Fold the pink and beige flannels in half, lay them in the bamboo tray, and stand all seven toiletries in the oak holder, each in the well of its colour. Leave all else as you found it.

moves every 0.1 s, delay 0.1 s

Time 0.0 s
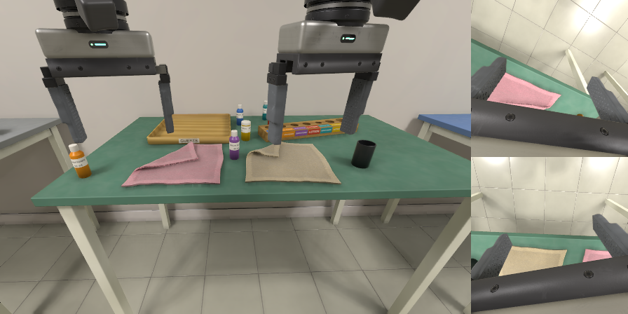C528 R526525317500600500405500470110e590488289 L459526322500600500405500470110e419484263 E482528

hold
R500498500 L500498500
R500493500e500493500 L500493500e500493500
R500486500e500485500 L500486500e500485500
R500480500e500480500 L500480500e500480500
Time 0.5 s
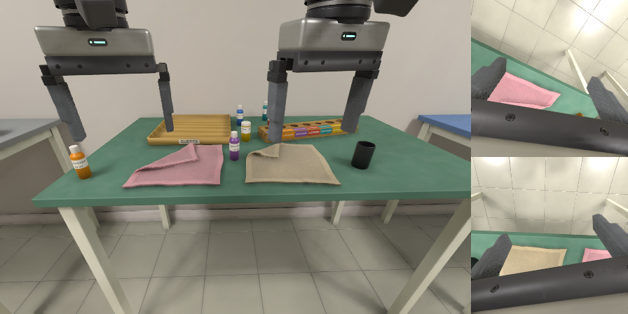C528 R526525317500600500405500470110e590489289 L459526322500600500405500470110e419485263 E482528

R500476500e499479500 L500476500e501479500
R500476500e499479500 L500476500e501479500
R500478500e499479500 L500478500e501480500
R500479500e500480500 L500480500e500480500
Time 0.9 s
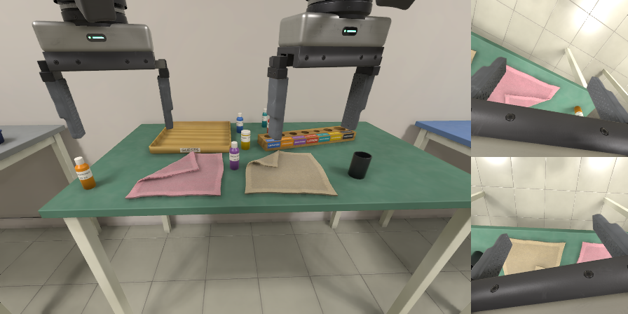C528 R526523317500600500405500470110e590488289 L459525322500600500405500470110e420485263 E482528

R500480500e500480500 L500480500e500480500
R500481500e500480500 L500481500e500480500
R500482500e500481500 L500481500e500480500
R500481500e500481500 L500481500e500481500
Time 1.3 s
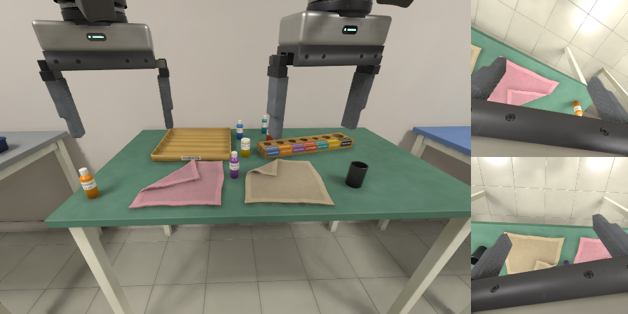C528 R526523317500600500405500470110e590488289 L459525322500600500405500470110e420485263 E482528

R500481500e500481500 L500481500e500481500
R500481500e500481500 L500481500e500481500
R500482500e500481500 L500482500e499481500
R500486500e502482501 L500486500e498482500
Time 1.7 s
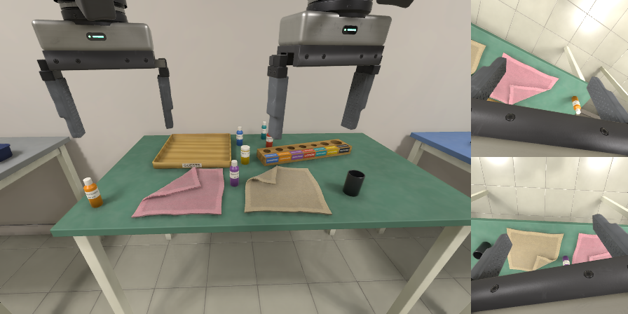C528 R526523317500600500405500470110e590488289 L459524322500600500405500470110e420485263 E482528

R500493500e502488501 L500493500e497488500
hold
hold
hold
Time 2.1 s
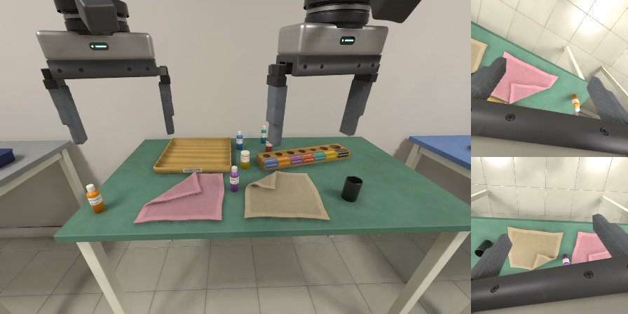C528 R526525317500600500405500470110e590488289 L459527322500600500405500470110e419485263 E482528

L500499500
hold
B504500496
B513500487
B525499475
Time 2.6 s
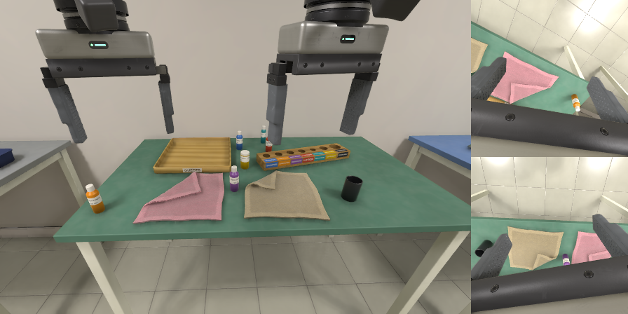C528 R526525317500600500405500470110e590488290 L459526322500600500405500470110e419485263 E482528

R500501502 B538499463
R501501502 L501501502 B548498453
B555497445
B560497441
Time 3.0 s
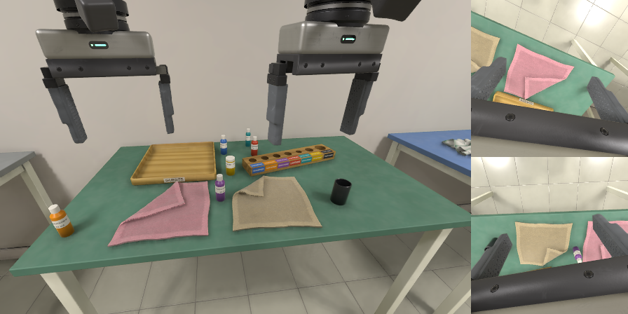C528 R526525317500600500405500470110e590488290 L459526322500600500405500470110e419485263 E482528

R501500500 L501500501 B562497439
B561497439
B557496442
B551497448
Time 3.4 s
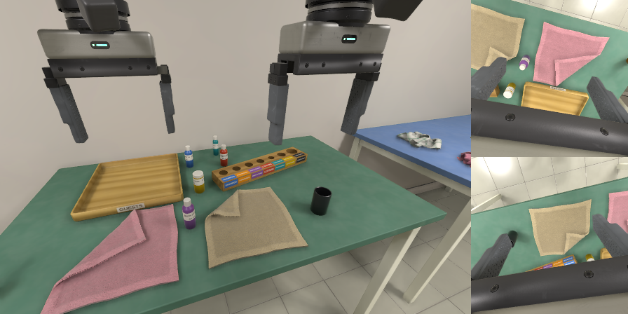C528 R526525317500600500405500470110e591488289 L459527322500600500405500470110e420485263 E482528

B543498456
B533499467
B521499479
L500499498 B509500492
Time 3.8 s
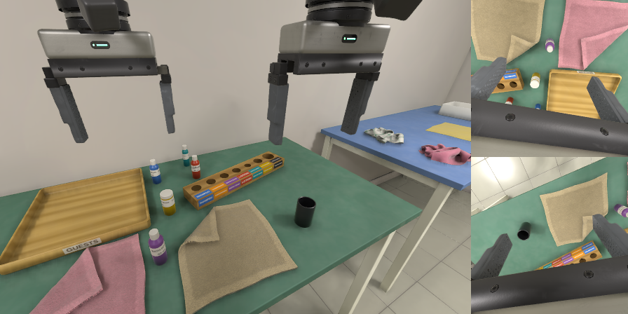C528 R526525317500600500405500470110e590488289 L459527322500600500405500470110e420485263 E482528

R499499499 B509500505
L499499498 B521501517
B537501528
L497502504 B548501536
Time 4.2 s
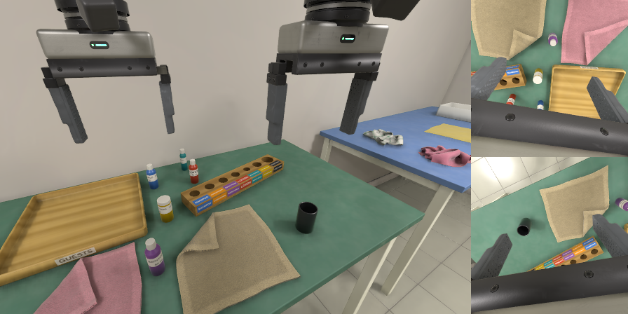C527 R526525317500600501405500470110e590488291 L459526322500600501405500470110e419485264 E482528

B552502539
B549502537
B541501530
B527500520
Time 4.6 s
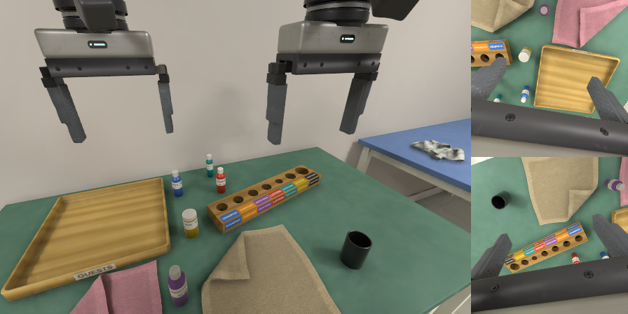C528 R526525317500600500405500470110e590488289 L458526322500600500405500470110e419484263 E482528

B511500508
hold
R501499497 L502499498
hold
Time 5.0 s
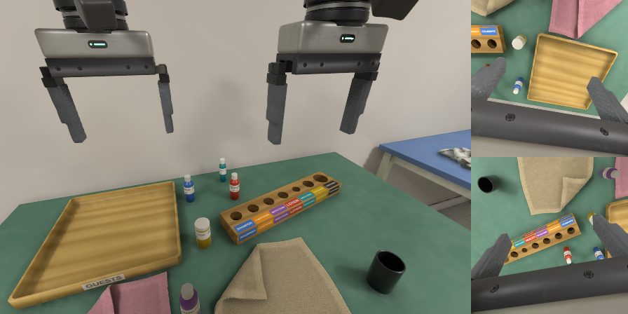C528 R526525317500600500405500470110e590488290 L458526322500600500405500470110e419485263 E482528

hold
hold
hold
E507509
E525532
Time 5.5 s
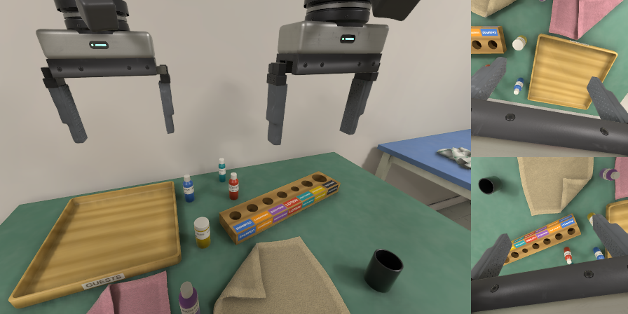C528 R526525317500600500405500470110e590488289 L459526322500600500405500470110e419485263 E482528

E549563
E568587
E572593
E560578
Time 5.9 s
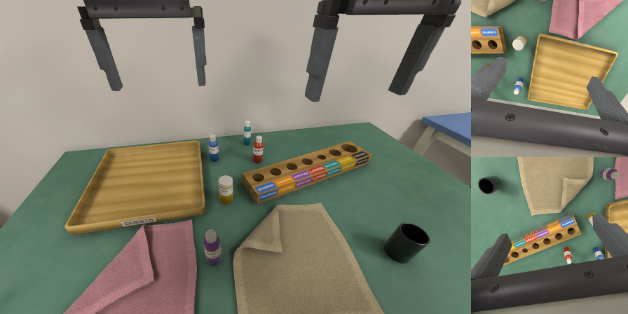C540 R540521313500600500401500486110e599483275 L475522329500600500401500486110e426480278 E492540

hold
hold
hold
hold
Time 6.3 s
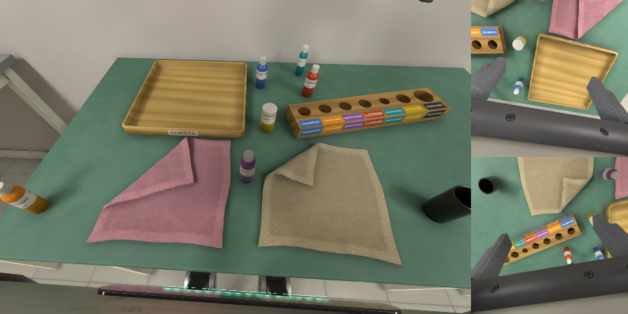C555 R556516307500600500400500507110e606479258 L495518335500600500400500506110e437476295 E504556

hold
hold
hold
R495506500500504500460 L497507497500499500460
R489512500500510500460 L494515494500497500460
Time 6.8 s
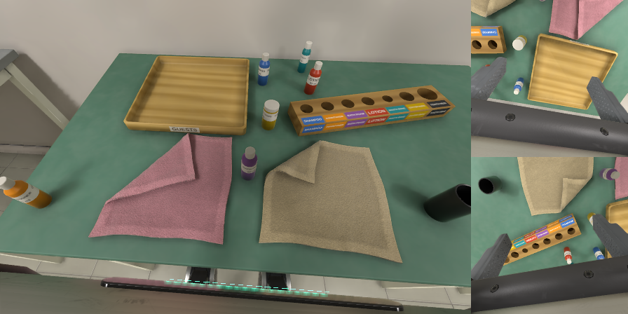C556 R556516307500600500400500508110e606479257 L495518335500600500400500507105e437475295 E504556

R482520499500517500460 L489527490500495500460
R476527499500523500479 L484538485500494500466
R474530499500525500500e490498514 L481545482500492500500e471505497
R473530499500526500500 L481548481500491500500e474505496
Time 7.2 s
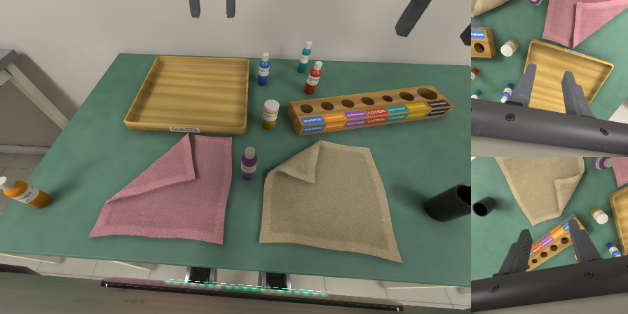C556 R547526306500600500407500536050e603477260 L490532330500600500400500499036e428477295 E504556

R473530500500526500500 L481549480500491500500e476507497
R473530500500526500500 L480549480500492500500e478509499
R473530499500527501500 L480548480500492500500e481510500
R474530499500527501500 L481548480499491500500e485510500
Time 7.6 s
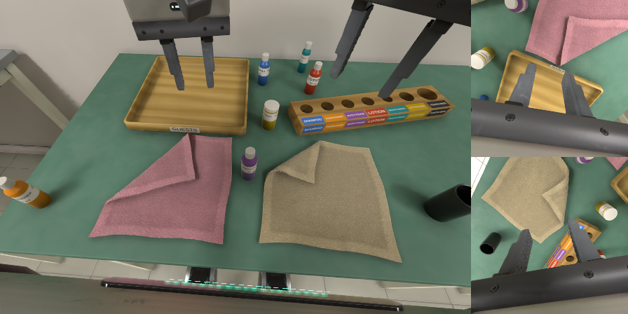C556 R535540306501600500428501569050e596474266 L481554321500600501401500485036e418480294 E504556

R474530499500526500500 L481549480499491500500e488511502
R473530499501526500500 L480549481500492500500e486517505
R473530499501526500500 L481546482500492500500e481529510
R473530500500526501500 L483541483500493500500e478537511
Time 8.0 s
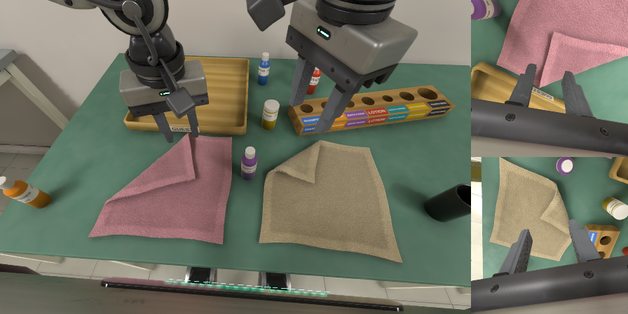C556 R523553306501600500461500592050e583470273 L472575313500600500404500472036e411486295 E504556

R473530500500526501500 L488530488500495500500e483532508
R475528499500525500500 L492518493500497500500
R481521499500519500500 L496508497500498500500
R488514500501512501500
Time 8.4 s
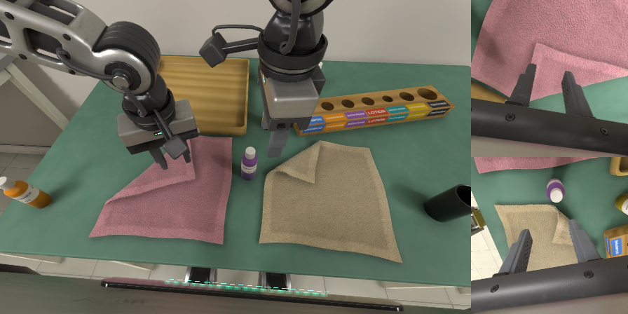C556 R512567305501600500498500600050e566469279 L468587308500600500406500465036e404499298 E504556

R494507500501506501500 L501500500
R498502500
hold
L500500500
L500501500500501500500
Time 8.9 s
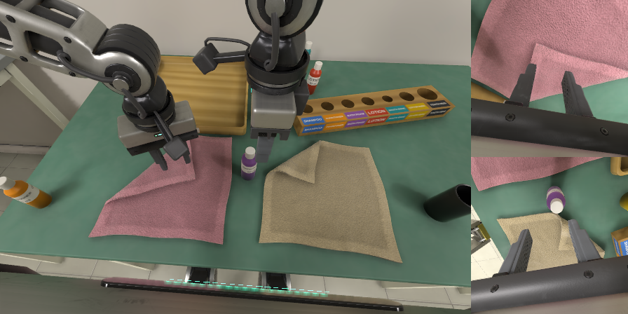C556 R510569305500600500507500600050e560469281 L468587308500600500406500465036e404499298 E504556

L499506500500504500500
L499513499500507500500e499514505
L499523499500509500500e498523508
L499529500500509500500e501523509
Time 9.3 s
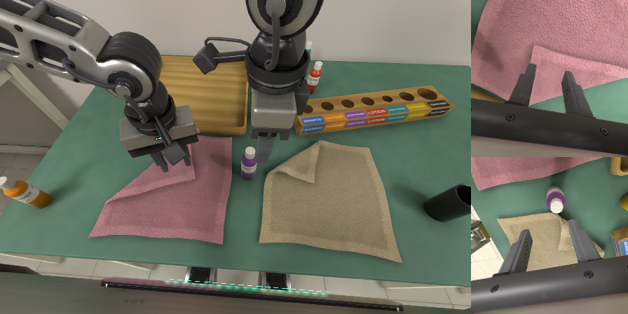C556 R510569306500600500506500600050e560469281 L467590308500600500404500471036e404502300 E504556

L499524500e502518507
L500515500e500514504
L500507500
L500502500
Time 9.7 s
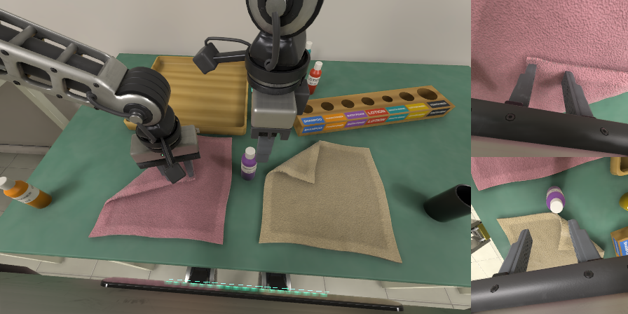C556 R510569305500600500506500600050e561469281 L467600308500600500402500478036e404510303 E504556

hold
L500501500500500500490
L500501500500500500490
L500500500500500500490
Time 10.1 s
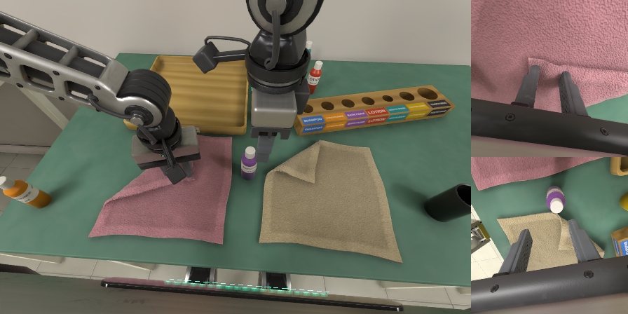C556 R510569306500600500506500600050e561469281 L467601308500600500402500478027e404511303 E504556

L500500500500500500490
L500500500500500500491
L500501500500500500492
L500501500500500500495
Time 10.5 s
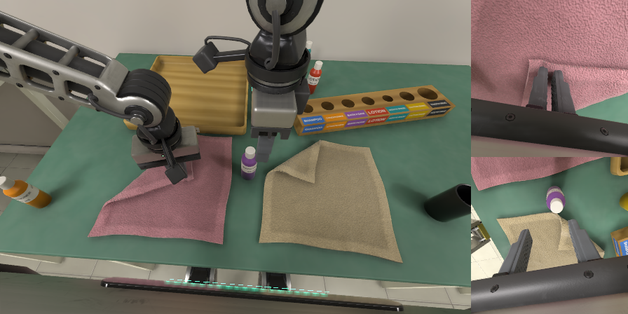C556 R510569306500600500506500600050e561469281 L467601308500600500402500478007e404511303 E504556

hold
L500500500
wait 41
L499497501
L498492502
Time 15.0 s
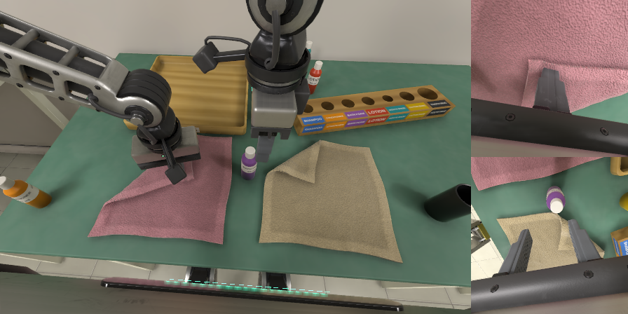C556 R510569306500600500506500600050e561469281 L467601308500600500402500478000e404511303 E504556

L497488503
L497487503
L497490502
hold
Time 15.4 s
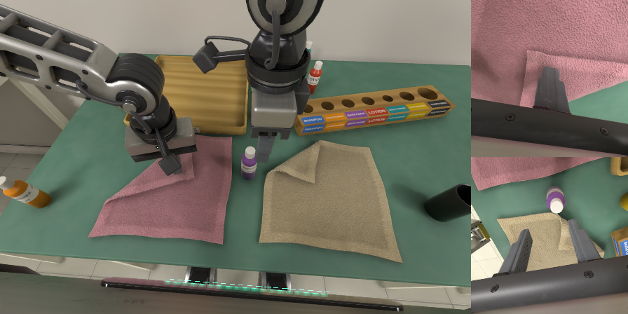C556 R510569306500600500506500600050e561469281 L466595309500600500402500478000e402508301 E504556

hold
hold
L502504499
L503508498
L503509497
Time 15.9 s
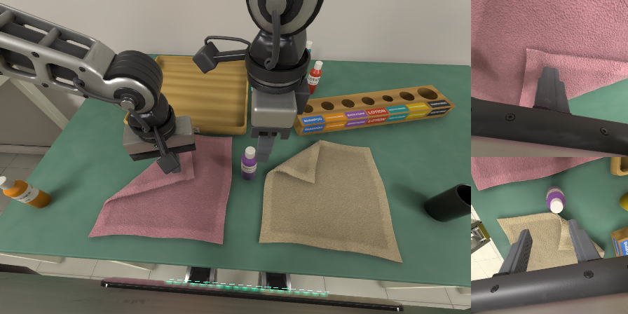C556 R510569306500600500506500600050e561469281 L466596309500600500402500478000e402508301 E504556

L503508497500500500540
L502505498500500500540
L501502500500500500526
hold
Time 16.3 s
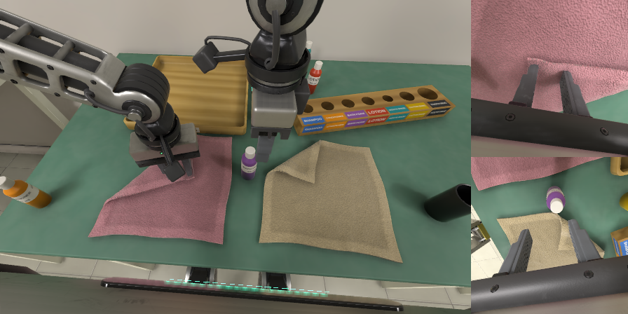C556 R510569306500600500506500600050e561469281 L467599308500600500402500478041e404510302 E504556

L500499500
L500495499
L500489500
L500480500
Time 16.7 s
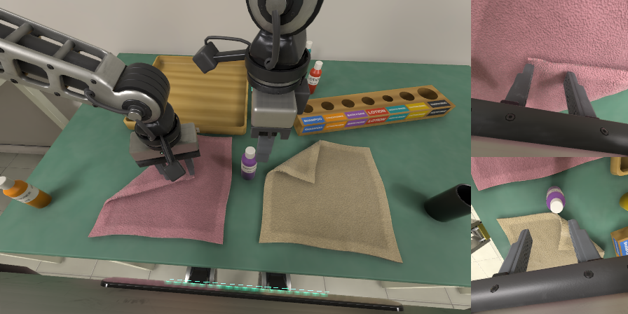C556 R510569305500600500506500600050e561469281 L467598307500600500402500478042e404510302 E504556

L500474500e495484492
L500479500
L500486500
L500493500
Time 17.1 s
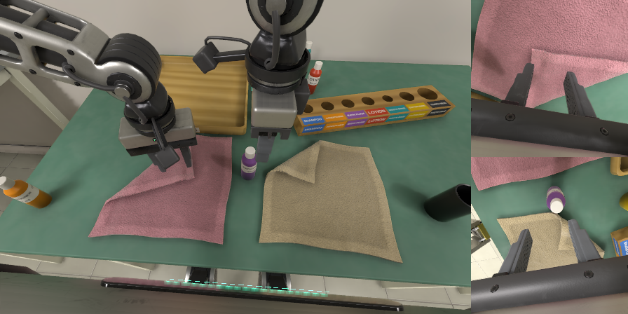C556 R510569306500600500506500600050e561469281 L467589308500600500402500478042e402505299 E504556

hold
hold
L499508501500500500497
L499517501
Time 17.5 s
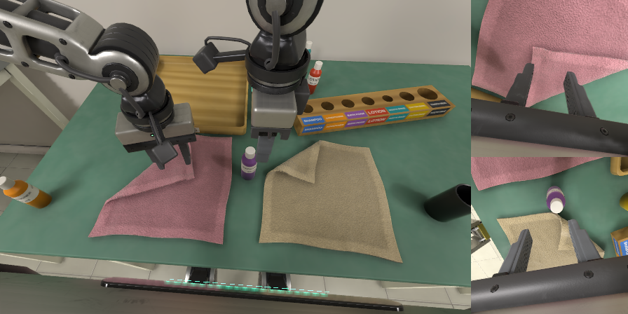C556 R510569305500600500506500600050e561469281 L467587308500600500402500478042e401504299 E504556

L499525501
L499529501
L500525500
L500516500
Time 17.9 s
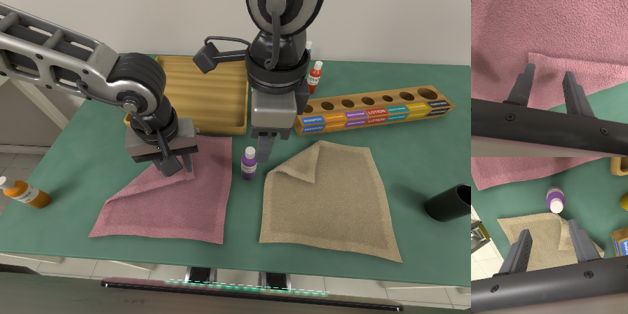C556 R510569305500600500506500600050e561469281 L467597308500600500402500478039e403509301 E504556

L500507500500500500497
L500502500
L500502500500500500490
L500502500500500500490
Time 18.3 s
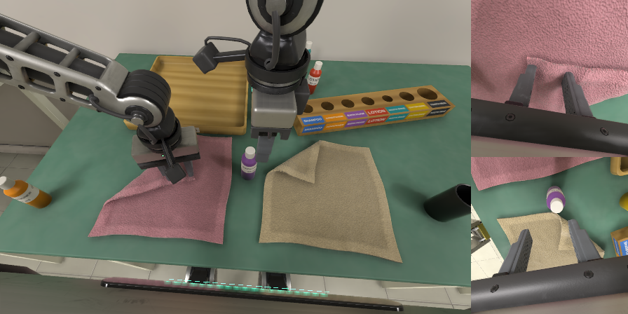C556 R510569306500600500506500600050e561469281 L467601308500600500402500478036e404512303 E504556

L499501500500500500490
L499501500500500500490
L499501500500500500491
L500501500500500500492
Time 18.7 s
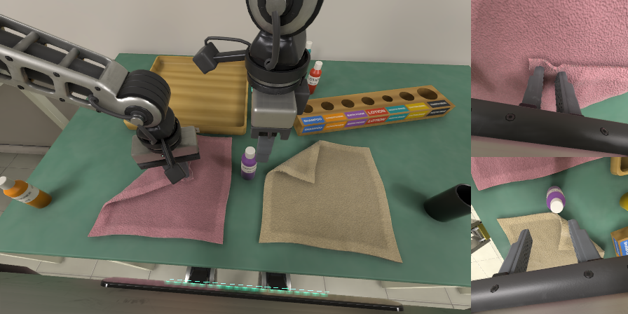C556 R510569306500600500506500600050e561469281 L467601308500600500402500479017e404512303 E504556

L500502500500500500495
L500502500500500500495
hold
hold
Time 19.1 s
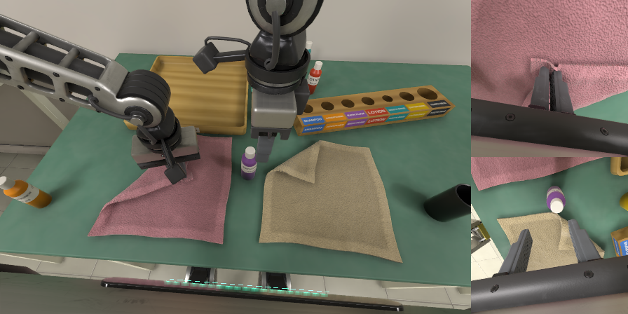C556 R510569306500600500506500600050e561469281 L467601308500600500402500479005e404512303 E504556

L499501500e501497500
L498496501500500500490
L497490502
L496486503
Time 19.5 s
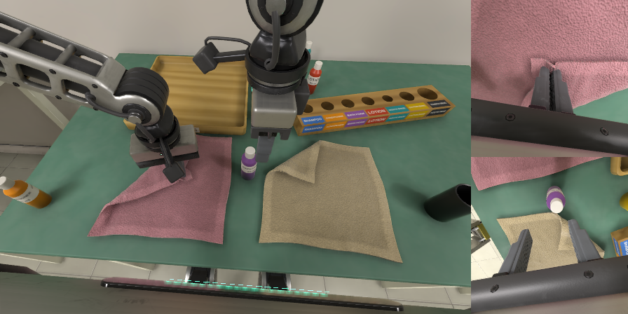C556 R510569305500600500506500600050e561469281 L466600308500600500402500479004e403510302 E504556

L497486503
L498491502
hold
hold
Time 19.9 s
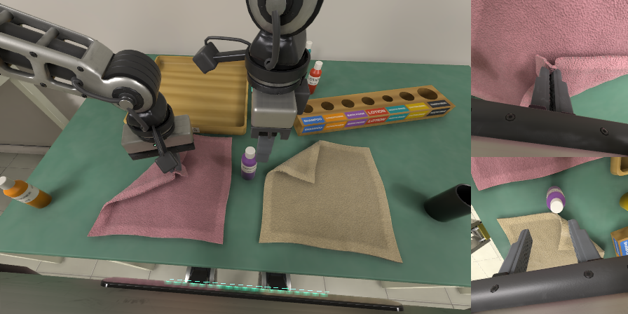C556 R510569306500600500506500600050e561469281 L465595309500600500402500479004e401508300 E504556

hold
L495497504
L488493510
L479490518
L471489526
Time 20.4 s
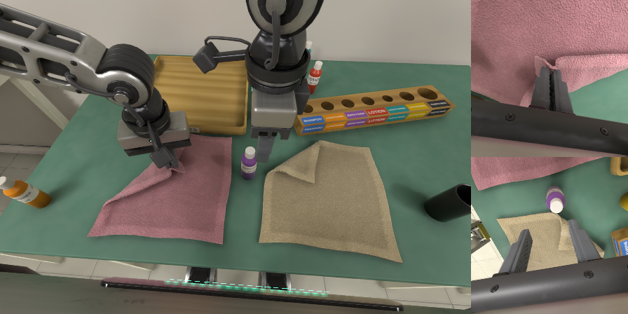C556 R510569306500600500506500600050e561469281 L463593311500600500402500479004e399508298 E504556

L467494529e478511483
L466501530
L468512528
L473519523
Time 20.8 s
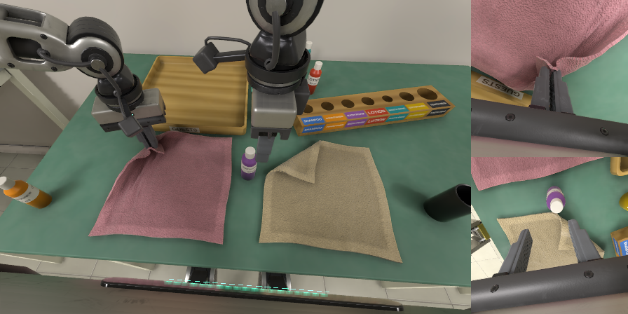C556 R510569306500600500506500600050e561469281 L449591324501600500402500478004e390511291 E504556

L481519517
L489514510500500501537
L495507505
L499502502501500500500
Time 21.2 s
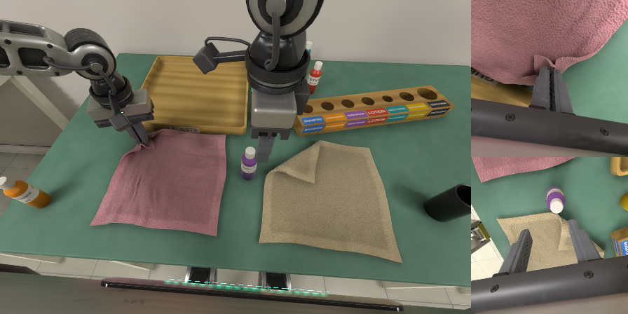C556 R510569305500600500506500600050e561469281 L440599331500600499402500478010e388515290 E504556

L500500500
L500500499
hold
hold
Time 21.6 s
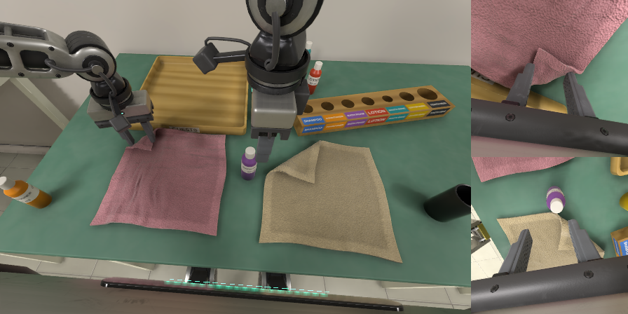C556 R510569306500600500506500600050e561469281 L440599332500600500402500478041e388516290 E504556

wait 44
Re509508507
Re518516514
R500500500e521520516
Re520521516
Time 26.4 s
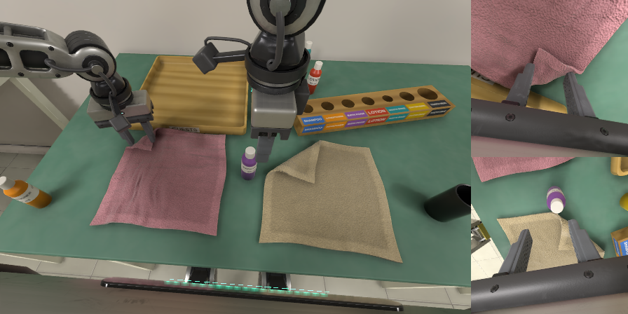C556 R510569305500600500506500600050e565473284 L440599332500600500402500478041e388516290 E504556

Re518522515 L500499500
R500498494e512513508 L499493501
R499495485 L498484501
R497490471 L497477497500494500500
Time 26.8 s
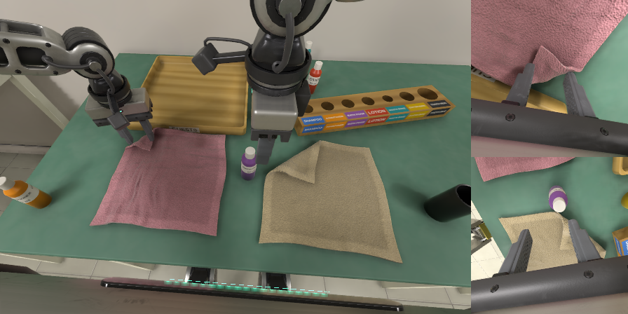C556 R509568303500600500507500600050e572481289 L439597332500600500402500478041e388515290 E504556

R495485458 L496475492500485500500
R494483449 L496481488500479500500
R492484445e491479481 L497491485500476500500
R489488449e484480482 L497497483500474500500
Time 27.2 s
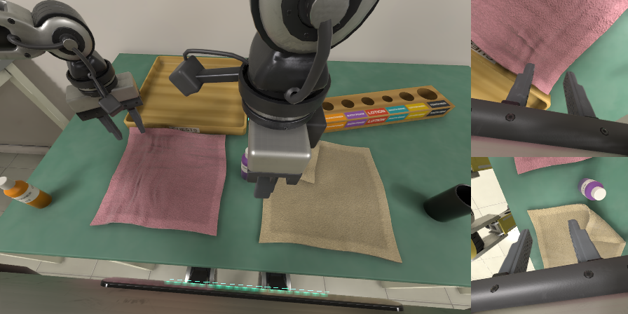C556 R507562284500600501506499600050e571474284 L438588328500600500411500455041e384513285 E504556

R487493455 L497498483500473500510
R484503474499501500500 L497498483499473500500
R482514496 L497498483499474500500
R481523519 L498498483500474500500
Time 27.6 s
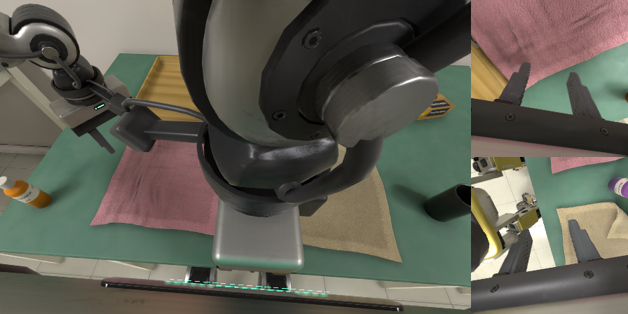C556 R501561269500600501507499600050e563467278 L436587321500600500436500423051e381513280 E504556

R483529536 L497498483500473500500
R485531545 L497498483500473500500
R487531548 L498498483500474500500
R489529548e487526521 L498498485500478500500
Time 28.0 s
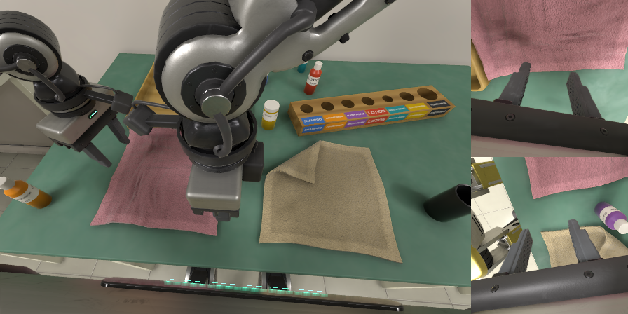C556 R494574285500600500507500600050e553475287 L435586313500600500472500404051e377515274 E504556

R491527546e489525518 L498498489500483500500
R493521536e492521514 L499499494500490500500
R496514525e495515509 L500500498
R499507513
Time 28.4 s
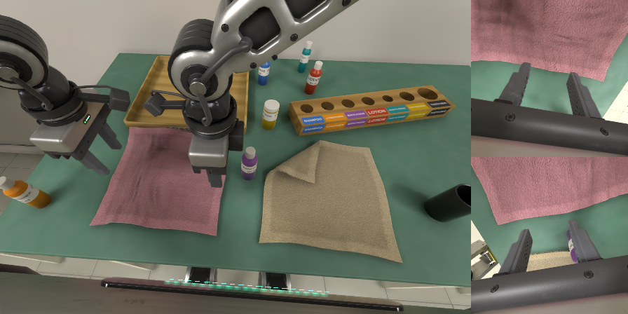C556 R490584302500600500507500600050e548486295 L435585309500600501493501400051e375517270 E504556

R500502504
R500499501500500500500
hold
R499500500
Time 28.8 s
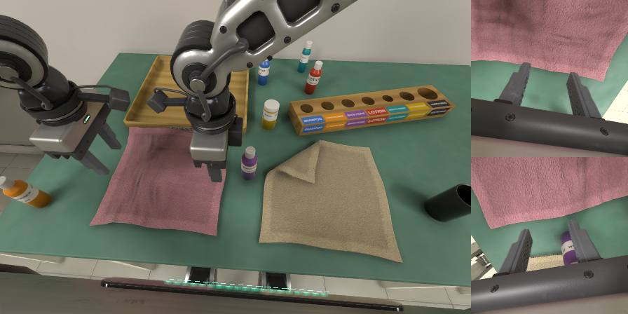C556 R490585305500600500507500600050e548488297 L435585309500600500493500400051e375517270 E504556

R497503503 L498503504
R494507508 L496508509
R492516510500501500500 L496516511499501500500
R493525509 L496524510
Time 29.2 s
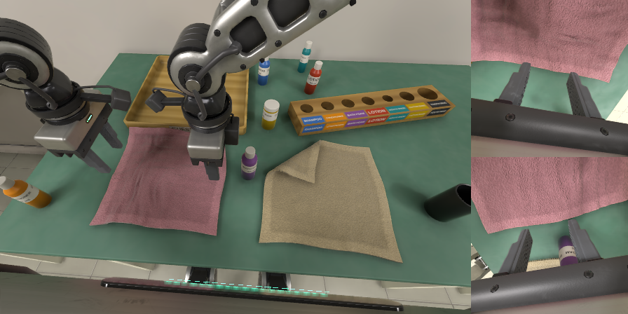C556 R488587307500600500507500600050e546489298 L434588311500600500493500400051e375517271 E504556

R496528506 L497528507
R498528503e496522510 L499528503
R499522501e501522510 L500522500e500512503
R500515500e502516506 L500515499e498513500
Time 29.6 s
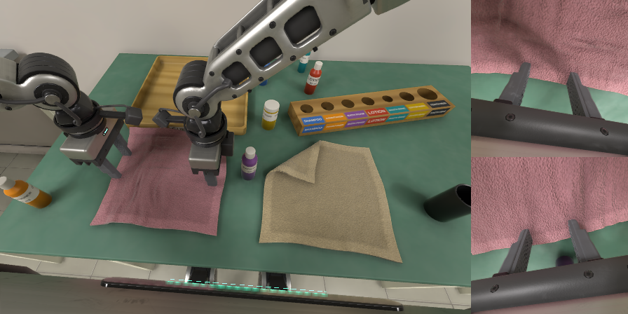C556 R486600309500600500508500600050e542499301 L433600313500600499492499400051e377520275 E504556

R500507500e502508503 L499508499
hold
R500503500500500500490 L500502500500500500490
R500502499500500500490 L500502500500500500490
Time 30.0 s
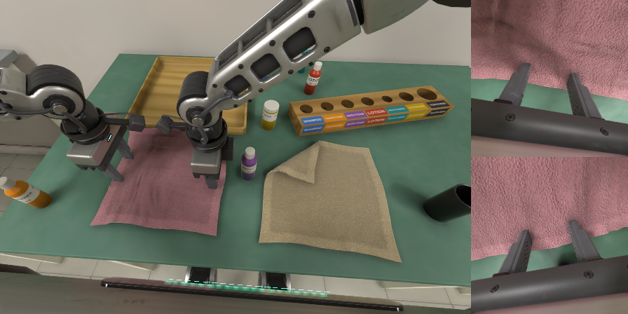C556 R486602309500600500508500600050e543503303 L433602314500600500492500400051e377523275 E504556

R500502499500500500490 L499502500500500500490
R500502500500500500490 L499502500500500500490
R500502500500500500490 L500502500500500500490
R500502500500500500490 L500502500500500500490
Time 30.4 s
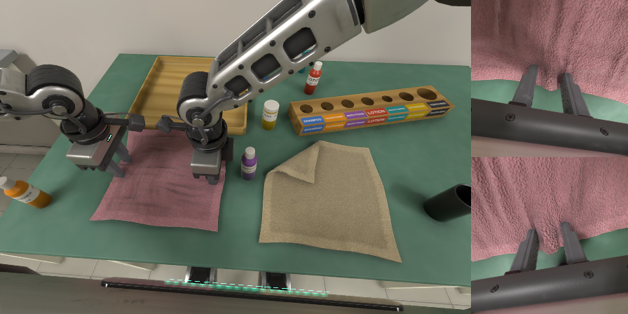C556 R486602309500600500508500600021e543503303 L433602314500600500492500400023e377523275 E504556

R500502500500500500490 L500502500500500500490
R500502500499500500490 L500502500499500500490
R501502500499500500494 L499502500499500500493
R501502500500500500494 L499502499500500500494
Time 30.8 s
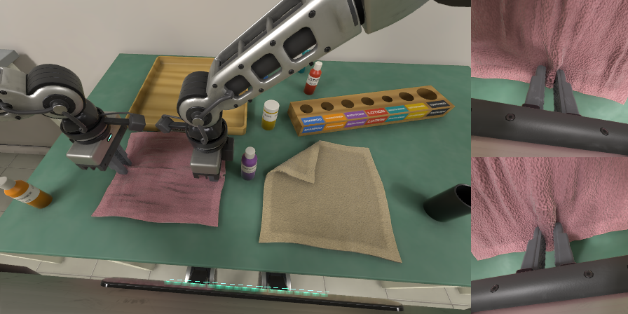C556 R486602309500600500509500600008e543503303 L433602314500600500491500400008e377523275 E504556

hold
L499503498499500500500
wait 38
R501500500 L499501498
R501495500 L499496498
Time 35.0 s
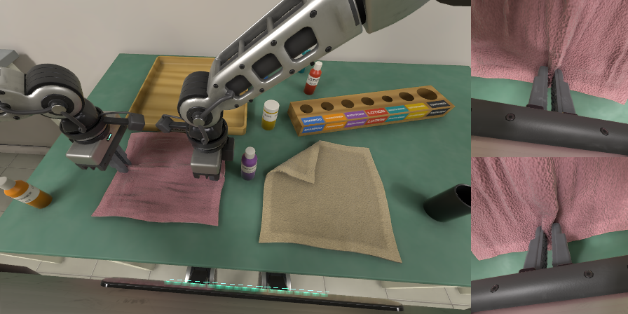C556 R486602309499600500509500600008e543503303 L433602314501600501491501400007e377523275 E504556

R500487500 L498488498
R500476500 L499477499499500500490
R500472499 L500472500
R500478499 L500478500
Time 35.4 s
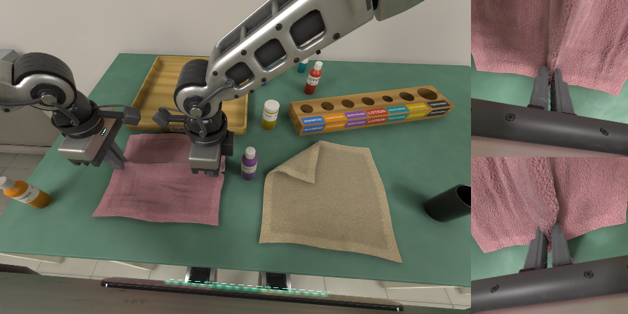C556 R487596309500600500509500600008e545500302 L433596313501600500491500400006e376522273 E504556

R500487500 L500487500
hold
R500499500 L500499500
hold
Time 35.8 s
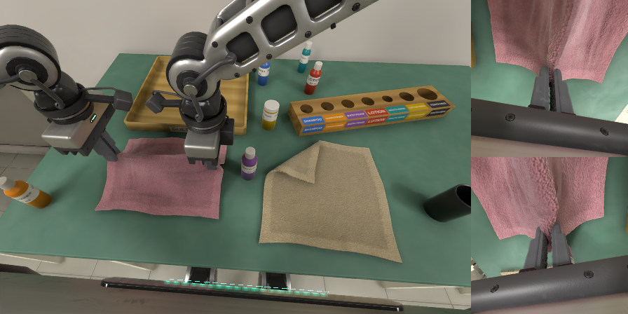C556 R486590309500600500509500600008e547496301 L433590313500600500492500400004e375520272 E504556

hold
R500491500502500499500 L500491500502500500500
R500479501504500499500 L500479501504500500500
R500462500507500500500 L500463500507500500500
R501449503510500499500 L500449503511500500500
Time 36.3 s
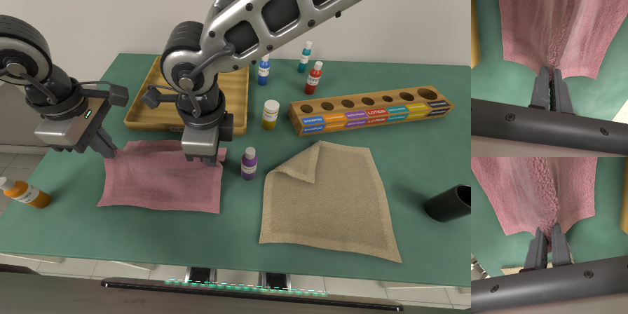C556 R486585309500600503508497600008e547493299 L433585313501600503492503400004e375520270 E504556

R502446514514500499500e507464476 L502445513514500499500
R504451527517499500500e507469477 L504451527517500499500
R507467544518499501500e508482486 L506467544518500499500
R508483557518498502500e507495495 L509483556519499498500e509488516
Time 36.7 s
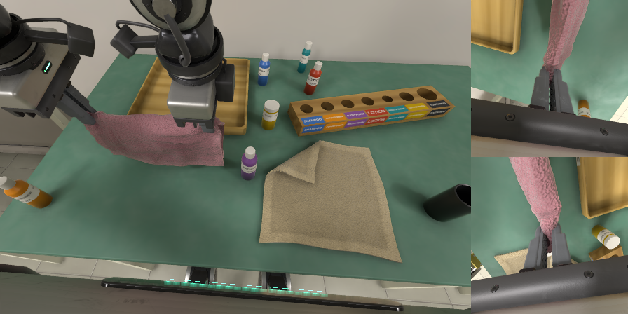C556 R487562315501597524508476597008e551478290 L433563320502597523492523403004e374517266 E504556

R509494563518497504500 L509494562518499498500
R509499563518496506500 L508499563518500499500
R508502563517495506500 L508502563517500499500
R507503564516495506500 L507504563516499499500e515498525
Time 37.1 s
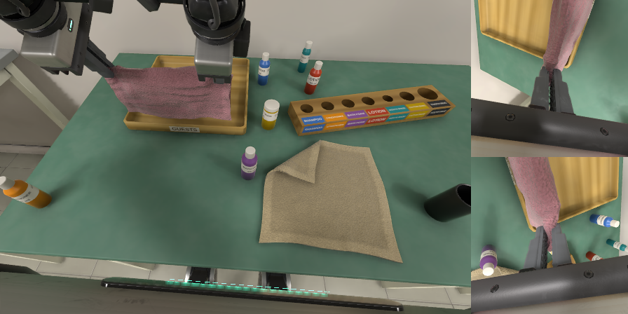C556 R491557342494587549506452587008e555478290 L437558345503588548493548412004e378512275 E504556

R506505564515495507500 L506505564515500499500e517499526
R505506563514494507500e510530520 L506506564515500499500e519503527
R504507562514493506500e514543523 L505508564514500499500e520507528
R504508563513494505500e509545521 L504509564514500499500e524510527
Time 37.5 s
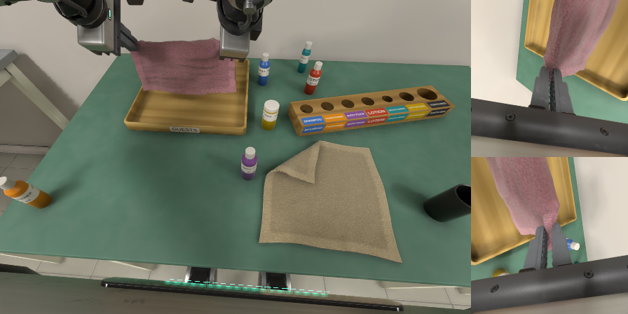C556 R494559370481573566505434575008e558488297 L440559373504575566495566425004e386512287 E504556

R504508563513495504500 L503508563514500499500e526512528
R503507562513496503500e490546516 L503508562514500499500e529514528
R503510556512498501500 L503510556512500499500
R504512550510499500500 L503511550510500500500
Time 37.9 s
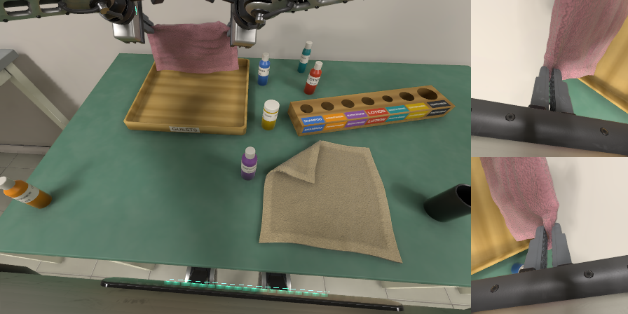C556 R496562397472558577504421561008e558508305 L442562401506561579496579439004e398517300 E504556

R501517533506499501500 L501517533507500500500
R501526513 L500526513502500500500
R499530495497500500500 L499531495497500500500
R498529482493500500500 L499530482494500501500
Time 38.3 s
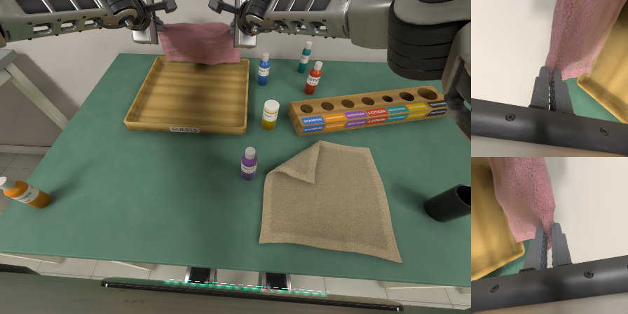C556 R497570412471550581504416553008e549523307 L443570416506554584496584446004e408524307 E504556

R499527475492500501500 L497527475493500501500
R498525473492500501500 L498525473492500501500
R498524474491500501500 L498525473491500500500
R498523474491500501500 L498524473491500500500e491499495
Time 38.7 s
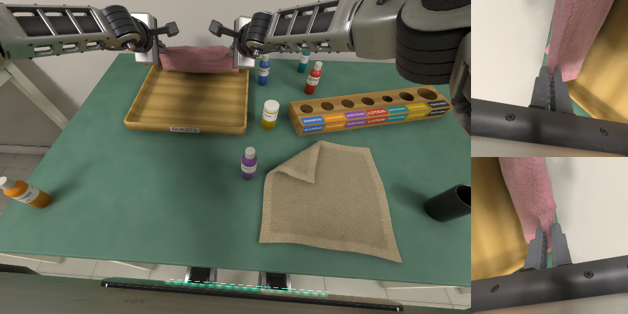C556 R496582402471559575504422562008e554524308 L443582406505562578495578438004e404527304 E504556

R498523473491500500500 L498524473491500501500
R499524473491500500500 L498523474491500501500
R499521476492500501500 L498522477491500500500
R499516481494500501500 L499517481493500500500
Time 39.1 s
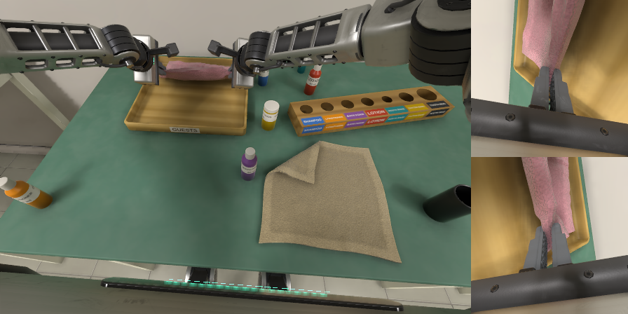C556 R495593391470568567504431572008e558524308 L442593394505572569495570428004e399528302 E504556

R500510489496500500500 L500510488496500501500
R500504496 L499504496498500501500
hold
hold
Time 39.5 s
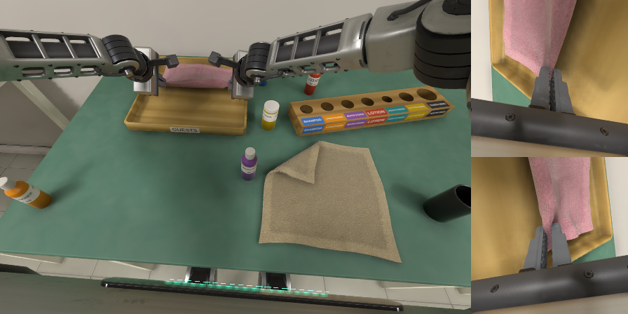C556 R495597385470572562505436576008e559525308 L441598389504576564494565424004e398528301 E504556

hold
R500499500500500500512 L500500500499499500516
hold
R500500500 L501499500500500500500
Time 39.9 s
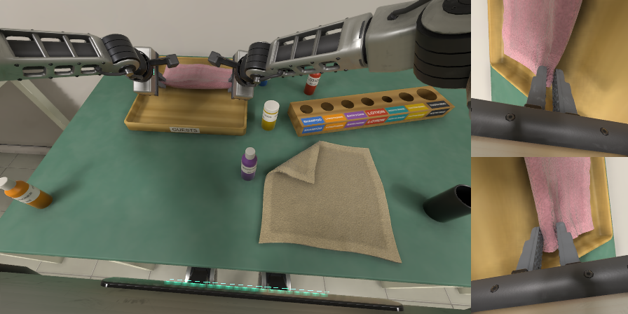C556 R495597385470572562505436577020e559525308 L441598389504577564495564423020e398528301 E504556

hold
L500500500
R501496497 L499495497
R503488492500500500530e508485498 L499488491
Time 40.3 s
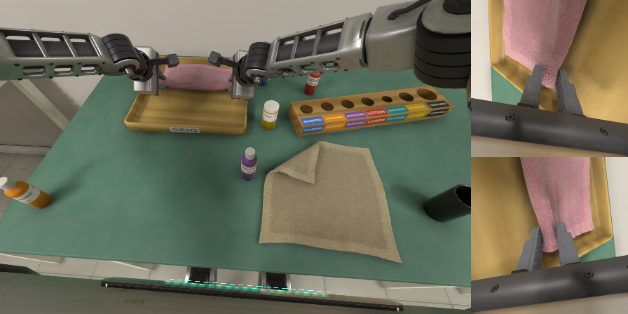C556 R495597385470572562505436577020e559525307 L441597389504577564495564423020e398528301 E504556

R509477484 L503479483
R516468476499501500500 L508472475499501500516
R525465469495501499500 L521477470495502501500e496482495
R533467465491502498500e536462482 L537490467492502501500
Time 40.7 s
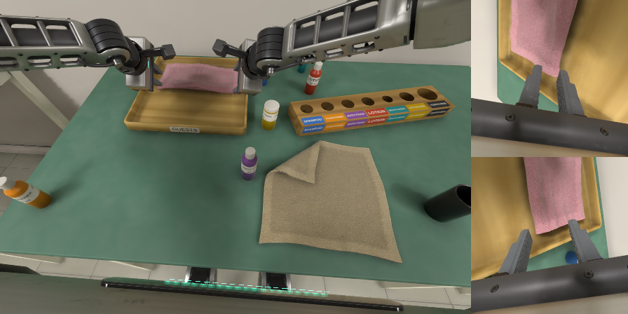C556 R501585376470573562505437577050e567515306 L444587380505577563494563423036e393524297 E504556

R540472462489503497500e539464477 L549499465490503502500
R543476459489503497500e540471474 L553502464489503502500
R545482457488502497500e541479471 L554503463489504502500
R547486456487502497500e541485468 L554501464490504502500
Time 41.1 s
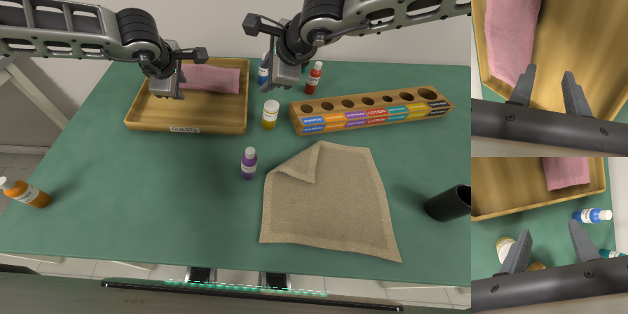C556 R518573359475582551507449586050e584500296 L465586364505586550489551414036e401518302 E504556

R548491455488503497500e540491466 L554501464489503502500
R547495455488503498500e542503465 L553501463489503502500
R547498455488502498500e543513463 L553501463489504502500
R548500455488502497500 L553502463489504502500
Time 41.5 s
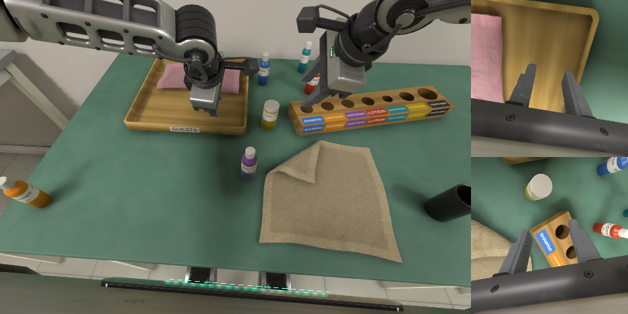C556 R539569339480591537509465593050e603497281 L489587348504593535483536408036e417516310 E504556

R548501455488503497500e536521459 L554501463489504501500
R548501454488503497500 L554501463490503501500
R549501454488502497500 L553501464490503502500
R548500454488502497500e524531452 L553500464489504502500
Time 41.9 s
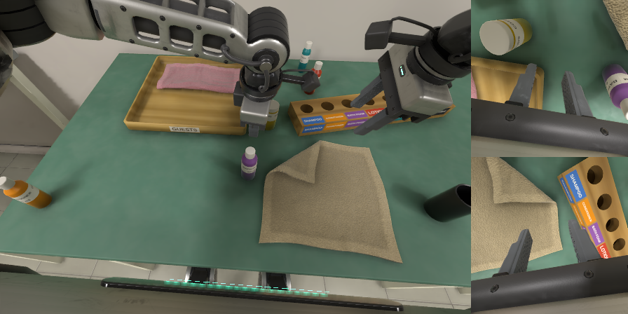C556 R560569319485596522511480597050e619505262 L513587331503598520477520405036e438517315 E504556

R547500455488503497500 L552500464489504502500
R546499457489503498500 L550500465490503501500
R537498465491502498500 L540500472492503501500
R525499475493501498500 L527500481495502501500
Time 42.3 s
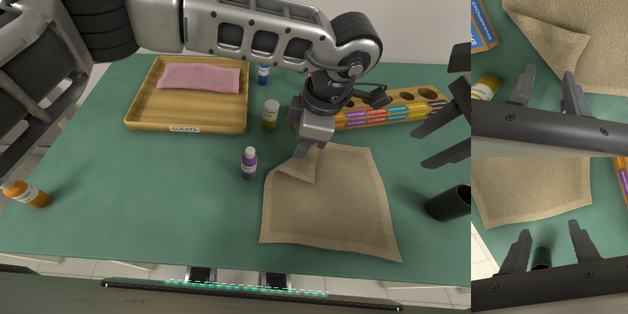C556 R580569301488599507515495599050e628519241 L535587316500600504471504404036e461520313 E504556

R514500487495500499500 L514500490498501500500
R506500495 L505500496
R501500499 L501500500
hold
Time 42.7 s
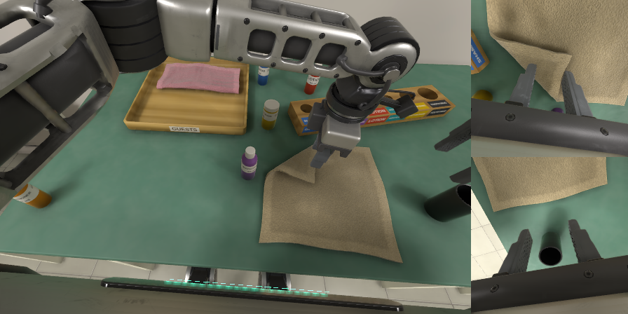C556 R585568295489599502515500599050e628525234 L541587311500600500470500405036e470522310 E504556

hold
L499505500500498500500
L499512500500497500500
L499521499500496500500
L499529499500495500500
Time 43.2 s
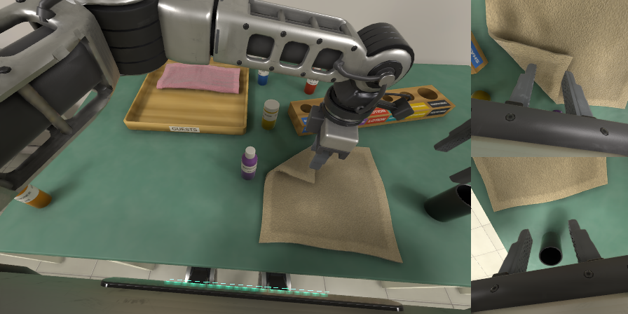C556 R585568295489599501515500599050e628524234 L541589312500600500472500404036e469523311 E504556

L499527500
L499519500500499500500
L500511500
hold
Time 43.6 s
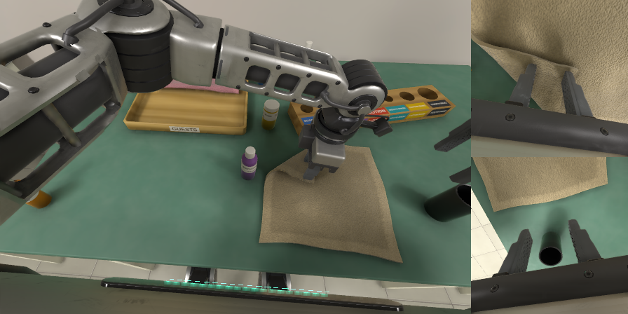C556 R585568295489599501515500599050e628524234 L540600311500600500477500403036e470529310 E504556

hold
L500501499500500500490
L500501499500500500490
L500502500499500500490
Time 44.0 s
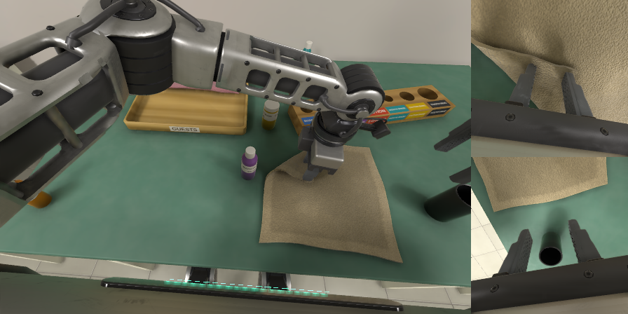C556 R585568295489599501515500599050e628524234 L540601311500600501477500403026e470529310 E504556

L500501500499500500490
L500501500500500500490
L500502500500500500492
L500501500500500500492
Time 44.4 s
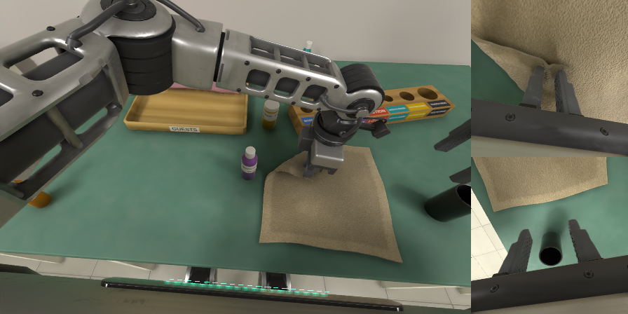C556 R585568295489599501515500599050e628524234 L540601311500600500477500403017e470529310 E504556

L500501500500500500494
hold
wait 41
L500500500
L499495502
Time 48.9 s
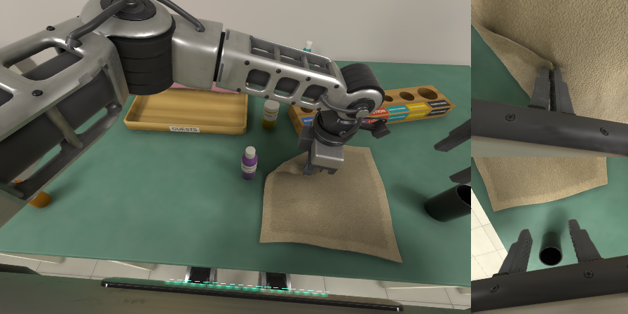C556 R585568295489599501515500599050e628524234 L540601311500600500477500403005e470529310 E504556

L498489503
L497486504
L498487504
L499493502
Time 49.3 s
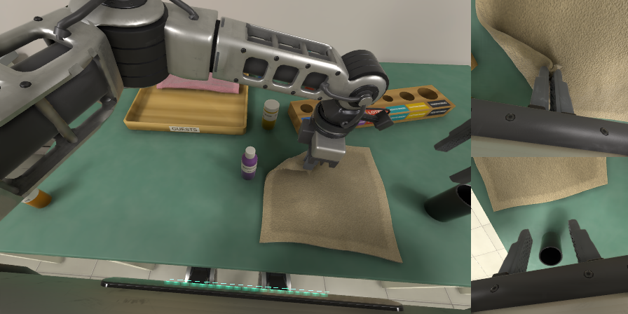C556 R585568295489599501515500599050e628524234 L539596313500600500477500403005e469527311 E504556

hold
L500499500
hold
hold
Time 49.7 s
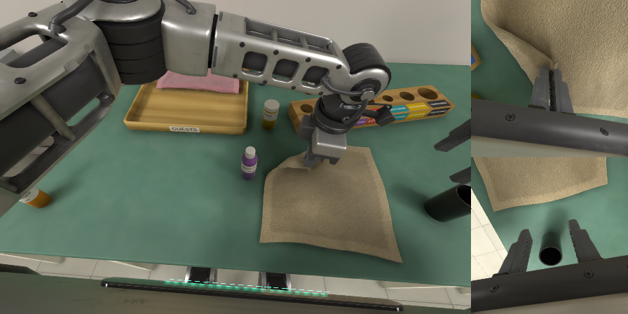C556 R585568295489599501515500599050e628524234 L539595313500600500477500403005e469526311 E504556

R499501500 L499500501
R496507501 L496498507
R491515501500501500500 L491496516
R484527502 L485500527
R478535503500501500500 L481506533
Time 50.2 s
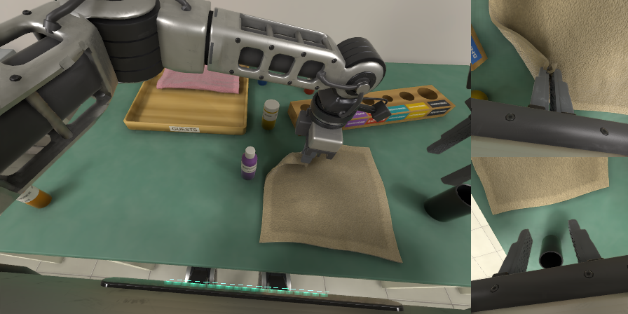C556 R583572296489599502516500599050e628524235 L537594316500600500477500403005e467526312 E504556

R481529503 L485512526
R488519501 L491514515500500500536
R494510500 L496509507
hold
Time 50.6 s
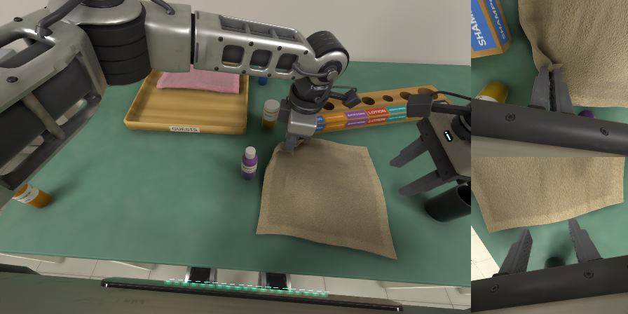C556 R575584297490599501517500599050e628522242 L531598327500600500477500403010e462528313 E504556

hold
hold
hold
hold
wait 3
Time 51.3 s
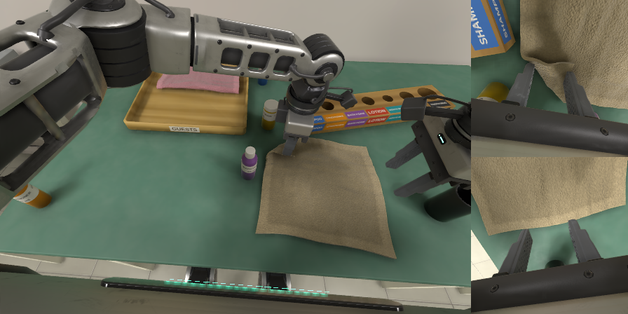C556 R575585297489599502517500599050e628522242 L531599328500600500477500403041e462529313 E504556

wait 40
L500499500
L500494501
L499486501
L497478499
L495473494500499500500
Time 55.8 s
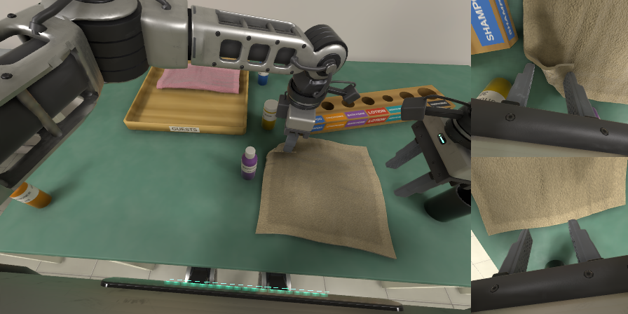C556 R575585297489599502517500599050e628522242 L530595328500600500477500403041e462527313 E504556

L492479481500498500500
L489489468500498500510
L487493461500497500500
L487494460500497500500
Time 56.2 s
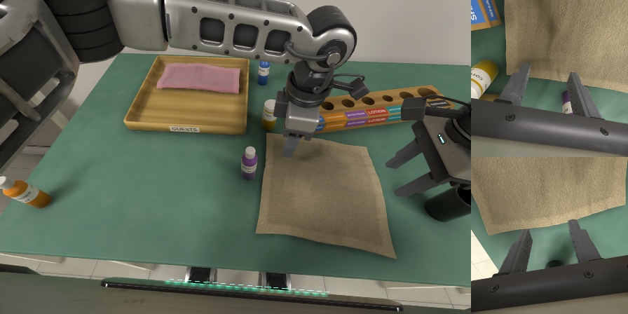C556 R575585297489599502517500599050e628522242 L526587318500600500480500402051e456521314 E504556

L490496469499498500500
L493497481499498500500
R500500500 L497499491
hold
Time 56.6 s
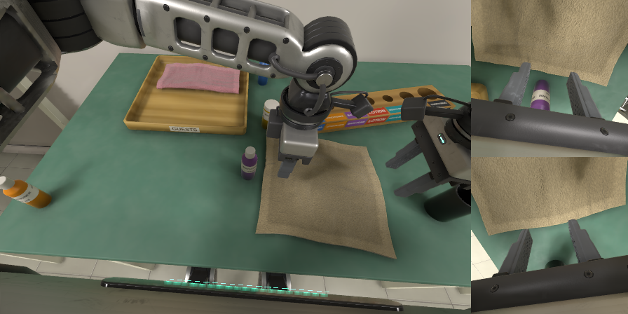C556 R575585297489599502517500599050e628522242 L522585306500600500483500401051e452518315 E504556

hold
L500500500
R500501500 L500501500
R498509502 L502509501
R497519504500501500500 L503519503
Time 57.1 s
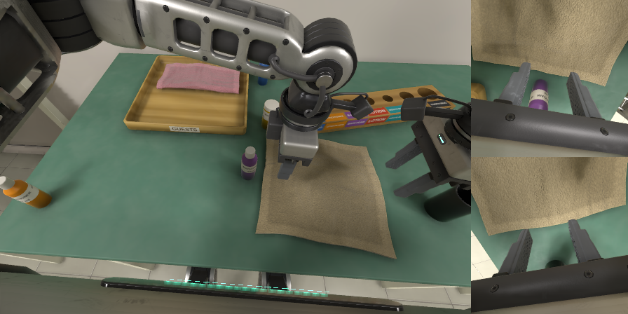C556 R574585297489599502517500599050e628522242 L523586306500600500483500401051e452518315 E504556

R496530504e498505514 L502529505500501500500
R496535504e498509515 L500535505
R498529502e498509511 L500530503
R500519501 L500520501
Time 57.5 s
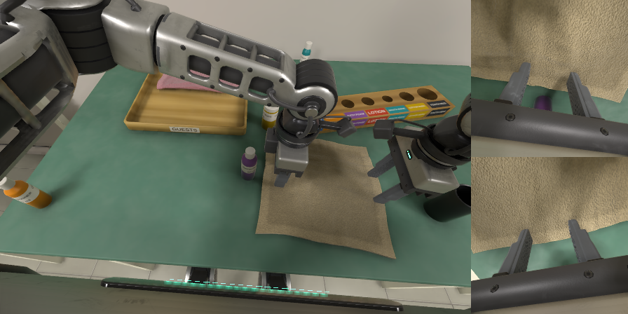C556 R573599299490599501517501598050e627524248 L523599308500600500482500402051e453525315 E504556

R500509500 L500509500
hold
hold
R500502500500500500490 L500502500500500500490
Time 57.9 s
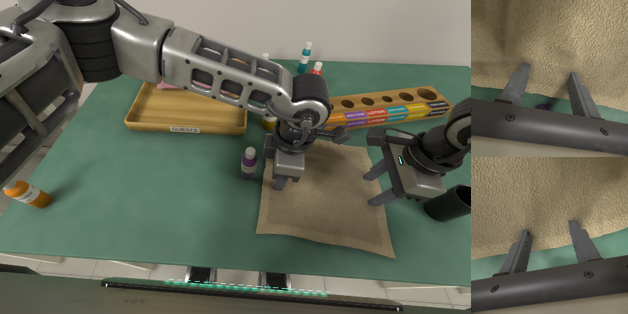C556 R573602299490599502518500598050e627525249 L523602308500600500482500402051e454528315 E504556

R500502500500500500490 L500502500500500500490
R500502499500500500490 L500502500500500500490
R500502499500500500490 L500502500500500500490
R500502500499500500490 L500502500500500500490
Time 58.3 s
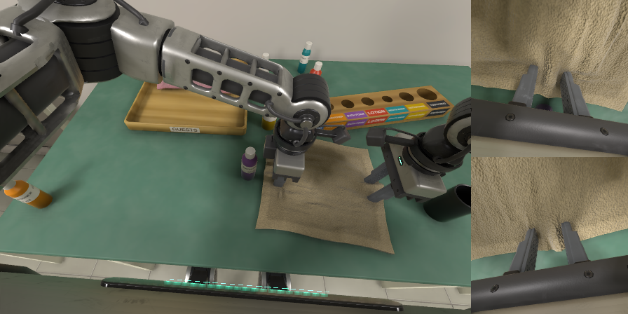C556 R573602299490599502518499598031e627525249 L523602308500600500482500402032e454528315 E504556

R500502500499500500490 L500502500500500500490
R500502500500500500490 L500502500500500500490
R501502499500500500490 L500502500500500500490
R501502499500500500493 L500502500499500501494
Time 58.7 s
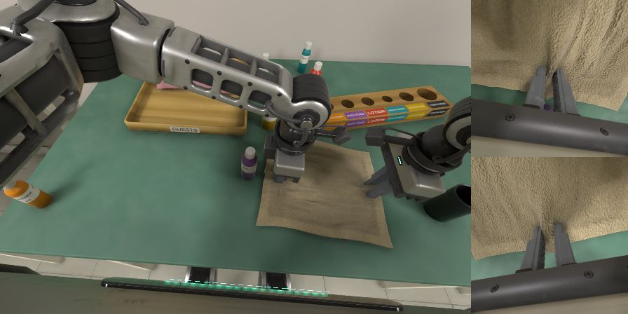C556 R573602299490599502518500598013e627525250 L523602308500600501482501402012e454528315 E504556

R501502500500500500494 L500502500499500501494
L500502500500500500500
hold
hold
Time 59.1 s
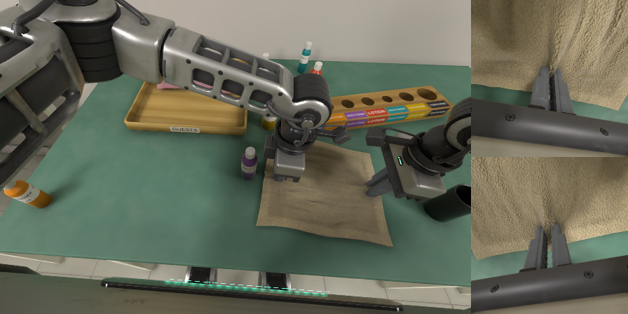C556 R573602299490599502518499598008e627525249 L523602308500600500482500402005e454528315 E504556

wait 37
R501501500 L500501500
R501496500 L500496500
R501490500 L500489500
R500479499 L500479500
R499472499 L499472500
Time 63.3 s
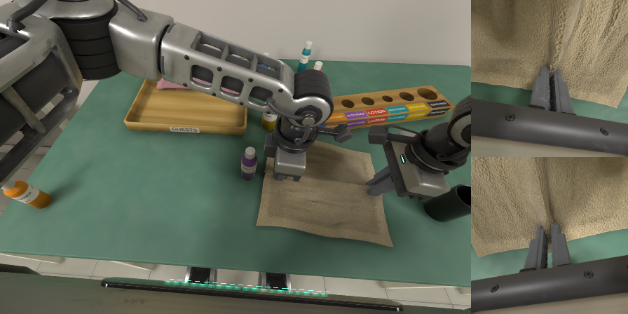C556 R573600299490599502518500598007e627525248 L523600308500600500482500402005e454527315 E504556

R500476500 L500476500
R500485500 L500485500
R500493500 L500492500
hold
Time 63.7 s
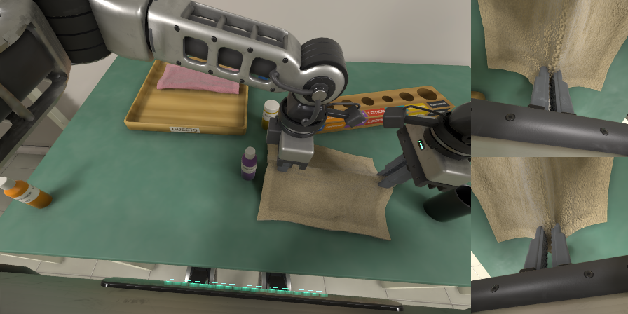C556 R573590299490599502518499598007e627524246 L523590308500600500482500402005e453522315 E504556

hold
hold
R500491500 L500492500501500500500
R500480500502501500500 L500480500502500500500
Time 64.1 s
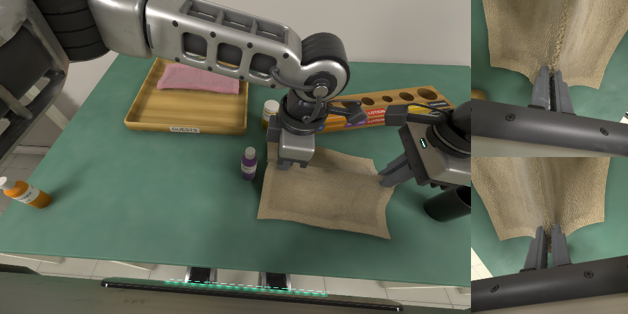C556 R573589299490599502518500598007e627524246 L523589308500600500482500402005e453521315 E504556

R500464500504501499500 L500464500504500499500
R500450500506500499500 L500450500506500499500
R500443500506500499500 L500442500507500499500
R500440500506500499500 L500440500507500499500
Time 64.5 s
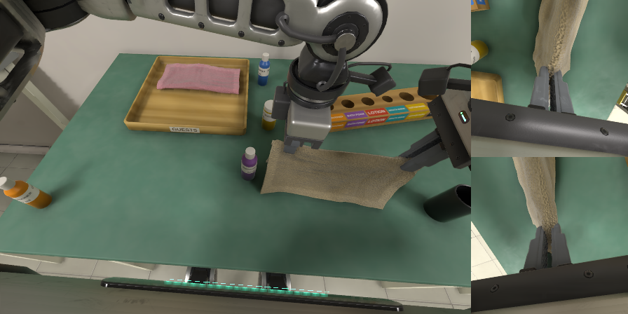C556 R573571299491599509518492598007e628522242 L523571308501600508482508402005e451512314 E504556

R500439501507500499500e498484500 L500440500506500499500
R499441501507500499500 L499441501506500499500
R492450507506500499500 L492450507507499499500
R483463517506499500500 L484463516507499499500
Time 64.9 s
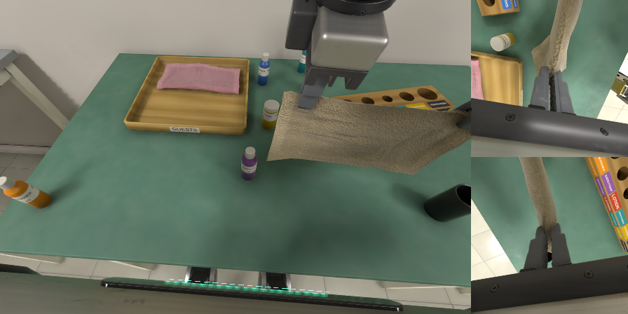C556 R572544299492598520518481597007e627516242 L523544308503598518482518403005e450497309 E504556

R471479530506498500500 L471480528506499499500
R462493540505498500500 L461493537505499500500
R457499545505499501500 L456499542505498500500
R456500545506498501500e472477542 L455501542505498499500e457507496
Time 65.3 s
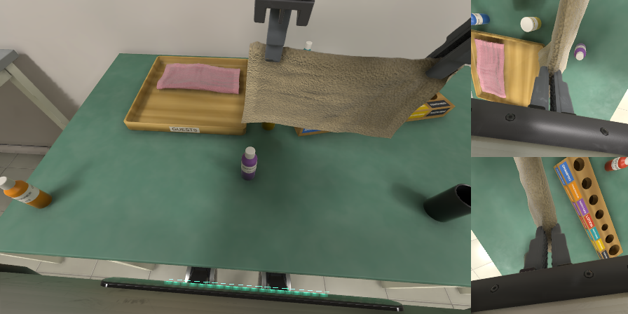C556 R558537313492596528515474595007e621505256 L509537322504596526484526405005e438494308 E504556

R456501544506498501500e469480540 L456500541505498499500
R456501545506498501500e466485540 L456499541506498500500
R456501546506498501500e464489538 L456500541506498500500
R456500545506498501500 L456501541505499500500
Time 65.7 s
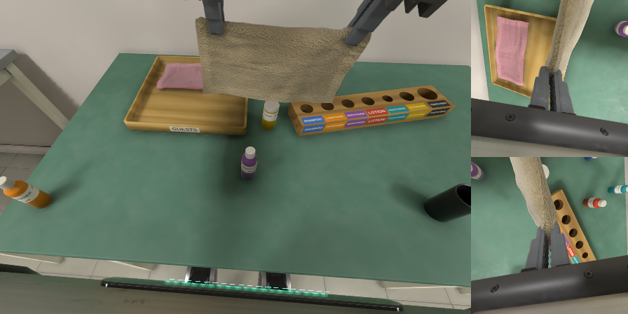C556 R539537333490593535513467593006e607496275 L489536340504594534487534407005e419498306 E504556

R456500545506498501500 L456500541505499499500
R457501545507498501500 L456501542506498499500
R457506545507497501500 L457505541506498500500
R458513544506497500500 L458512539506498500500
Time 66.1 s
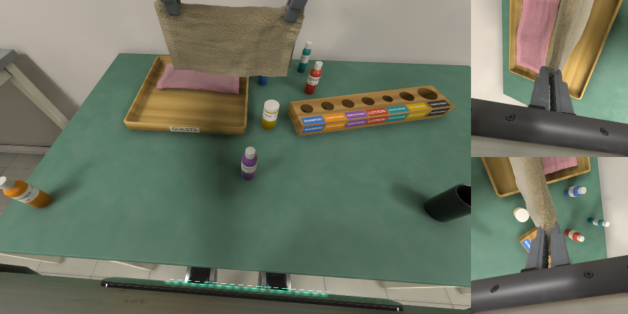C556 R519537353488590542510459591006e589494290 L469537359504591541490542410005e407503302 E504556

R461523542506498500500 L460522537506498499500
R464532539507498500500 L463531534506498499500
R469539534506498500500 L468538530506498500500
R474542529506499500500e470522513 L473542526505498500500
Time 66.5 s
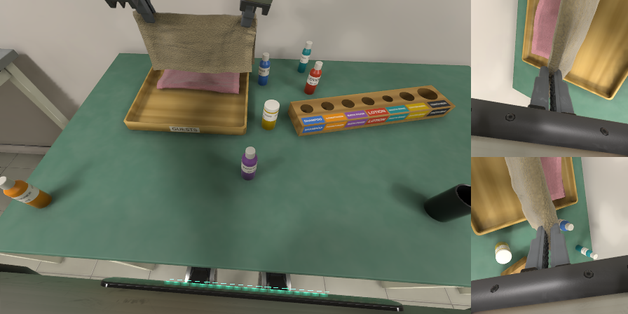C556 R502548370486586549507452587006e570500301 L452548375504587549493549413005e399511299 E504556

R482544522e477521509 L481543518
R490543513502499500500 L489542510502499500500
R497540500500499500500 L496538499500500500500e496511498
R500536489497500500500 L499534488496500500500
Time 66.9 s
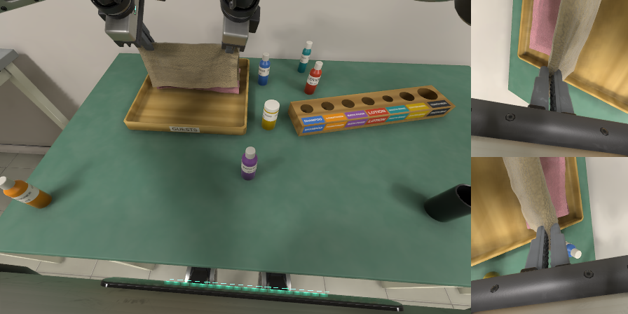C556 R495567378486584552506448585006e559509305 L445567381503585552494552415005e396520298 E504556

R500530481494500500500 L499528480494500500500
R499526477492500500500 L498526477492500500500
R499524475491500501500 L498523475491500501500
R499523475491500501500 L499523474491500501500
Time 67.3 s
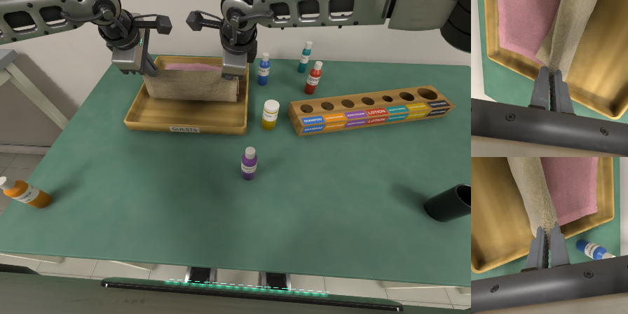C556 R494580369485589543506457590006e561515307 L444580373503590543494543410005e393524297 E504556

R499522475491500500500 L499523474491499500500
R499523474491500500500 L498523474491499500500
R498523474491500501500 L498523474491500501500
R499522475491500501500 L498522476491500501500
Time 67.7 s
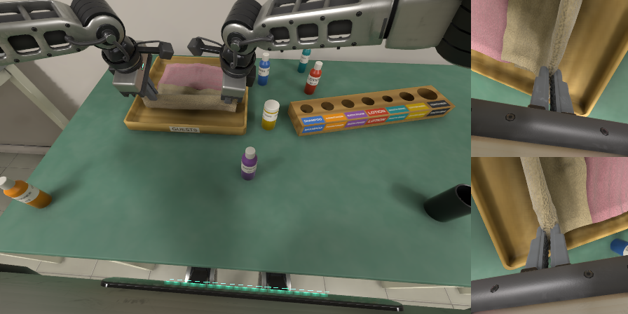C556 R494590358485594531506469595006e563519307 L443590361502595531494531405005e391526295 E504556

R499518480493500500500 L499518479492500500500
R499514484494500500500 L499513485495500500500
R499507491 L499507492497500501500
hold
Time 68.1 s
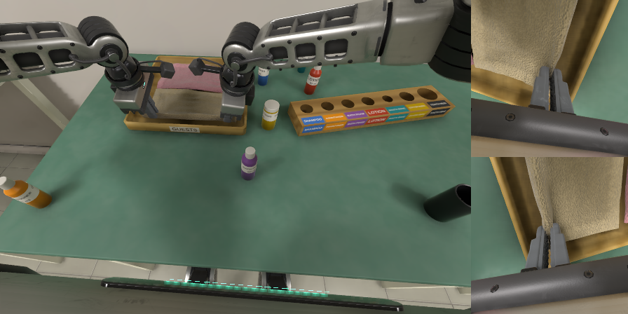C556 R493597349484596522507479598005e564523307 L443597353501598521494521403005e390529293 E504556

L500500500
hold
R500500500500500500515 L500500500500500500516
hold
hold
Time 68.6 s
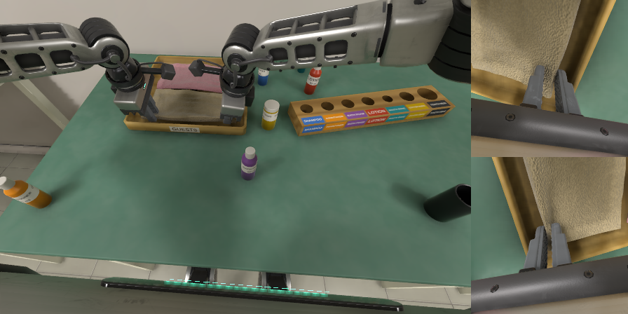C556 R493597349484596522507479598020e564523307 L443598353501598521494521402021e390529293 E504556

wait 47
R500499500 L500499500
R501493499 L500492498
R503484497 L500483496500500499500
R506471494500503501500 L503472493499501498500
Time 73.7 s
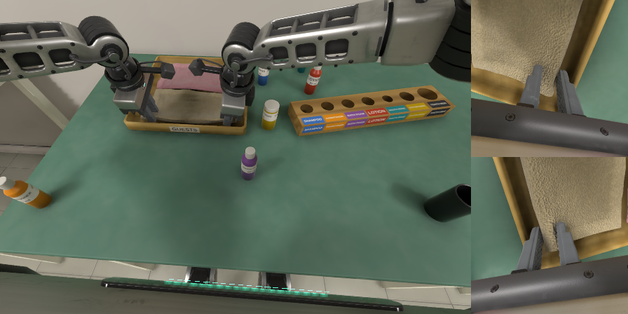C556 R493596349484596522507479598020e564522307 L443596352501598521494521402021e390528293 E504556

R511463493500506503539 L509465488498502496534
R516468494501512506500 L522472481496504490500e495490494
R520479495501519509500 L536485475493507483500
R521487496501522510500 L544492471491508479500
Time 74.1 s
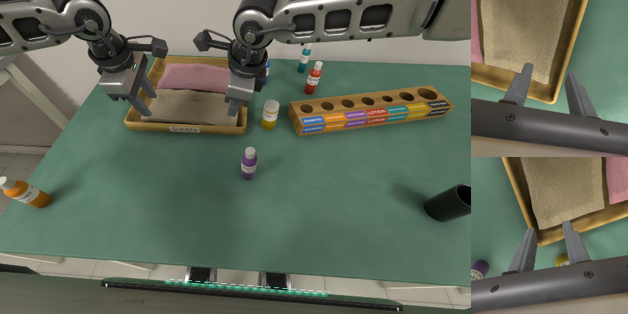C556 R498583346481595524518479596050e572515305 L447584347510598517492518402055e387524291 E504556

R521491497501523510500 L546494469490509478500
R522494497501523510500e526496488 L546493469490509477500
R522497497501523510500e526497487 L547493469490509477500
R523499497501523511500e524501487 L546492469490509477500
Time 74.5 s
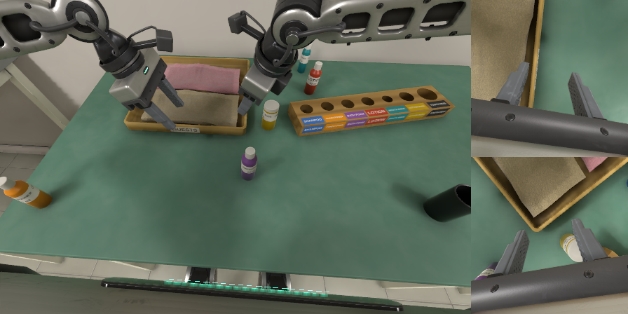C556 R507578345477591534552483583059e585512299 L468580333543590500483508402055e387528290 E504556

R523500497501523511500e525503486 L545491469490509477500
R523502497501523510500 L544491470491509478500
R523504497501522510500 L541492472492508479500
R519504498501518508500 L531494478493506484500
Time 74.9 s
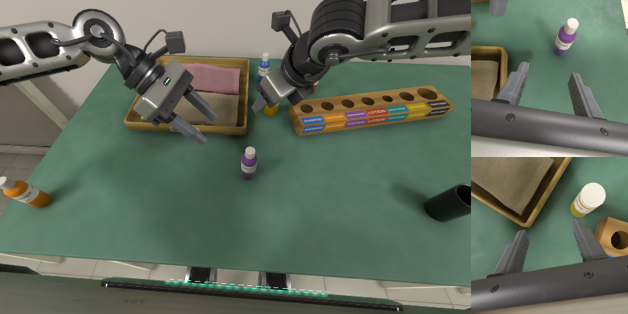C556 R518578343476587544580492559059e596513293 L488576320569569480471501404055e389535292 E504556

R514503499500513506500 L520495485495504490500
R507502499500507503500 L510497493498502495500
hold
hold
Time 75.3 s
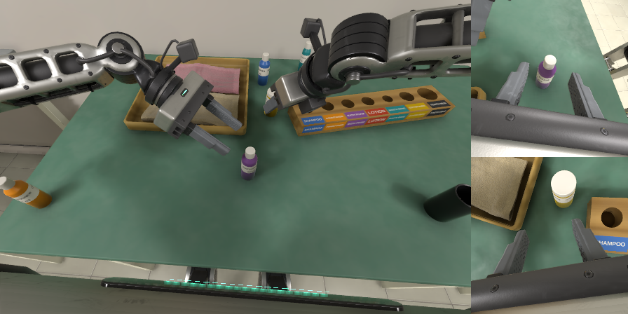C556 R524579343477584550591500542059e602516289 L498574313578555471465500406055e392541293 E504556

hold
hold
R502500509
R503501518
R504504527e493502506
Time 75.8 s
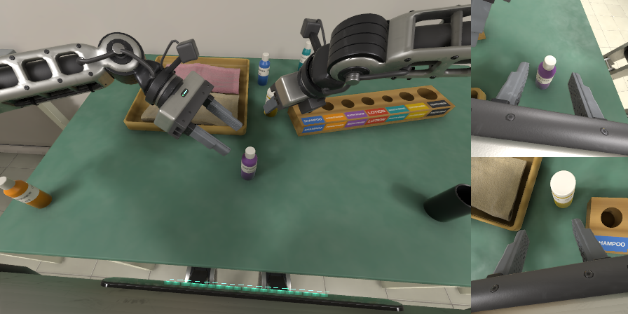C556 R524579344477584550591500542059e602516290 L498574313578555471465500406055e392541293 E504556

R505507534e490501508
R500515532
R495523525
R493522518
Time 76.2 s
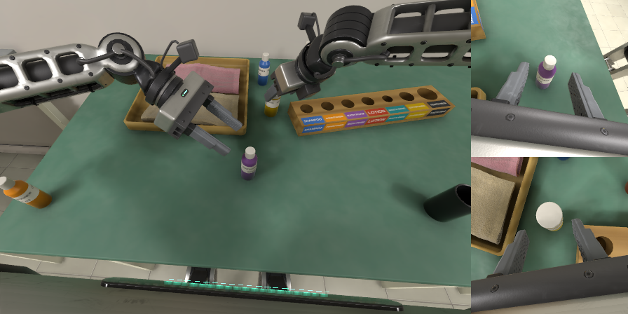C556 R525583357477584549591500542059e597518293 L498574313578555471465500406055e392541293 E504556

R495516512
R497508506
R499503502500500500473
hold
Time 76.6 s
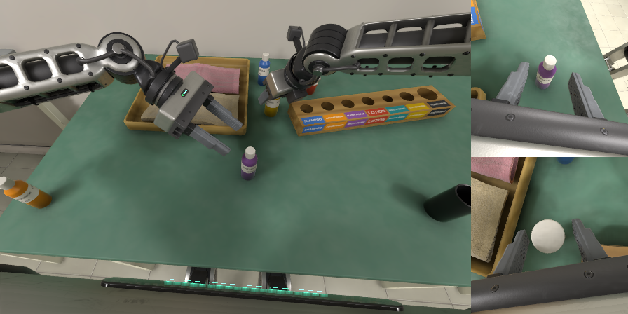C556 R523590363477584549591500542059e592523297 L498574313578555471465500406055e392541293 E504556

hold
hold
R500498500
R500491500
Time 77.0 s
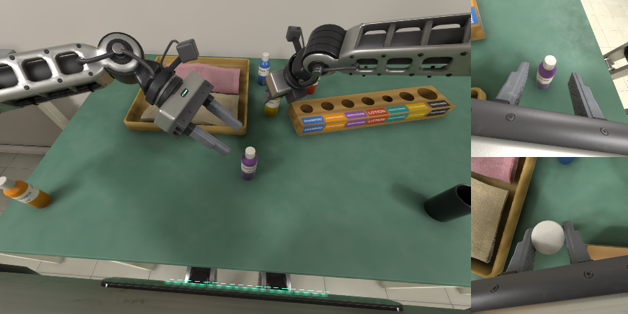C556 R523590363477584549591500542036e592523297 L498574313578555471465500406055e392541293 E504556

R500482500
R501474500500501500500
R504471500500503500500
R518477499500505500500
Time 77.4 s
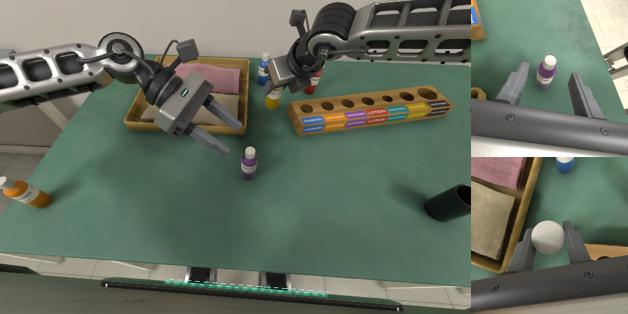C556 R524582363478584550591500541036e593520296 L498574313578555471465500406055e392541293 E504556

R534486499500507500500e521491484
R549493500500508500500e527494478
R558495500500509500500e530498474 Le500497501
R562498499500509500500e530501471
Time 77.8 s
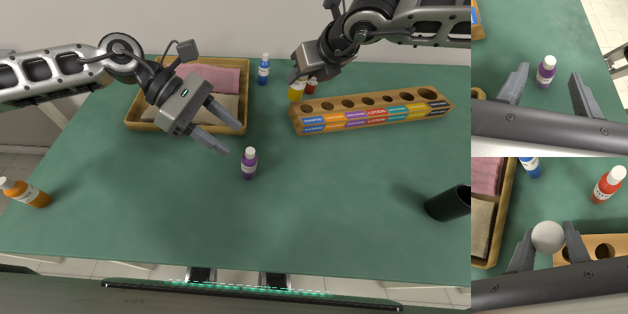C556 R541576363483584552595500530036e601515290 L498574313578555471465500406055e392541293 E504556

R562499499500509500500
R562500499500509500500
R563500499500510499500
R562500498500510499500
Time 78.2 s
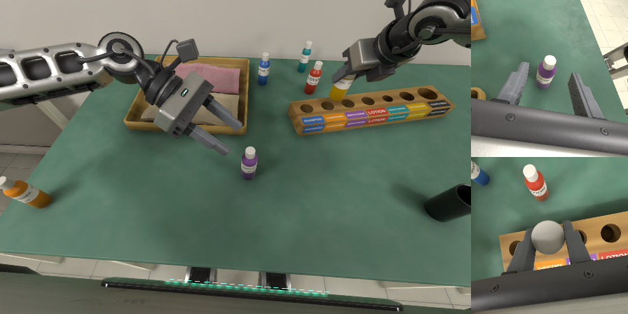C556 R569575362491584554599500517036e614517276 L498574313578555471465500406055e392540293 E504556

R562499499500509500500
R562499499500509500500e511502480
R562500499500509500500e509501482
R560499499500509500500e507503485
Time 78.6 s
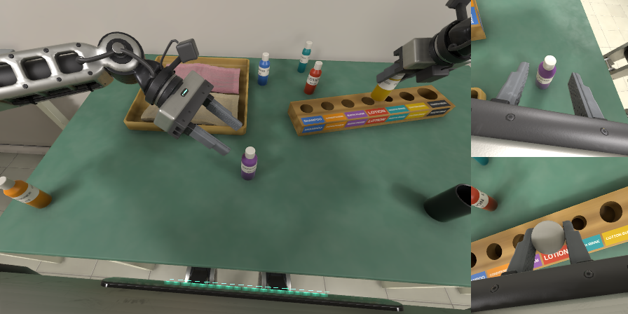C556 R596575362498584555600500502036e621519265 L498574313578555471465500406055e392540293 E504556

R555499499500508500500e505503489
R541498499500506499500
R525499499500504499500
R512500500
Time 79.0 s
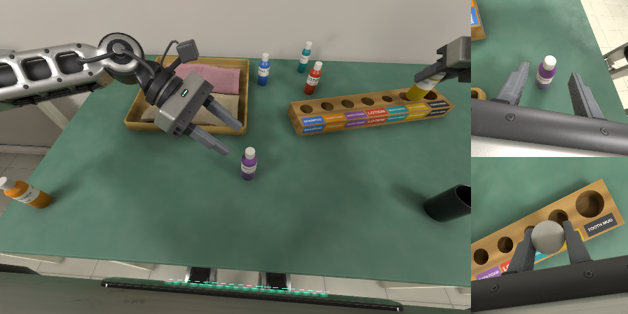C556 R617575361504584554600500492036e623521260 L498574313578555471465500406055e392540293 E504556

R504500500500501500500
hold
hold
R500502508 L505508498
R500504515 L511516496
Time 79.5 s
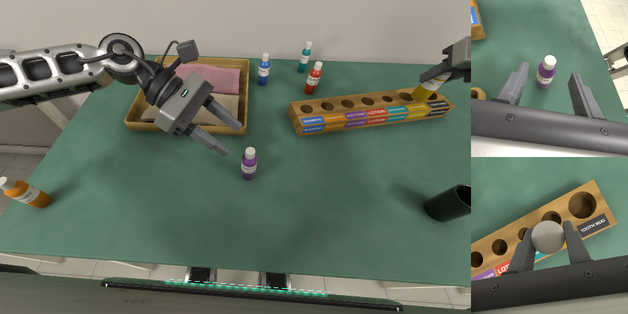C556 R619575361505584554600500490036e623521260 L498574313578555471465500406055e392540293 E504556

R501508519 L517525494
R501512518 L521530492
R501518511 L519526493
R500522504 L513519495
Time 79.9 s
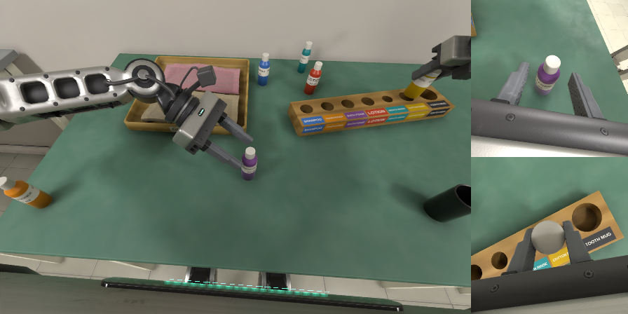C556 R620578368505584554600500490036e620522267 L505584310578555471465500406055e397545296 E504556

R500521500 L507510497
R500517499
R500509500
hold
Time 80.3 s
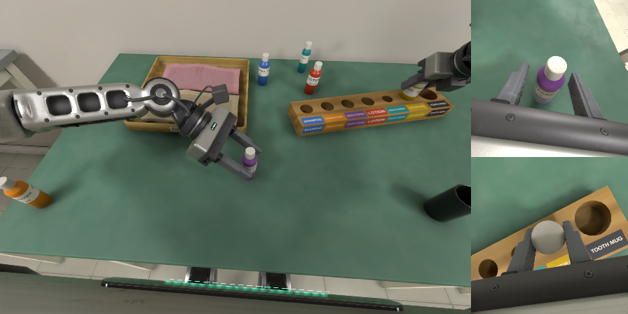C556 R620587369505584554600500490036e619525269 L508590309578555471465500406055e399548297 E504556

hold
L500500500500500499473
hold
hold
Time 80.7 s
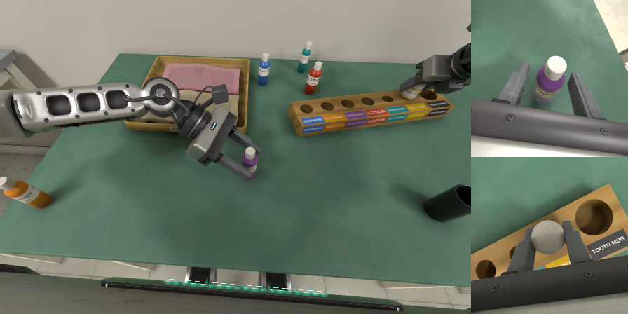C556 R620588369505584554600500490036e619525269 L508590309579554471465500406040e399548297 E504556

hold
hold
hold
R500500500500500500514 L500492500
L502484502500499500500
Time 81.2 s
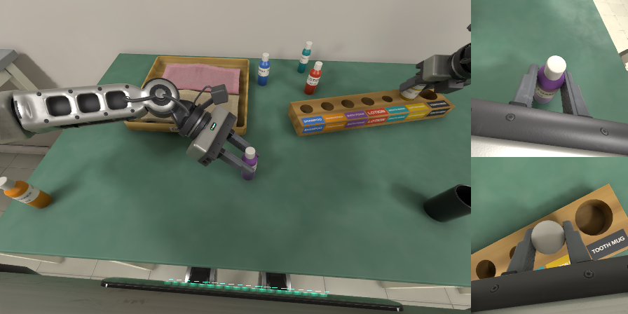C556 R620588369505584554600500490036e619525269 L508589309579554471465500406031e399549297 E504556

L511478508500496501500
R500499499 L522476515500493500500
R500495496 L534480525500490500500e523485520
R499489491 L542486532500487500500e533483524
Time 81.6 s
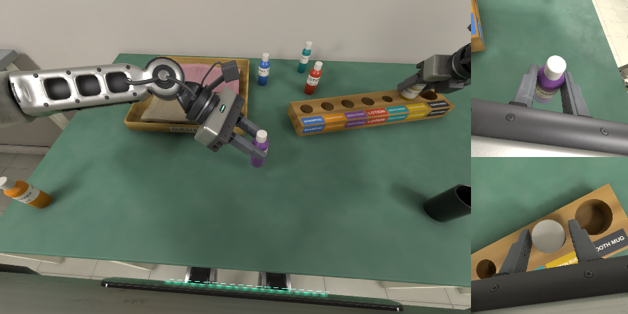C556 R620587369505584554600500490050e619525269 L515580314581555477472500404031e402544301 E504556

R498480484 L546489534500485500500e538483523
R499472478 L547490535500484500500e540484520
R498468475 L547491536501484500500e545481518
R498469476 L547493536501484499500
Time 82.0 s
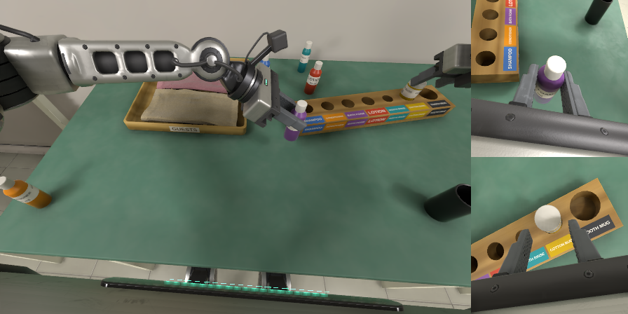C556 R619577361505584555600500490050e623522261 L536575329583555495494500400031e419537311 E504556

R499476482 L547494536500484499500
R500485488 L547496536500484500500
R500494495 L547497537501484500500
R499499499 L546498537501484500500
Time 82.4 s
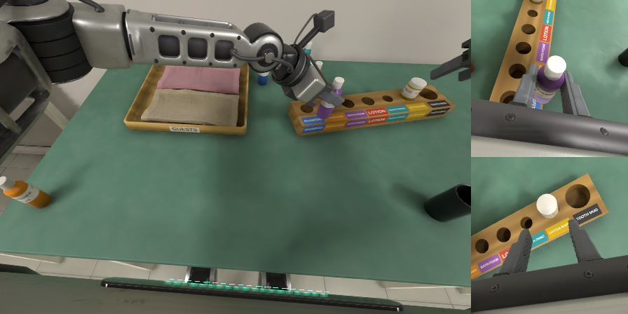C556 R619568354505584555600500490050e626521253 L557573344582555515518500402031e441529315 E504556

L543499535500485500500
R500500500 L539500532500486500500
L528501523500489500500
L517501514501493500500
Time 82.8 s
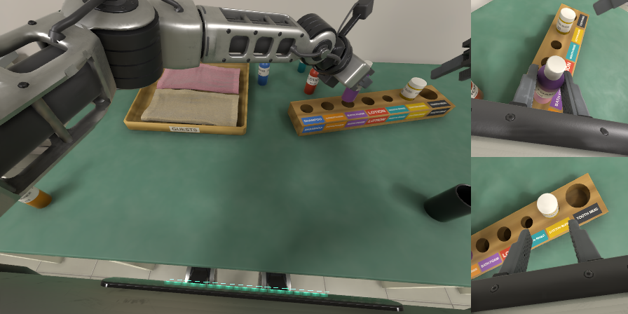C556 R619568354505584554600500490050e625521253 L575572358578555531538500407031e466528312 E504556

L507501508
hold
hold
hold
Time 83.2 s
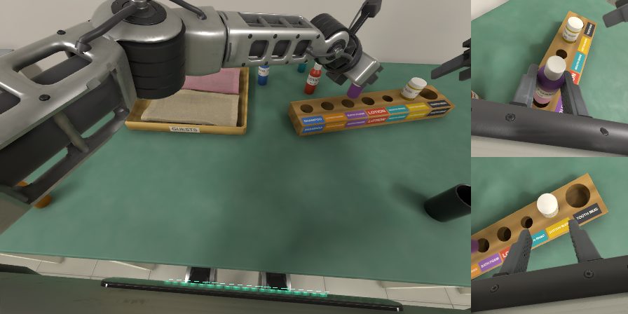C556 R619568354505584554600500490050e626521253 L578572361576554535542500409031e473530309 E504556

L500508500
L499517500
L499523499
L499525500
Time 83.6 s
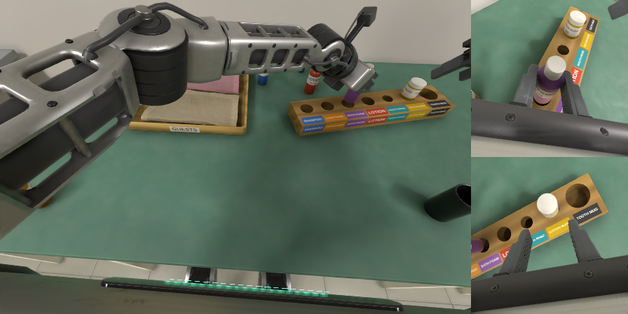C556 R619568354505584554600500490050e626521253 L578577361576554535542500409031e473532309 E504556

L500523500
L500520500
L500510500
L500503500
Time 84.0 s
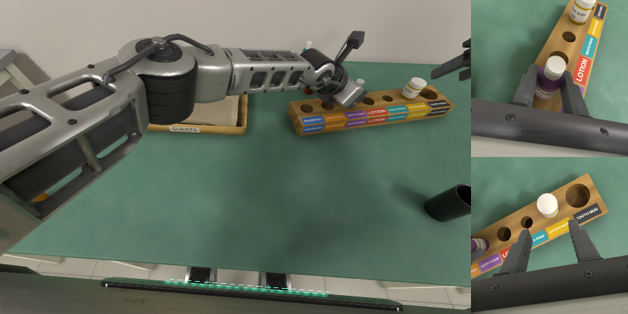C556 R619568354505584554600500490050e626521253 L578587361576554535542500409031e475539307 E504556

L499501500
hold
L500501500499500500515
hold
L500499500500500500500
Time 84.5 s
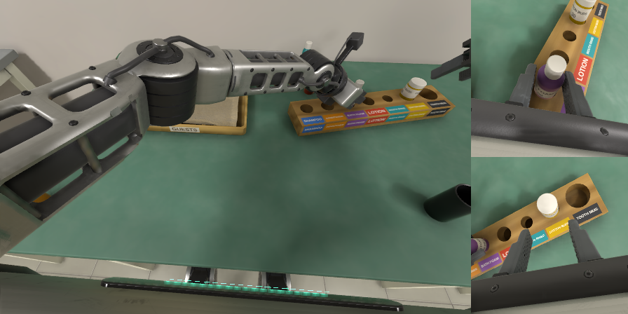C556 R619568354505584554600500490050e626521253 L578587361576554535542500409046e475539307 E504556

L500499500
L499498500
L496493498
L490484496
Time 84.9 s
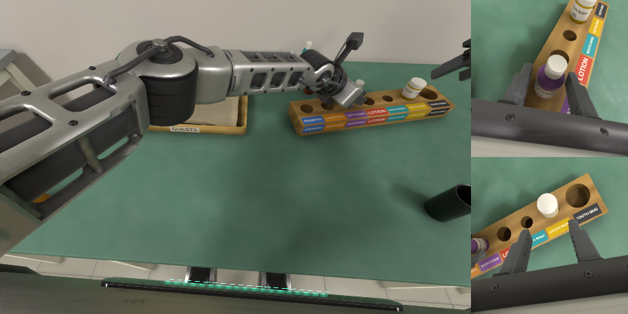C556 R619568354505584554600500490050e626521253 L578587361576554535542500409046e475539307 E504556

L481474492
R498500500500499500504 L472469488500500500509
R491501503500498500500 L461472484500500501500
R482502508500495500500e497496509 L452478481499500502500
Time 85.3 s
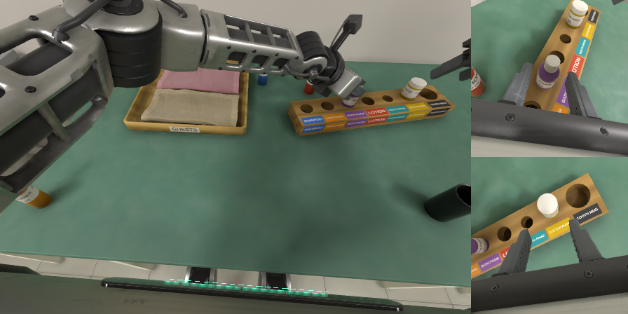C556 R618568354505584554600500491054e626521253 L570576358576554535542500409055e464525313 E504556

R466504516500491500500e493492520 L446483479
R453505521500488500500 L444487478499501501500
R445506524500486500500 L443489479499501502500e442488494
R442507525500485500500 L443490479499500502500e443485488
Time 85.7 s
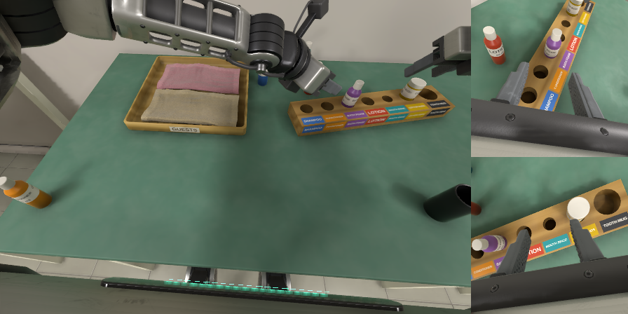C556 R604570360498584554600500504054e623519261 L547568349575556535542500409055e438516315 E504556

R441507525500485500500 L442492478498500502500
R441507525500485500500 L442494478
R443507523500486500500 L442494479499501502500e448486472
R448506521501487500500 L442495479499500503500e450482466
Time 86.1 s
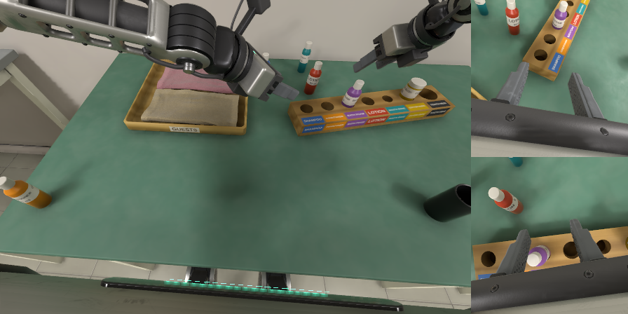C556 R578573372486584552596500527054e614518277 L521564339574558534542500409055e413511307 E504556

R462504516501490500500 L442496478499500503500e452486461
R477503510500494501500 L442498479e452494455
R489501505500497501500 L442499479499500502500e450512449
L442500479499500503500e451530443
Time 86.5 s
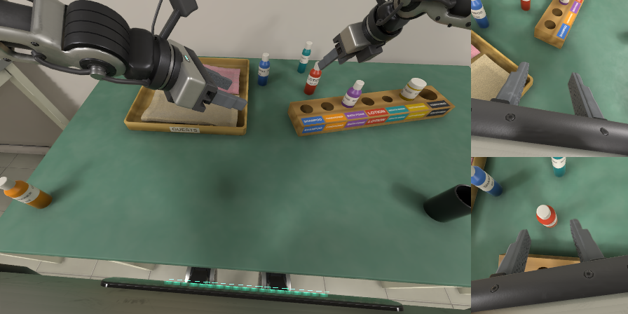C556 R561575379478584549591500541054e605520287 L495562330572561533542500409055e391506290 E504556

L441500479499501503500
L441502478
L442503478499501502500
L442504478499501503500
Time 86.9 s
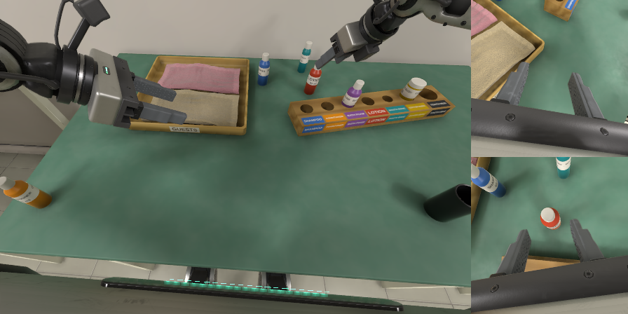C556 R560575379477584549591500542054e604520288 L470562320570563533542500409055e372521262 E504556

L441505478
L441506479499501502500e506539438
L441507479498500502500e512534448
L441508479498500502500e515526456
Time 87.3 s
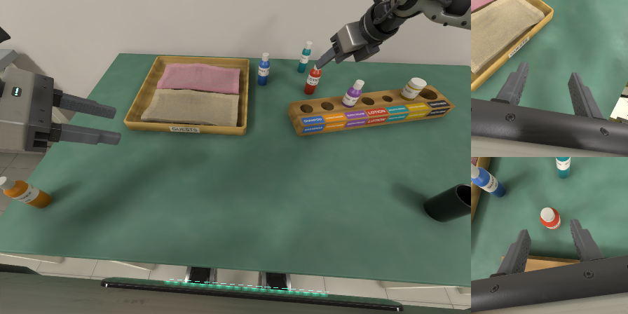C556 R560575379477584549591500542054e604520288 L444564311569565532542501409055e370538232 E504556

L441509478499501503500e515519463
L441510478499501503500e514514470
L441511478e512509477
L441511479499501502500e509505483
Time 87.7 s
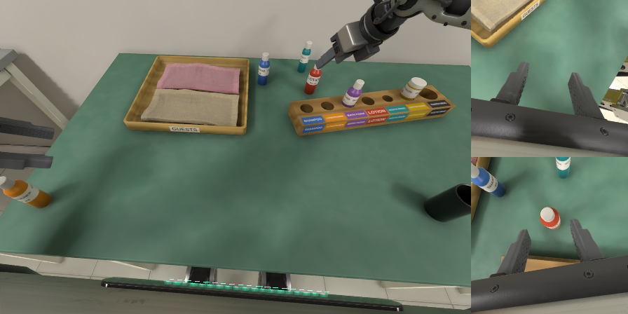C556 R560575379477584549591500542054e604520288 L419567302567568531542500409055e376548215 E504556

L446511480499500502500e506502489
L453511482499500502500e504500493
L462509486499501502500e501499497
L471507489e500498499
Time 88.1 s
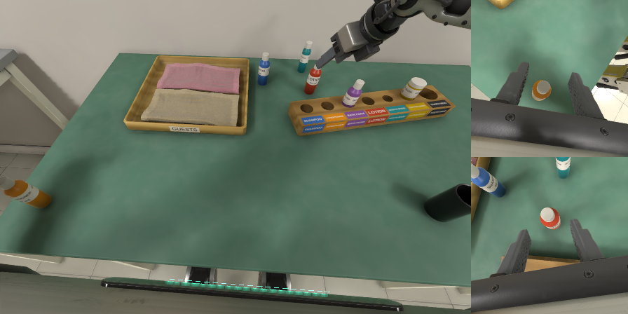C556 R560575379477584549591500542054e604520288 L396572293565570530542500409055e380550209 E504556

L484504494e500499500
L494501498
L499500500
hold
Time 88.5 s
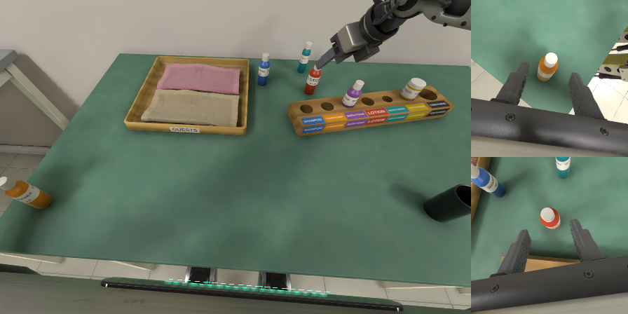C556 R560575379477584549591500542054e604520288 L388574290565570529541500409055e380549209 E504556

R499501500
R498508504
R496516508
R494525512
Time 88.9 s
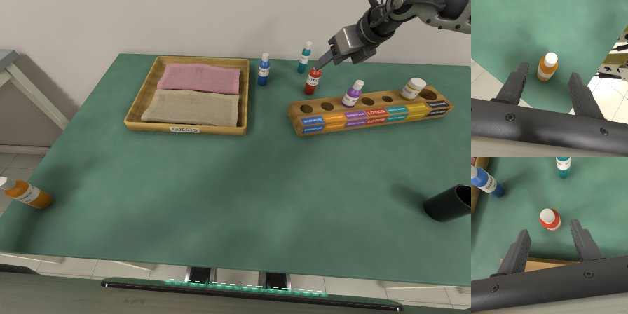C556 R559578381477584549591500542054e603520289 L388574290565570529541500409055e380549209 E504556

R493530515
R494527513
R495519510
R498510505
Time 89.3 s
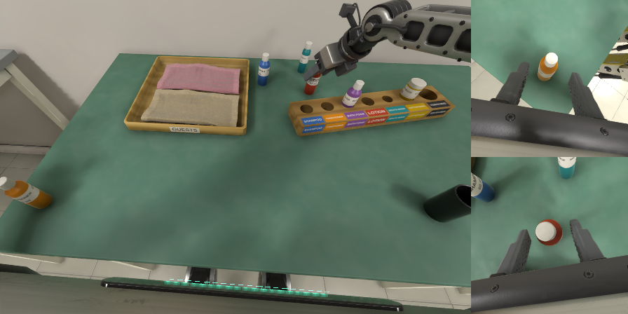C556 R557589386477584549591501542054e597527294 L388574290565571529541500409055e380549209 E504556

R500503501500500500473
hold
hold
hold
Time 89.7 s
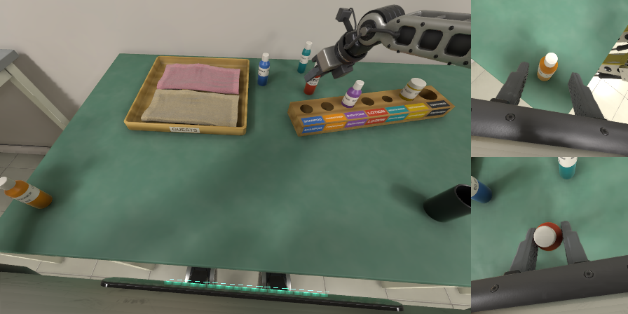C556 R556591387477584549591501542031e596528295 L388574290565570529541500409055e380549209 E504556

R500498500
R500491500
R503482500
R515475499
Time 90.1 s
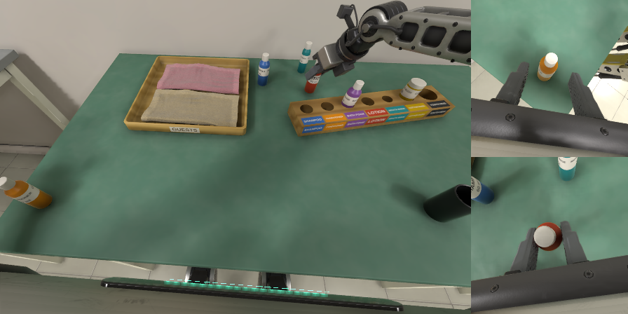C556 R556588387477584549591500542031e596528295 L388574290565570529541500409055e380549209 E504556

R529473497
R543476491
R551481483
R550486472
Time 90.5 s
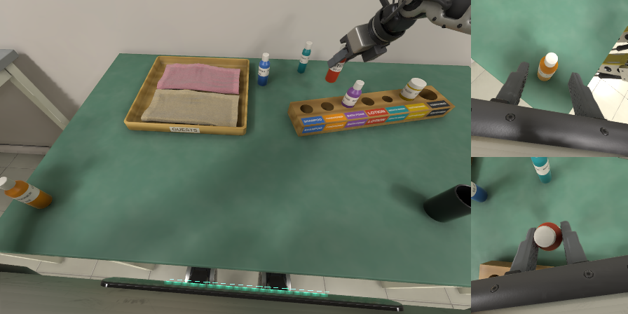C556 R571577384477584549591500542031e603524289 L388574290565570529541500409055e380549209 E504556

R544491462e534493459
R534496455
R525500453500500500500
R516503462
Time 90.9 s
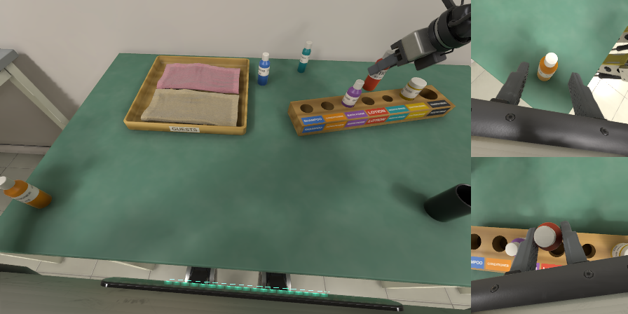C556 R589574366477584550591500542031e617521272 L388574290565570529541500409055e380549209 E504556

R508503475
R502502489
R500501497
hold
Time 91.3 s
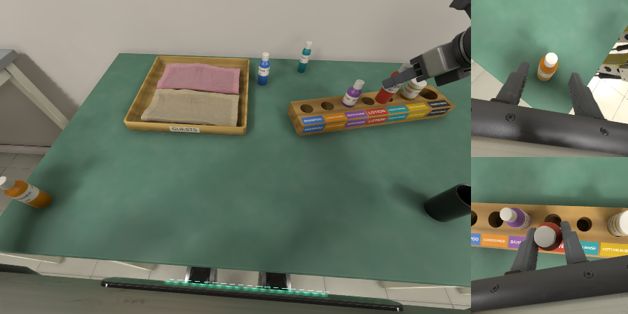C556 R592574357477584550591500542031e623523260 L388574290565570529541500409055e380549209 E504556

hold
R497502506 L505508502
R495505513 L510517504
R494509516 L514526507
R494513514 L517531508
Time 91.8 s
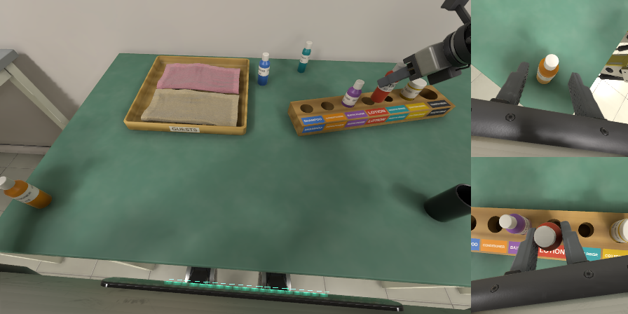C556 R591576361477584549591500542031e622523263 L391579291565570529541500409055e380550208 E504556

R496518508 L516527507e503507500
R499522503 L511519505
R500520500 L506510502
R500516500
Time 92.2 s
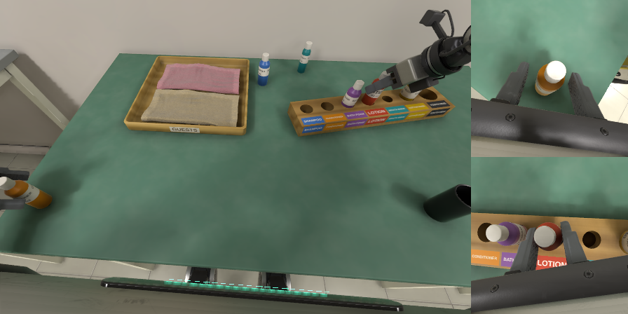C556 R590585364477584549591500542031e620525268 L397590294565570529541500409055e381552209 E504556

R500509500 L500500500
hold
hold
L500500500500500500473
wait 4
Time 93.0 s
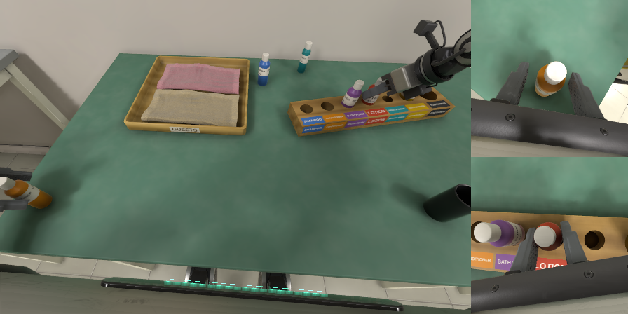C556 R590588364477584550591500542031e620527268 L397590294565570529541500409055e381552209 E504556

hold
hold
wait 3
R500500500500500500515 L501491500
L504482501
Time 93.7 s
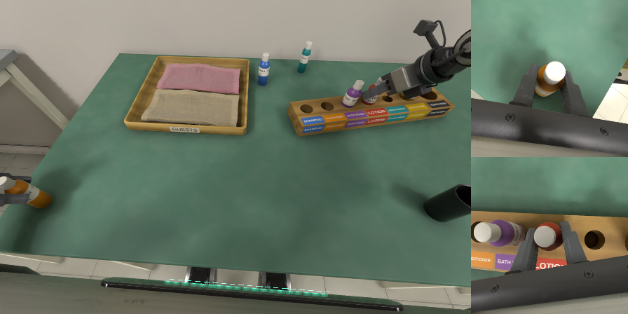C556 R590588364477584550591500542031e620527268 L397590294565570529541500409031e381552209 E504556

L516480506
R500499499 L530483512e496499506
R502494497 L543489517e494499511
R504486493 L552494521e491497517
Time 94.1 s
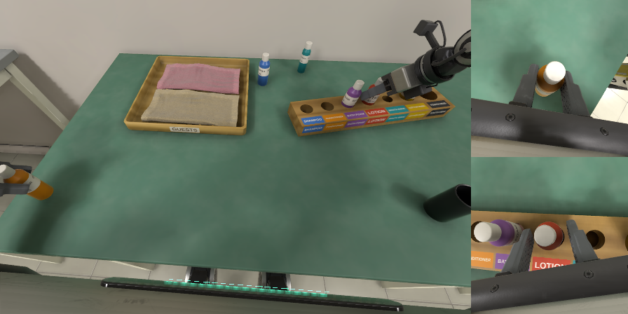C556 R590588364477584550591500542046e620526268 L404582297564571529541500409031e380551210 E504556

R505475488 L557496522e487491525
R507468483 L558496522
R506468478 L557496522e480467543
R503472476 L557496523e481455556
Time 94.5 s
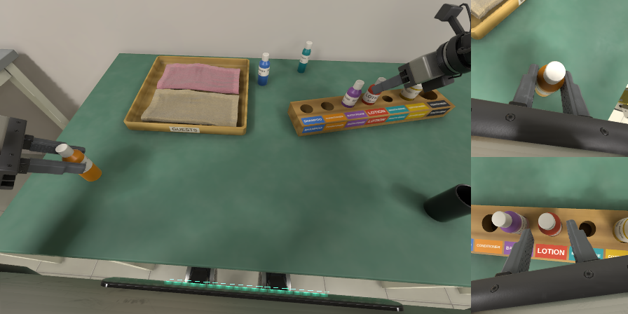C556 R592578358477584550591500542046e623524262 L428580306564571529541500409031e374546221 E504556

R500480481 L559497523e488457567
R499488486 L559497523
R499495493 L559496523
R500498498 L559496523
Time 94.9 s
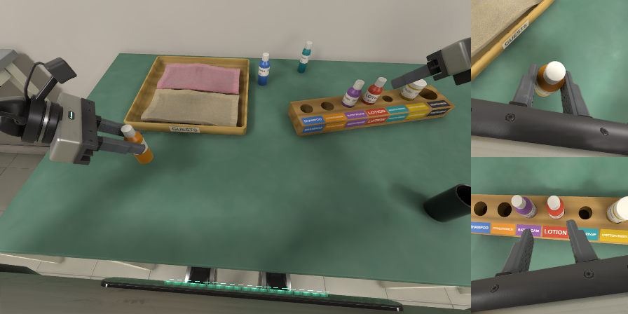C556 R592568350477584550591500541046e626522253 L454579316564571529541500409031e369528250 E504556

R500500500 L559496523
L558496523
L558496523
L559496524
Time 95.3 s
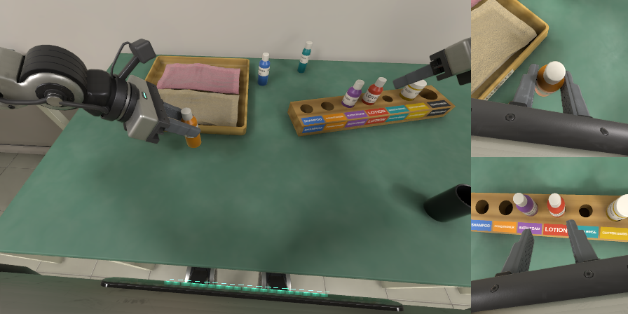C556 R592568349477584550591500542046e626522253 L480577326564571529541500409031e381518282 E504556

L559496524
L558496524
L558496525e555501534
L558496525e557499528
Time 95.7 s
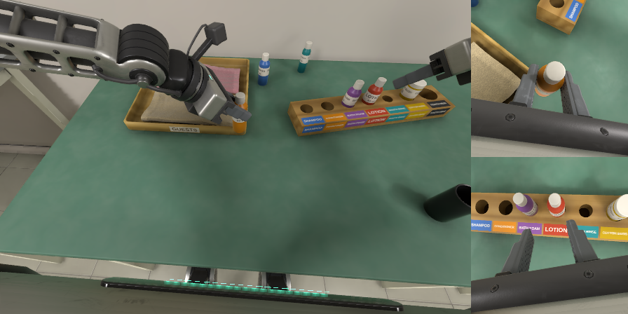C556 R592568349477584550591500542046e626522253 L506576336564571529541500409031e403517303 E504556

L559496524e557500522
L559495524e559503517
L558496524e557504511
L557496524501499499500
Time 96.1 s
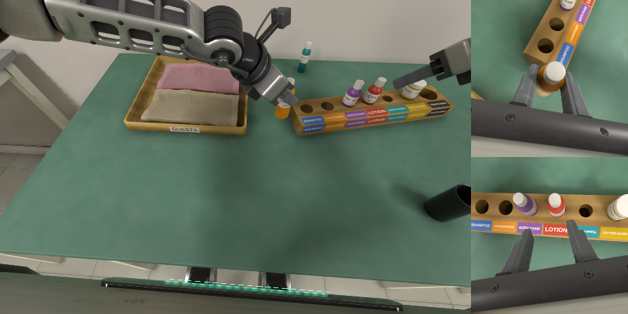C556 R592568349477584550591500542046e626522253 L532575346564571529541499409031e429517314 E504556

L554496523
L548496521
L537497517
L527498513
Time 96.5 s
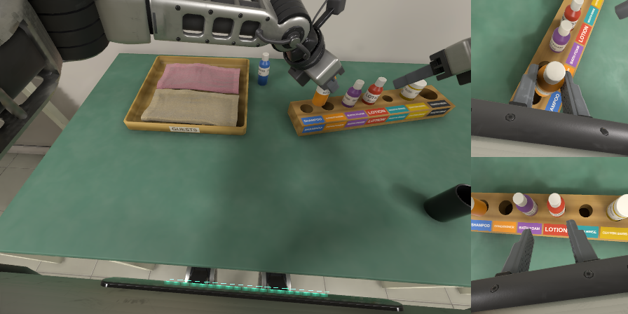C556 R592568349477584550591500542046e626522253 L556573355565570529542499409031e453522315 E504556

L514498508
L504499503
hold
hold
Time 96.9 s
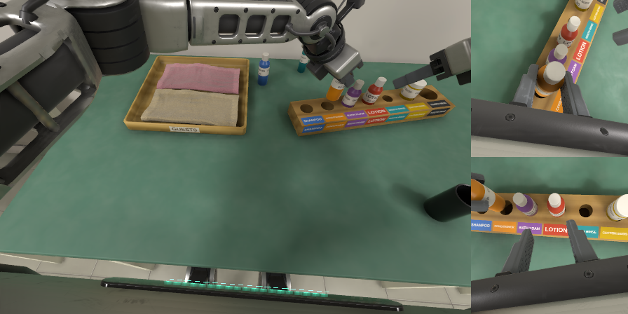C556 R592568349477584550591500542046e626522253 L563572358565570530542500409031e462524313 E504556

L499508500
L499516500
L499522501
L500524501
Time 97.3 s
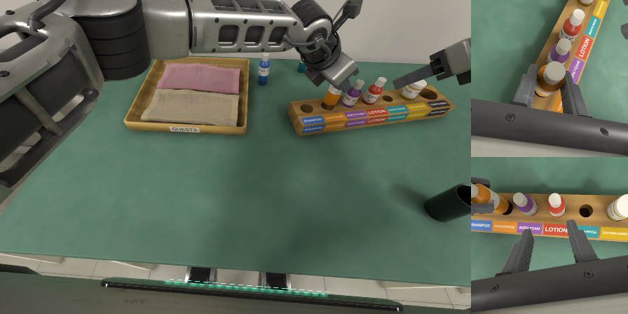C556 R592568349477584550591500542046e626522253 L563577358565570530542500409031e462526313 E504556

L500523500
L500519500
L500511500
hold
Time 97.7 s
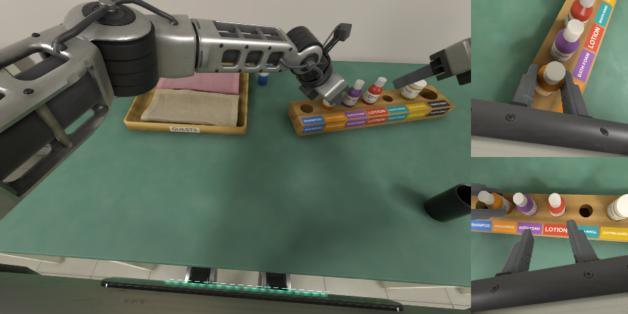C556 R592568349477584550591500542046e626522253 L563587358565570530542500409031e463532312 E504556

hold
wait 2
R496501506501502500503 L500500500500500500515
R490502514503504500500
R482503526505506501500
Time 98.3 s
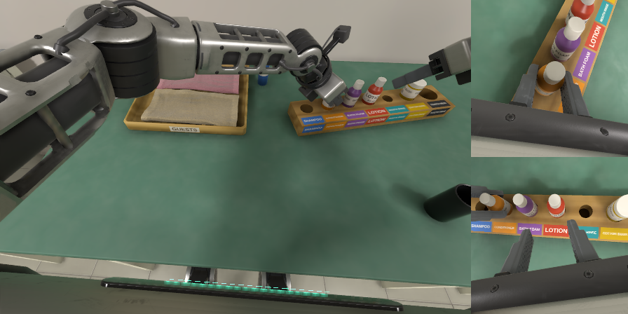C556 R592568350478583550591500540049e625522254 L563587358565570530542500409043e463532313 E504556

R476504536507509501500e489496529 L499499500
R472505544509512501500e484495536 L495493498
R469504547511513502500e480498539 L491485496
R468505547511513502500 L485475495
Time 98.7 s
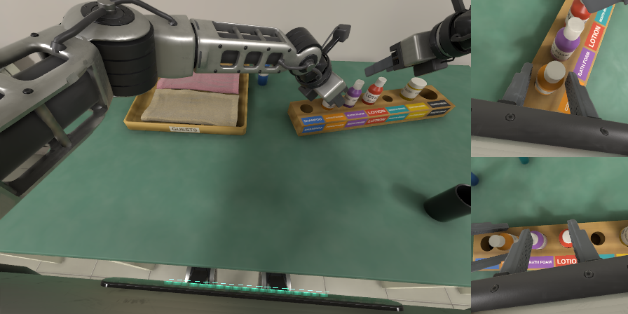C556 R582570365484577561596498528049e620521266 L562585358565570530542500409046e462531313 E504556

R468506547511513502500 L478469496500499500509
R468505548511513502500 L472475506500495500500
R469504547511513501500 L468486518500491500500
R471504544510512501500 L462496531499487500500e480488501
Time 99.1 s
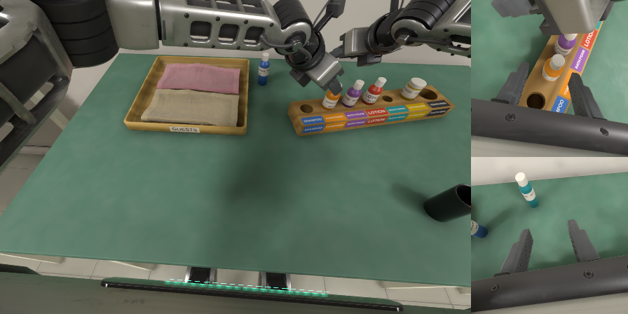C556 R568572386495566575600498508049e608524285 L553574358564570532545500411055e452522315 E504556

R474504539509511502500 L457501539499484501500e481492500
R482502529507508501500 L456503542500482501500
R490502518505505500500 L456503542500482500500
R496501508 L458502540500483500500
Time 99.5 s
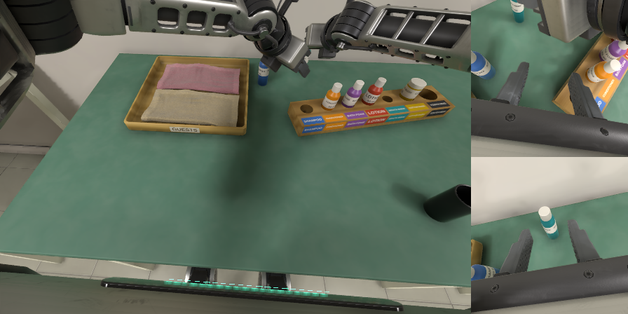C556 R556574403506556582600500493049e591530298 L535574373554571546565500424055e443519315 E504556

L461502536500485501500
R501499501 L472502526500489501500
L483501516500493500500
L492501507
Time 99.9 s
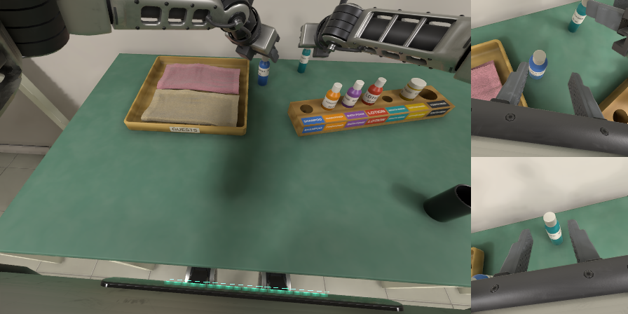C556 R555575405508554583600500491049e589531299 L518575389542571556580500440055e439520315 E504556

hold
hold
hold
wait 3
L501500499
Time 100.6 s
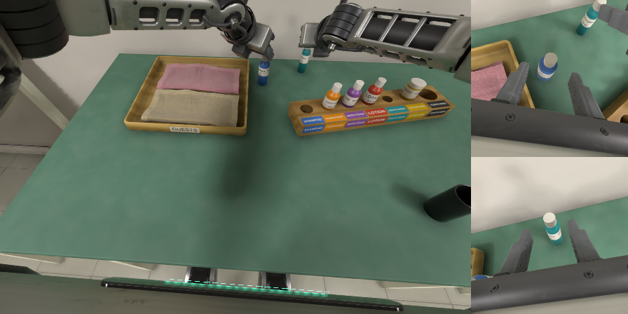C556 R555574405508554584600500491049e588531299 L516575390541571557581500442055e438520315 E504556

hold
hold
hold
R500508505
R501516511
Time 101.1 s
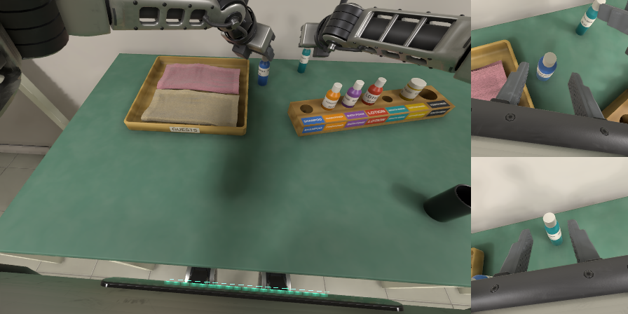C556 R555574405508554584600500491049e588531299 L517575390541571557581500442055e439520315 E504556

R501525518 L500500501
R502530522
R501527519 L500500500
R501519514
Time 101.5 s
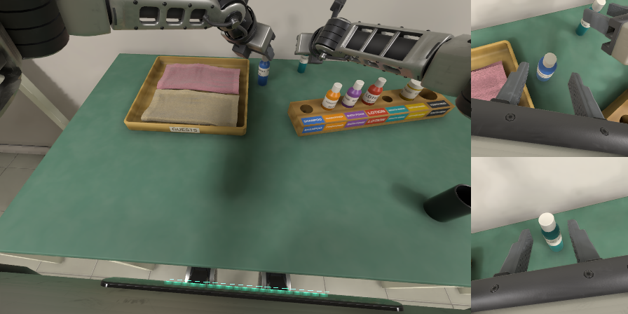C556 R556585413508555583600500491049e580537302 L517575390541571558581500442055e439520315 E504556

R500509507
R500503502500500500472
hold
hold
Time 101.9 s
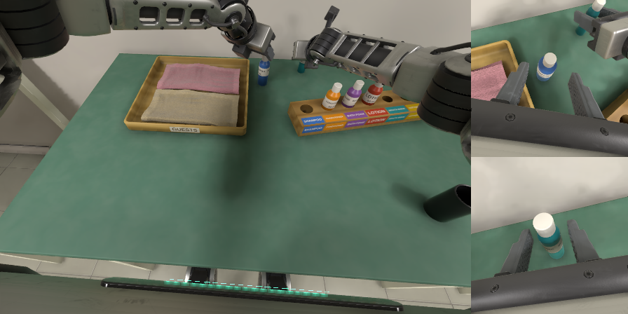C556 R556590416508555583600500491034e573541304 L517575390541571557581500442055e439520315 E504556

hold
R500498500
R500490499
R503481497
R513476488e530482493
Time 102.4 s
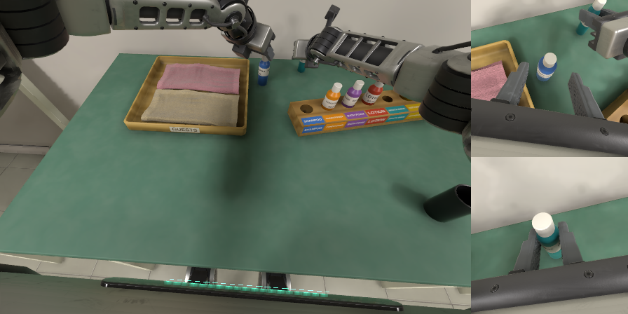C556 R556588416508555583600500491025e574540304 L517575390541571557581500442055e439520315 E504556

R524475477e545479486
R535479466e555480475
R542484459
R545488456
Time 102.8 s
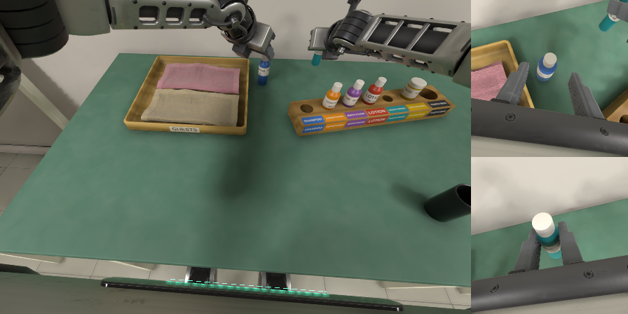C556 R566578407508554584600500491025e592532297 L517575390541571557581500442055e439520315 E504556

R545490455
R545492455
R545495456
R544498457e531495451
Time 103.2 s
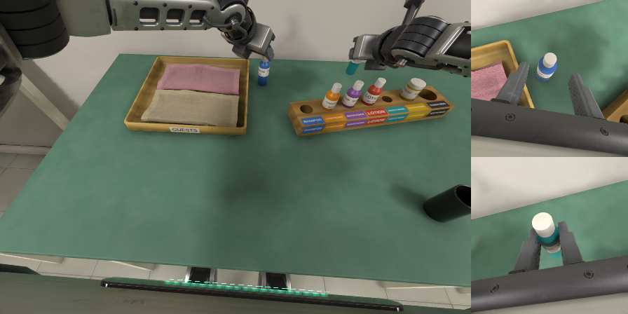C556 R586573387508554584600500491025e613529278 L517575390541571557581500442055e439520315 E504556

R541500459e525495453
R531501469
R520501481
R510501491
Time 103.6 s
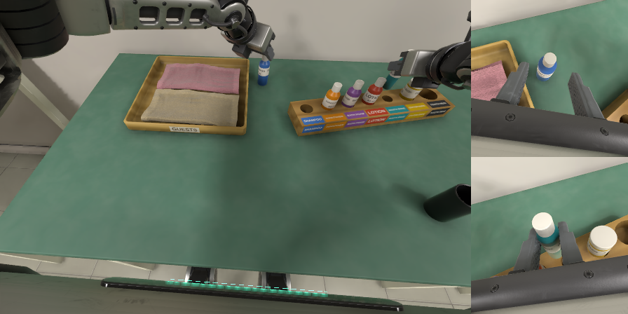C556 R603572370508554584600500491025e624527259 L517575390541571557581500442055e438520315 E504556

hold
hold
hold
R500509500 L503508504
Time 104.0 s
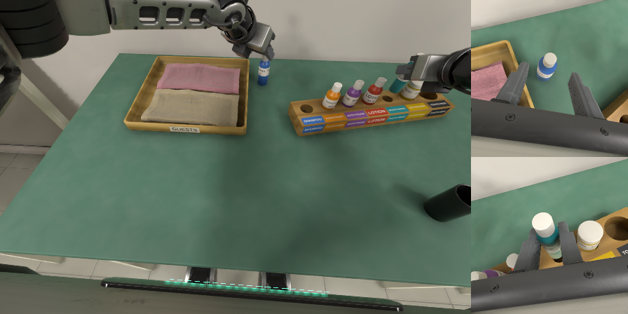C556 R605573367508555583600500491025e625527255 L517575390541571557581500442055e439520315 E504556

R500517500 L506516508
R500523501 L510526513
R500524501 L511530516
R500523500 L509527514
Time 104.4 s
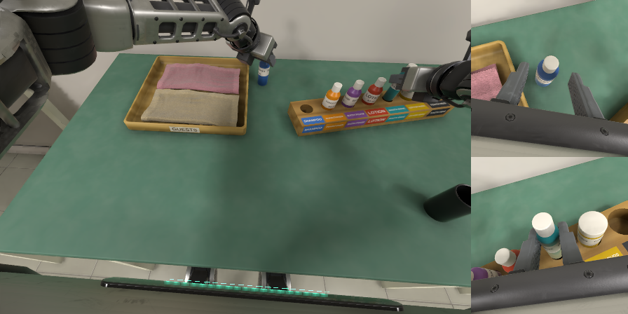C556 R605581368508555583600500491025e625529257 L520583395541571557581500442055e444526316 E504556

R500519500 L507519510
R500510499 L504509506
R500503500 L501503502
hold
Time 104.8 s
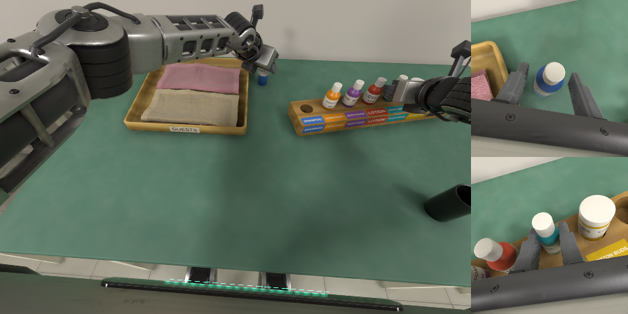C556 R605587368508554584600500491025e624532258 L522590399541571557581500442055e453534314 E504556

hold
hold
L500500500500500500473
hold
hold
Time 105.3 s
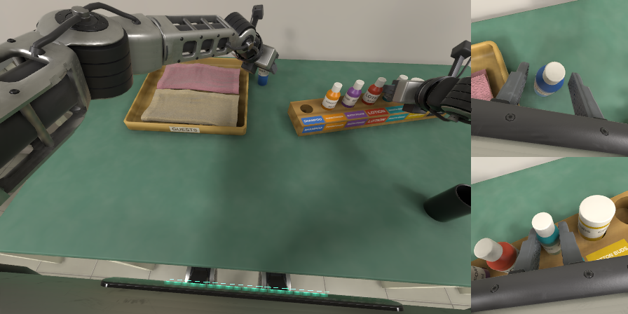C556 R605587368508554584600500491025e624532258 L522590398541571557581500442046e453534314 E504556

hold
hold
hold
R500501500500500500514 L500492500
L502483498
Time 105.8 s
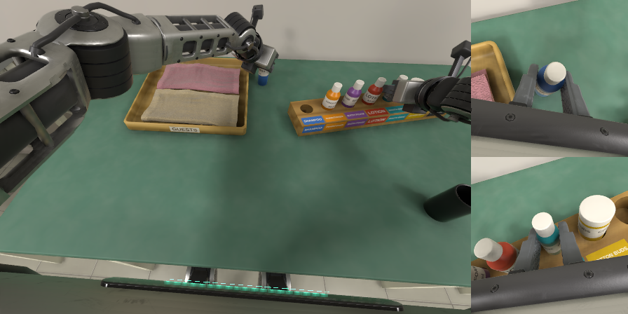C556 R605587368508554584600500491025e624532258 L522590398541571557581500442031e453534314 E504556

L507478489500502500500
R500498499 L514478477500504500500
R500492495 L522482464500506500500
R499486490 L529487454500508500500e494478500
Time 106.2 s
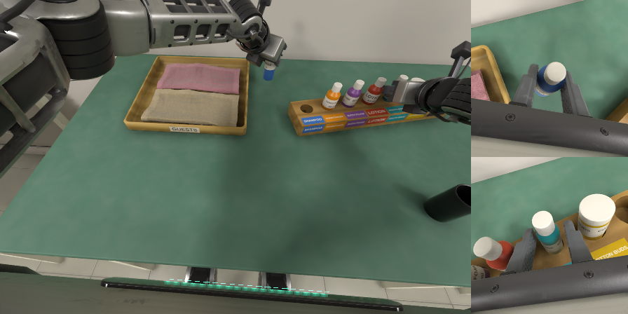C556 R605587367508555583600500491039e624532258 L527581391544571556579500438031e449527315 E504556

R498476482 L531489450500509500500e500477499
R499469474500499500533 L531490449500509500500e502481498
R500470464499495500500 L530490451500509500500
R501475456497490499500 L528490456499508500500
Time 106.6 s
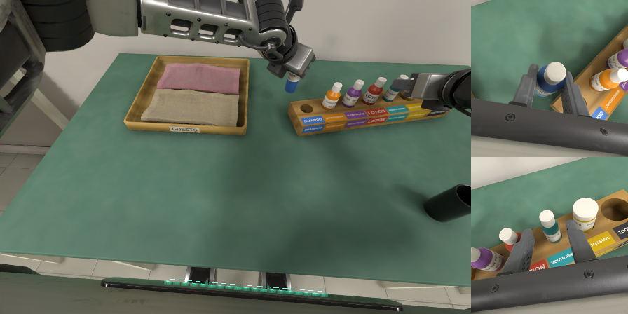C556 R605576358506555584600500493060e627529249 L540576369550570550570500429031e448518315 E504556

R502483449496486499500 L520493467499506500500
R503489445496484499500 L512496479500504500500
R504495443495483499500e491505441 L506498490
R504499442495482499500e487508444
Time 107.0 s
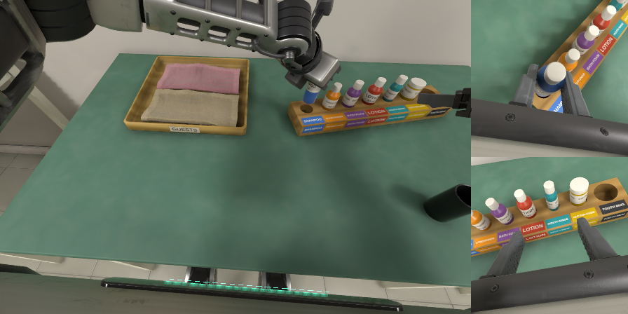C556 R606569334491560580599498513072e628527224 L548573356554571545564500423031e451515314 E504556

R503503442495481499500e484507447
R503508441495481498500e480510451
R503511441495482499500
R504514443496482499500
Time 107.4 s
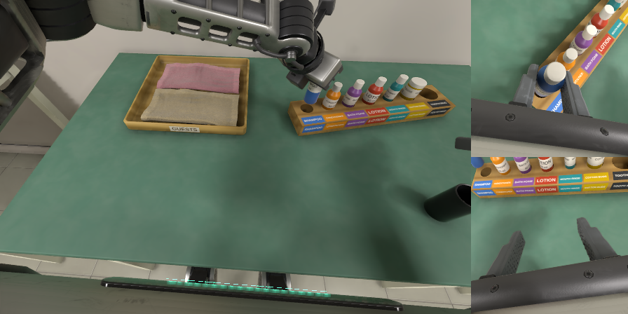C556 R607571308471566570592498540072e621532200 L548573356554571545564500423031e451515314 E504556

R505517446496483499500
R504517452496485499500e482507476
R503514464496489499500e488506486
R503510478497493500500
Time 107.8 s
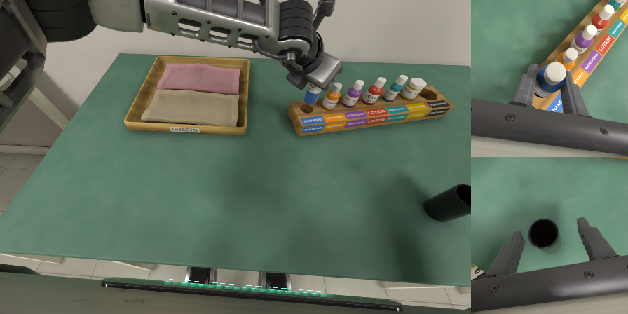C556 R609577286457569558580499560072e611535186 L548573356554571545564500423031e451515314 E504556

R502505490
R501502497
hold
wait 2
R497506503 L500508500
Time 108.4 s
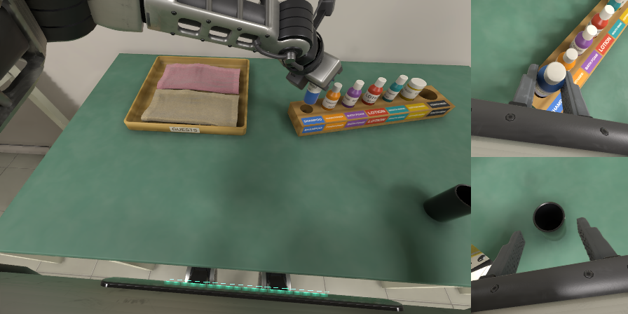C556 R609579282455570555577500564072e609536184 L548573356554571545564500423031e451515314 E504556

R494512507 L500516500
R490518513 L500522500
R487522516 L500525500
R488520513 L500524500
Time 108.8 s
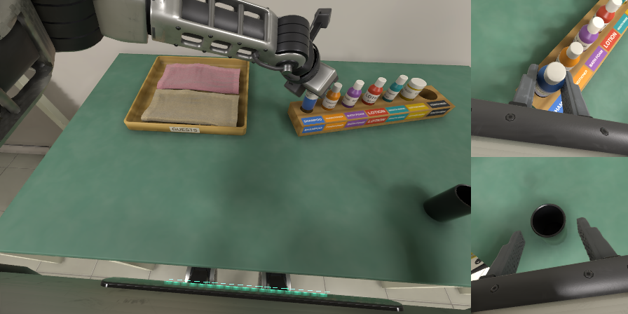C556 R606584285455570555577500564072e611536187 L548579356554571545564500423031e452519315 E504556

R492513509500500499500 L500519500e503509500
R496506504 L500510499
R499502501
hold
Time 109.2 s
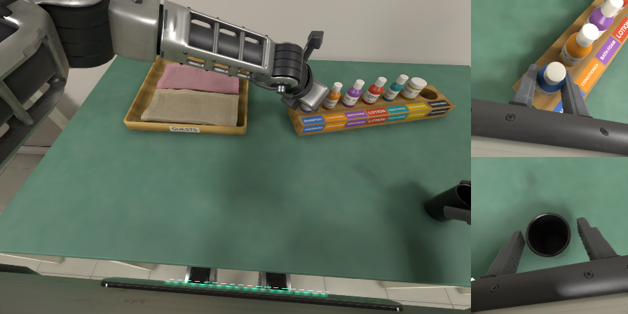C556 R603590290455571555577500564072e614535190 L548587356554571545564500423031e453523315 E504556

hold
R500500500500500500473
hold
hold
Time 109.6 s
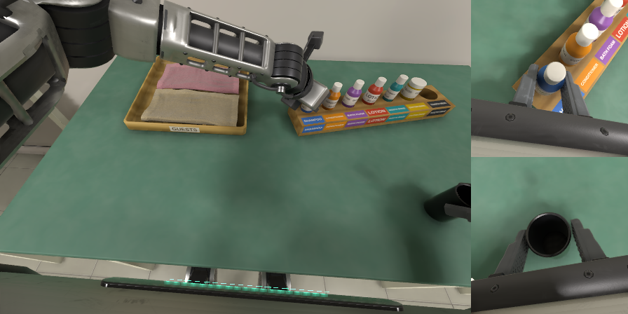C556 R603590290455571555577500564049e614535191 L548587356554571545564500423031e453523315 E504556

hold
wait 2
R501491501 L500501500500500500515
R502483503500502500500
R505480514500507500500e503498504 L500500501
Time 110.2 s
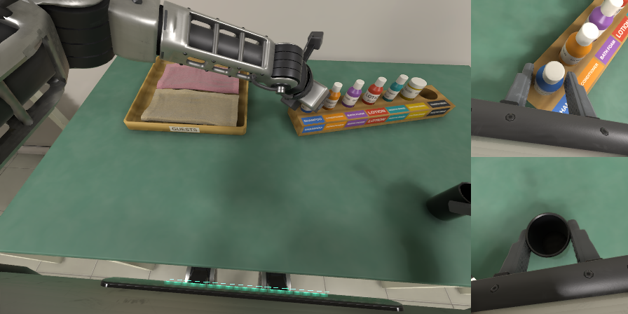C556 R603587290455571555577500563049e614535190 L548587356554571545564500423046e453523315 E504556

R510481528500514500500e509496513 L500498500
R516487540500520500500e514493521 L497493498
R519493546500524500500 L493486495
R520495548500526500500 L488475490
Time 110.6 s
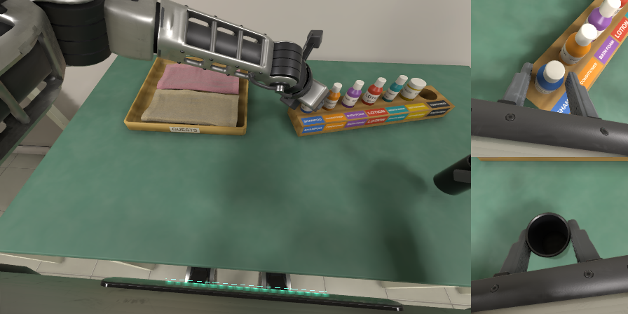C556 R608581304470571563590500543049e618534196 L547586355554571545564500423046e452523315 E504556

R520495548500526500500 L484468485
R520494547501526500500e514496541 L487467481
R520495547501526499500 L492472478
R521495547501527499500 L496479481e493482496
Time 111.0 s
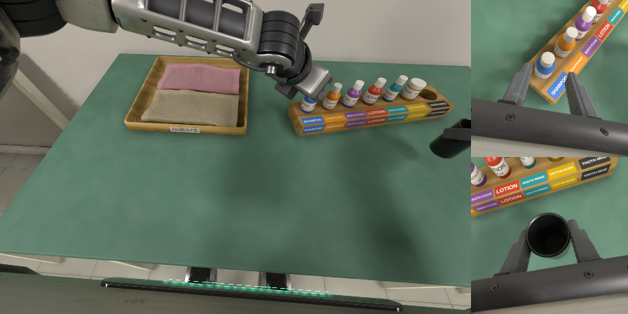C556 R617579325496571570600500505049e626528213 L542572348554570546564500423046e444514314 E504556

R521494546500527500500 L498486486
R521494546500527500500 L499494492
R521494545500526499500
R521495544500526499500
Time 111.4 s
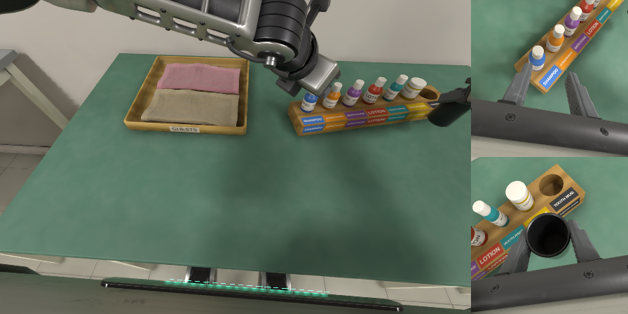C556 R626576345523571566594501466049e628527236 L541567343554571546564500423046e442508313 E504556

R521495544500526499500
R520495543500526499500e479494561
R518496539500524499500
R513496528500518499500
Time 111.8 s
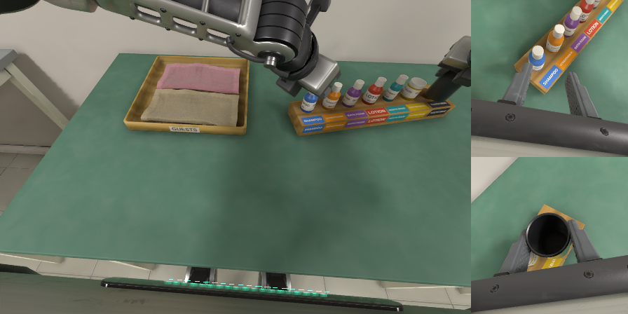C556 R634574365547571553574500433049e622525262 L541567343554571545564500423046e442508313 E504556

R508498517500511500500
R505498507500505500500
R502499502
hold
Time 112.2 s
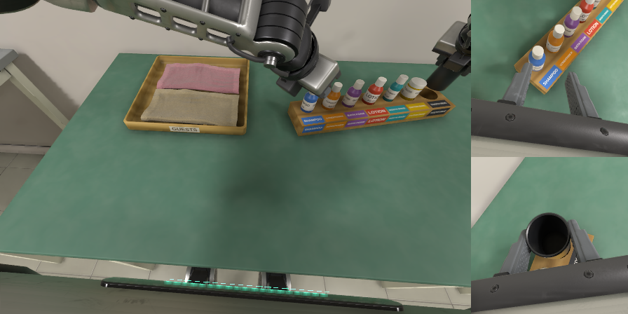C556 R637573371554571545564500423049e615525275 L541567343554571545564500423046e442508313 E504556

hold
hold
hold
R501500499
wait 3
R500508500
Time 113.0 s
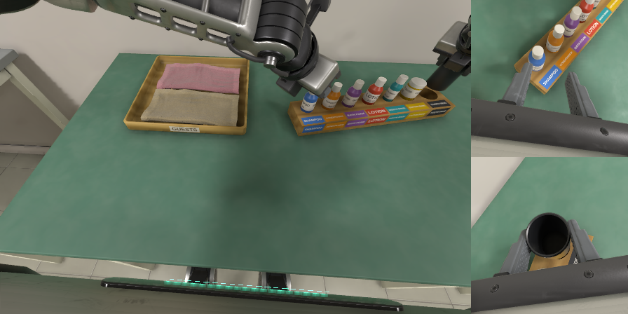C556 R638573371554571545564500423049e615525275 L541567343554571545564500423046e442508313 E504556

R500517500
R500523500 L500500501
R500524500
R500523500
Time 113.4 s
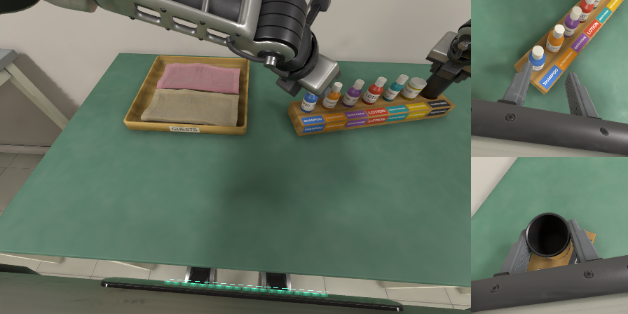C556 R638579371554571545564500423049e615527276 L541567343554571545564500423046e442508313 E504556

R500519500
R500511500
hold
hold
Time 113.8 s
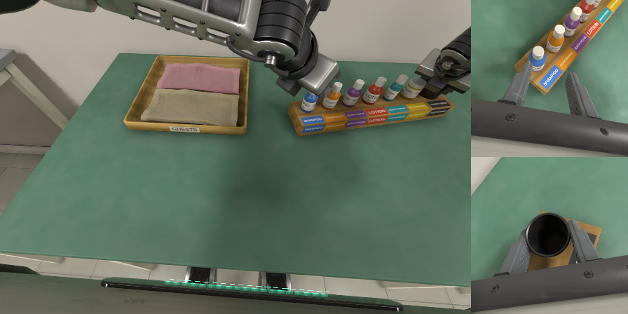C556 R638587371554571546564500423049e614530277 L541567343554571545564500423046e442508313 E504556

R500501500500501500514 L497492498500500500524
L494481495
R500501500500500500500 L490468491
R499499499 L487460489e484474490
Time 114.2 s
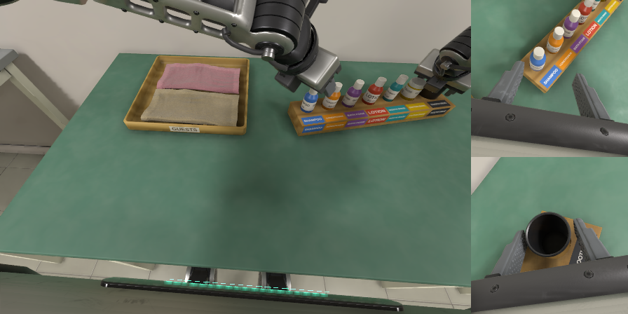C556 R638587371555571545563500423063e614530277 L539563342554570545564500423070e440506312 E504556

R496494497 L489465490
R493488494 L493477494
R488480489 L497489497
R483470486500500500507
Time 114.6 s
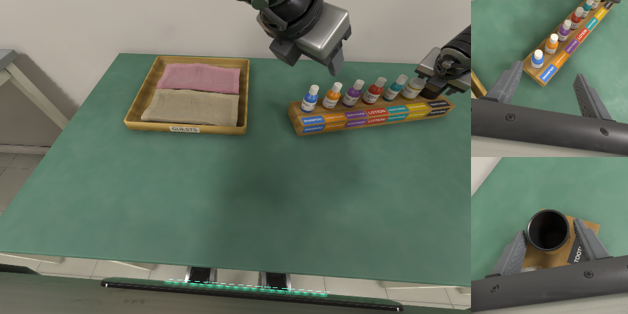C556 R636585370555571545564500423063e615529276 L535548338554571545564500423070e434497309 E504556

R483460486e507482488
R486454489
R489454491
R491458492
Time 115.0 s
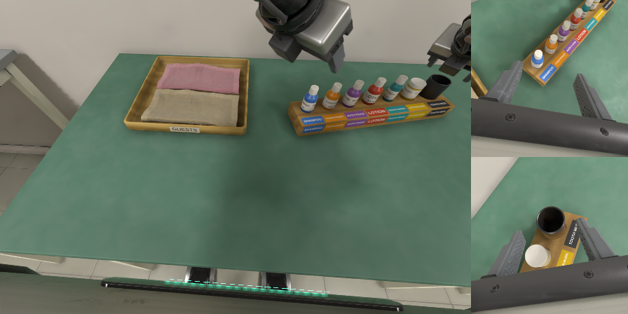C556 R629568364555570545564500423070e619523270 L535548338554571545564500423070e434497309 E504556

R495469495
R497481497
R498492499
R499497500
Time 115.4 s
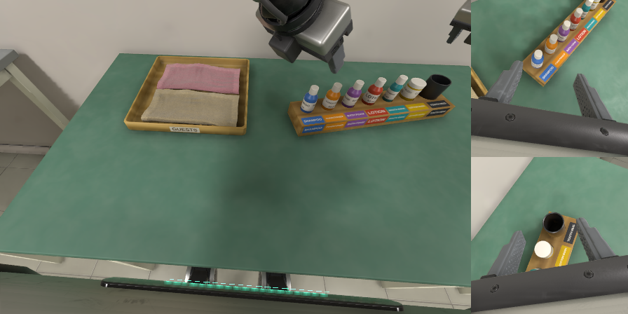C556 R626554362555571545564500423070e619519268 L535548338554571545564500423070e434497309 E504556

hold
hold
hold
hold
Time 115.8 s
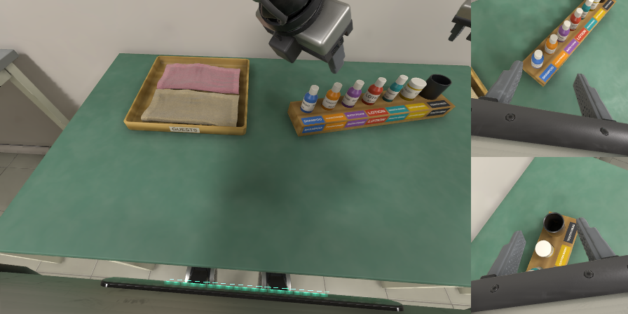C556 R626554361555571545564500423070e619519268 L535548338554571545564500423070e434497309 E504556

hold
hold
hold
hold
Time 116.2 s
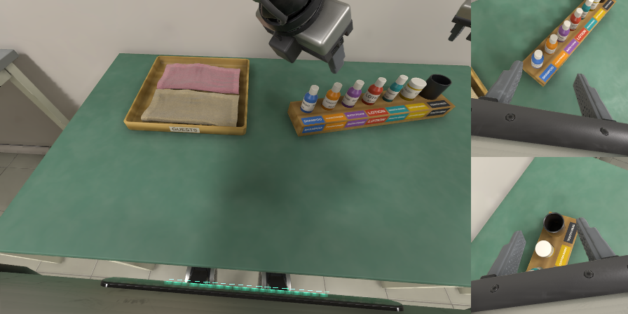C556 R626554362555571545564500423070e619519268 L535548338554571545564500423070e434497309 E504556

hold
hold
hold
hold
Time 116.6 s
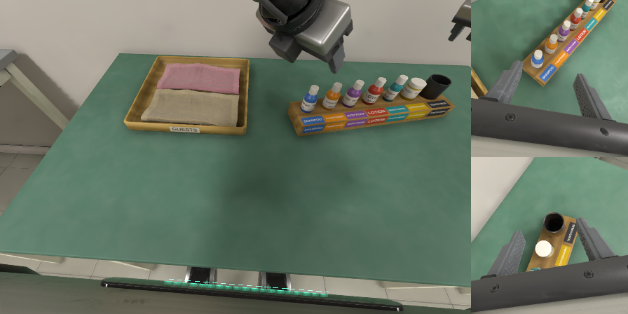C556 R626554362555571545564500423070e619519268 L535548338554571545564500423070e434497309 E504556

done
